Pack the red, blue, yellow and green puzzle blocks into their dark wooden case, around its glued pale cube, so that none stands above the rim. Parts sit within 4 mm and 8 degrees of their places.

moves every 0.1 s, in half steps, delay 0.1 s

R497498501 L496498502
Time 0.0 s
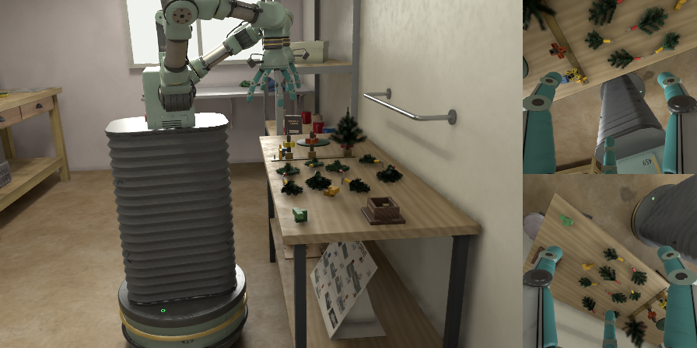C517 R507548601500600500479500598142t500418647i571541647m429541647e444478572 L517548685500600500521500402142t500582647i571459647m429459647e480499744

B501500496
B503498487
B507497474
B510495460
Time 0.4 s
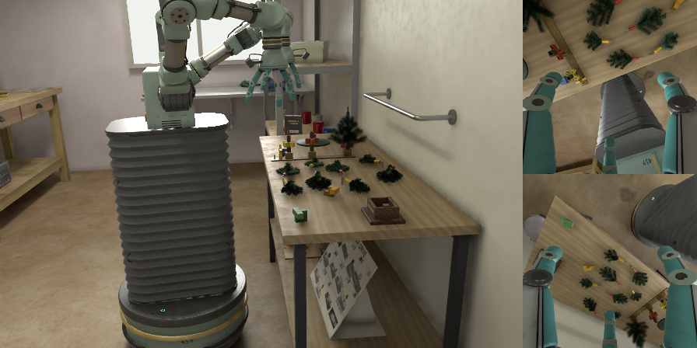C517 R505548596500600500484500599142t500418647i571541647m429541647e441478570 L518548679500600500516500401142t500582647i571459647m429459647e484499741

R500498500 B513493448
B516491437
B518490429
B519490422
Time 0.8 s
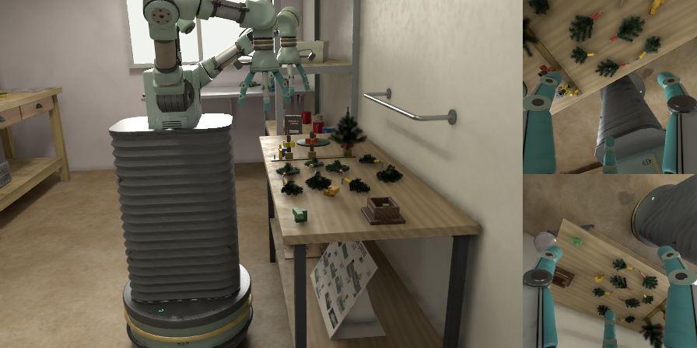C517 R496548577500600500502500600142t500418647i571541647m429541647e429478563 L523548656500600500498500400142t500582647i571459647m429459647e499499725

B520489419
B520489417
B520489418
B519489422
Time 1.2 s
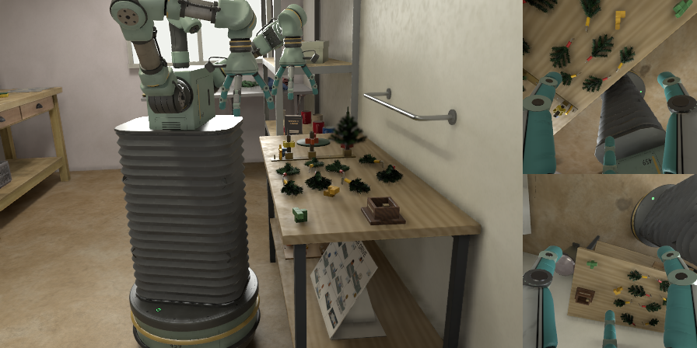C517 R480548558500600500522500598142t500418647i571541647m429541647e410478558 L523548630500600500478500402142t500582647i571459647m429459647e515499699

B518490428
B516491437
B513493446
B510495458
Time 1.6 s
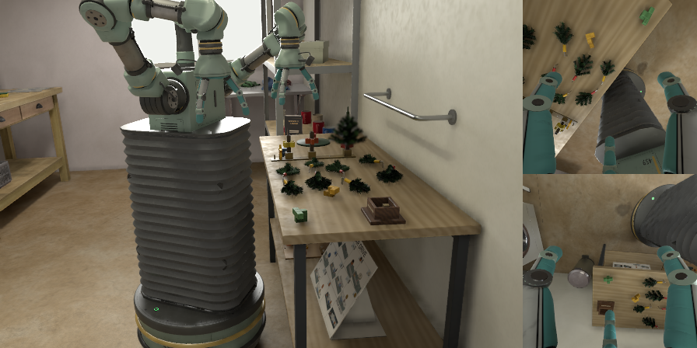C517 R462548543500600501541499591142t500418647i571541647m429541647e395478556 L519548604500600500459500409142t500582647i571459647m429459647e524499676

B507497471
B504498486
hold
hold
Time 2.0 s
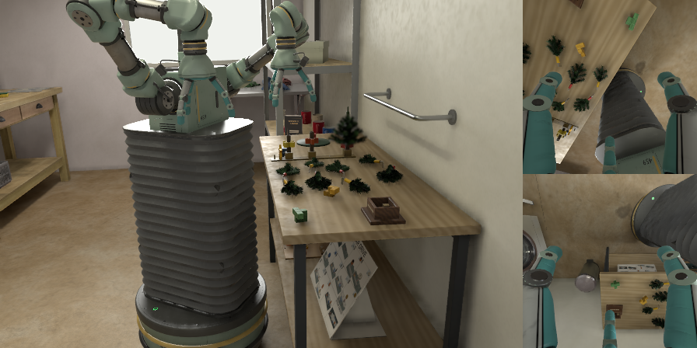C517 R458548540500600500544500590142t500418647i571541647m429541647e390478556 L517548600500600500456500410142t500582647i571459647m429459647e525499669

L499498502
hold
hold
hold
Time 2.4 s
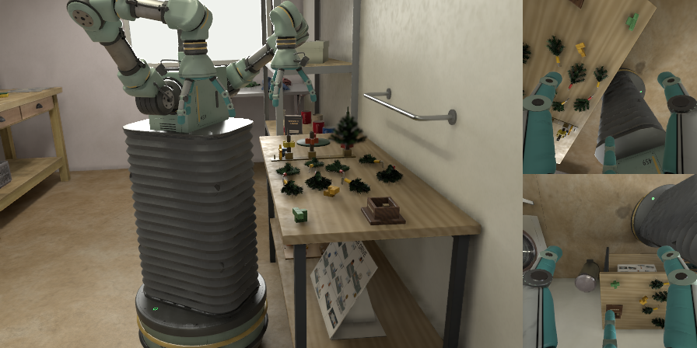C517 R458548540500600500544500590142t500418647i571541647m429541647e390478556 L517548600500600500456500410142t500582647i571459647m429459647e525499669

hold
hold
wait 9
L505496518500498500500t500494500i495503500m505503500
L511496537500496500500t500488500i489506500m511506500
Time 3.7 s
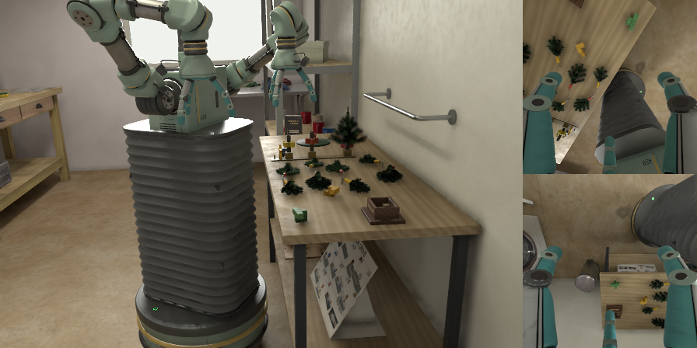C517 R458548540500600500544500590142t500418647i571541647m429541647e390478556 L517548600500600500456500410142t500581647i570460647m430460647e525499670

L523492566500490500500t500488500i490506500m510506500
L530492591500484500500t500491500i491505500m509505500
L538490608500476500500t500494500i491506500m509506500
L542492616500470500500t500495500i490506500m510506500
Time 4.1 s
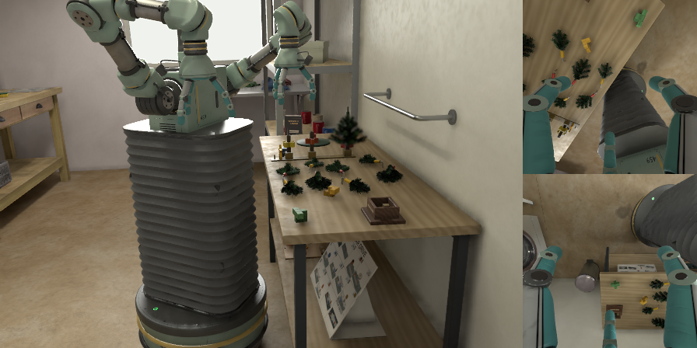C517 R459548540500600500544500590142t500418647i571541647m429541647e390478556 L522547613500600500464500407116t500567647i557467647m443467647e531498683

L544494620500466500500t500495500i490505500m509505500
L544494620500464500500t500493500i490505500m510505500
L544496620502460501500t500492500i490506500m510505500
L545496618502458501500t500492500i490506500m510506500
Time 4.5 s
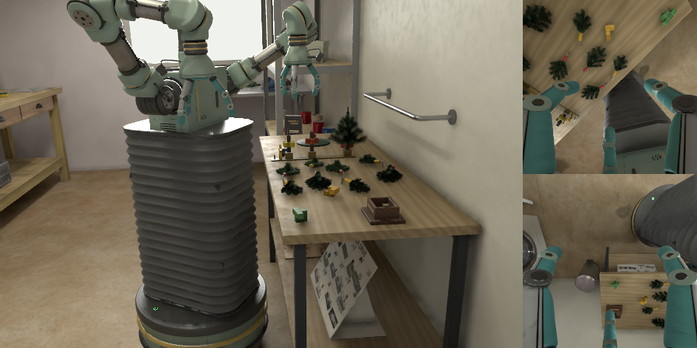C517 R459548540500600500544500590142t500418647i571541647m429541647e390478556 L530546631500600500482500402096t500560647i546473647m453473647e537499703

L547500619502454501500t500492500i490506496m510506496
L547500619500452500500t500492500i490506491m510506492
L547502619500450500500t500492500i489506487m511506488
L545502618501450498500t500490496i490506489m510506489
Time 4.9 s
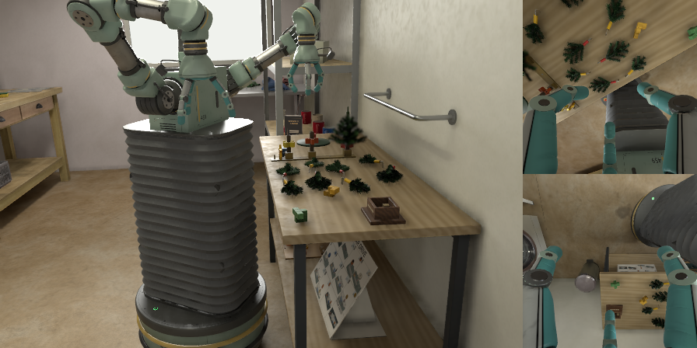C517 R459548540500600500544500590142t500418647i571541647m429541647e390478556 L539547654500600500513500401065t500549647i531482639m468482639e538501723

L545504618503448499500t500488492i491505494m509505493
L545506618503446499500t500488489i492505498m509505497
L546508616500442500500t500488489i495503499m505503499
L548510618500442500500t500490493i496502500m504502500
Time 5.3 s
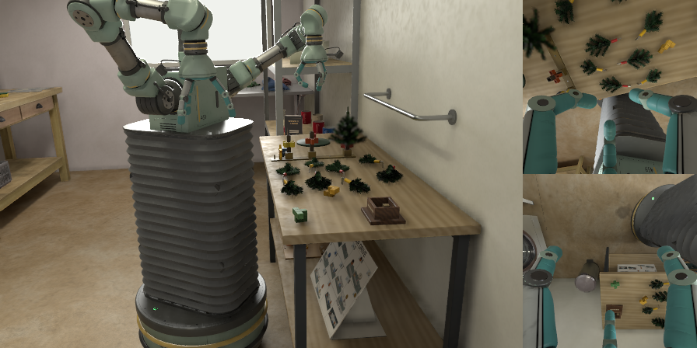C517 R459548540500600500544500590142t500418647i571541647m429541647e390478556 L548548674500600500544500410039t500533636i521488633m479487633e535505741

L548512618500440500500t500492497i498501500m502501500
L549514616502440501500t500494499
L547518615503438499500t500495500
L549520613503436499500t500505501i497502498m503502498
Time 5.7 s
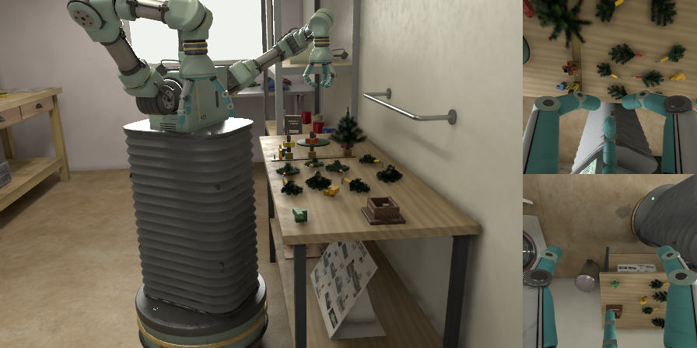C517 R459548541500600500544500590142t500418647i571541647m429541647e390478556 L555550692499600500570500429031t500525633i520489633m480488633e530511756

L546522614501434498500t500498500i500501500m500501500
L547524612501434498500i501500500m499500500
L547528612501432498500i501499501m499499501
L548532610500432500500
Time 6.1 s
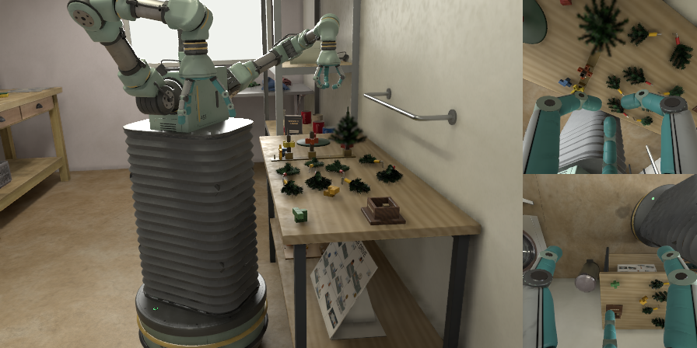C517 R459548541500600500544500590142t500418647i571541647m429541647e390478556 L565555714499600500594501466029t500523633i519489632m481489632e525517767

L546536609500430500500
L545540608502430501500
L544546605503428499500
L545552604503426499500
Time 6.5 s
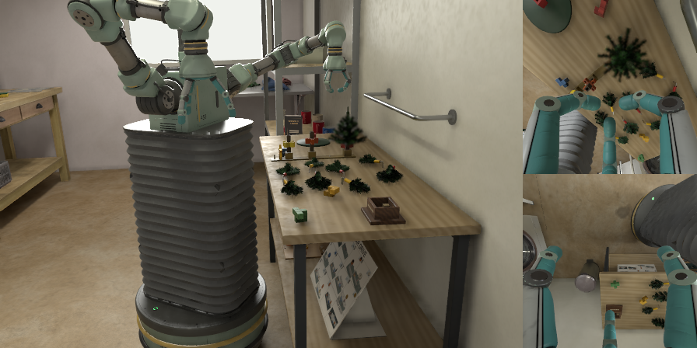C517 R459547541500600500544500590142t500418647i571541647m429541647e390478556 L573561730499600499600501503029t500523633i519489633m481488633e521524774

L544558598501424498500
L541564596501424498500
L540572590501424498500
L538580586501424498500
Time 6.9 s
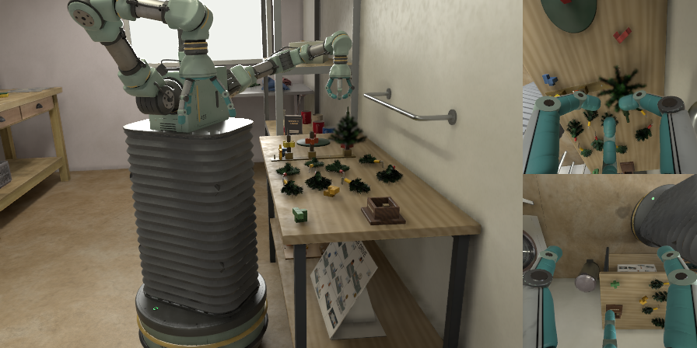C517 R459547541500600500544500590142t500418647i571541647m429541647e390478556 L581572747499600499588501547029t500523633i519489633m481488633e520531777

L535588577501422498500
L531594567501420498500
L527602557501418498500
L521608548500418500500
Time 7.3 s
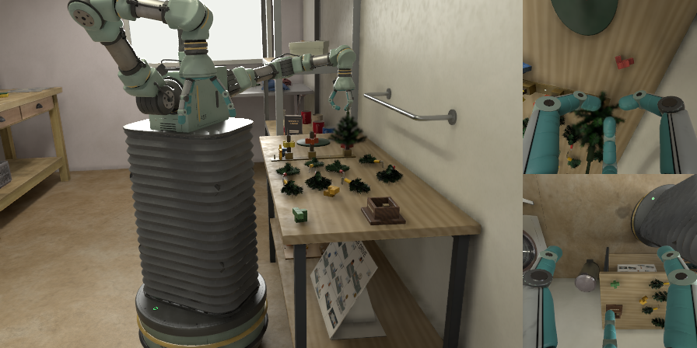C517 R459547541500600500544500590142t500418647i571541647m429541647e390478556 L588591762499600500552501585029t500523633i519489633m481488633e520538778

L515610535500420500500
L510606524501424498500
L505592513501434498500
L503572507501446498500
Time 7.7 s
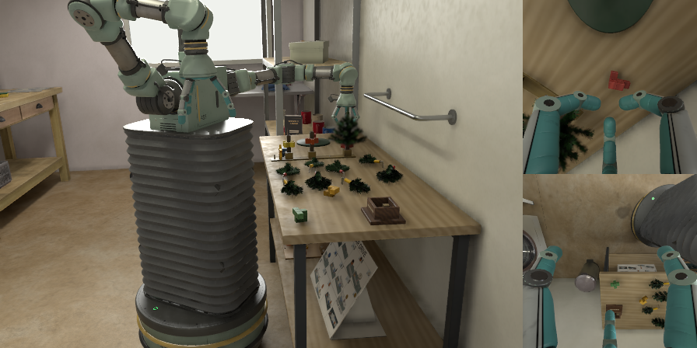C517 R459547541500600500544500590142t500418647i571541647m429541647e390478556 L591610767499600500509500600029t500523633i519489633m481488633e522544777

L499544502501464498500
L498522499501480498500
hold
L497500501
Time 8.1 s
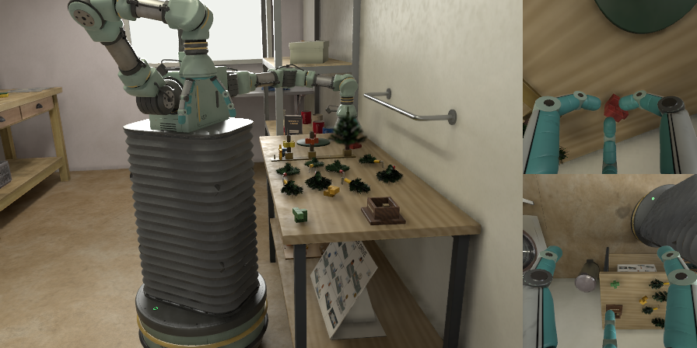C517 R459547541500600500544500590142t500418647i571541647m429541647e390478556 L591616767500600500492500600029t500523633i519489633m481488633e522546777

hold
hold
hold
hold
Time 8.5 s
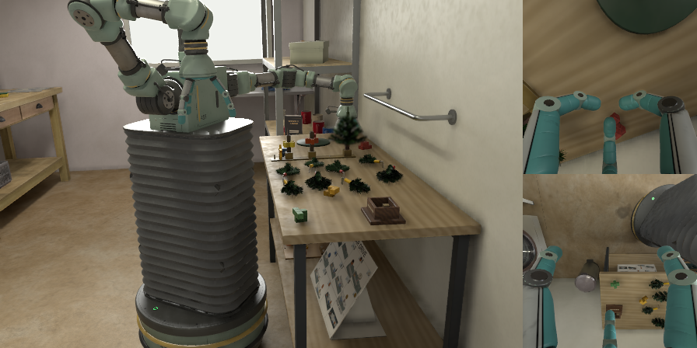C517 R459547541500600500544500590142t500418647i571541647m429541647e390478556 L591616768500600500492500600029t500523633i519489633m481488633e522546777

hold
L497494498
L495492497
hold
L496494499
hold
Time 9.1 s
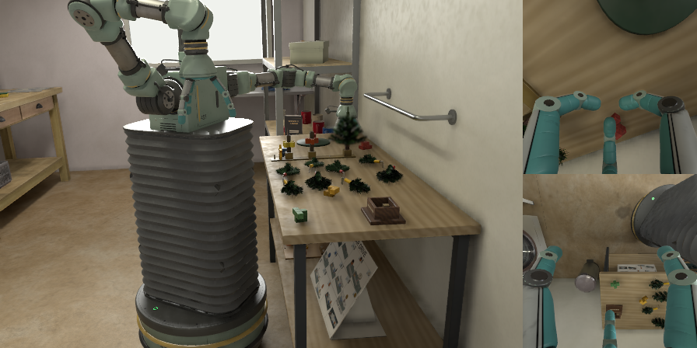C517 R459547541500600500544500590142t500418647i571541647m429541647e390478556 L591616767500600500492500600029t500523633i519489633m481488633e522546777

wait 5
L498480499500504500500
L502462497498508499500
L515432493499516497500
L531416487501520496500
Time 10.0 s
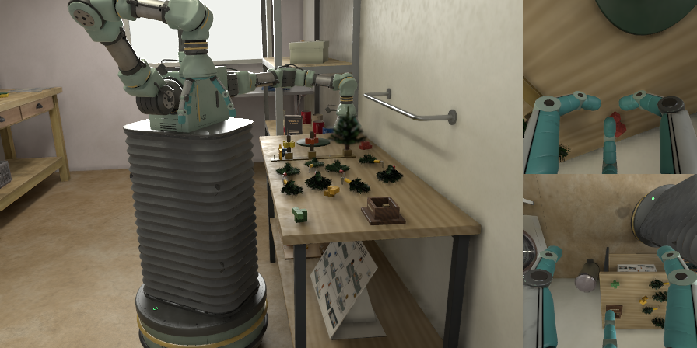C517 R459547541500600500544500590142t500418647i571541647m429541647e390478556 L592611767500600500496500600029t500523633i519489633m481488633e522545777

L560426473503526495500
L581458463503528495500
L584512463503528495500
L572554469503526495500
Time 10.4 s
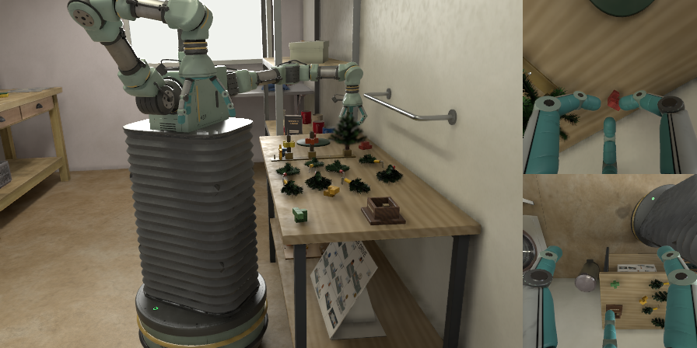C517 R459548541500600500544500590142t500418647i571541647m429541647e390478556 L604603762503600500512499599029t500523633i519489633m481488633e532542766

L544574482503522495500
L522566489502518497500
L505544496501512496500
L500524500
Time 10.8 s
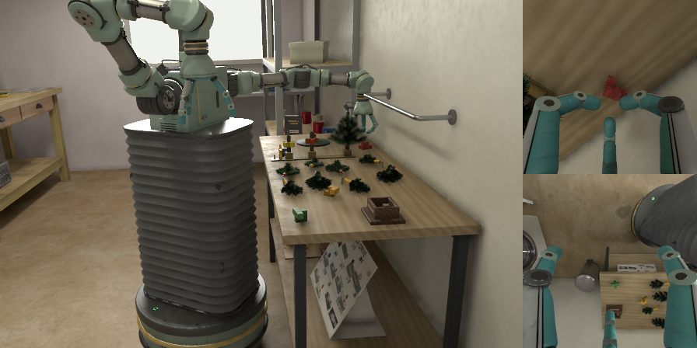C517 R459547541500600500544500590142t500418647i571541647m429541647e390478556 L610615759505600501524497597029t500523633i519489633m481488633e537548758

hold
hold
hold
hold
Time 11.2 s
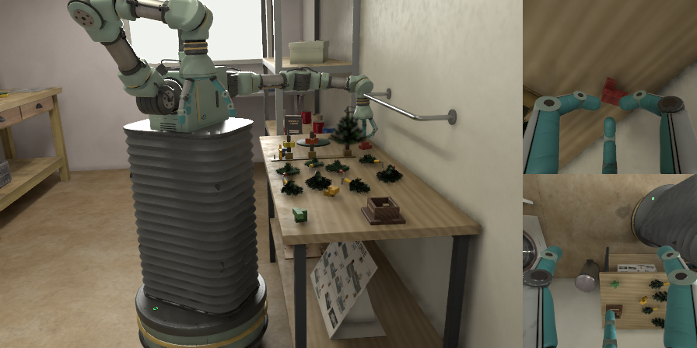C517 R459547541500600500544500590142t500418647i571541647m429541647e390478556 L610616759506600501525497597029t500523633i519489633m481488633e537548759

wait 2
L497506498
L497516498
L497528498
L498532499
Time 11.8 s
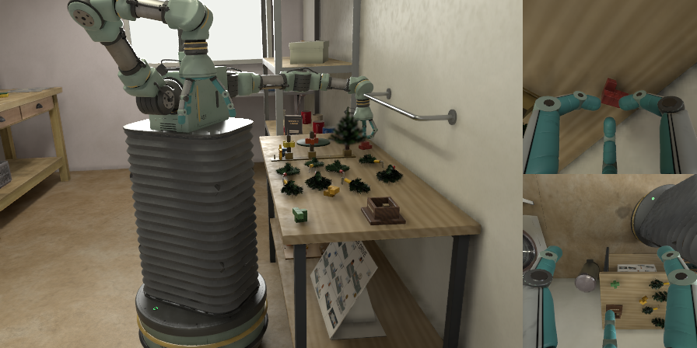C517 R459547541500600500544500590142t500418647i571541647m429541647e390478556 L610619759506600501525497597029t500523633i519489633m481488633e537550759

L497526498500502500500
L497518498
hold
hold
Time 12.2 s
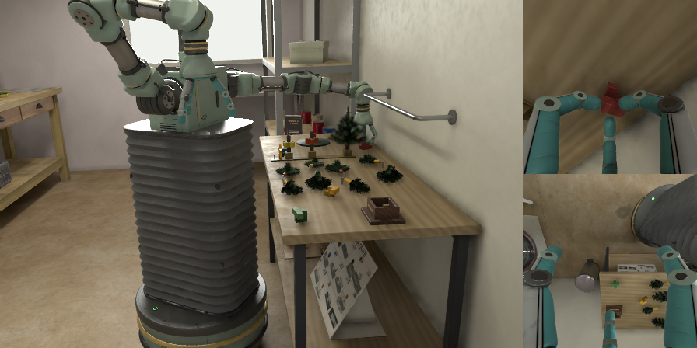C517 R459547541500600500544500590142t500418647i571541647m429541647e390478556 L610623759506600501525497597029t500523633i519489633m481488633e537552758

hold
Lt500496500i496502500m503502500
Lt500495500i496503500m504503500
Li496503500m504503500
Lt500496500i496503500m504503500
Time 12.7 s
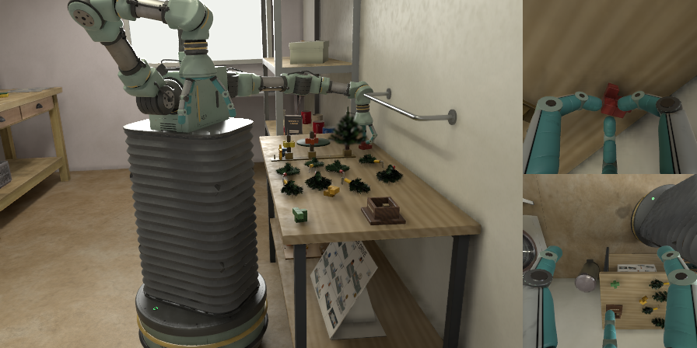C517 R459547541500600500544500590142t500418647i571541647m429541647e390478556 L610623759506600501525497597021t500518633i516491633m484491633e537552758

Lt500496500i496502500m504502500
Lt500501500i495502500m501500500
Lt500499498i498501498m503502498
Lt500497497i496502496m506504496
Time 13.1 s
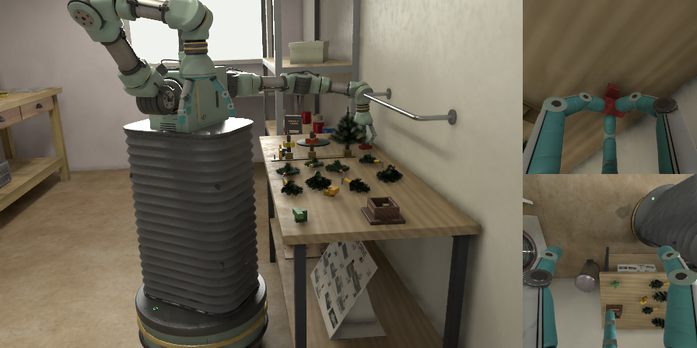C517 R459547541500600500544500590142t500418647i571541647m429541647e390478556 L610623759506600501525497597017t500518633i512493633m485491633e537552758

Lt500497498m505503497
Lt500496498m505504497
Li497502499
hold
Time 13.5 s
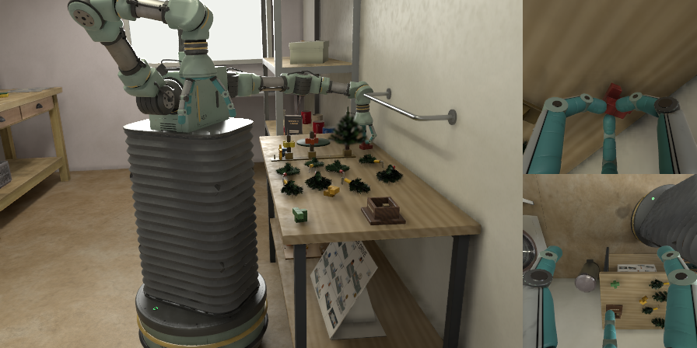C517 R459547541500600500544500590142t500418647i571541647m429541647e390478556 L610623759506600501525497597016t500518633i512493631m486491633e537552758

hold
L496478502
L491454503
Re504500498 L478416507500502500500e481450531
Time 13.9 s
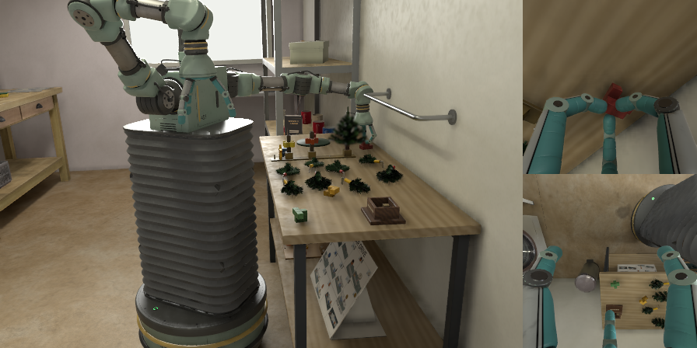C517 R459548541500600500544500590142t500418647i571541647m429541647e390478556 L610622759506600501525497597015t500518633i511494631m486491633e537551759

L466388508500504500500i499500500m505505496
L448368508500506500500
L434362504
L419368498502504501500
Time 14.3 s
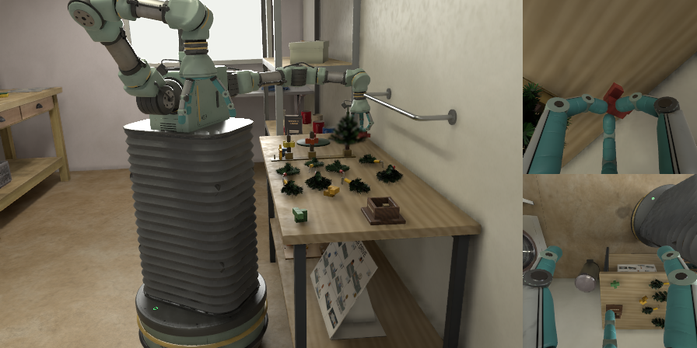C517 R459547541500600500544500590142t500418647i571541647m429541647e390478556 L603600761506600501528497596015t500518633i511494632m486491633e529540769

L406376489499504502500
L390394476501506503500
L379412461499506502500
L376436437t500495497m504506496
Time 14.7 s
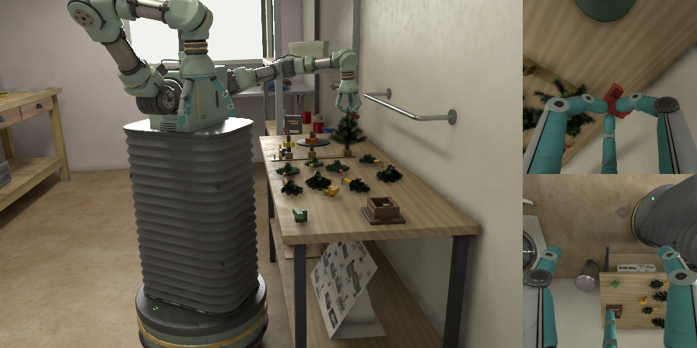C517 R459547541500600500544500590142t500418647i571541647m429541647e390478556 L585581758506600501531497595015t500518633i511494632m486491633e517536781

L381454416499504502500
L401472389501504503500
L425486372501506503500i500499500
L458498355
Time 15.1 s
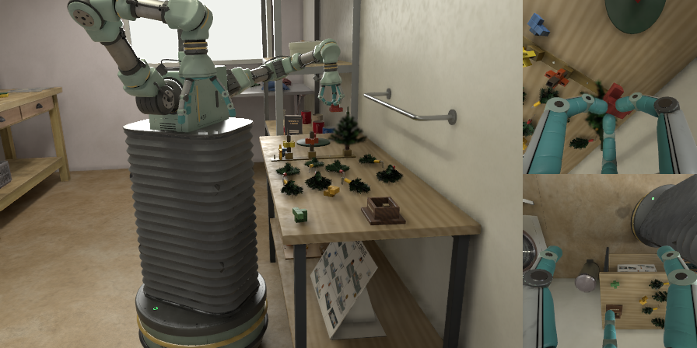C517 R459547541500600500544500590142t500418647i571541647m429541647e391478556 L568576741506600501533497594015t500518633i511494632m486491633e513537784

L483506348499504502500e565462440
L508514346499504502500t500496497i498502498e582464418
L526518348497504501500e586468406
L540526353497504501500i499501499
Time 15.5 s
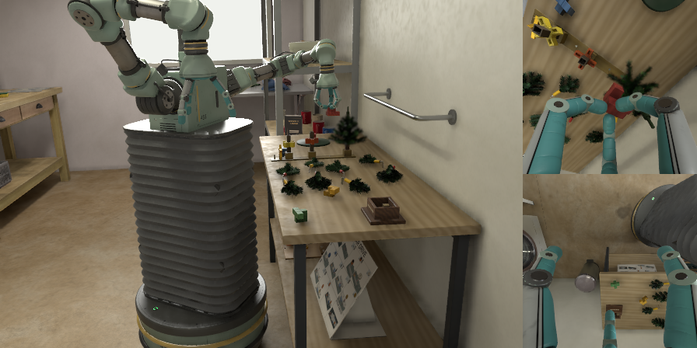C517 R459548541500600500544500590142t500418647i571541647m429541647e391478556 L567578715506600502536496593015t500518633i511494631m486491633e526531772

L548528356497504501500
L554534360
L560536362497504501500
L563540366
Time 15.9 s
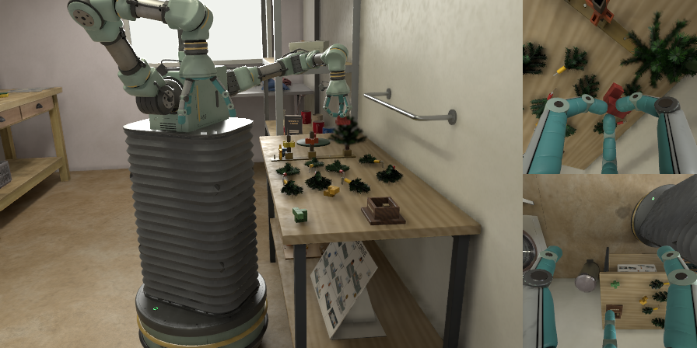C517 R459548541500600500544500590142t500418647i571541647m429541647e390478556 L575583693505600501537497593015t500518633i511494631m486491633e539530751

L562544370498504499500
L559552378
L556560390
L544562414
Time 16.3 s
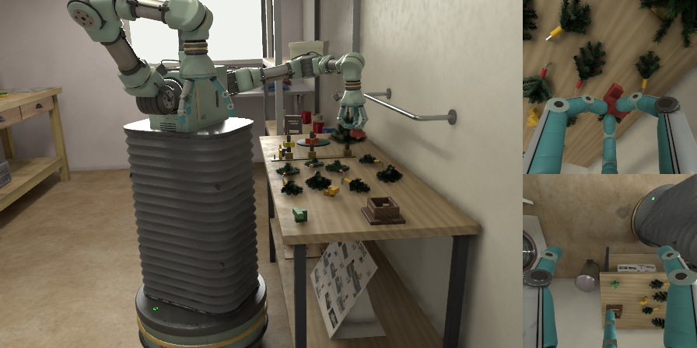C517 R459548540500600500544500590142t500418647i571541647m429541647e390478556 L587593668504600500539498592015t500518633i511494631m486491633e548534729

L531558441
L515542471
L505526489498502499500
L500510500
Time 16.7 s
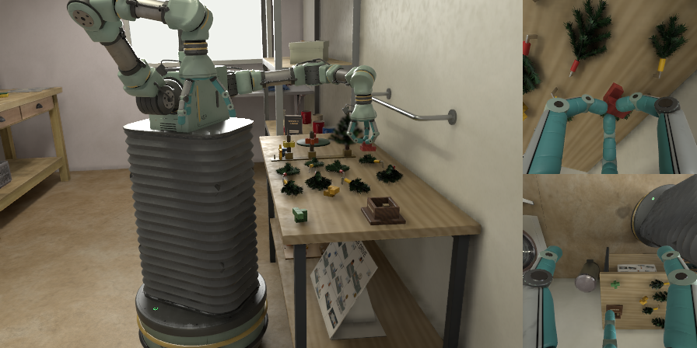C517 R459548540500600500544500590142t500418647i571541647m429541647e390478556 L591601660505600500539498592015t500518633i511494631m486491633e549540720

L499502502
hold
Lm503506497
hold
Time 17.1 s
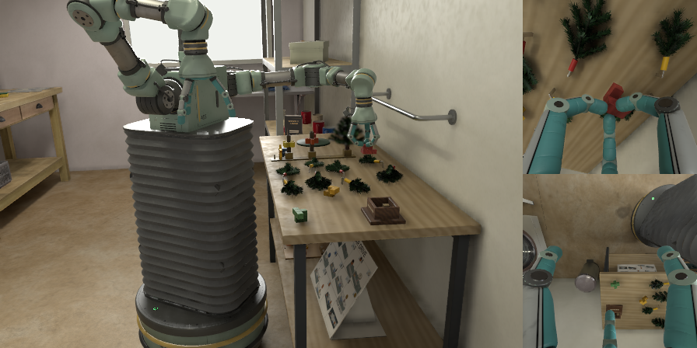C517 R459548540500600500544500590142t500418647i571541647m429541647e390478556 L591602660505600500540498592015t500518633i511494631m486491633e550540720

hold
Lm503505498
L498498503t500497498i501500500m502504498
L499498504
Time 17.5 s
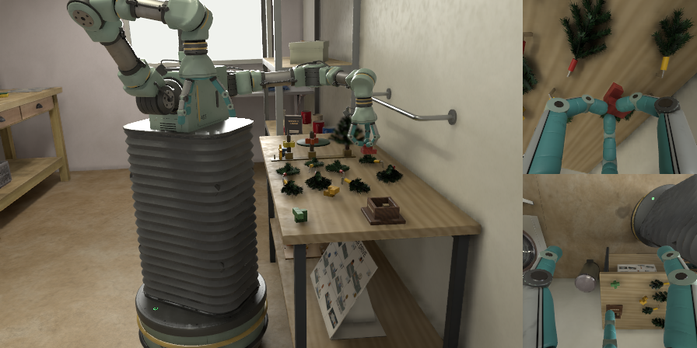C517 R459548540500600500544500590142t500418647i571541647m429541647e390478556 L591602660505600500540498592015t500518632i511494631m486491633e550540720

Lt500497498
hold
hold
hold
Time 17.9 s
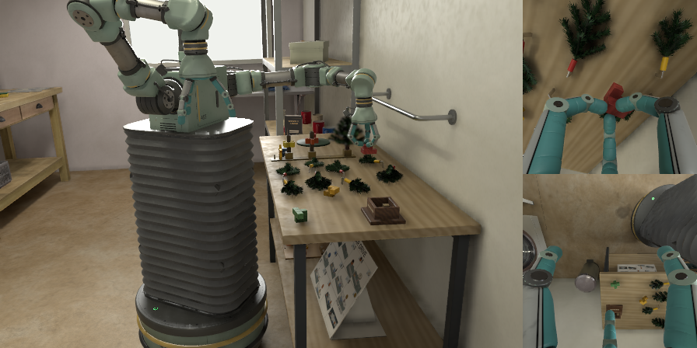C517 R459548540500600500544500590142t500418647i571541647m429541647e390478556 L591602660505600500540498592016t500518632i511494631m486491633e550540720

B502495498
B506486495
B511474492
B516464489
B520454486
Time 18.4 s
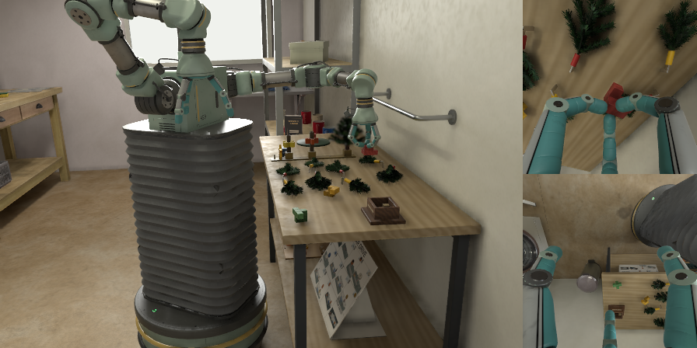C517 R456547532500600500546500589142t500418647i571541647m429541647e388478547 L591602649505600499541499591016t500518632i511494631m486491633e550540708

B524447483
B526441481
B527437480
B528434479
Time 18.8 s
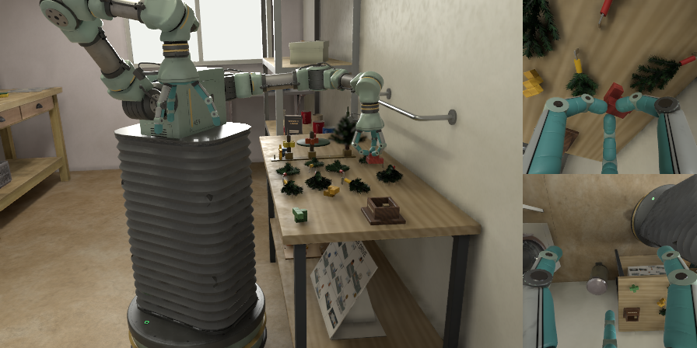C517 R448548504500600500550500586142t500418647i571541647m429541647e380478524 L588602615505600499546498589016t500518632i511494631m486491633e551540677

B528434479
B528435479
B526439481
B524444482
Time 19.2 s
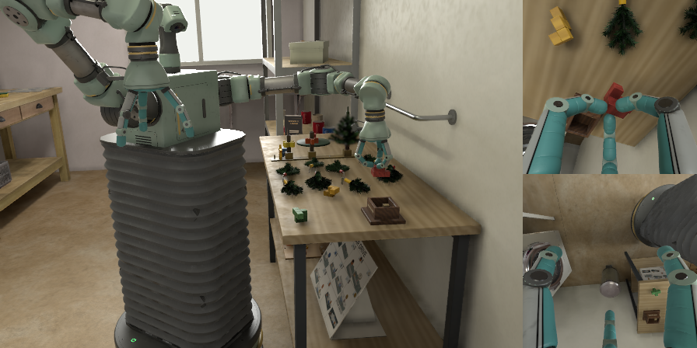C517 R438548478500600501555500584142t500418647i571541647m429541647e370478499 L584602581505600499550498586016t500518632i511494631m486491633e549540641

B521451484
B518459487
B514469490
B509480493
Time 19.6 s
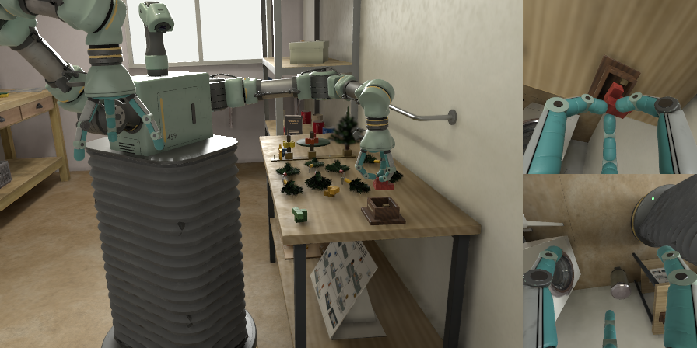C517 R428548457500600501558499581142t500418647i571541647m429541647e363478483 L579602554505600499554498584016t500518632i511494631m486491633e547540618

B504491497
hold
hold
hold
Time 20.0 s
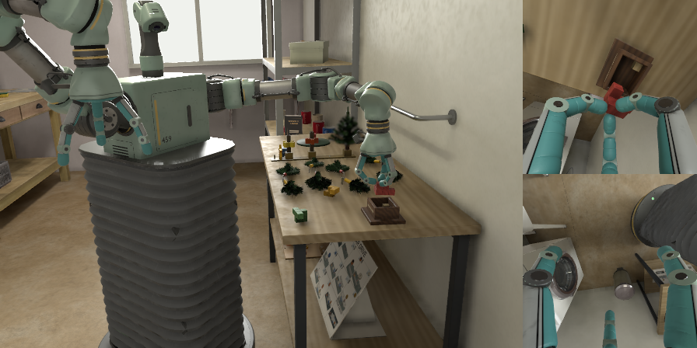C517 R427547454500600500559500581142t500418647i571541647m429541647e362478481 L578602549505600499555498584016t500518632i511494631m486491633e547540615

hold
hold
hold
hold
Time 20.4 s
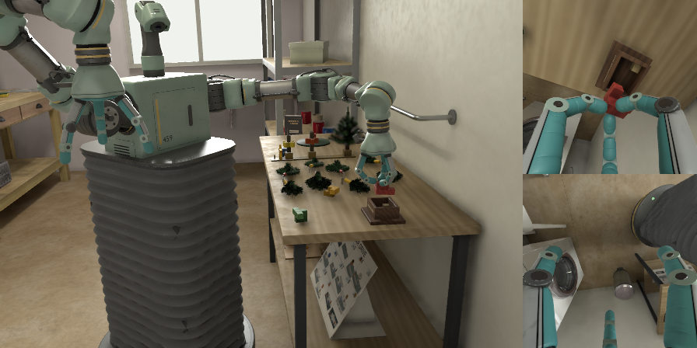C517 R427548453500600500559500581142t500418647i571541647m429541647e362478480 L578602549505600499555498584016t500518632i511494631m486491633e547540615

hold
L503518509
L505536513
L505548513
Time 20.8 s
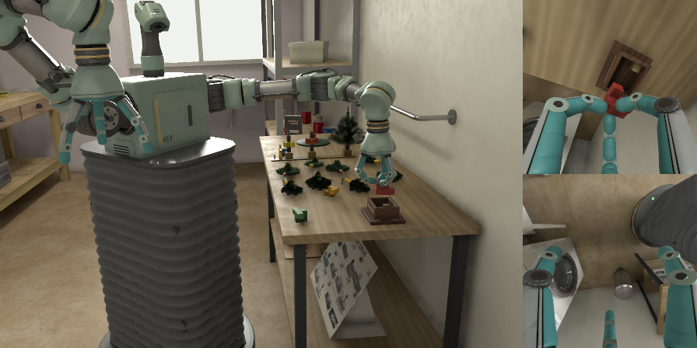C517 R427548454500600500559500581142t500418647i571541647m429541647e362478480 L578604550505600499555498584016t500518632i511494631m486491633e547542615

L503540509
L501522506
hold
hold
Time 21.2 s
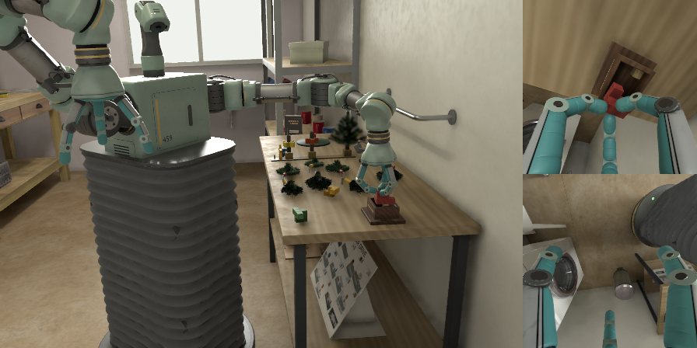C517 R427548453500600500559500581142t500418647i571541647m429541647e362478480 L579610551505600499555498584016t500518632i511494631m486491633e547545616

hold
hold
L499498502500498500500
Lt500498499i499500500m503504497
hold
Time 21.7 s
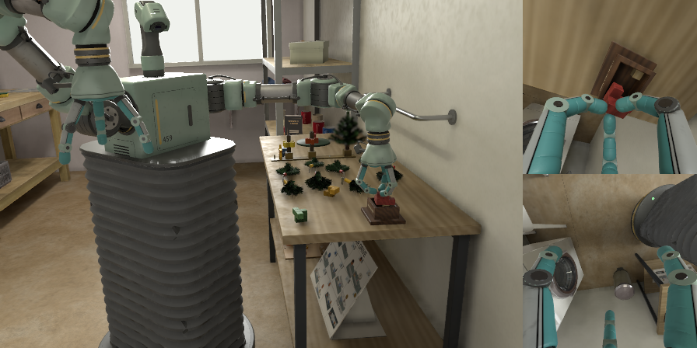C517 R427548453500600500559500581142t500418647i571541647m429541647e362478480 L579610551505600499554498584015t500518633i511494631m486491633e547545616

hold
L499498502498500499500
L499498502493492495500
L499500502488484492500
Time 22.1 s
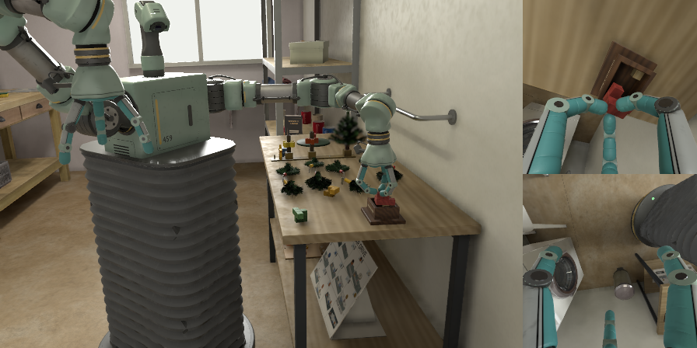C517 R427548453500600500559500581142t500418647i571541647m429541647e362478480 L579611551506600497552499585015t500518633i510494631m486491633e547545617

L499502502488486492500
L497504501
L499506502497498498500
L499508502
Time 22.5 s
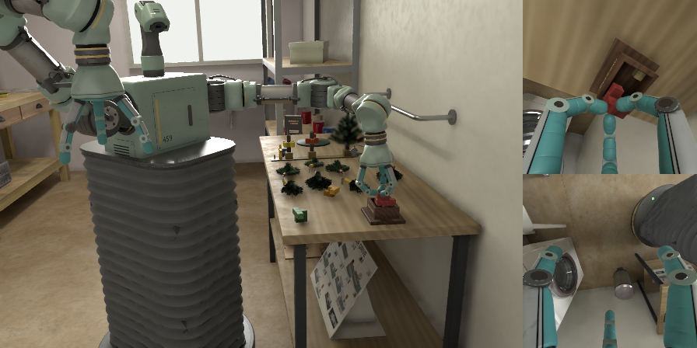C517 R427548454500600500559500581142t500418647i571541647m429541647e362478480 L579612551509599493548501588015t500518633i510494631m486491633e547547620

L499510502
L499512502
L499512502
L499514502
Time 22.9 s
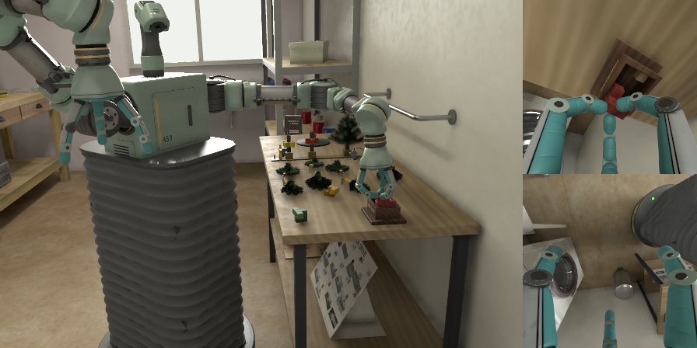C517 R427548453500600500559500581142t500418647i571541647m429541647e362478480 L579614551509599493548501588015t500518633i511494631m486491633e547549620

L499512502
L499512502
L499510502
L499496502
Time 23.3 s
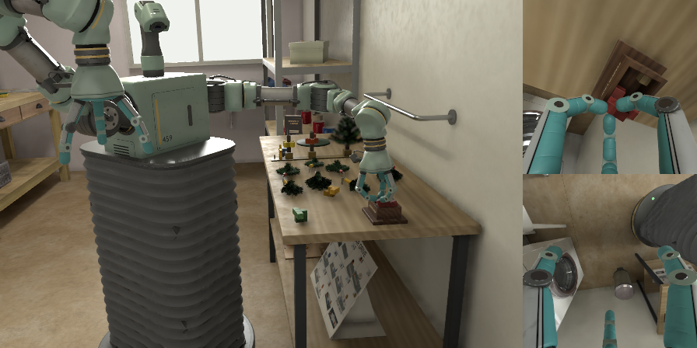C517 R427548453500600500559500581142t500418647i571541647m429541647e362478480 L579616551510599493548501588015t500518633i511494631m486491633e547550620

hold
hold
hold
hold
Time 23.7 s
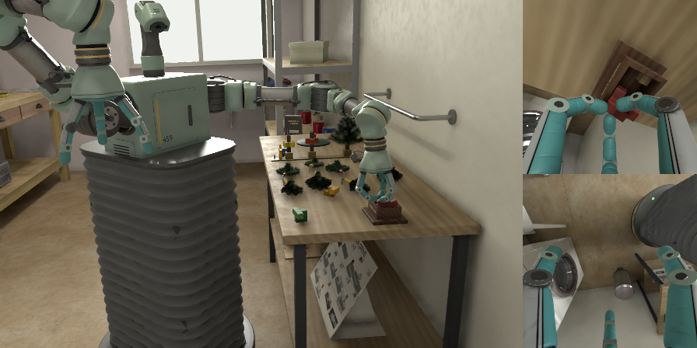C517 R427548453500600500559500581142t500418647i571541647m429541647e362478480 L579615551509599493548501588015t500518633i510494631m486491633e547550620

hold
L499488502
L499478502
L499466502
L499462502
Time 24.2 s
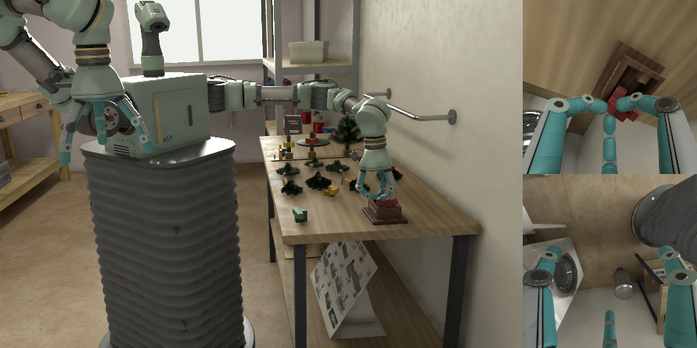C517 R427548453500600500559500581142t500418647i571541647m429541647e362478480 L579612551509599493548502588015t500518633i510494631m486491633e547548620

L499466502
L499476502
hold
hold
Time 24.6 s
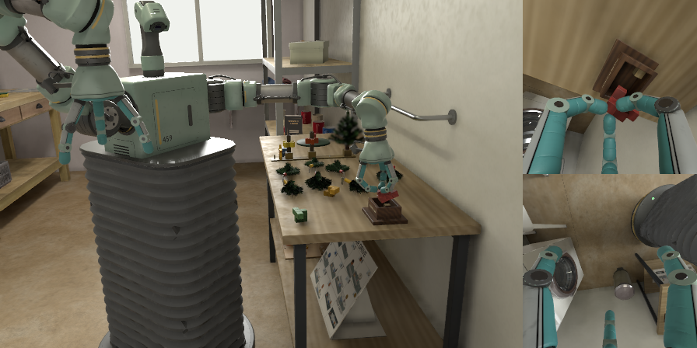C517 R427548453500600500559500581142t500418647i571541647m429541647e362478480 L579608551509599493548502588015t500518633i510494631m486491633e547546620

Lt500497499m502504499
hold
hold
hold
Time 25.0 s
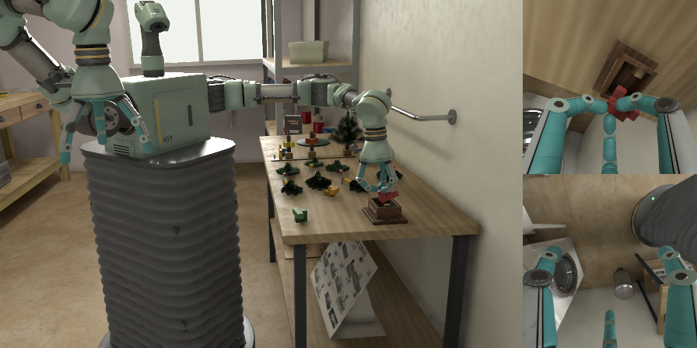C517 R427548453500600500559500581142t500418647i571541647m429541647e362478480 L579608551509599493548501588015t500518633i510494631m485491634e547546620

hold
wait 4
L491492506501500503500
L480486511500500507500
L462484517501500513500
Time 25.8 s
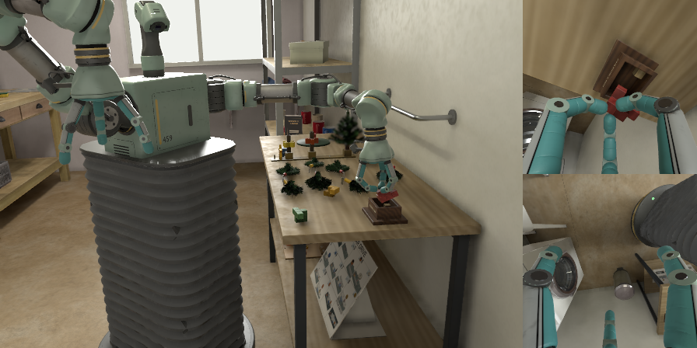C517 R427548453500600500559500581142t500418647i571541647m429541647e362478480 L577607552507600494548502588015t500518633i510494631m485491634e547545621

L444486525500500517500
L429494529501500520500
L424500533500500522500
L421510533501500523500
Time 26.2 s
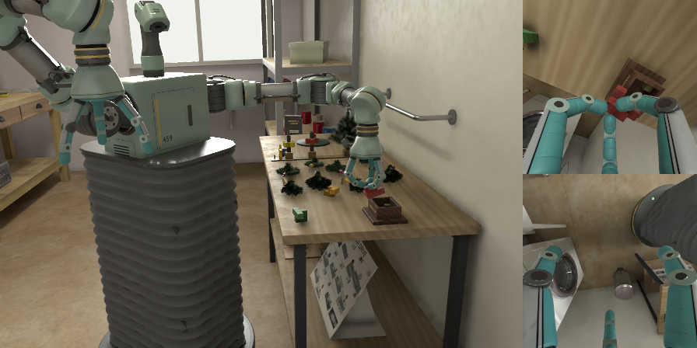C517 R427548454500600500559500581142t500418647i571541647m429541647e362478480 L567607556497600494547507588015t500518633i510494631m485491634e547545626

L424516533500500524500
L425526531500500524500
L429534529500502524500
L439544526501502523500
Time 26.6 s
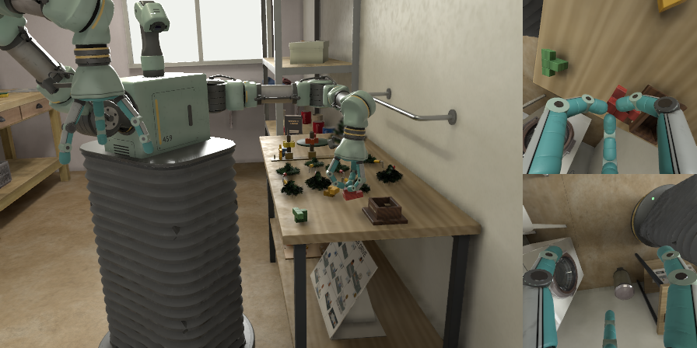C517 R427548454500600500559500581142t500418647i571541647m429541647e362478480 L554611561483598494546513588015t500518633i510494631m485491634e547549633

L451552522501502520500
L467552516500500517500
L480546511500500514500
L491530503500500510500
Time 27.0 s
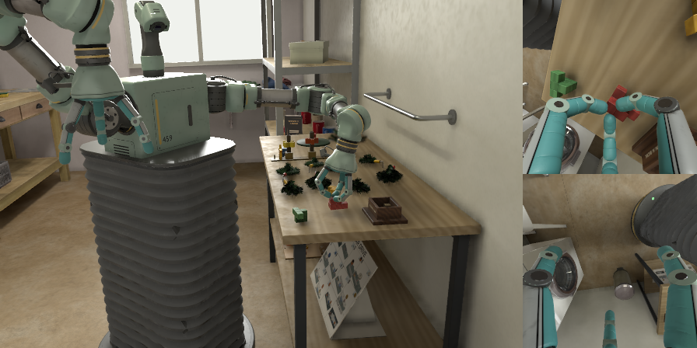C517 R427548454500600500559500581142t500418647i571541647m429541647e362478480 L547621564471596495545518588015t500518633i510494631m485491634e546555635

L497516501
hold
hold
hold
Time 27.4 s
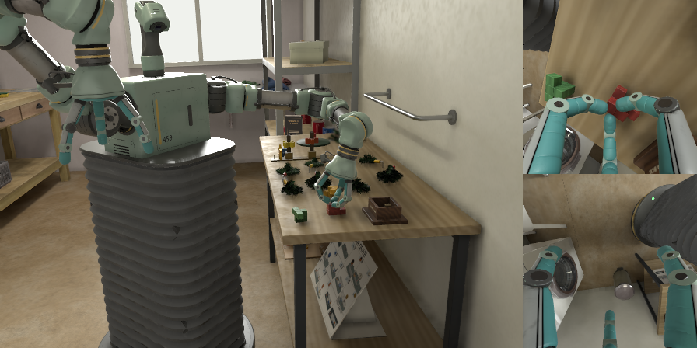C517 R427548454500600500559500581142t500418647i571541647m429541647e362478480 L546622564470595495545518588015t500518633i510494631m485491634e546557634

Lt500498499m502503498
Lt500499499m501501499
Lt500501500i501500500m499500500
Lt500502500i502499500m498499500
Lt500504500i504498500m496498500
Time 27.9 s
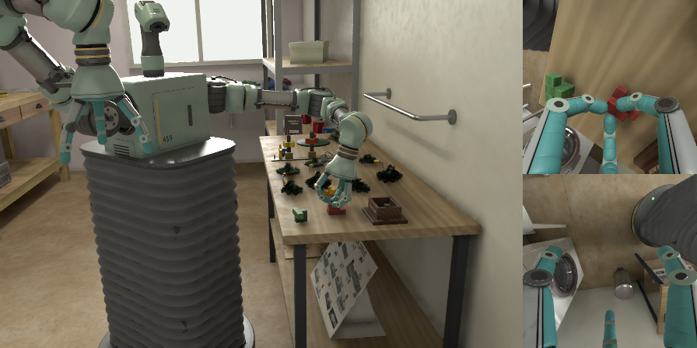C517 R427548454500600500559500581142t500418647i571541647m429541647e362478480 L547622564470595495545518588018t500519633i512493631m484491634e546557634

Lt500506500i508495501m494496500
Li508495501m495497499
hold
hold
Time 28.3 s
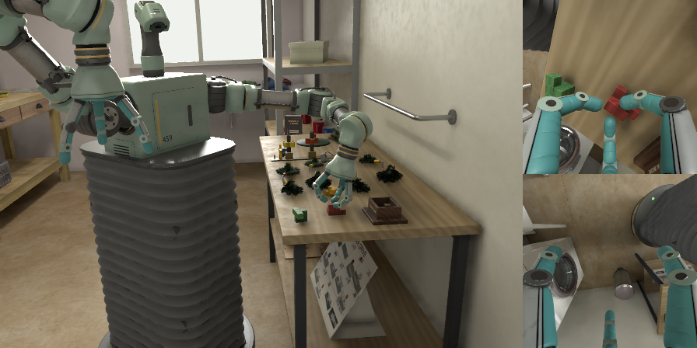C517 R427548454500600500559500581142t500418647i571541647m429541647e362478480 L547622564470595495545518588032t500525633i520488632m479488633e546557634

Lt500500499
hold
Lt500499500
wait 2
L499498502502500494500t500499499i499501499m502501499
L499500502503498485500t500497498i496503498m505503498
L499500502505498475500t500499500i499501500m501501500
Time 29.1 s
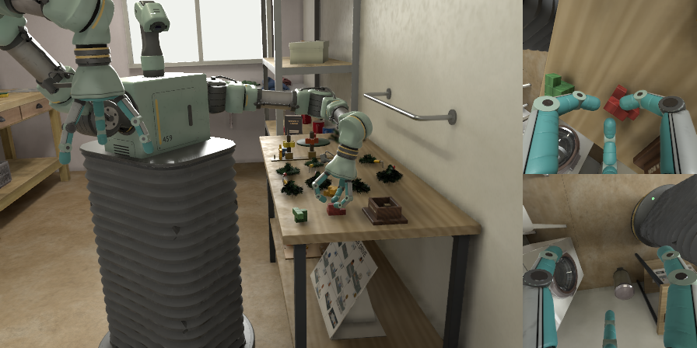C517 R427548454500600500559500581142t500418647i571541647m429541647e362478480 L547622564473596496545516588029t500523632i519489631m480489632e546556634

L499502502506496466500t500497499i497502499m503502498
L497500501506496463500t500501501i502499502m499499501
L497502501505496465500m499499501
L497500501504498476500
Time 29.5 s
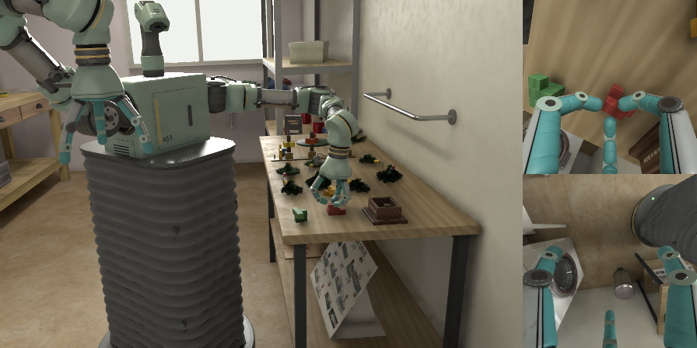C517 R427548454500600500559500581142t500418647i571541647m429541647e362478480 L547623564496600499545503589028t500522632i519489633m481489632e546555635

L499500502503498485500
hold
hold
hold
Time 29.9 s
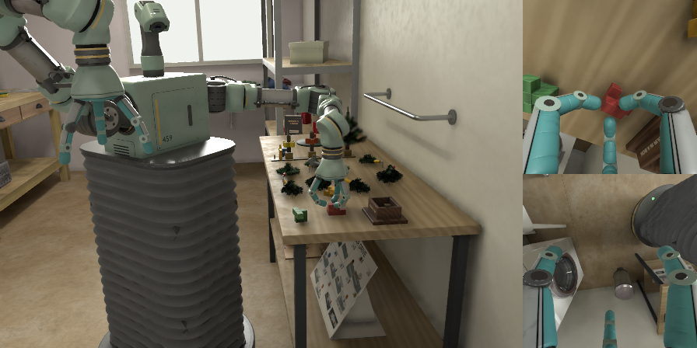C517 R427548453500600500559500581142t500418647i571541647m429541647e362478480 L547623564500600500544500590029t500523632i520489633m481489632e546554634

Lt500495500i496502500m503502500
Lm504503500
Lt500495500i495503500
Lt500496500i495503500m504502500
Lt500497500i495503500m504502500
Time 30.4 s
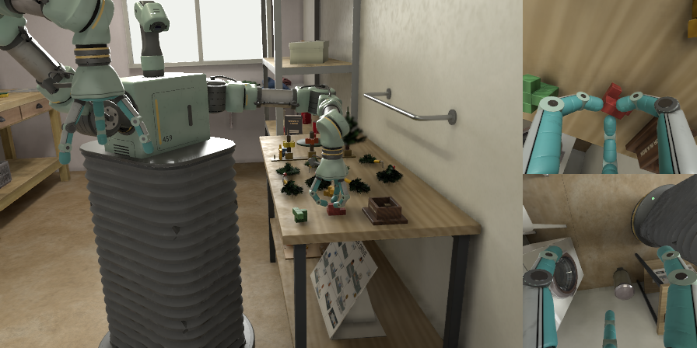C517 R427548453500600500559500581142t500418647i571541647m429541647e362478480 L547623564500600500544500590020t500518632i515491633m484491632e546554634

Lt500501500i499500500m501500500
Lt500499498i497502497m503502497
Lt500498497i496502496m505503496
Lt500497498m504503497
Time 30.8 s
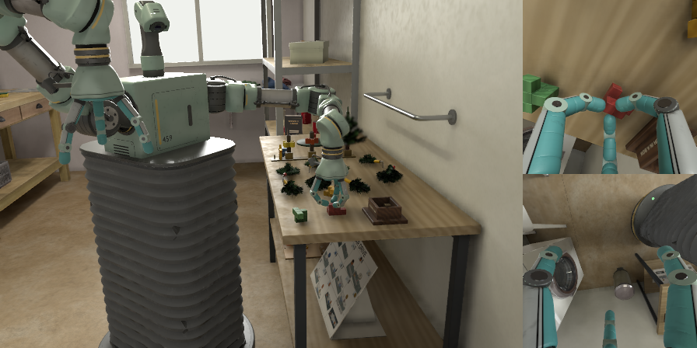C517 R427548453500600500559500581142t500418647i571541647m429541647e362478480 L547623564500600500544500590017t500518632i513493632m485491632e546554634

Lt500496498m505503497
Li497502499
hold
Lm504504497
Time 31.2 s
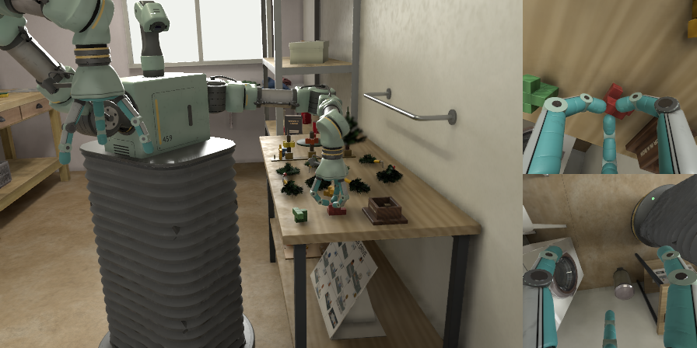C517 R427548454500600500559500581142t500418647i571541647m429541647e362478480 L547623564500600500544500590017t500518632i512493632m486491632e546554634

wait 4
L500500500
hold
hold
hold
L503484499
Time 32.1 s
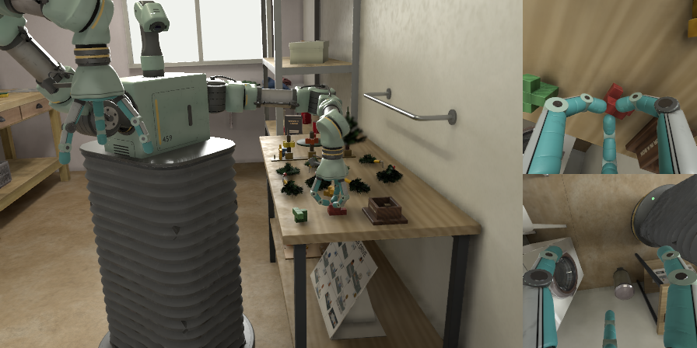C517 R427548454500600500559500581142t500418647i571541647m429541647e362478480 L547623564500600500544500590016t500518632i512493632m486491632e546554634

L509466497i498501500m504505497
L532442488
L556430478
L586434467500500500500
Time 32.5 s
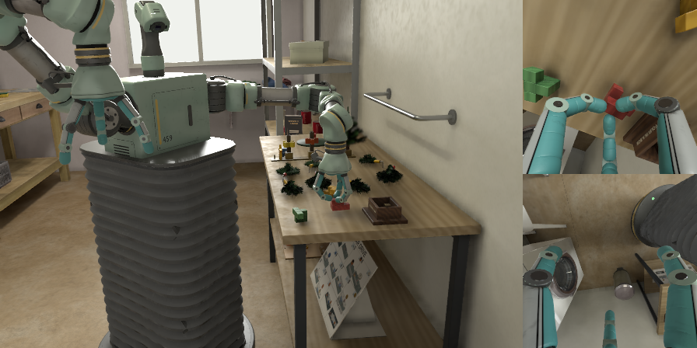C517 R427548454500600500559500581142t500418647i571541647m429541647e362478480 L554614562500600500544500590016t500518633i512493632m486491632e547550632

L603446459i500500499m502504498
L613466456
L610478456500500500500
L593494464m503505498
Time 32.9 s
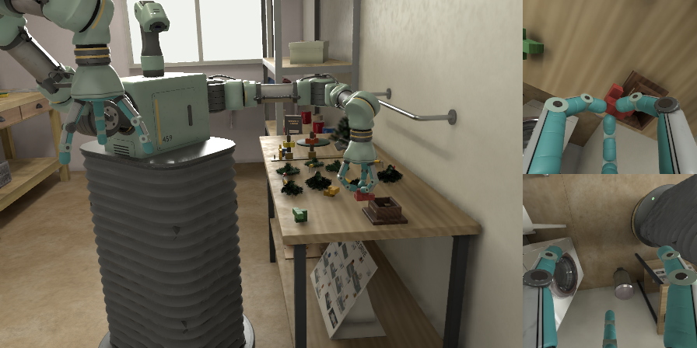C517 R427548453500600500559500581142t500418647i571541647m429541647e362478480 L573609554499600501544500590016t500518632i512493632m485491633e547545621

L572504472i499501500m503505497
L545508484i497502498m504505497
L522508493
L507504500t500497498i499501499m503504497
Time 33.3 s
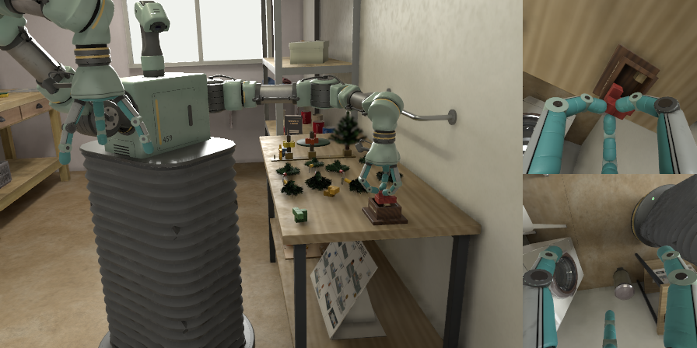C517 R427548453500600500559500581142t500418647i571541647m429541647e362478480 L581610550499600501544500590016t500518632i512494631m485491633e547546612

Li499500500m503504498
hold
hold
Lm503503498
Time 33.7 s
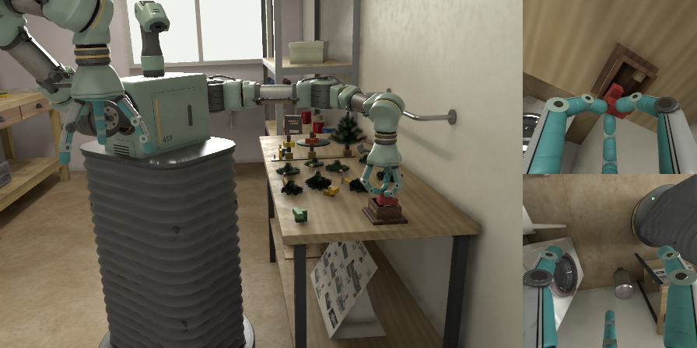C517 R427548454500600500559500581142t500418647i571541647m429541647e362478480 L581610550499600501544500590016t500517632i511494631m485491633e547546612

hold
hold
L498498503498500496500
L495500504493500493500
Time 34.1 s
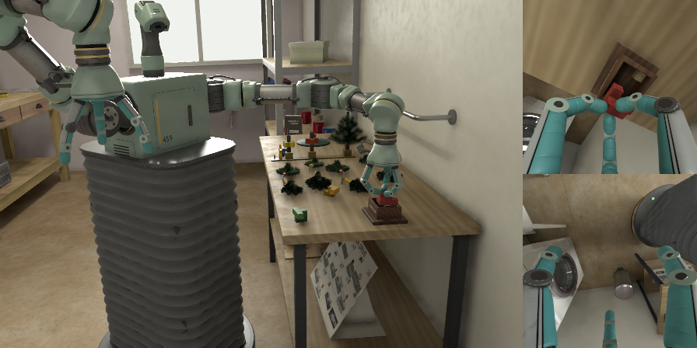C517 R427548453500600500559500581142t500418647i571541647m429541647e362478480 L581610550500600500544500590016t500517632i511493632m485491633e547546612

L495502504492500490500
L495502504493500493500
L499504502
L499506502
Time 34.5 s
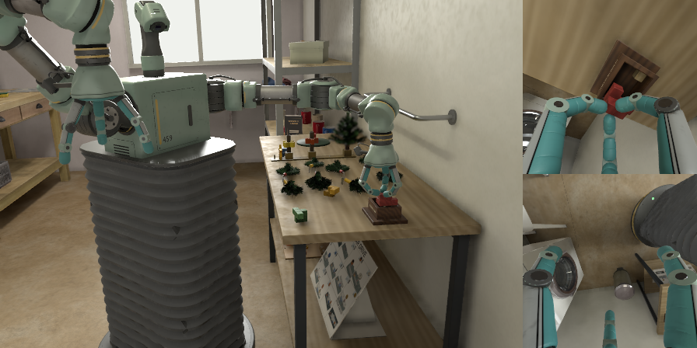C517 R427548454500600500559500581142t500418647i571541647m429541647e362478480 L581611551504600496544501590016t500517632i511493632m485491633e547547616

L499508502
L497510501
L499510502
L499510502
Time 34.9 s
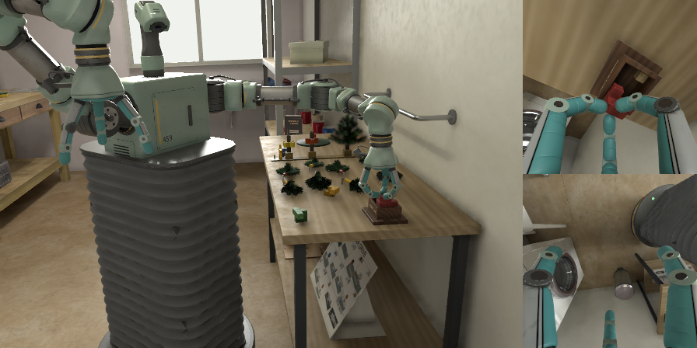C517 R427548453500600500559500581142t500418647i571541647m429541647e362478480 L581614550504600496544501590016t500517632i511493632m485491633e547548616

L499510502
L499510502t500498499m503504497
L499510502
L499508502
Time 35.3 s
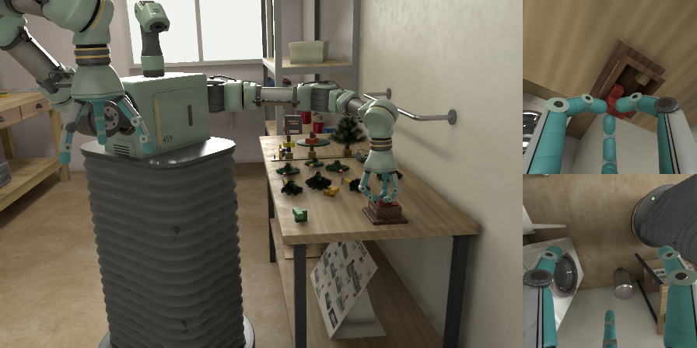C517 R427548453500600500559500581142t500418647i571541647m429541647e362478480 L581616550504600496544501590016t500517632i511493632m485491633e547550616

L499508502
L499510502
L497510501
L497510501
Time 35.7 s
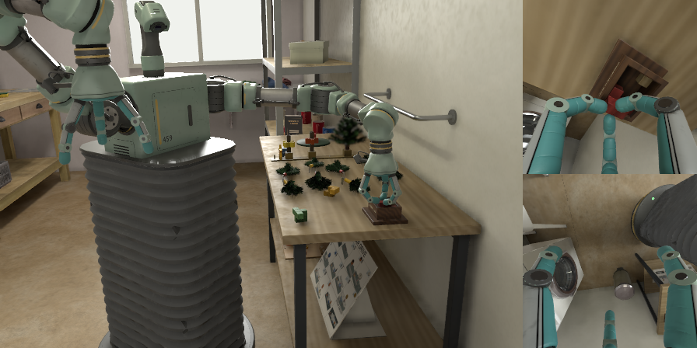C517 R427548453500600500559500581142t500418647i571541647m429541647e362478480 L581618550504600496544501590016t500517632i511493632m485491633e547551616

L497508501
hold
hold
hold
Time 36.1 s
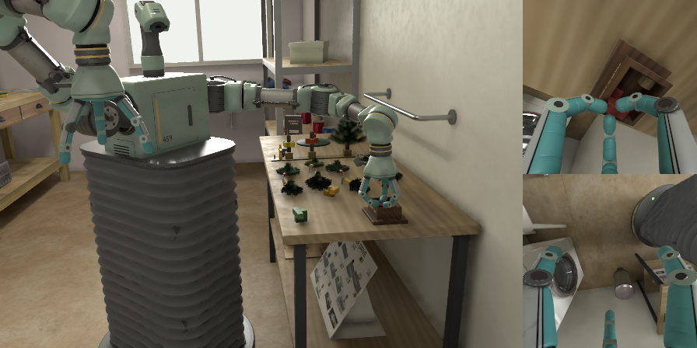C517 R427548453500600500559500581142t500418647i571541647m429541647e362478480 L580619550504600496544501590016t500517632i511493632m485491633e547552616

Lt500498499m502503498
Lt500499500m501501500
Lt500501500i501500500m499500500
Lt500503500i502499500m498499500
Lt500504500i504498500m497498500
Lt500504500i507496501m496498500
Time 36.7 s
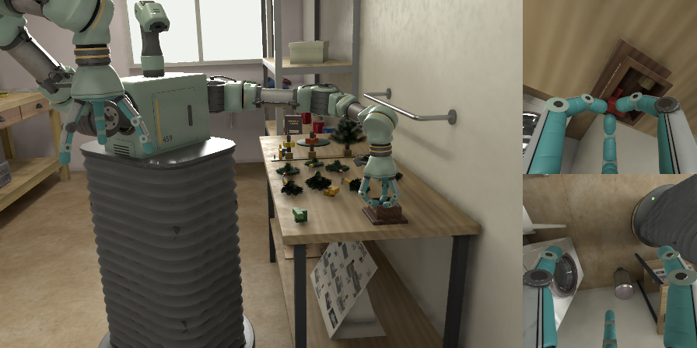C517 R427548453500600500559500581142t500418647i571541647m429541647e362478480 L580619550504600496544501590020t500520632i513493632m484490633e547552616

hold
hold
hold
hold
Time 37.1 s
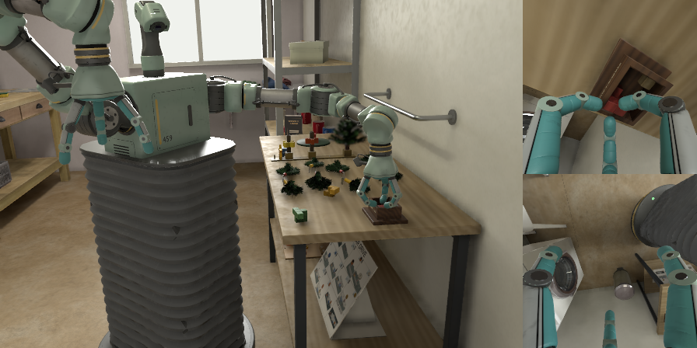C517 R427548453500600500559500581142t500418647i571541647m429541647e362478480 L580619550504600496544501590028t500522632i518489633m481489633e547552616

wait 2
L498480506500506500500t500503500i503498500m498499499
L499460516500514500500
L498434545500526500500m498499500
L499424577503536499500
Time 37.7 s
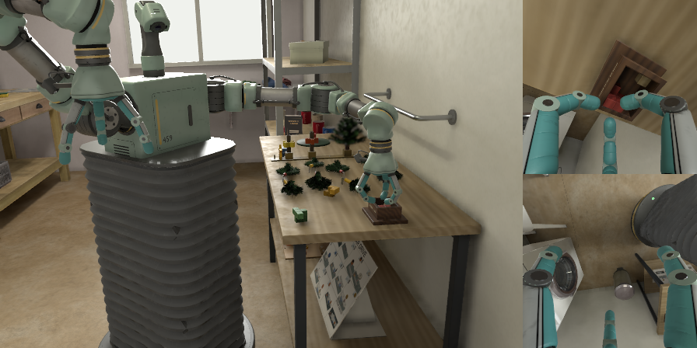C517 R427548453500600500559500581142t500418647i571541647m429541647e362478480 L580612554504600496553501585033t500525632i521488633m479488633e547549618

L499422608503544499500
L500432628503548499500
L501444641502550501500
L501454644503550502500
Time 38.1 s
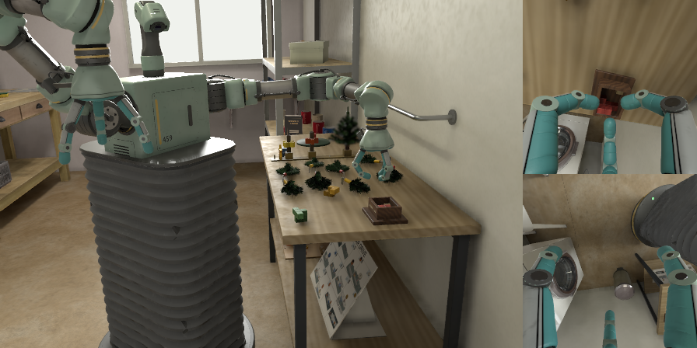C517 R427548454500600500559500581142t500418647i571541647m429541647e362478480 L581601576503600496575500567034t500525632i521487633m479488633e546540637

L500460645503550502500
L500466645504550501500
L499470647504550501500
L499476647504552501500
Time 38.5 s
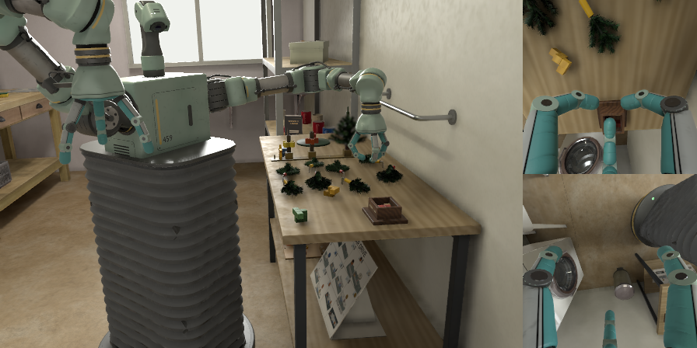C517 R427548454500600500559500581142t500418647i571541647m429541647e362478480 L581595601502600498591499542034t500525632i521487633m479488633e540537657

L498480649503552502500
L498484649503550502500
L500490645503548502500
L498494637503546502500
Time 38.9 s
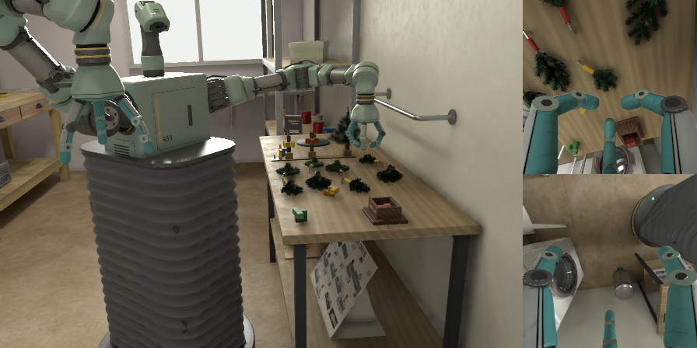C517 R427547454500600500559500581142t500418647i571541647m429541647e362478480 L582593627500600499599500513034t500525632i521487633m479488633e531538674

L499500615502540501500
L497506590503532499500
L499508555503522499500
L498508528
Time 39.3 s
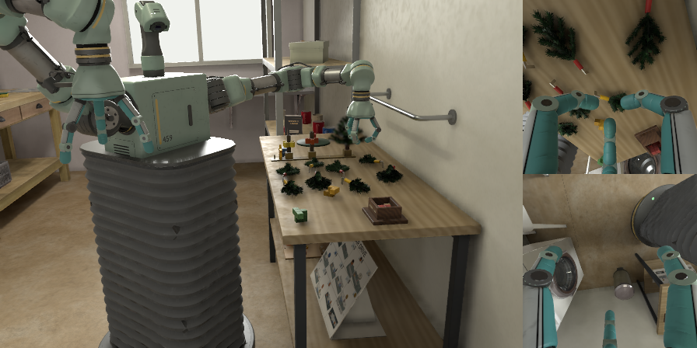C517 R427547454500600500559500581142t500418647i571541647m429541647e362478480 L582595642500600500600500495034t500525632i521487633m479488633e524540682

L499504509502506501500
hold
hold
hold
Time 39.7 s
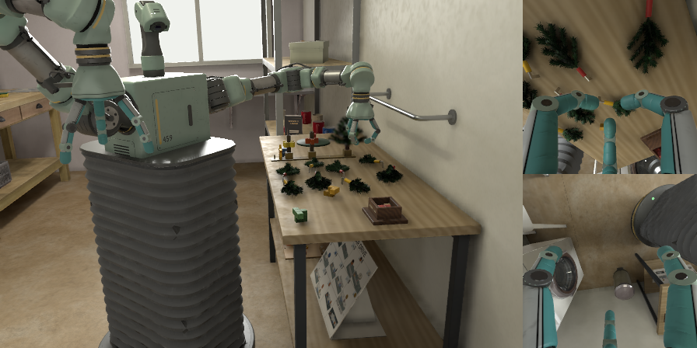C517 R427547454500600500559500581142t500418647i571541647m429541647e362478480 L582595643499600500600501493034t500525632i521487633m479488633e524540682

hold
hold
L498494499
L497494498
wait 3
B500500501
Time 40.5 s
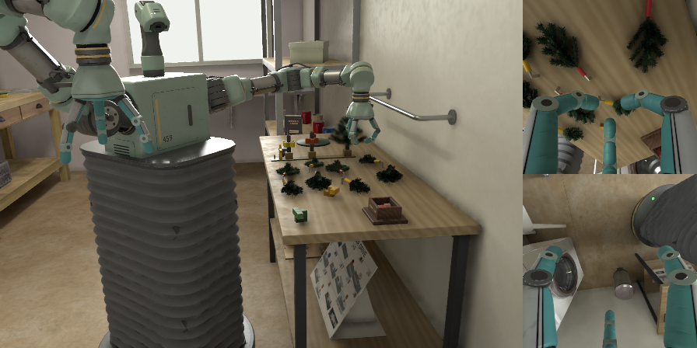C517 R427547454500600500559500581142t500418647i571541647m429541647e362478480 L582595642499600500600501493034t500525632i521487633m479488633e524540682

B498501507
B495503520
B491506535
B488508550
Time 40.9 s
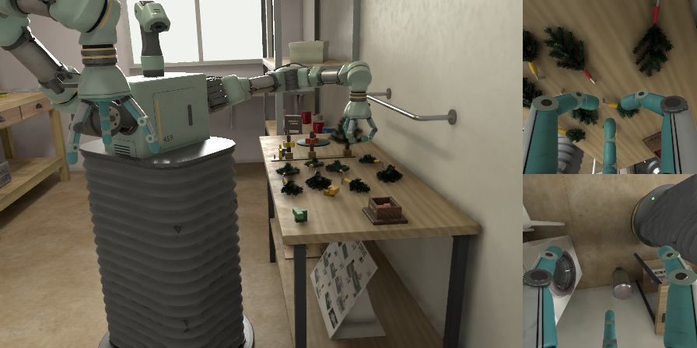C517 R434548457500600501553499585142t500418647i571541647m429541647e366478479 L576595655499600501600501500034t500525632i521487633m479488633e519540689

B485509561
B482510571
B480511577
B480511580
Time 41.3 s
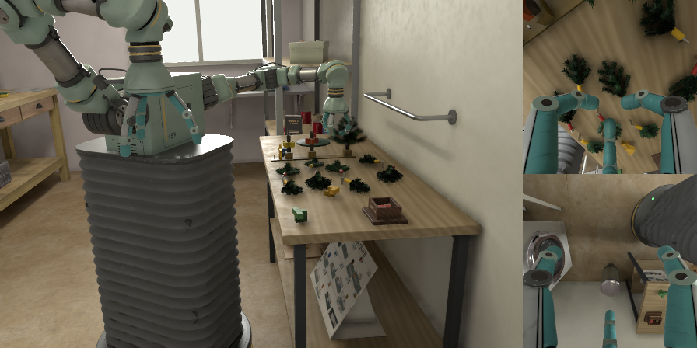C517 R453548469500600500538500593142t500418647i571541647m429541647e383478479 L559595688499600500599501517034t500525632i521487633m479488633e494540714

B480511580
B481511577
B482510571
B485509561
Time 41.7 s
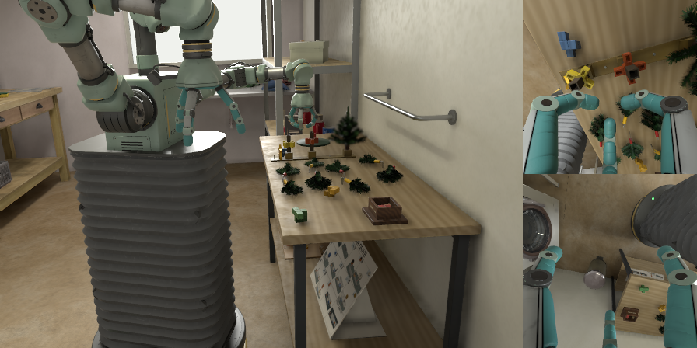C517 R474547490500600500515500599142t500418647i571541647m429541647e403478482 L526595728499600500592501539034t500525632i521487633m479488633e460540735

B487507549
B491506536
B495503521
hold
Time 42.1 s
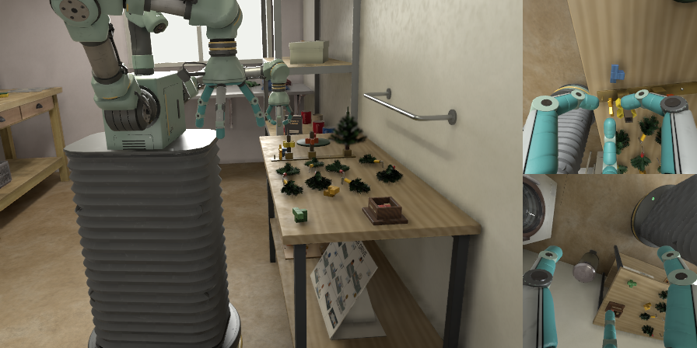C517 R480547498500600500506500600142t500418647i571541647m429541647e412478486 L511595740500600500588500547034t500525632i521487633m479488633e441540743

hold
hold
hold
hold
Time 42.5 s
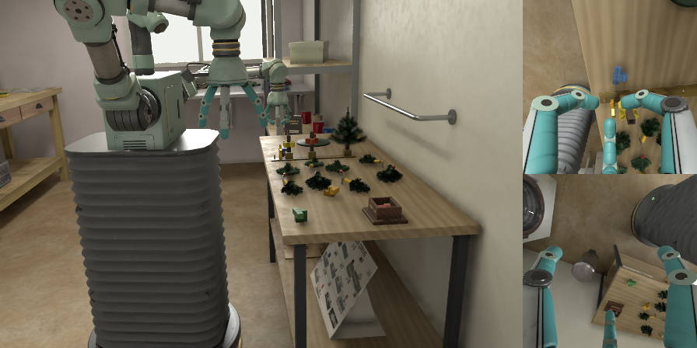C517 R481548498500600500506500600142t500418647i571541647m429541647e412478486 L511595740499600500588501547034t500525632i521487633m479488633e441540743

hold
hold
hold
L501512506493500495500
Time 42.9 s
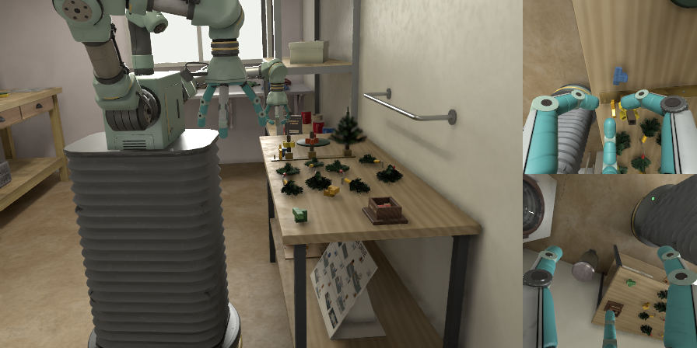C517 R481547498500600500506500600142t500418647i571541647m429541647e412478486 L511595740499600500588501547034t500525632i521487633m479488633e441540743

L504532515482500490500
L506564526468498483500
L511584534457498478500
L512590532456498475500
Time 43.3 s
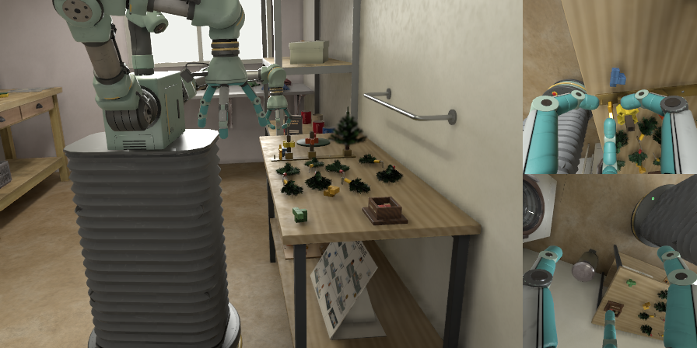C517 R481547498500600500506500600142t500418647i571541647m429541647e412478486 L513607744508598481588502547034t500525632i521487633m479488633e439544744

L514580526463498477500
L510556514474498482500
L507532505483498489500
hold
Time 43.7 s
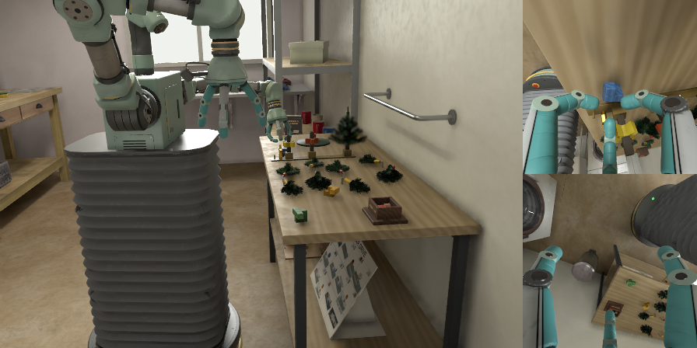C517 R481547498500600500506500600142t500418647i571541647m429541647e412478486 L515616746517592466588501548034t500525632i521487633m479488633e440547744

hold
hold
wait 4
L499502494
L498510492
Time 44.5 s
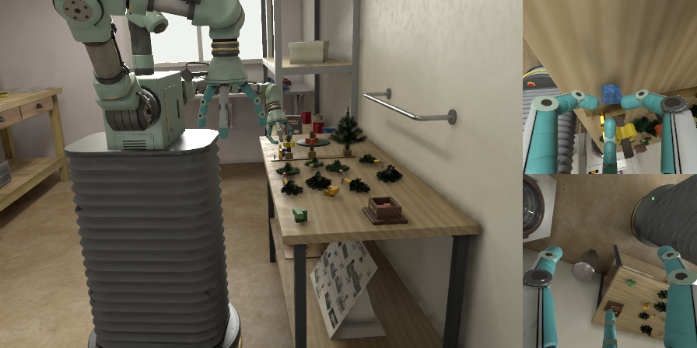C517 R481547498500600500506500600142t500418647i571541647m429541647e412478486 L515617746518592465588501548034t500525632i521487633m479488633e440547744

L500522486
L501528484
L502530482
L503526485
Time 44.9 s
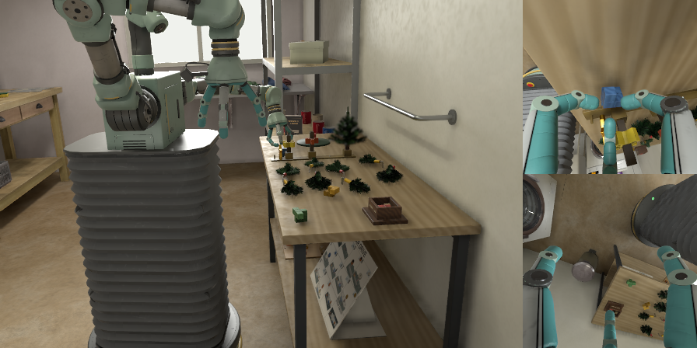C517 R481547498500600500506500600142t500418647i571541647m429541647e412478486 L516621744518592465588501548034t500525632i521487633m479488633e441548744

L501518491
L502508494
hold
hold
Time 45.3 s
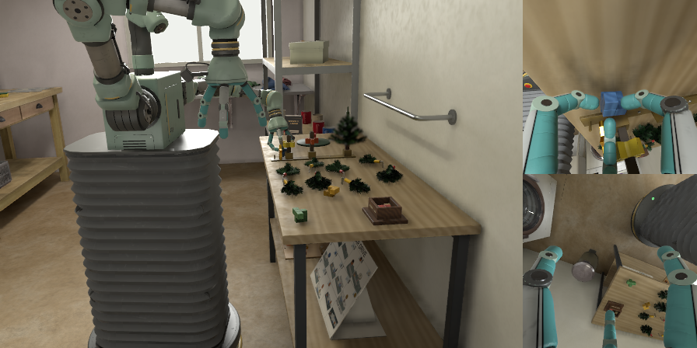C517 R481547498500600500506500600142t500418647i571541647m429541647e412478486 L517624743518592465588501548034t500525632i521487633m479488633e442549743

hold
Lt500494500i496503500m505503500
hold
Li496503500
Lt500497500i495502500m505503500
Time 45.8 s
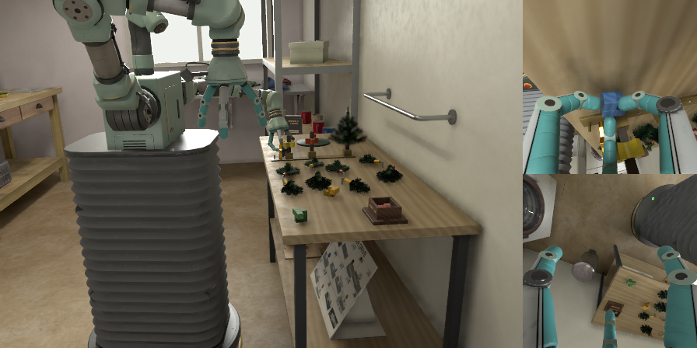C517 R481547498500600500506500600142t500418647i571541647m429541647e412478486 L517624742518592465588501548024t500520632i518490633m483490633e442549743

Lt500497500i495502500m505503500
Lt500501500i499500500m501500500
Lt500499498i497502497m503502497
hold
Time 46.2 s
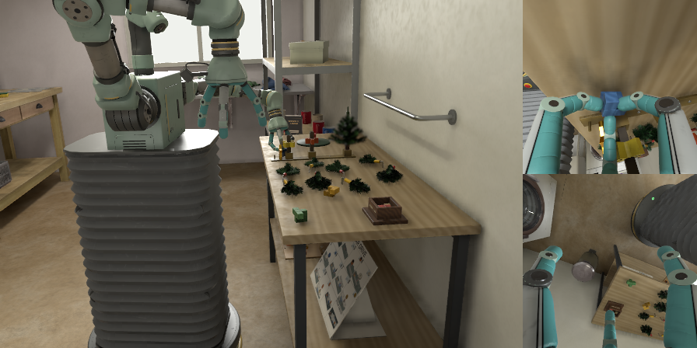C517 R481547498500600500506500600142t500418647i571541647m429541647e412478486 L517624742518592465588501548021t500520632i516491633m485491633e442549743

Lt500497499i497503498m504502498
Lm503502499
hold
hold
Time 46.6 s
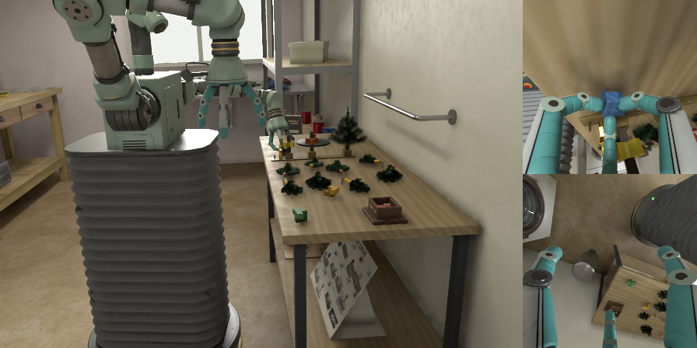C517 R481547498500600500506500600142t500418647i571541647m429541647e412478486 L517624742518592465588501548021t500520633i516491633m485491633e442549743

L487496515
L477496530
L472498541
L476500535t500498499i499502499m502502499
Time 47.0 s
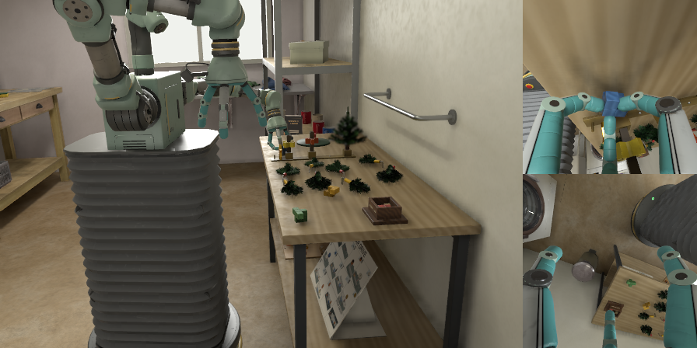C517 R481548498500600500506500600142t500418647i571541647m429541647e412478486 L514624746518592465588501548020t500520633i515492632m485491633e440549744

L483500522t500499500i500500499m501501500
L490502510t500501500i501499500m500499500
Lt500502499i503498500m498499500
Lt500503500i504497501m497498500
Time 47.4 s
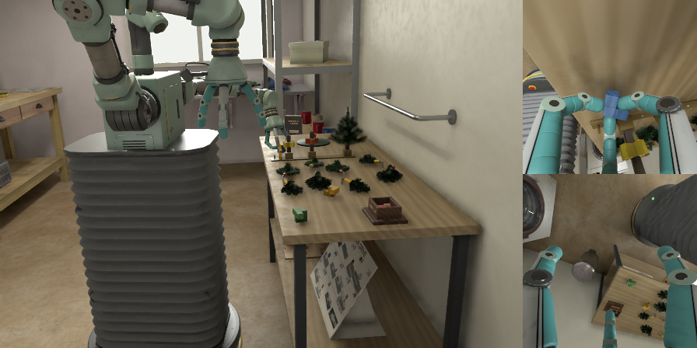C517 R481547498500600500506500600142t500418647i571541647m429541647e412478486 L512624749518592465588501548022t500521633i516491632m484490633e439549744

Lt500505500i504497500m496498500
Li505497500m495497500
hold
hold
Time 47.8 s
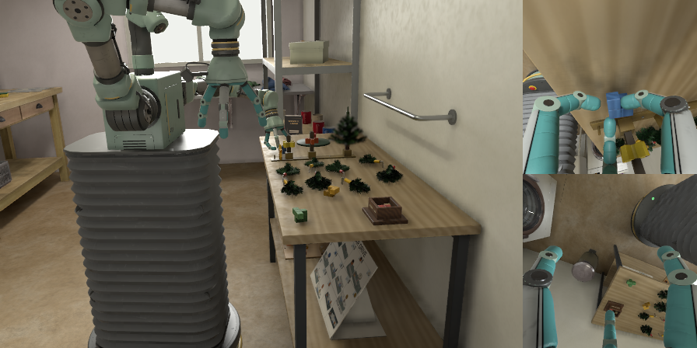C517 R481547498500600500506500600142t500418647i571541647m429541647e412478486 L512624749518592465588501548034t500526633i521488632m479488633e439549744

Lt500499500
Lt500499500
hold
hold
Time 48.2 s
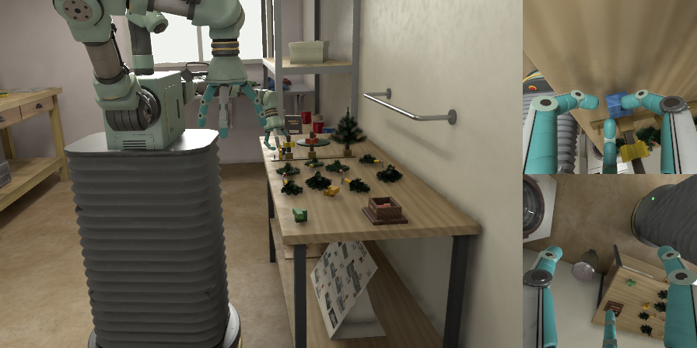C517 R481547498500600500506500600142t500418647i571541647m429541647e412478486 L512624749518592465588501548034t500525633i522487632m478487633e440549744

L501484498502488511500m501501500
L503472499504472519500i499501500
L508456498507456532500
L508452498512448535500
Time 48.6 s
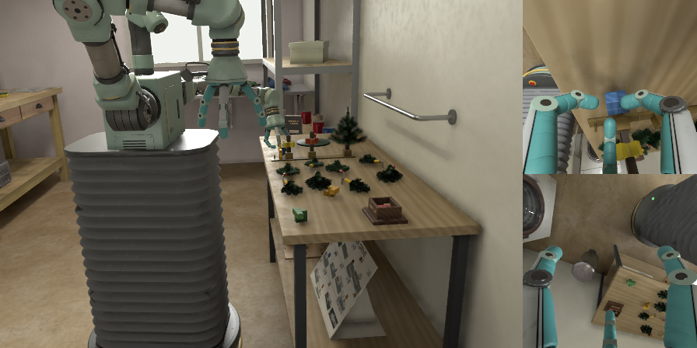C517 R481547498500600500506500600142t500418647i571541647m429541647e412478486 L513621750513594469580508559033t500525633i521488632m479488633e441548743

L509456497511456530500
L507470497508470520500
L501484498505486511500
hold
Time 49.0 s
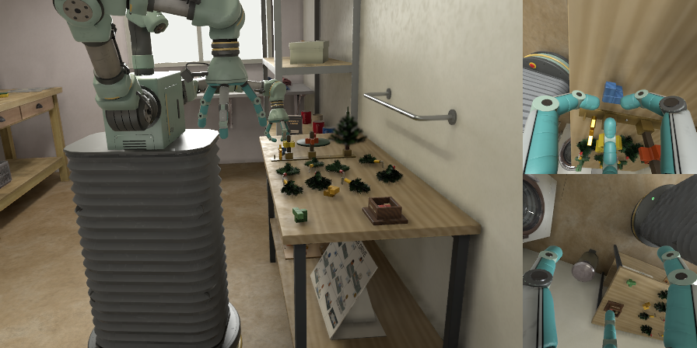C517 R481548498500600500506500600142t500418647i571541647m429541647e412478486 L514616750505597476564515576033t500525633i521488632m479488633e445546742

hold
L499496497500500500500
hold
hold
hold
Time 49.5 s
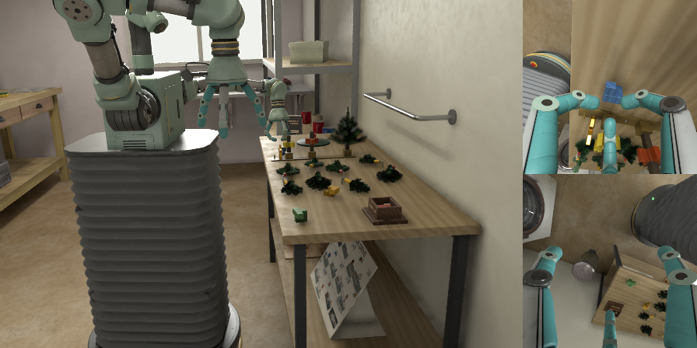C517 R481547498500600500506500600142t500418647i571541647m429541647e412478486 L514615750505597477563515576033t500525633i521488632m479488633e445546742

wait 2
L497504498
L496512495500498500500
L498524492499496502500
L500530490499494502500
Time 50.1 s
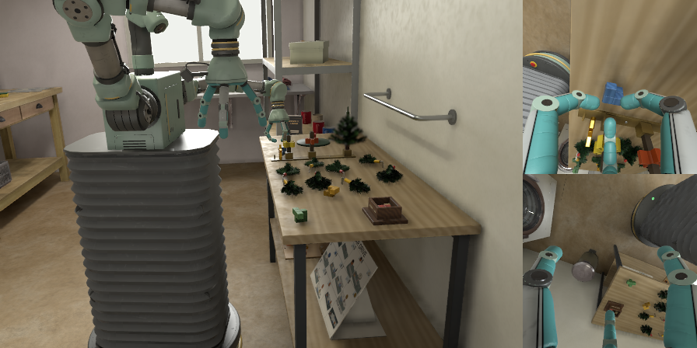C517 R481547498500600500506500600142t500418647i571541647m429541647e412478486 L514618749505597477562516577033t500525633i521488632m479488633e445546742

L500532490
L500528490500496500500e508502498
L497518493
L499508494
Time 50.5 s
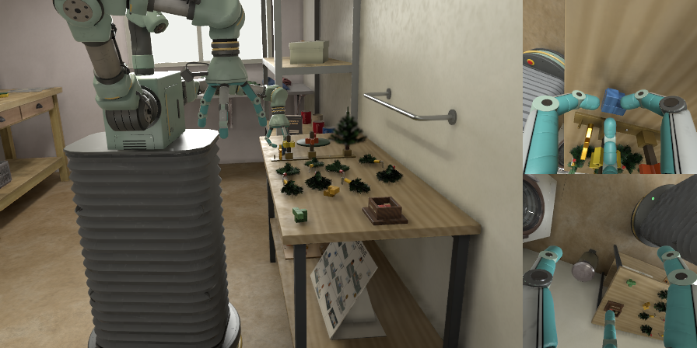C517 R481547498500600500506500600142t500418647i571541647m429541647e412478486 L514623748505597476561516578033t500525633i521488632m479488633e446547742

hold
L498500499
hold
Lt500495500i496502500m505502500
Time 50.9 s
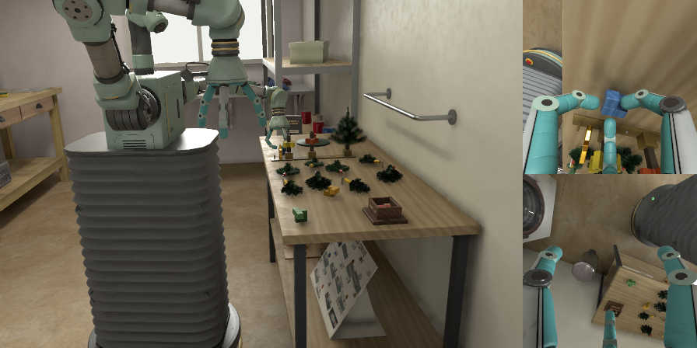C517 R481547498500600500506500600142t500418647i571541647m429541647e412478486 L514624748505597476561516578032t500525633i521488632m479488633e447547742

hold
Li496502500m505503500
Lt500496500i496502500m505503500
Li496502500m505503500
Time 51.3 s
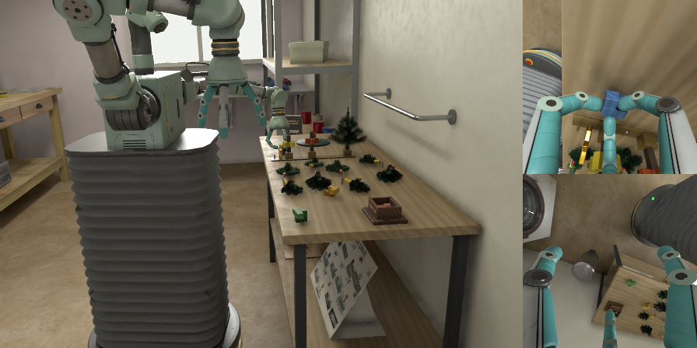C517 R481547498500600500506500600142t500418647i571541647m429541647e412478486 L514624748505597476561516578022t500520633i517490632m484491633e447547742

Lt500501499i496502500m500500499
Lt500500499i499501499m502502498
Lt500498498i498501498m503503497
hold
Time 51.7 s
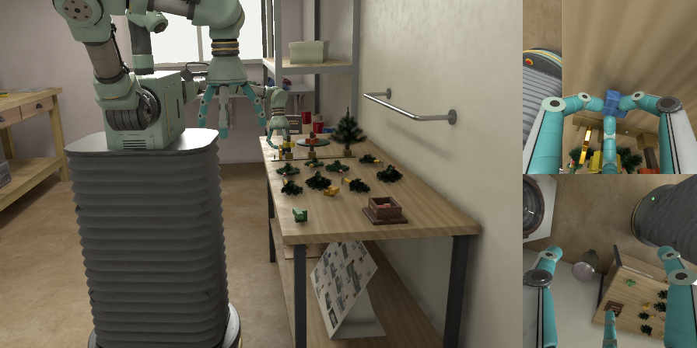C517 R481547498500600500506500600142t500418647i571541647m429541647e412478486 L514624748505597476561516578020t500520633i515491632m485491632e447547742

hold
L507494512m503502499
L512494525i499501499
L517496531
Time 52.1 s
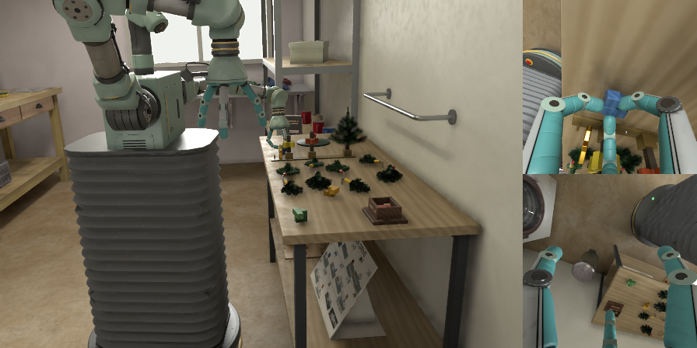C517 R481547498500600500506500600142t500418647i571541647m429541647e412478486 L515624750505597476561516578020t500520633i515491632m486491633e448548741

L514498526t500498499m502502499
L509498516t500499500i499500500m500501500
Lt500501500i500499500m499500500
Lt500503500i502499500m498499500
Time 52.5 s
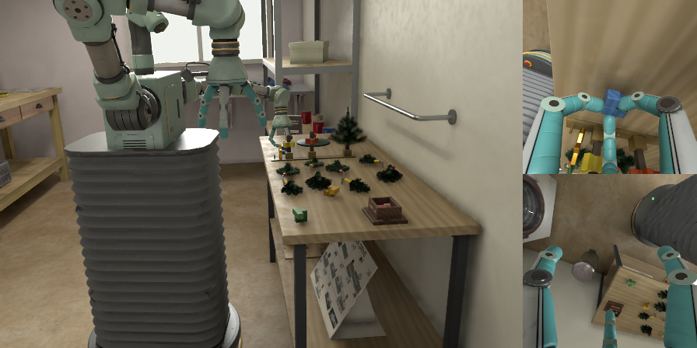C517 R481547498500600500506500600142t500418647i571541647m429541647e412478486 L517624753505597476561516578021t500521633i515491632m485491633e453548739

Lt500504500i503498500m497498500
Lt500504500i504498500m496497500
Lt500502500i504498500m495497500
hold
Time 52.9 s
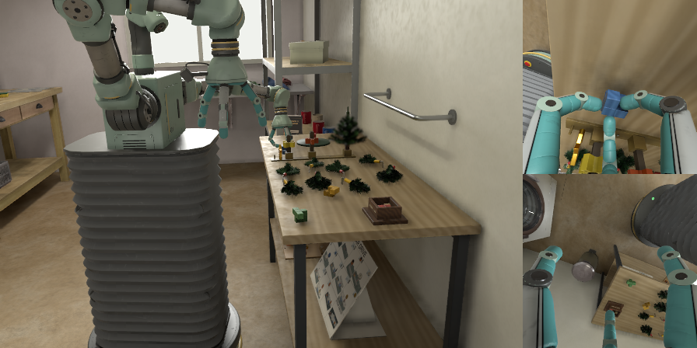C517 R481547498500600500506500600142t500418647i571541647m429541647e412478486 L517624753505597476561516578030t500525633i519489632m481488633e453548739

hold
Lm499500500
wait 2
L498494499509500501500t500499500m501501500
L498494499519500504500
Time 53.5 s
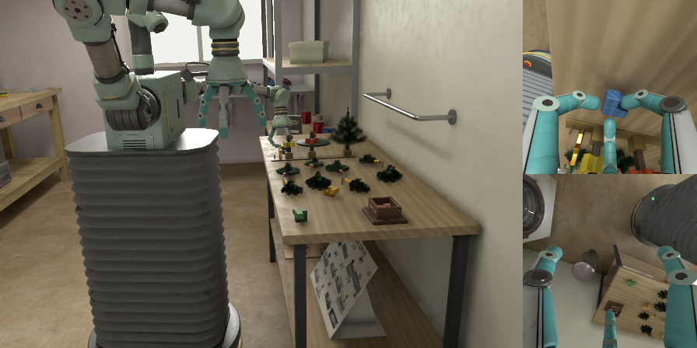C517 R481547498500600500506500600142t500418647i571541647m429541647e412478486 L517624753504598479561514578032t500524633i520488632m480488633e452548739

L498494496530500506500t500499500
L498494496534500506500
L499492497530500506500
L499492497521500505500
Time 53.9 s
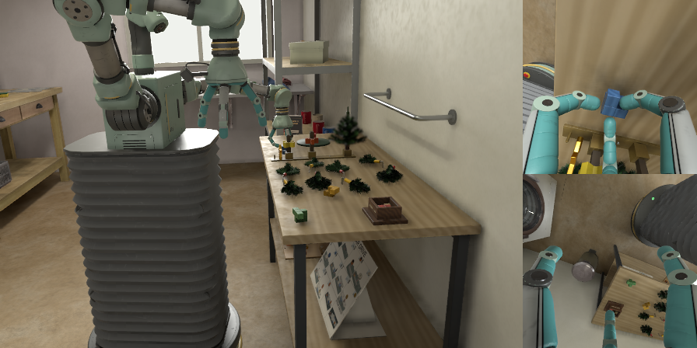C517 R481547498500600500506500600142t500418647i571541647m429541647e412478486 L517624754501600495560503580031t500524633i520488632m480489633e450546740

hold
hold
L498498499
Lt500496500i497502501m504502500
Lt500495500i496502501
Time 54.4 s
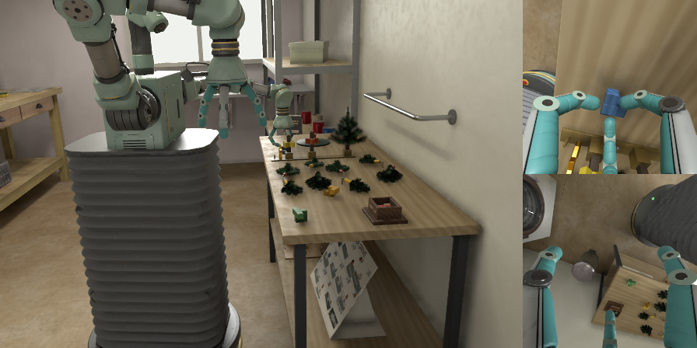C517 R481547498500600500506500600142t500418647i571541647m429541647e412478486 L518623754500600500560500580029t500523633i520488632m481489633e451546740

Li496502500m505503500
Lt500496500i495503500m505503500
Lt500496500i495503500m504503500
Lt500501500m500500499
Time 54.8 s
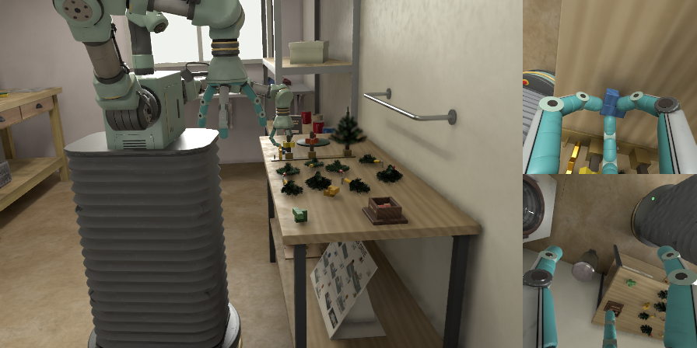C517 R481547498500600500506500600142t500418647i571541647m429541647e412478486 L518623754500600500560500580020t500518633i516491633m485491633e451546740

Lt500499498i498501498m503502498
Lt500497497i496503496m506503496
Lm505503497
hold
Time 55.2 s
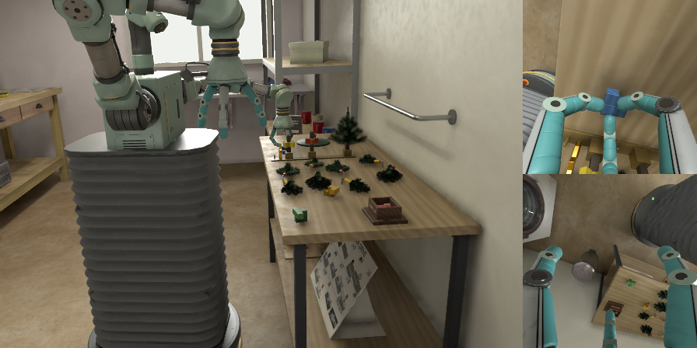C517 R481547498500600500506500600142t500418647i571541647m429541647e412478486 L518623754500600500560500580019t500519633i515491633m486491633e451546740

hold
L498480499500512500500
L499460497500526500500
L505426489500548500500
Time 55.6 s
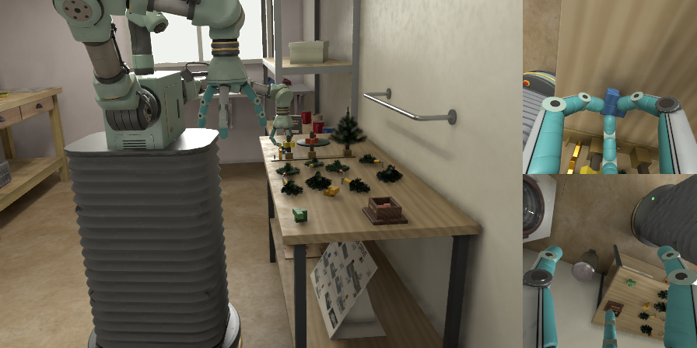C517 R481547498500600500506500600142t500418647i571541647m429541647e412478486 L518620754500600499567501574019t500519633i515492633m486491633e450545740

L509402480500566500500
L519386462500580500500
L527386446500586500500
L540396428500590500500e536448479
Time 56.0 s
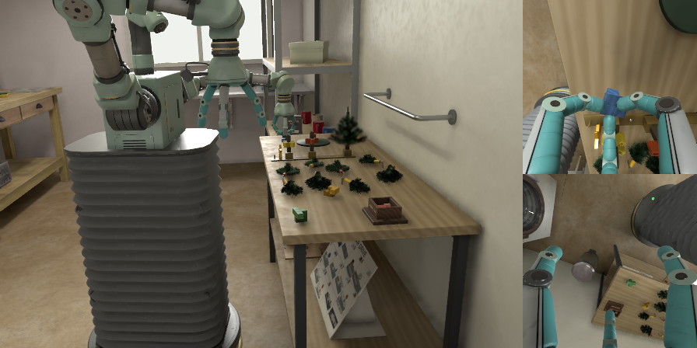C517 R481547498500600500506500600142t500418647i571541647m429541647e412478486 L521602747500600500593500536019t500519633i515492633m486491633e451539740

L546408418500590500500m504504497
L554422406500590500500
L557436399500590500500
L562452392500590500500
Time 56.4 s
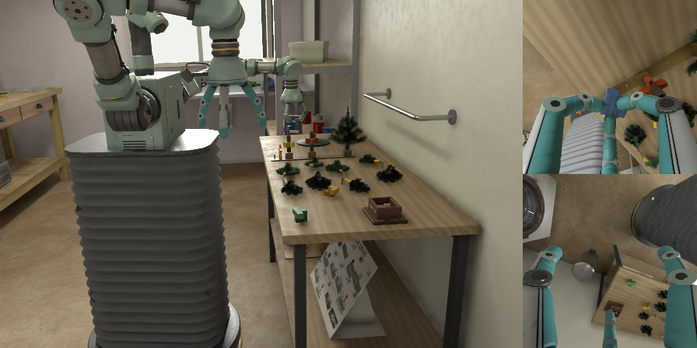C517 R481547498500600500506500600142t500418647i571541647m429541647e412478486 L530590733500600500599500489019t500519633i515492633m486491633e459531735

L563464390500590500500
L563476386500590500500
L565486387500590500500
L565496384498590499500
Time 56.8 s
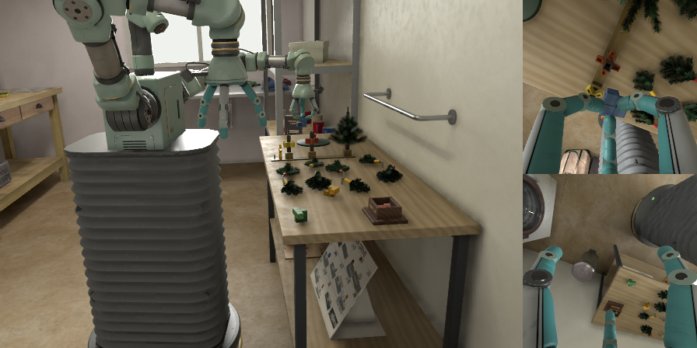C517 R481548498500600500506500600142t500418647i571541647m429541647e412478486 L541585714499600501579501439019t500519633i515492633m486492633e471525725

L565506387498590499500
L564520389498590499500
L562532392500588500500m503504498
L556546400498586499500
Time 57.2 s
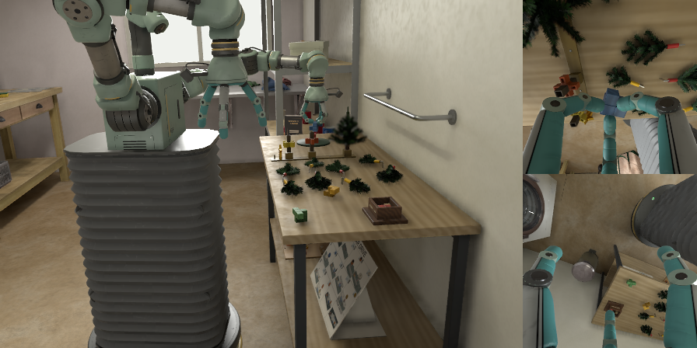C517 R481548498500600500506500600142t500418647i571541647m429541647e412478486 L552588694499600500537501407019t500519633i515492633m486492633e484525712

L550556413498582499500
L534562436498570499500
L523560460501556498500
L508542481499536497500
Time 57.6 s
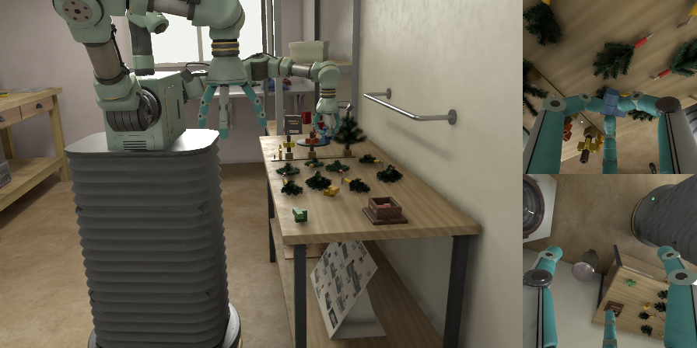C517 R481548498500600500506500600142t500418647i571541647m429541647e412478486 L560600681499600501490501401019t500519633i514492632m485492633e493531702

L502524494498520499500
L498508499498508499500
Li498503498m503504498
hold
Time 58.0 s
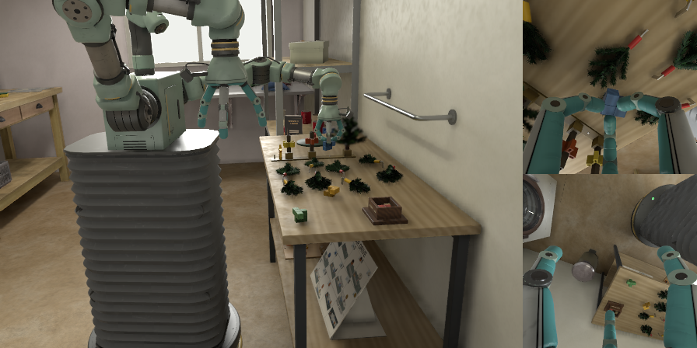C517 R481548498500600500506500600142t500418647i571541647m429541647e412478486 L560602681500600500484500401019t500519633i514492632m485492633e494533702

hold
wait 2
L496496502
L495496504
hold
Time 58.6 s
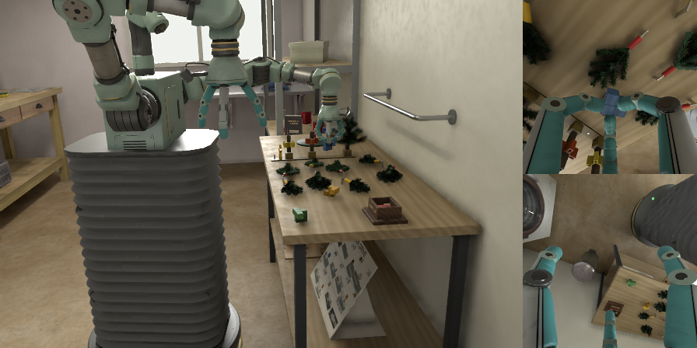C517 R481548498500600500506500600142t500418647i571541647m429541647e412478486 L560602681500600500484500401019t500520633i515492632m485492633e493533702

L496498502
hold
hold
B501499497
B503496487
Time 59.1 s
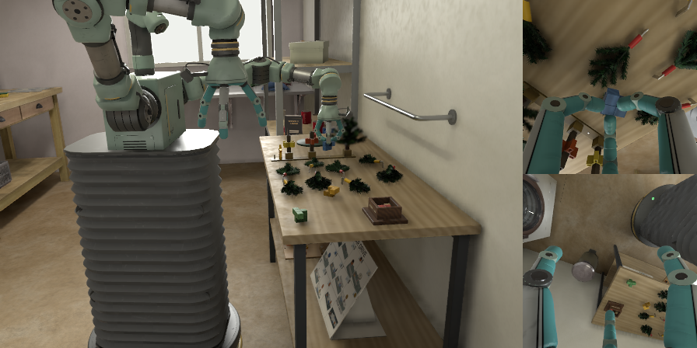C517 R480547497500600500507500600142t500418647i571541647m429541647e412478486 L560602680500600500484500401019t500520633i515492632m485492633e494533702

B507491472
B511486457
L500496493 B514481444
B516477433
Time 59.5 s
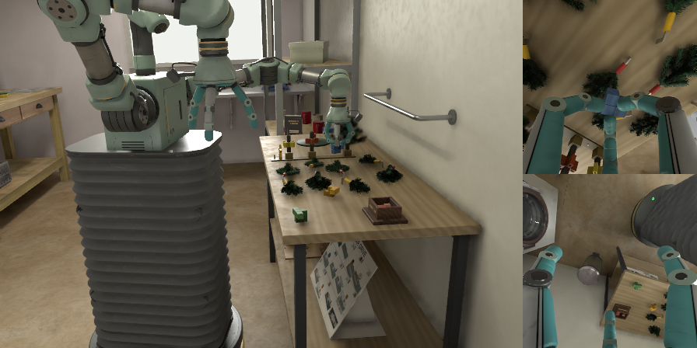C517 R471547482500600500519500598142t500418647i571541647m429541647e403478480 L573603653500600500471500404019t500520633i515492632m485492633e507533686

B518474425
B519473421
B519473421
Lt500495497i499503499 B518474423
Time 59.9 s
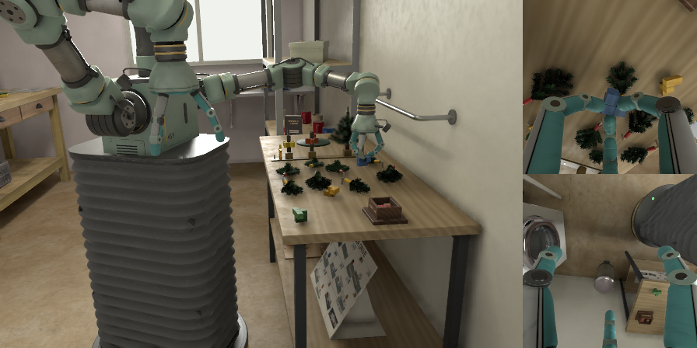C517 R452548461500600500538500593142t500418647i571541647m429541647e383478472 L585603610500600500454500411019t500520633i515492632m485492633e529533651

B517476428
B515479436
B512483447
B509487460
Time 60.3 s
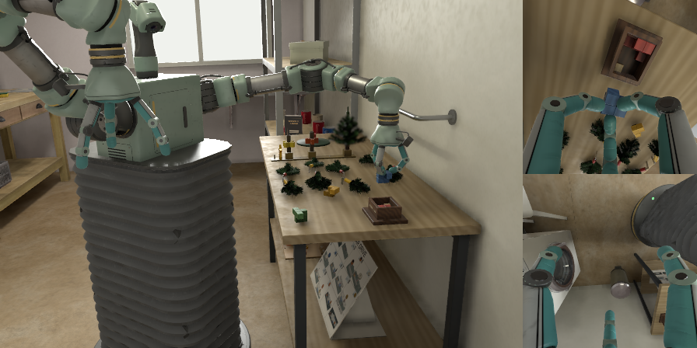C517 R429548444500600501555499583142t500418647i571541647m429541647e365478468 L589602563500600501437500422019t500520633i515492633m485492633e541533618

B506492475
hold
hold
hold
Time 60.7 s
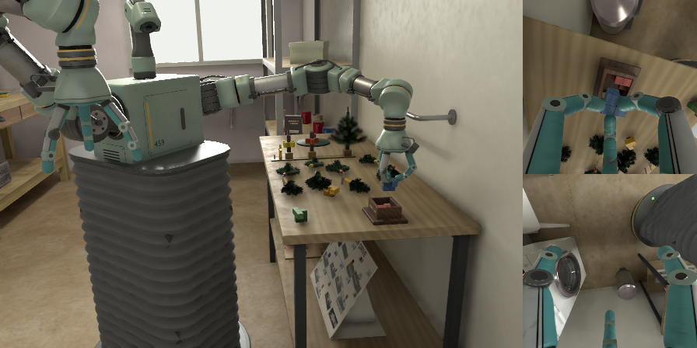C517 R426547442500600500557500582142t500418647i571541647m429541647e360478468 L589602557500600500435500424019t500520633i515492633m485492633e543533610

hold
hold
L497516491
L499534484500502500500
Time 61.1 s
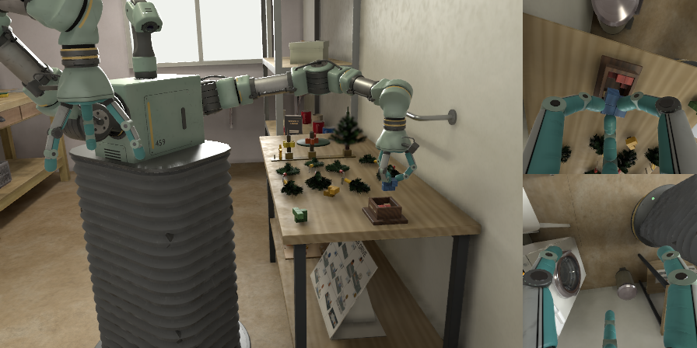C517 R426548442500600500557500582142t500418647i571541647m429541647e360478468 L589603557500600500435500424019t500520633i515492633m485492633e543533610

L497544486
L498538492
L499522497
L499510502501500498500
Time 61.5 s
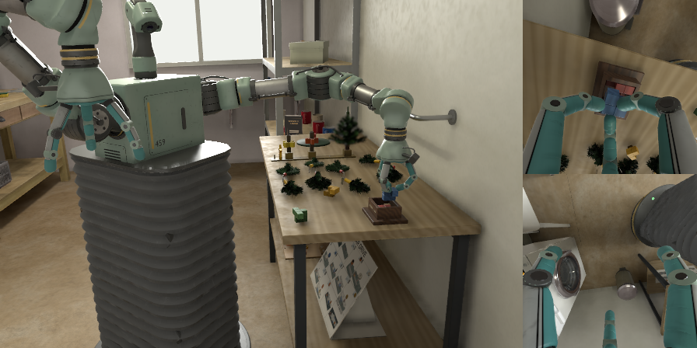C517 R426548442500600500557500582142t500418647i571541647m429541647e360478468 L589610555500600500434500425019t500520633i515492633m485492633e543537607

hold
hold
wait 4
L498498503498500499500
L497500505498498496500
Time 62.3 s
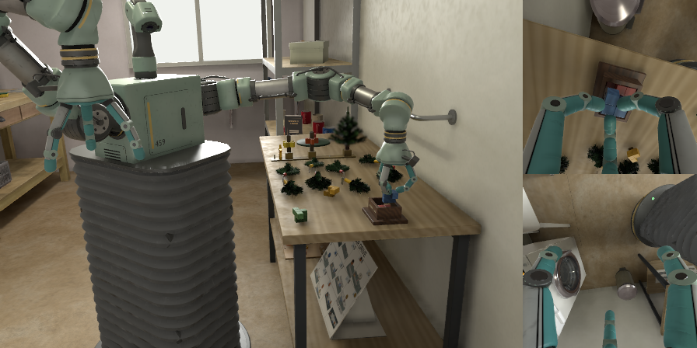C517 R426548442500600500557500582142t500418647i571541647m429541647e360478468 L589611555500600501434501425019t500520633i515492633m485492633e543538607

L498502506496496495500
L497504505
L499506502
L497508501
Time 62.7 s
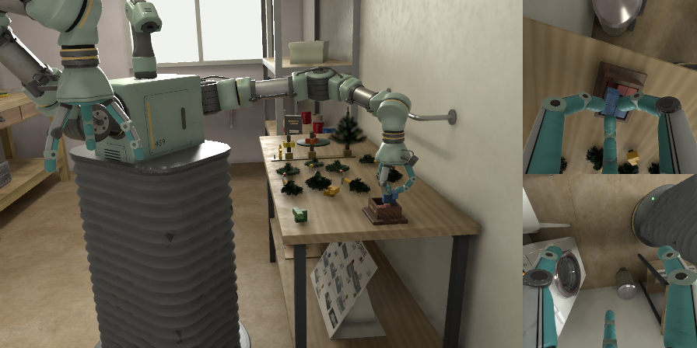C517 R426548442500600500557500582142t500418647i571541647m429541647e360478468 L589611555502600499436501424019t500520633i515492633m485492633e544538610

L499510502
L497512501
L499512502
L497512501
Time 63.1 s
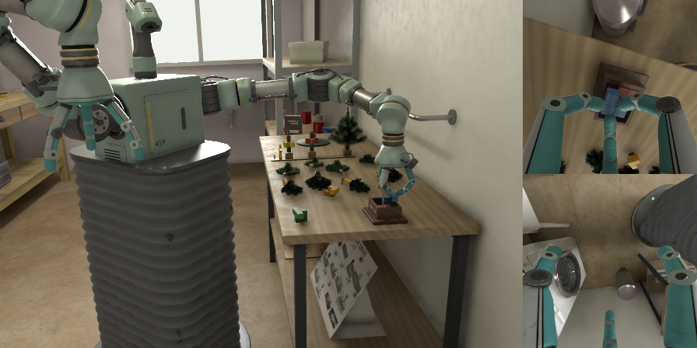C517 R426548442500600500557500582142t500418647i571541647m429541647e360478468 L589614555502600499436501423019t500520633i515492633m485492633e544539609

L499510502
L497512501
L499510502i498501498m504504497
L497512501
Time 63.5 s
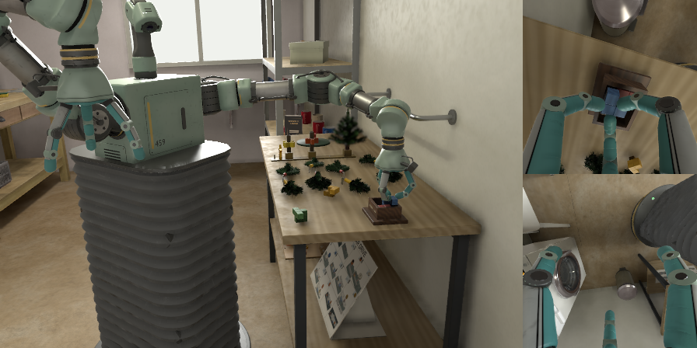C517 R426548442500600500557500582142t500418647i571541647m429541647e360478468 L589616555502600499436501424019t500520633i515492633m485492633e544541609

L499510502
L497512501
L499508502
hold
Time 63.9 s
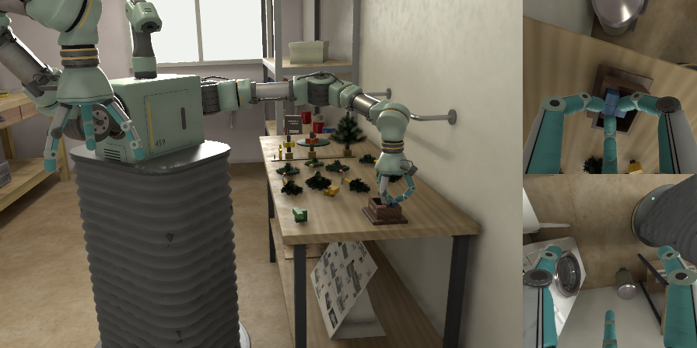C517 R426548442500600500557500582142t500418647i571541647m429541647e360478468 L589619555502600499436501424019t500519633i515492632m485492633e544542609

hold
hold
Lt500496498i498501500m503503498
Lt500499499i499500500m501501499
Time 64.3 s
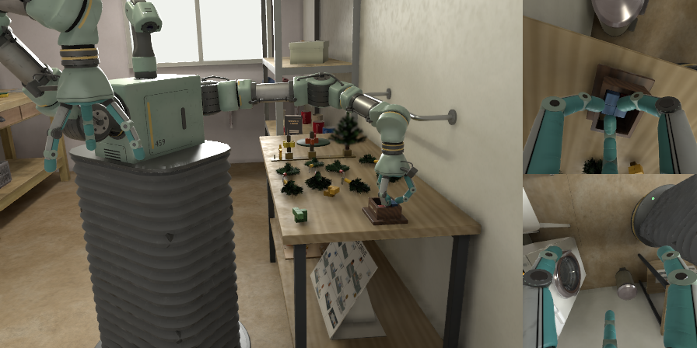C517 R426548442500600500557500582142t500418647i571541647m429541647e360478468 L589619555502600499436501424019t500519633i515492632m485492633e544542609

Lt500501500i501500500m499500500
Lt500503500i502499500m498499500
Lt500504500i504498500m497498500
Li504497500m495497500
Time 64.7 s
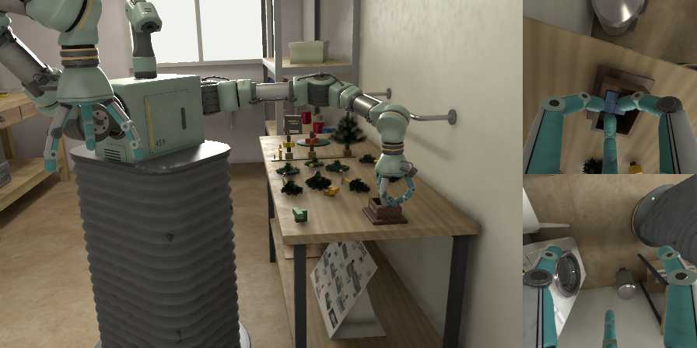C517 R426548442500600500557500582142t500418647i571541647m429541647e360478468 L589619555502600499436501424025t500523633i518491633m483491633e544542609

Lt500501500
hold
hold
hold
L492488509500504500500
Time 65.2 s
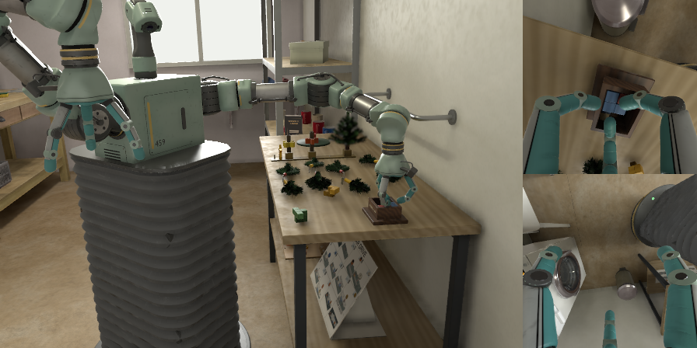C517 R426548442500600500557500582142t500418647i571541647m429541647e360478468 L589619555502600499436501424030t500523633i520489633m480489633e544542609

L484476520500512500500
L468466543500522500500
L452466567500532500500
L437470585502538501500
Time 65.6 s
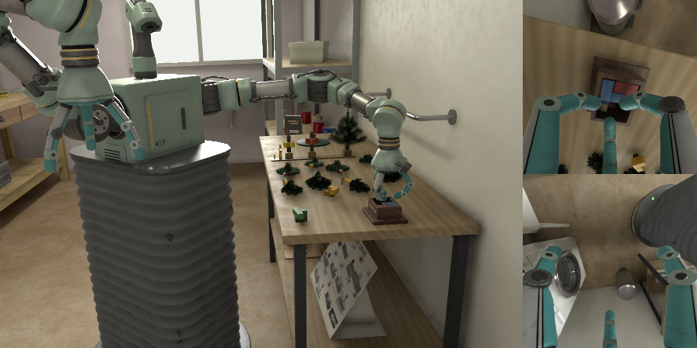C517 R426548442500600500557500582142t500418647i571541647m429541647e360478468 L585615561503600499428501431030t500523633i520489633m480489633e543539618

L430476595502542501500
L426482597501542503500
L428488598501542503500
L426494597501542503500
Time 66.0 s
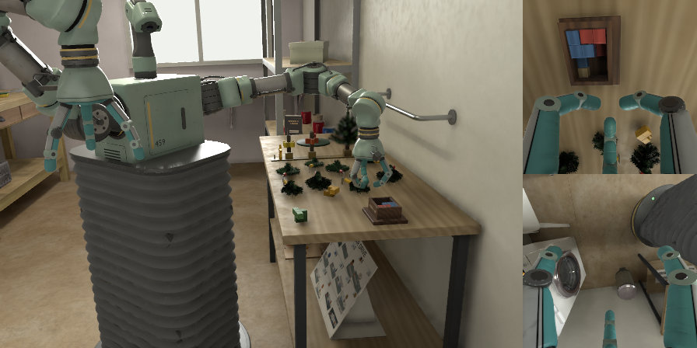C517 R426548442500600500557500582142t500418647i571541647m429541647e360478468 L573611577502600499413501451030t500523633i520489633m480489633e539535638

L426498597503544502500
L427504596503542502500
L433510590502540501500
L445518574501532503500
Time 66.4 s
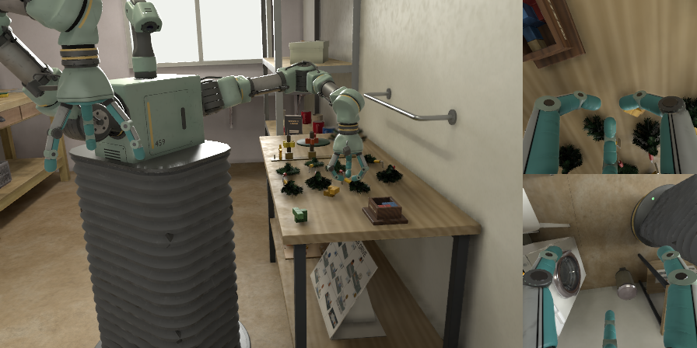C517 R426548442500600500557500582142t500418647i571541647m429541647e361478468 L559613596501600499402501478030t500523633i520489633m480489633e531537656

L458522554501526503500
L474520531501516503500
L488514514502510501500
hold
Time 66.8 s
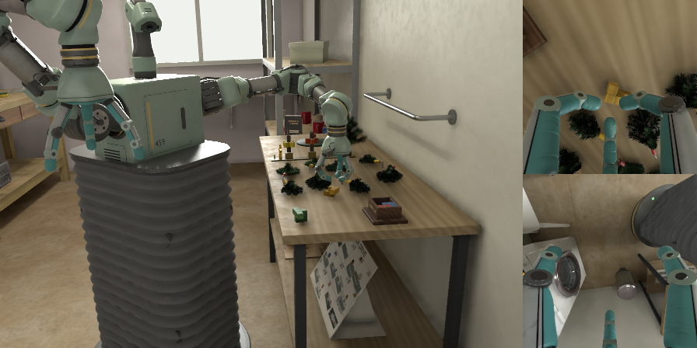C517 R426548442500600500557500582142t500418647i571541647m429541647e361478468 L555616601500600500401500488030t500523633i520489633m480489633e527539664

hold
L499498502
hold
hold
hold
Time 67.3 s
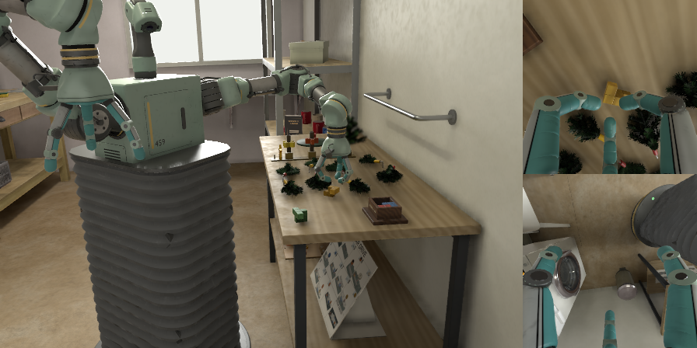C517 R426548442500600500557500582142t500418647i571541647m429541647e361478468 L555616601500600500401500488030t500523633i520489633m480489633e527539663

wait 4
L498496499
hold
hold
L498506499
L497518498
L496530499
L497534501
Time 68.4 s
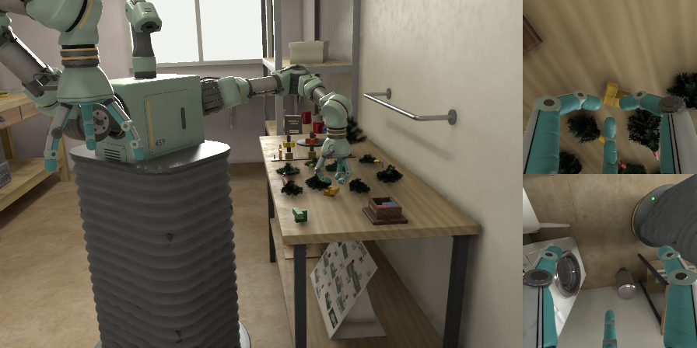C517 R426548442500600500557500582142t500418647i571541647m429541647e361478468 L555619601500600500401500488030t500523633i520489633m480489633e528540663

L499528502
L500518500
hold
L497500501
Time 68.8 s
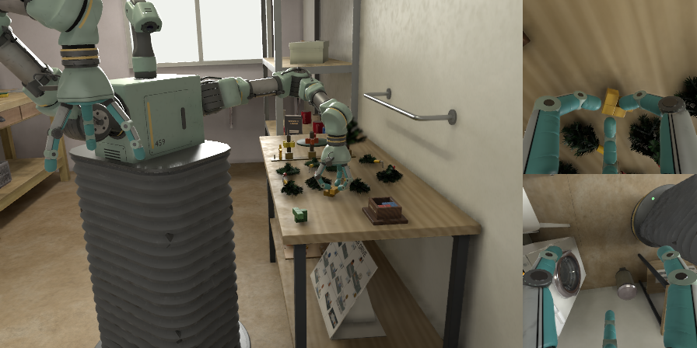C517 R426548442500600500557500582142t500418647i571541647m429541647e361478468 L555623601500600500401500488030t500523633i520489633m480489633e528542662

hold
Lt500494500i496502500m504502500
Lt500493500m505503500
Li496502500
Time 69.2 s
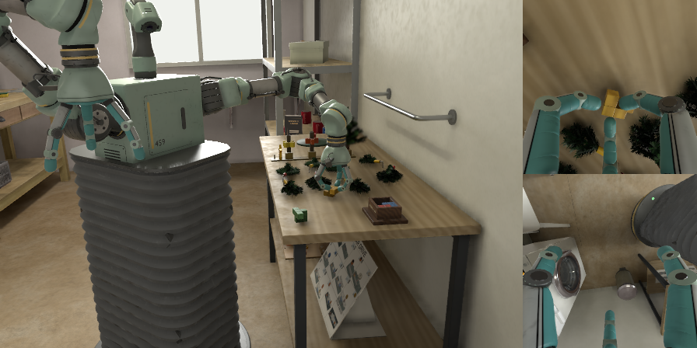C517 R426548442500600500557500582142t500418647i571541647m429541647e361478468 L555623601500600500401500488023t500519633i517490633m482490633e528542662

Lt500496500i496502500m505503500
Lt500501499i499500500m501501499
Lt500499498i497502498m504502497
Lt500497497i495503496m505503496
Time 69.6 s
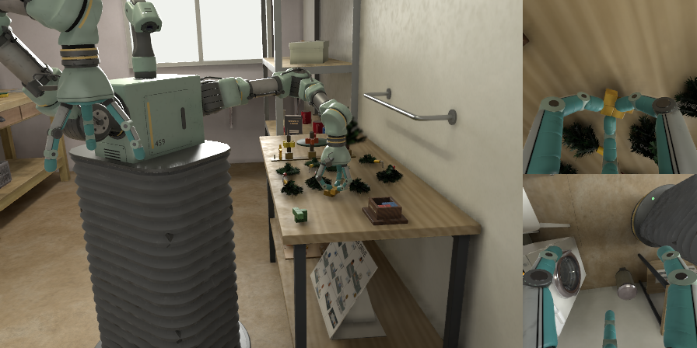C517 R426548442500600500557500582142t500418647i571541647m429541647e361478468 L555623601500600500401500488020t500518633i516491633m484491633e528542662

hold
hold
L502482497498494499500t500497498i496503497
L508464488499486497500
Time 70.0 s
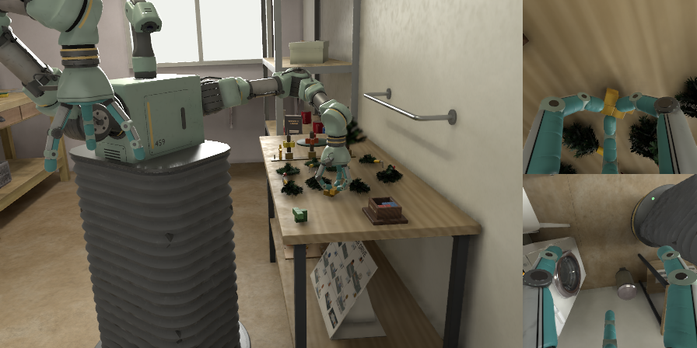C517 R426548442500600500557500582142t500418647i571541647m429541647e361478468 L555623601500600500401500487020t500518633i516491633m485491633e528542662

L527444468499472497500
L546436444499462497500e532468447
L566440421499454497500e545462417
L576450409498450496500
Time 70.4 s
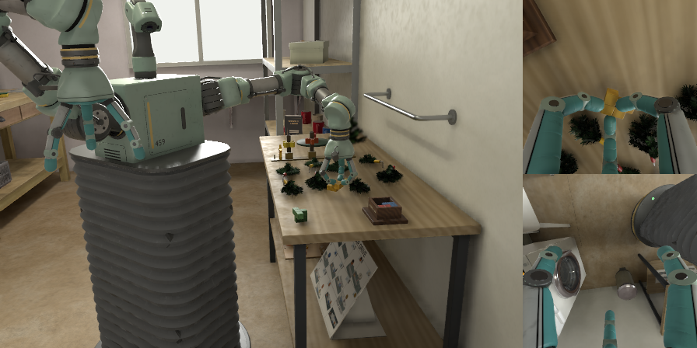C517 R426547442500600500557500582142t500418647i571541647m429541647e361478468 L562614593501600499405501468020t500518633i516491632m485491633e532537655

L584462402498448496500
L585472401498448496500
L583482404498450496500
L578492408496452495500
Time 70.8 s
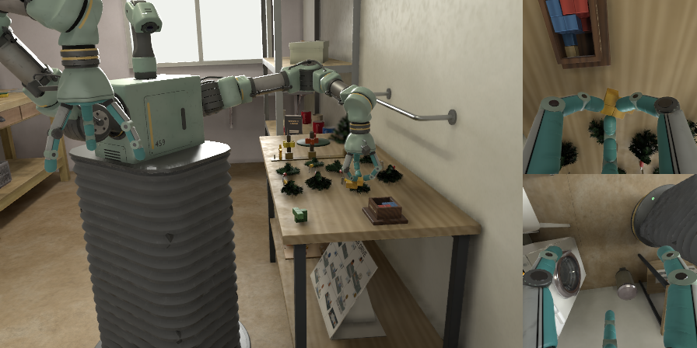C517 R426548442500600500557500582142t500418647i571541647m429541647e361478468 L577609576503600499420502440020t500518633i516491632m485491633e540534635

L566500421496460495500
L551506440497468498500m503503498
L532508464497480498500
L517506482498488499500
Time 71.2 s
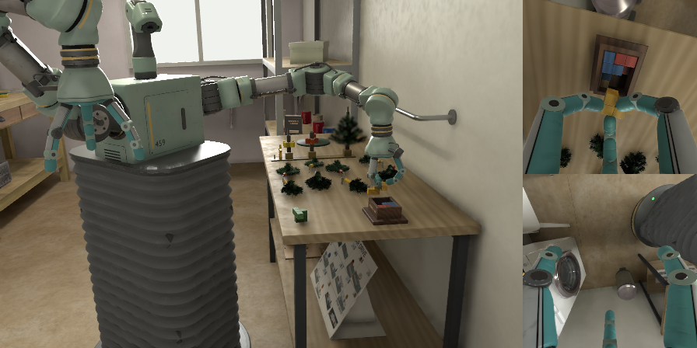C517 R426548442500600500557500582142t500418647i571541647m429541647e361478468 L587609564504600498434502425020t500518633i516491632m484491633e543536620

L503504495
hold
hold
hold
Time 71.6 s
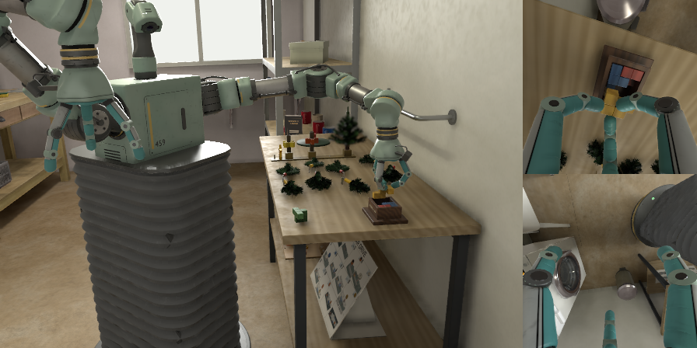C517 R426548442500600500557500582142t500418647i571541647m429541647e360479468 L588610563505600498436502423020t500518633i516491632m484492633e543537619

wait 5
L499498502i497504498m503503498
L499500504500498500500
L501504506
L499506504
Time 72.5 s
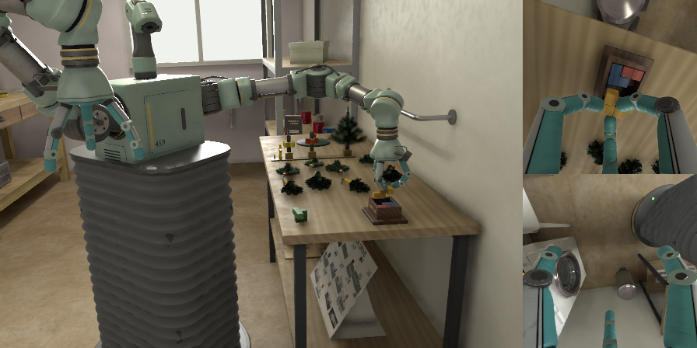C517 R426548442500600500557500582142t500418647i571541647m429541647e360479468 L588610563505600498436502423020t500519633i516492632m485492633e543537619

L499506502
L499506502
L499508502
L499510502
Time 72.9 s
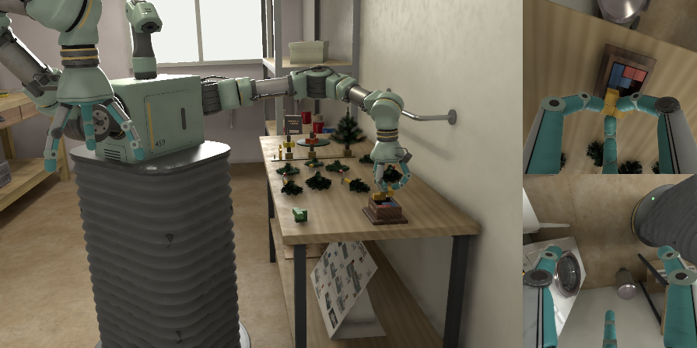C517 R426548442500600500557500582142t500418647i571541647m429541647e360479468 L588612563505600498437502423020t500519633i516492632m485492633e543538619

L497510501
L497510501
L497508501
L497508501
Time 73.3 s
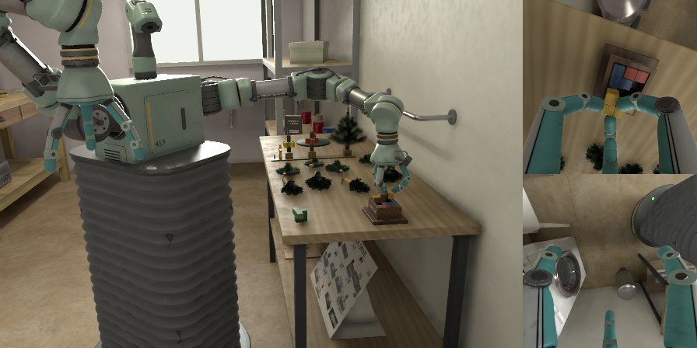C517 R426548442500600500557500582142t500418647i571541647m429541647e360479468 L588615563505600498437502423020t500519633i516492632m485492633e543539619

L499508502
L499510502
L499510502
L497510501
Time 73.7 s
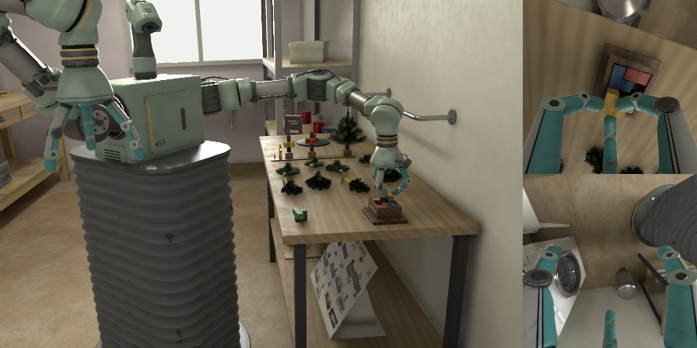C517 R426548442500600500557500582142t500418647i571541647m429541647e360479468 L588617563505600498437502423020t500519633i516492632m485492633e543540619

L497508501
L499510502498502499500
L499506502
hold
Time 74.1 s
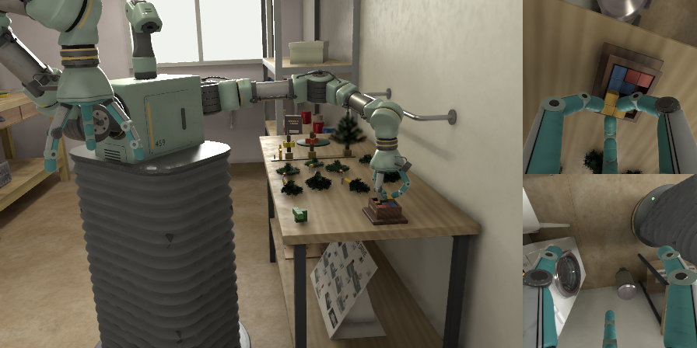C517 R426548442500600500557500582142t500418647i571541647m429541647e360479468 L588619563505600498436502423020t500519633i516492632m485492633e543542619

hold
hold
Lt500498499i498502499m501502500
Lt500500499i499500500m501500500
Lt500502500i501499500m499499500
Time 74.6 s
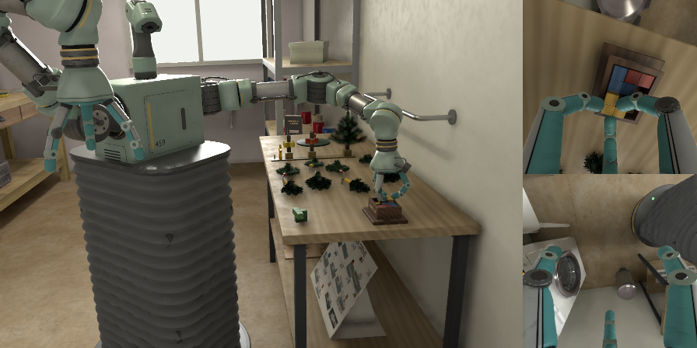C517 R426548442500600500557500582142t500418647i571541647m429541647e360479468 L588619563505600498436502423020t500519633i516492633m484492633e543542619

Lt500503500i503498500m497498500
Lt500504500i504498500m495497500
Li503498500m496498500
hold
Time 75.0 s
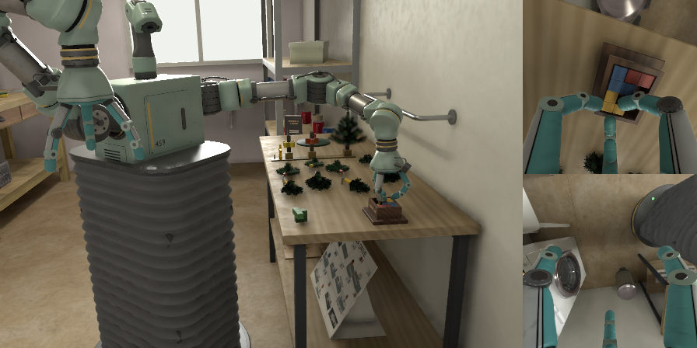C517 R426548442500600500557500582142t500418647i571541647m429541647e360479468 L588619563505600498436502423027t500522633i518490633m481490633e543542619

Li501499500
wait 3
L486488500502506501500t500502500i502498500m498498500
L471476497502510501500
L436468490502518501500t500502500
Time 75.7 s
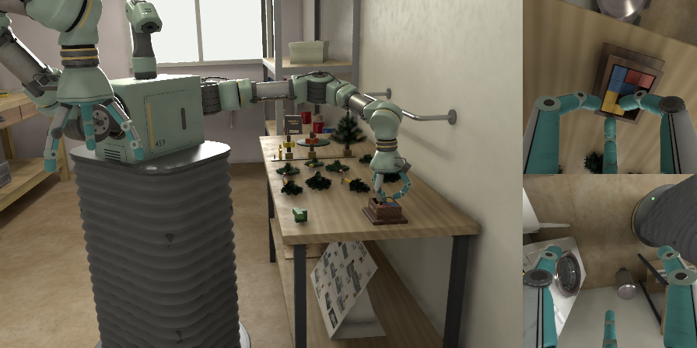C517 R426548442500600500557500582142t500418647i571541647m429541647e360479468 L587618563505600498435502424032t500524633i520488633m479488633e543541620

L408468486502526501500
L381474482502532501500i501500500
L371480480502534501500
L365486478502534504500
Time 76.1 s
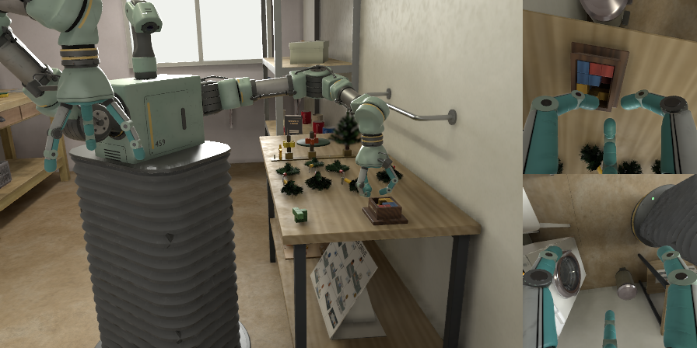C517 R426548442500600500557500582142t500418647i571541647m429541647e360478468 L568613560504600498422502437035t500525633i522487633m478487633e542536625

L365492478502534504500
L365496478502536504500
L365498478502536504500
L367504479502534504500
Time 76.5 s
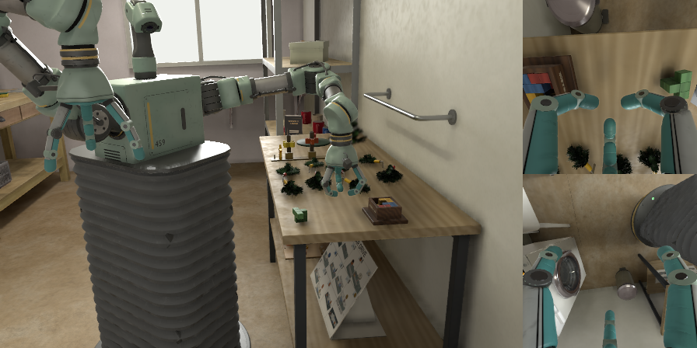C517 R426548442500600500557500582142t500418647i571541647m429541647e361478468 L545612556503600499411502455035t500525633i522487633m478487633e542534625

L375508480502532504500
L395514484501528503500
L420516486501522503500
L451514493501514503500
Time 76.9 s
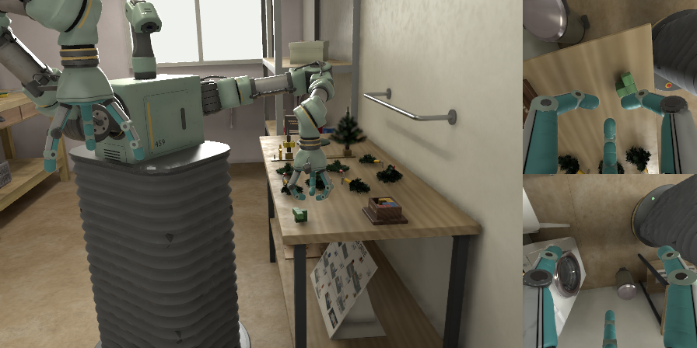C517 R426548442500600500557500582142t500418647i571541647m429541647e361478468 L527614554501600500405501470035t500525633i522487633m478487633e543535618

L475512497
hold
hold
hold
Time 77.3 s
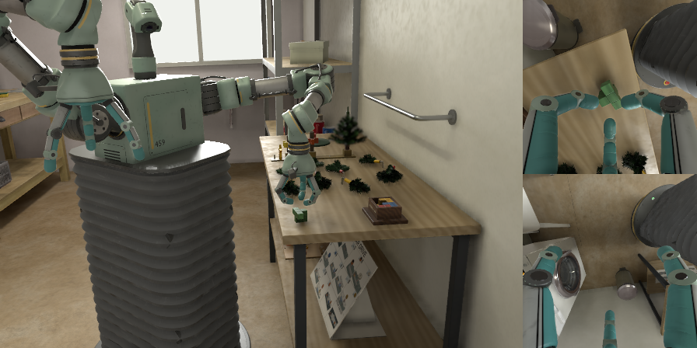C517 R426548442500600500557500582142t500418647i571541647m429541647e361478468 L523616553500600500403500474035t500525633i522487633m478487633e543536617

hold
hold
hold
L501498503
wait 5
L499504502
L499510502
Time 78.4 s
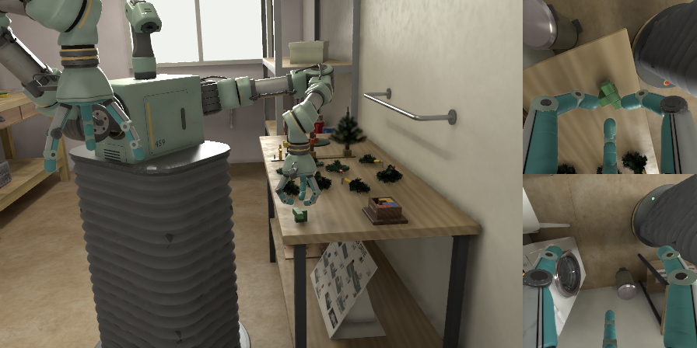C517 R426548442500600500557500582142t500418647i571541647m429541647e361479468 L523617553500600500403500474035t500525633i522487633m478487633e543536617

L499520502500502500500
L498526503
L498528503
L498526503
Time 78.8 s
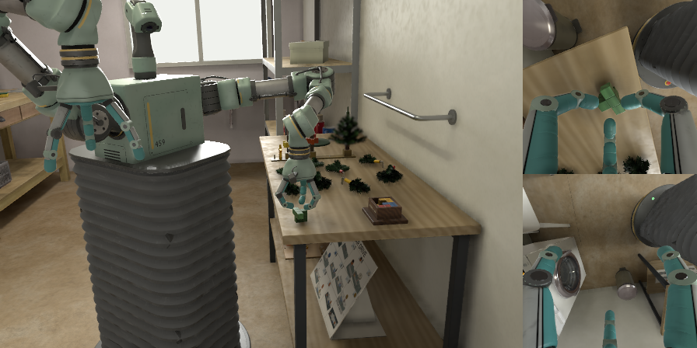C517 R426548442500600500557500582142t500418647i571541647m429541647e361479468 L523621553500600500403500475035t500525633i522487633m478487633e543539616

L499516502
L499510502
hold
hold
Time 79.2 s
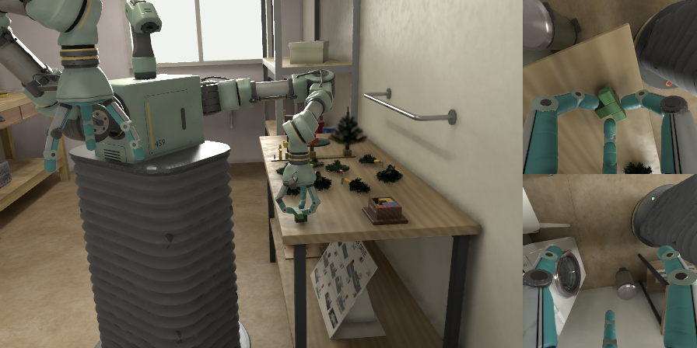C517 R426548442500600500557500582142t500418647i571541647m429541647e361479468 L523623553500600500403500475035t500525633i522487633m478487633e544541616

hold
Lt500495500i495503500m505503500
hold
Lt500495500
Lt500497500i495503500m505503500
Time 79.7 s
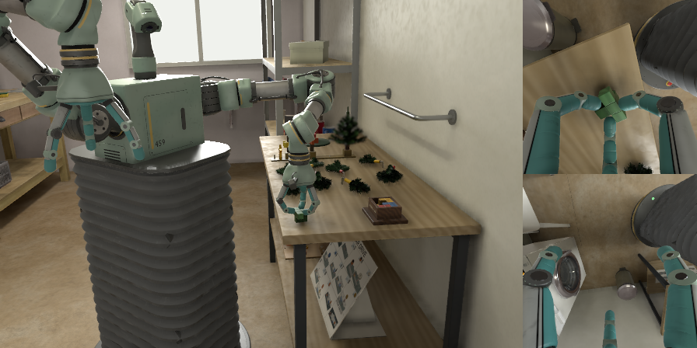C517 R426548442500600500557500582142t500418647i571541647m429541647e361478468 L523623553500600500403500475025t500521633i518490633m482490633e544541616

Lt500497500i495503500m505503500
Lt500502500i495503500
Li497502499m505503499
Lt500498498i497502497m503502497
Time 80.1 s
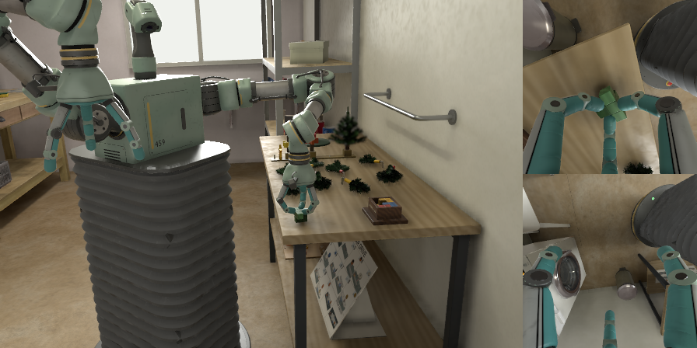C517 R426548442500600500557500582142t500418647i571541647m429541647e361478468 L523623553500600500403500475021t500522633i515492634m485492634e544541616

Lt500495497i495502496m505503496
Lm505502496
Lt500496499
hold
Lm505503496
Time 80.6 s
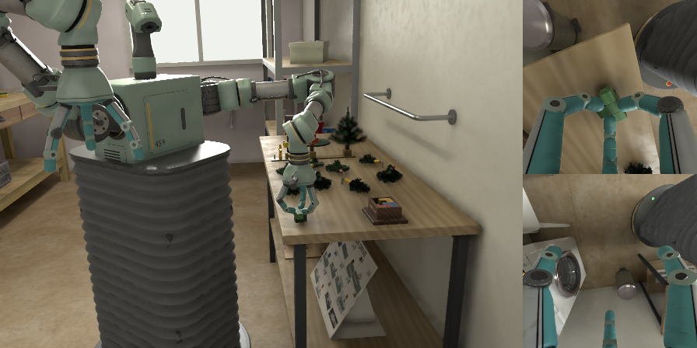C517 R426548442500600500557500582142t500418647i571541647m429541647e361478468 L523623553500600500403500475021t500520632i515491633m485491633e544541616

Li495503496
hold
hold
L505484503
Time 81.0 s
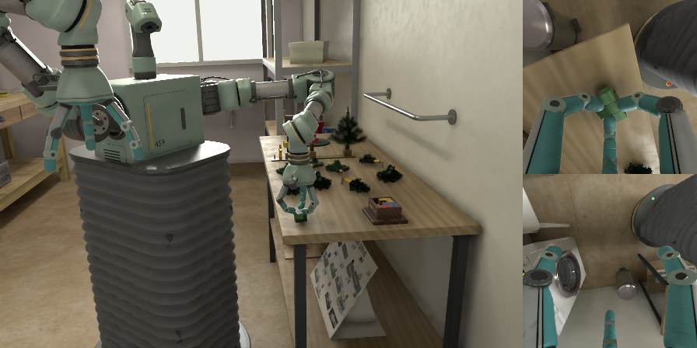C517 R426548442500600500557500582142t500418647i571541647m429541647e361478468 L523623553500600500403500475021t500520632i515491633m485491633e544541616

L514468505500502500500
L542448507500506500500
L569442509500508500500
L599444512500508500500
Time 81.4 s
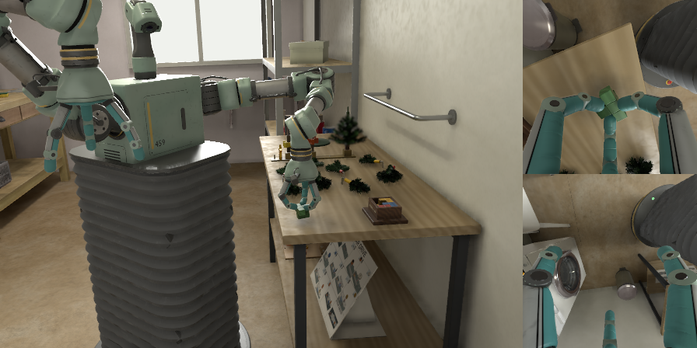C517 R426548442500600500557500582142t500418647i571541647m429541647e361478468 L527618554500600500403500477021t500520633i515492633m485491633e543536619

L614454515500508500500
L621466515500510500500
L624474514500510500500
L625480515500510500500
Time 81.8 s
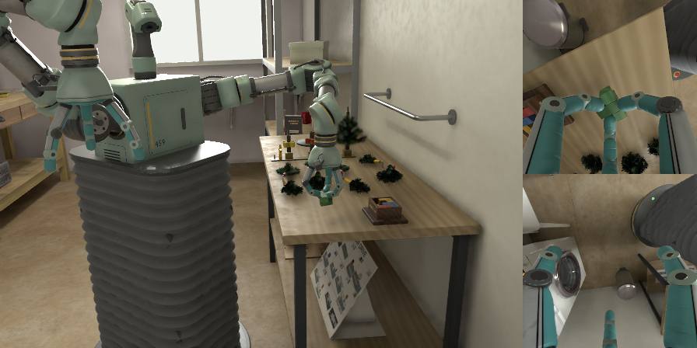C517 R426548442500600500557500582142t500418647i571541647m429541647e361479468 L546611555499600500402500482021t500520633i515492633m485491633e542532623

L625486515500510500500
L622492516500510500500
L616496514501510498500
L599502512501508498500
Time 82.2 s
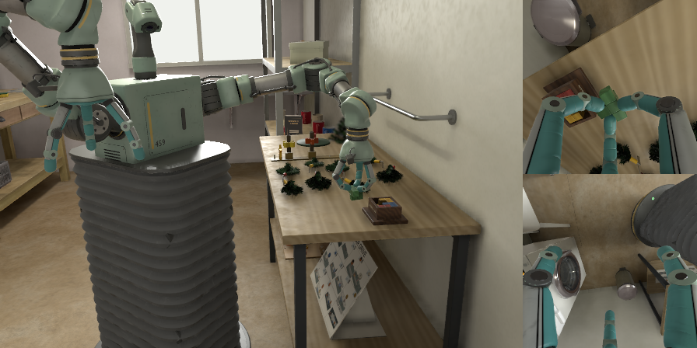C517 R426548442500600500557500582142t500418647i571541647m429541647e361479468 L571609558499600500401499489021t500520633i515492633m485491633e542532620

L576506509501508498500
L546508507
L523506506
L506502502
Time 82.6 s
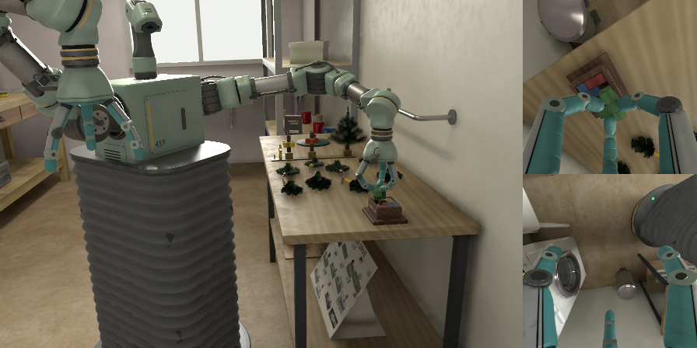C517 R426548442500600500557500582142t500418647i571541647m429541647e360479468 L582610559499600501400499492021t500520633i515492633m485491633e543534615

hold
hold
L499498502
hold
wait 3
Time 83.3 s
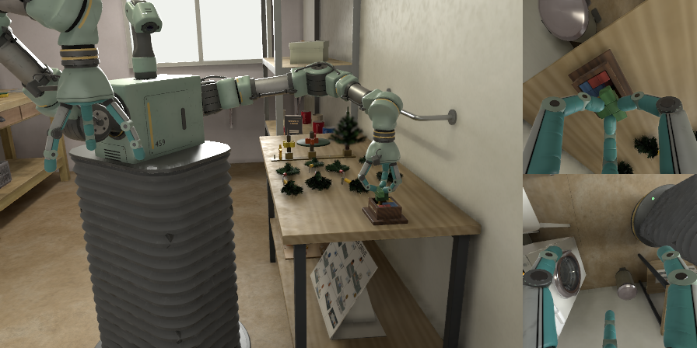C517 R426548442500600500557500582142t500418647i571541647m429541647e360479468 L582611559499600501400499492021t500520633i515492633m485491633e543535615

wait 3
L497496501
hold
hold
L497498501499500504500
L499500502495500514500
L499502502496500517500
L501504503
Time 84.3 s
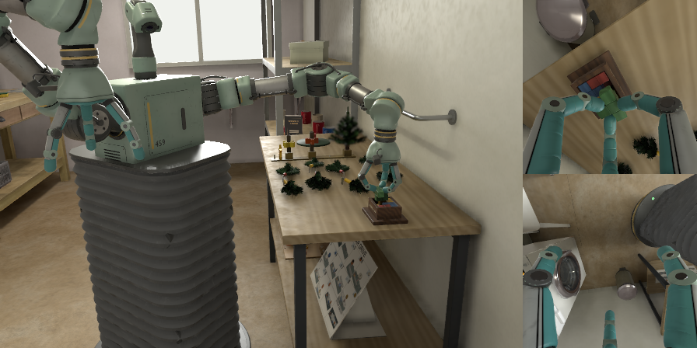C517 R426548442500600500557500582142t500418647i571541647m429541647e360479468 L582611559492600499401492492021t500520633i515492633m485491633e543536613

L498506503
L498508503
L499508502500500500500
L499510502
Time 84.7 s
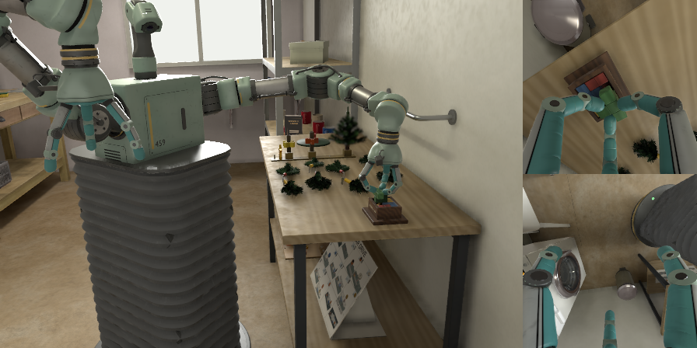C517 R426548442500600500557500582142t500418647i571541647m429541647e360479468 L582613559491600499401491492021t500520633i515492633m485491633e543537613

L499510502
L497512501
L497512501
L497512501
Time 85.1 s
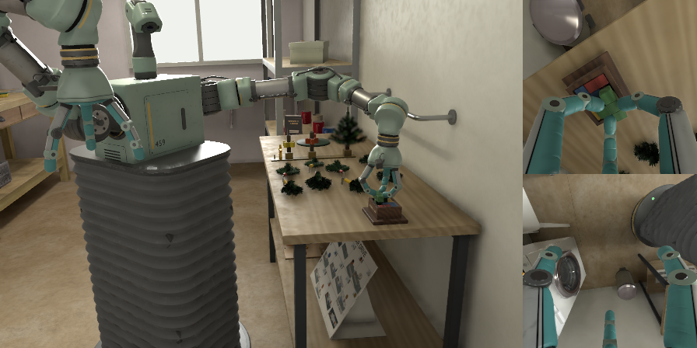C517 R426548442500600500557500582142t500418647i571541647m429541647e360479468 L582615559491600500401491492021t500520633i515492633m485492633e544538612

L499510502
L499510502
L499510502
L499510502
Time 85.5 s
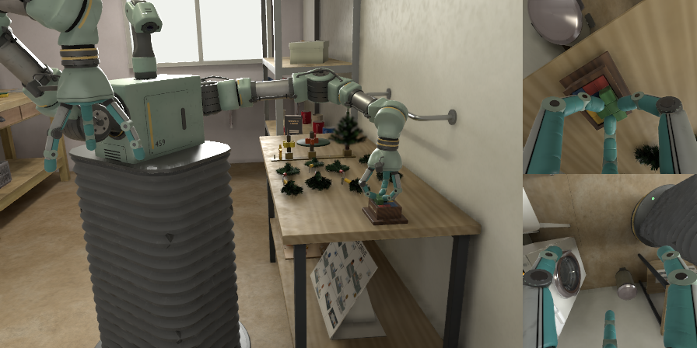C517 R426548442500600500557500582142t500418647i571541647m429541647e360479468 L582618559491600500401491492021t500520633i515492633m485492633e544540612

L497508501
hold
L497500501
hold
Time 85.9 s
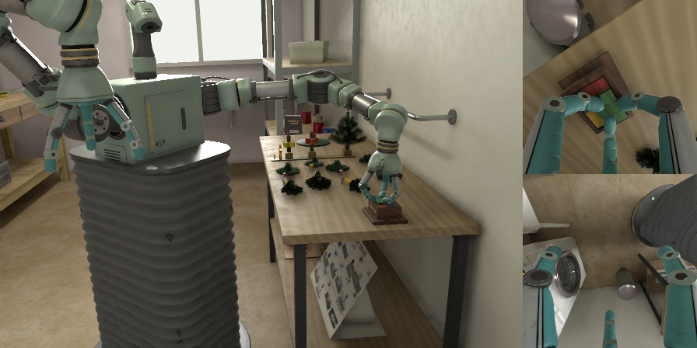C517 R426548442500600500557500582142t500418647i571541647m429541647e360479468 L582619559491600500401491492021t500520633i515492633m485491633e544540612

hold
Lt500498499i498502499m503501499
Lt500499500i499500500m501500500
Lt500502500i501499500m499499500
Lt500503500i503498500m497499500
Lt500505500i504498500m496498500
Li505497500m494497500
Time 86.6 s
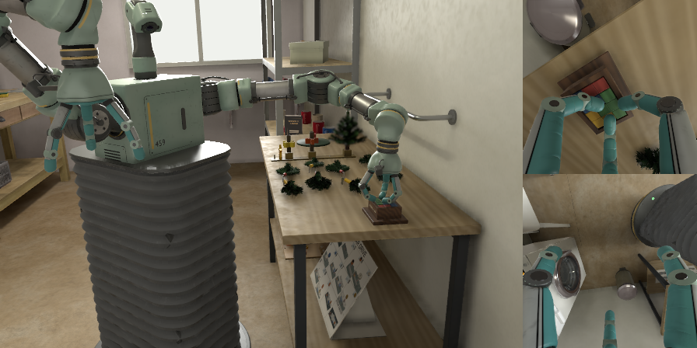C517 R426548442500600500557500582142t500418647i571541647m429541647e360479468 L582619559491600500401491492026t500523633i517490633m483490633e544541612

Lt500502500m496497500
hold
hold
Lt500499500
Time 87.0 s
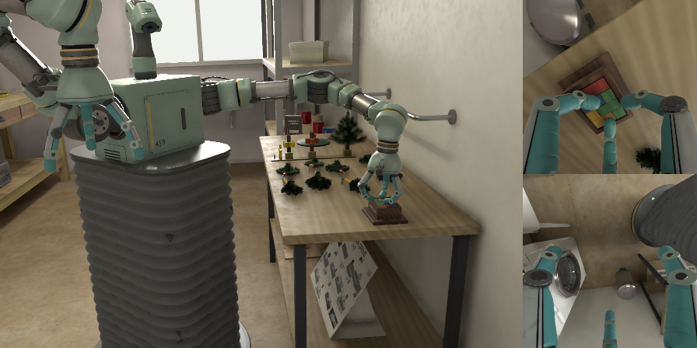C517 R426548442500600500557500582142t500418647i571541647m429541647e360479468 L582619559491600500401491492033t500525633i521488633m479488633e544541612

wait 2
L496478502t500508500i507496500m493496500
L492454504t500511505i514492510m486492510
L481420504t500515510
L468400505i509494508m491495508
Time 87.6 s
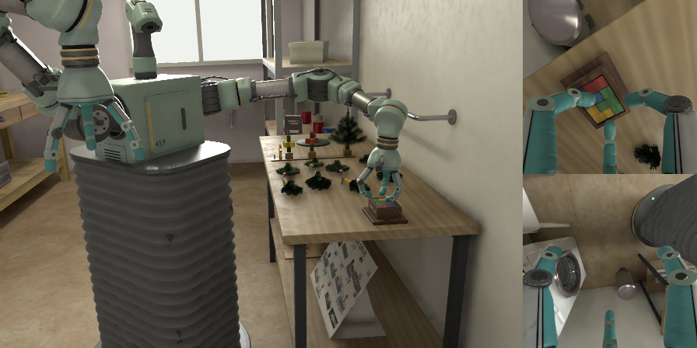C517 R426548442500600500557500582142t500418647i571541647m429541647e360479468 L581613559491600499401491492057t500535638i532481641m467481641e543537614

L459396503t500505505i504498503
L458408505t500503503
L466436503t500501501
L478462504t500500499
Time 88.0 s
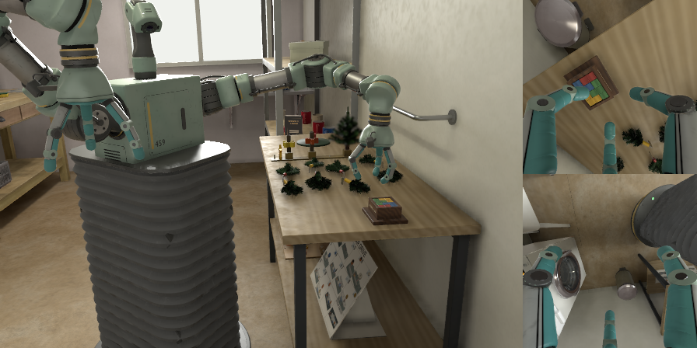C517 R426548442500600500557500582142t500418647i571541647m429541647e360478468 L574597560492600499401492492067t500541644i536479643m464479643e541527619

L489484502t500500499
hold
hold
hold
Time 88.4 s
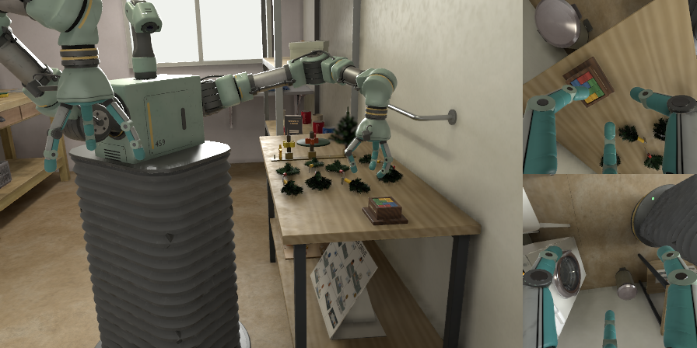C517 R426548442500600500557500582142t500418647i571541647m429541647e361479468 L573595560491600500401491492067t500541643i536479644m464479643e541526620

hold
hold
hold
hold
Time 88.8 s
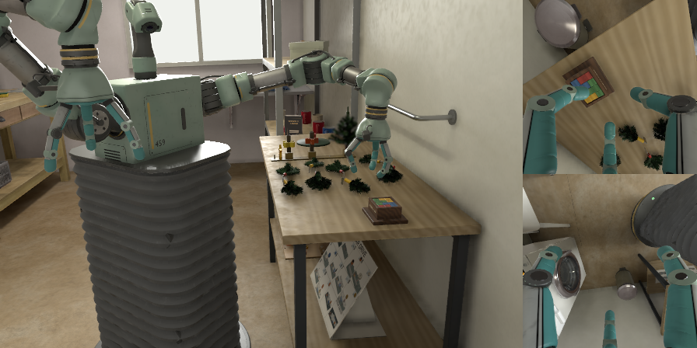C517 R426548442500600500557500582142t500418647i571541647m429541647e361478468 L573595560491600500401491492067t500541643i536479644m464479643e541526620

hold
hold
hold
hold
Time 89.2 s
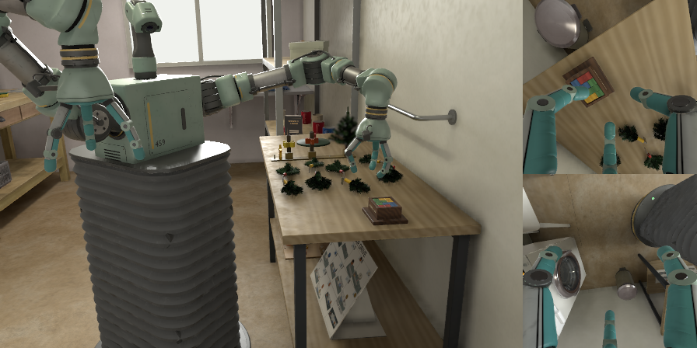C517 R426548442500600500557500582142t500418647i571541647m429541647e361478468 L573595560491600500401491492067t500541643i536479644m464479643e541526620

done
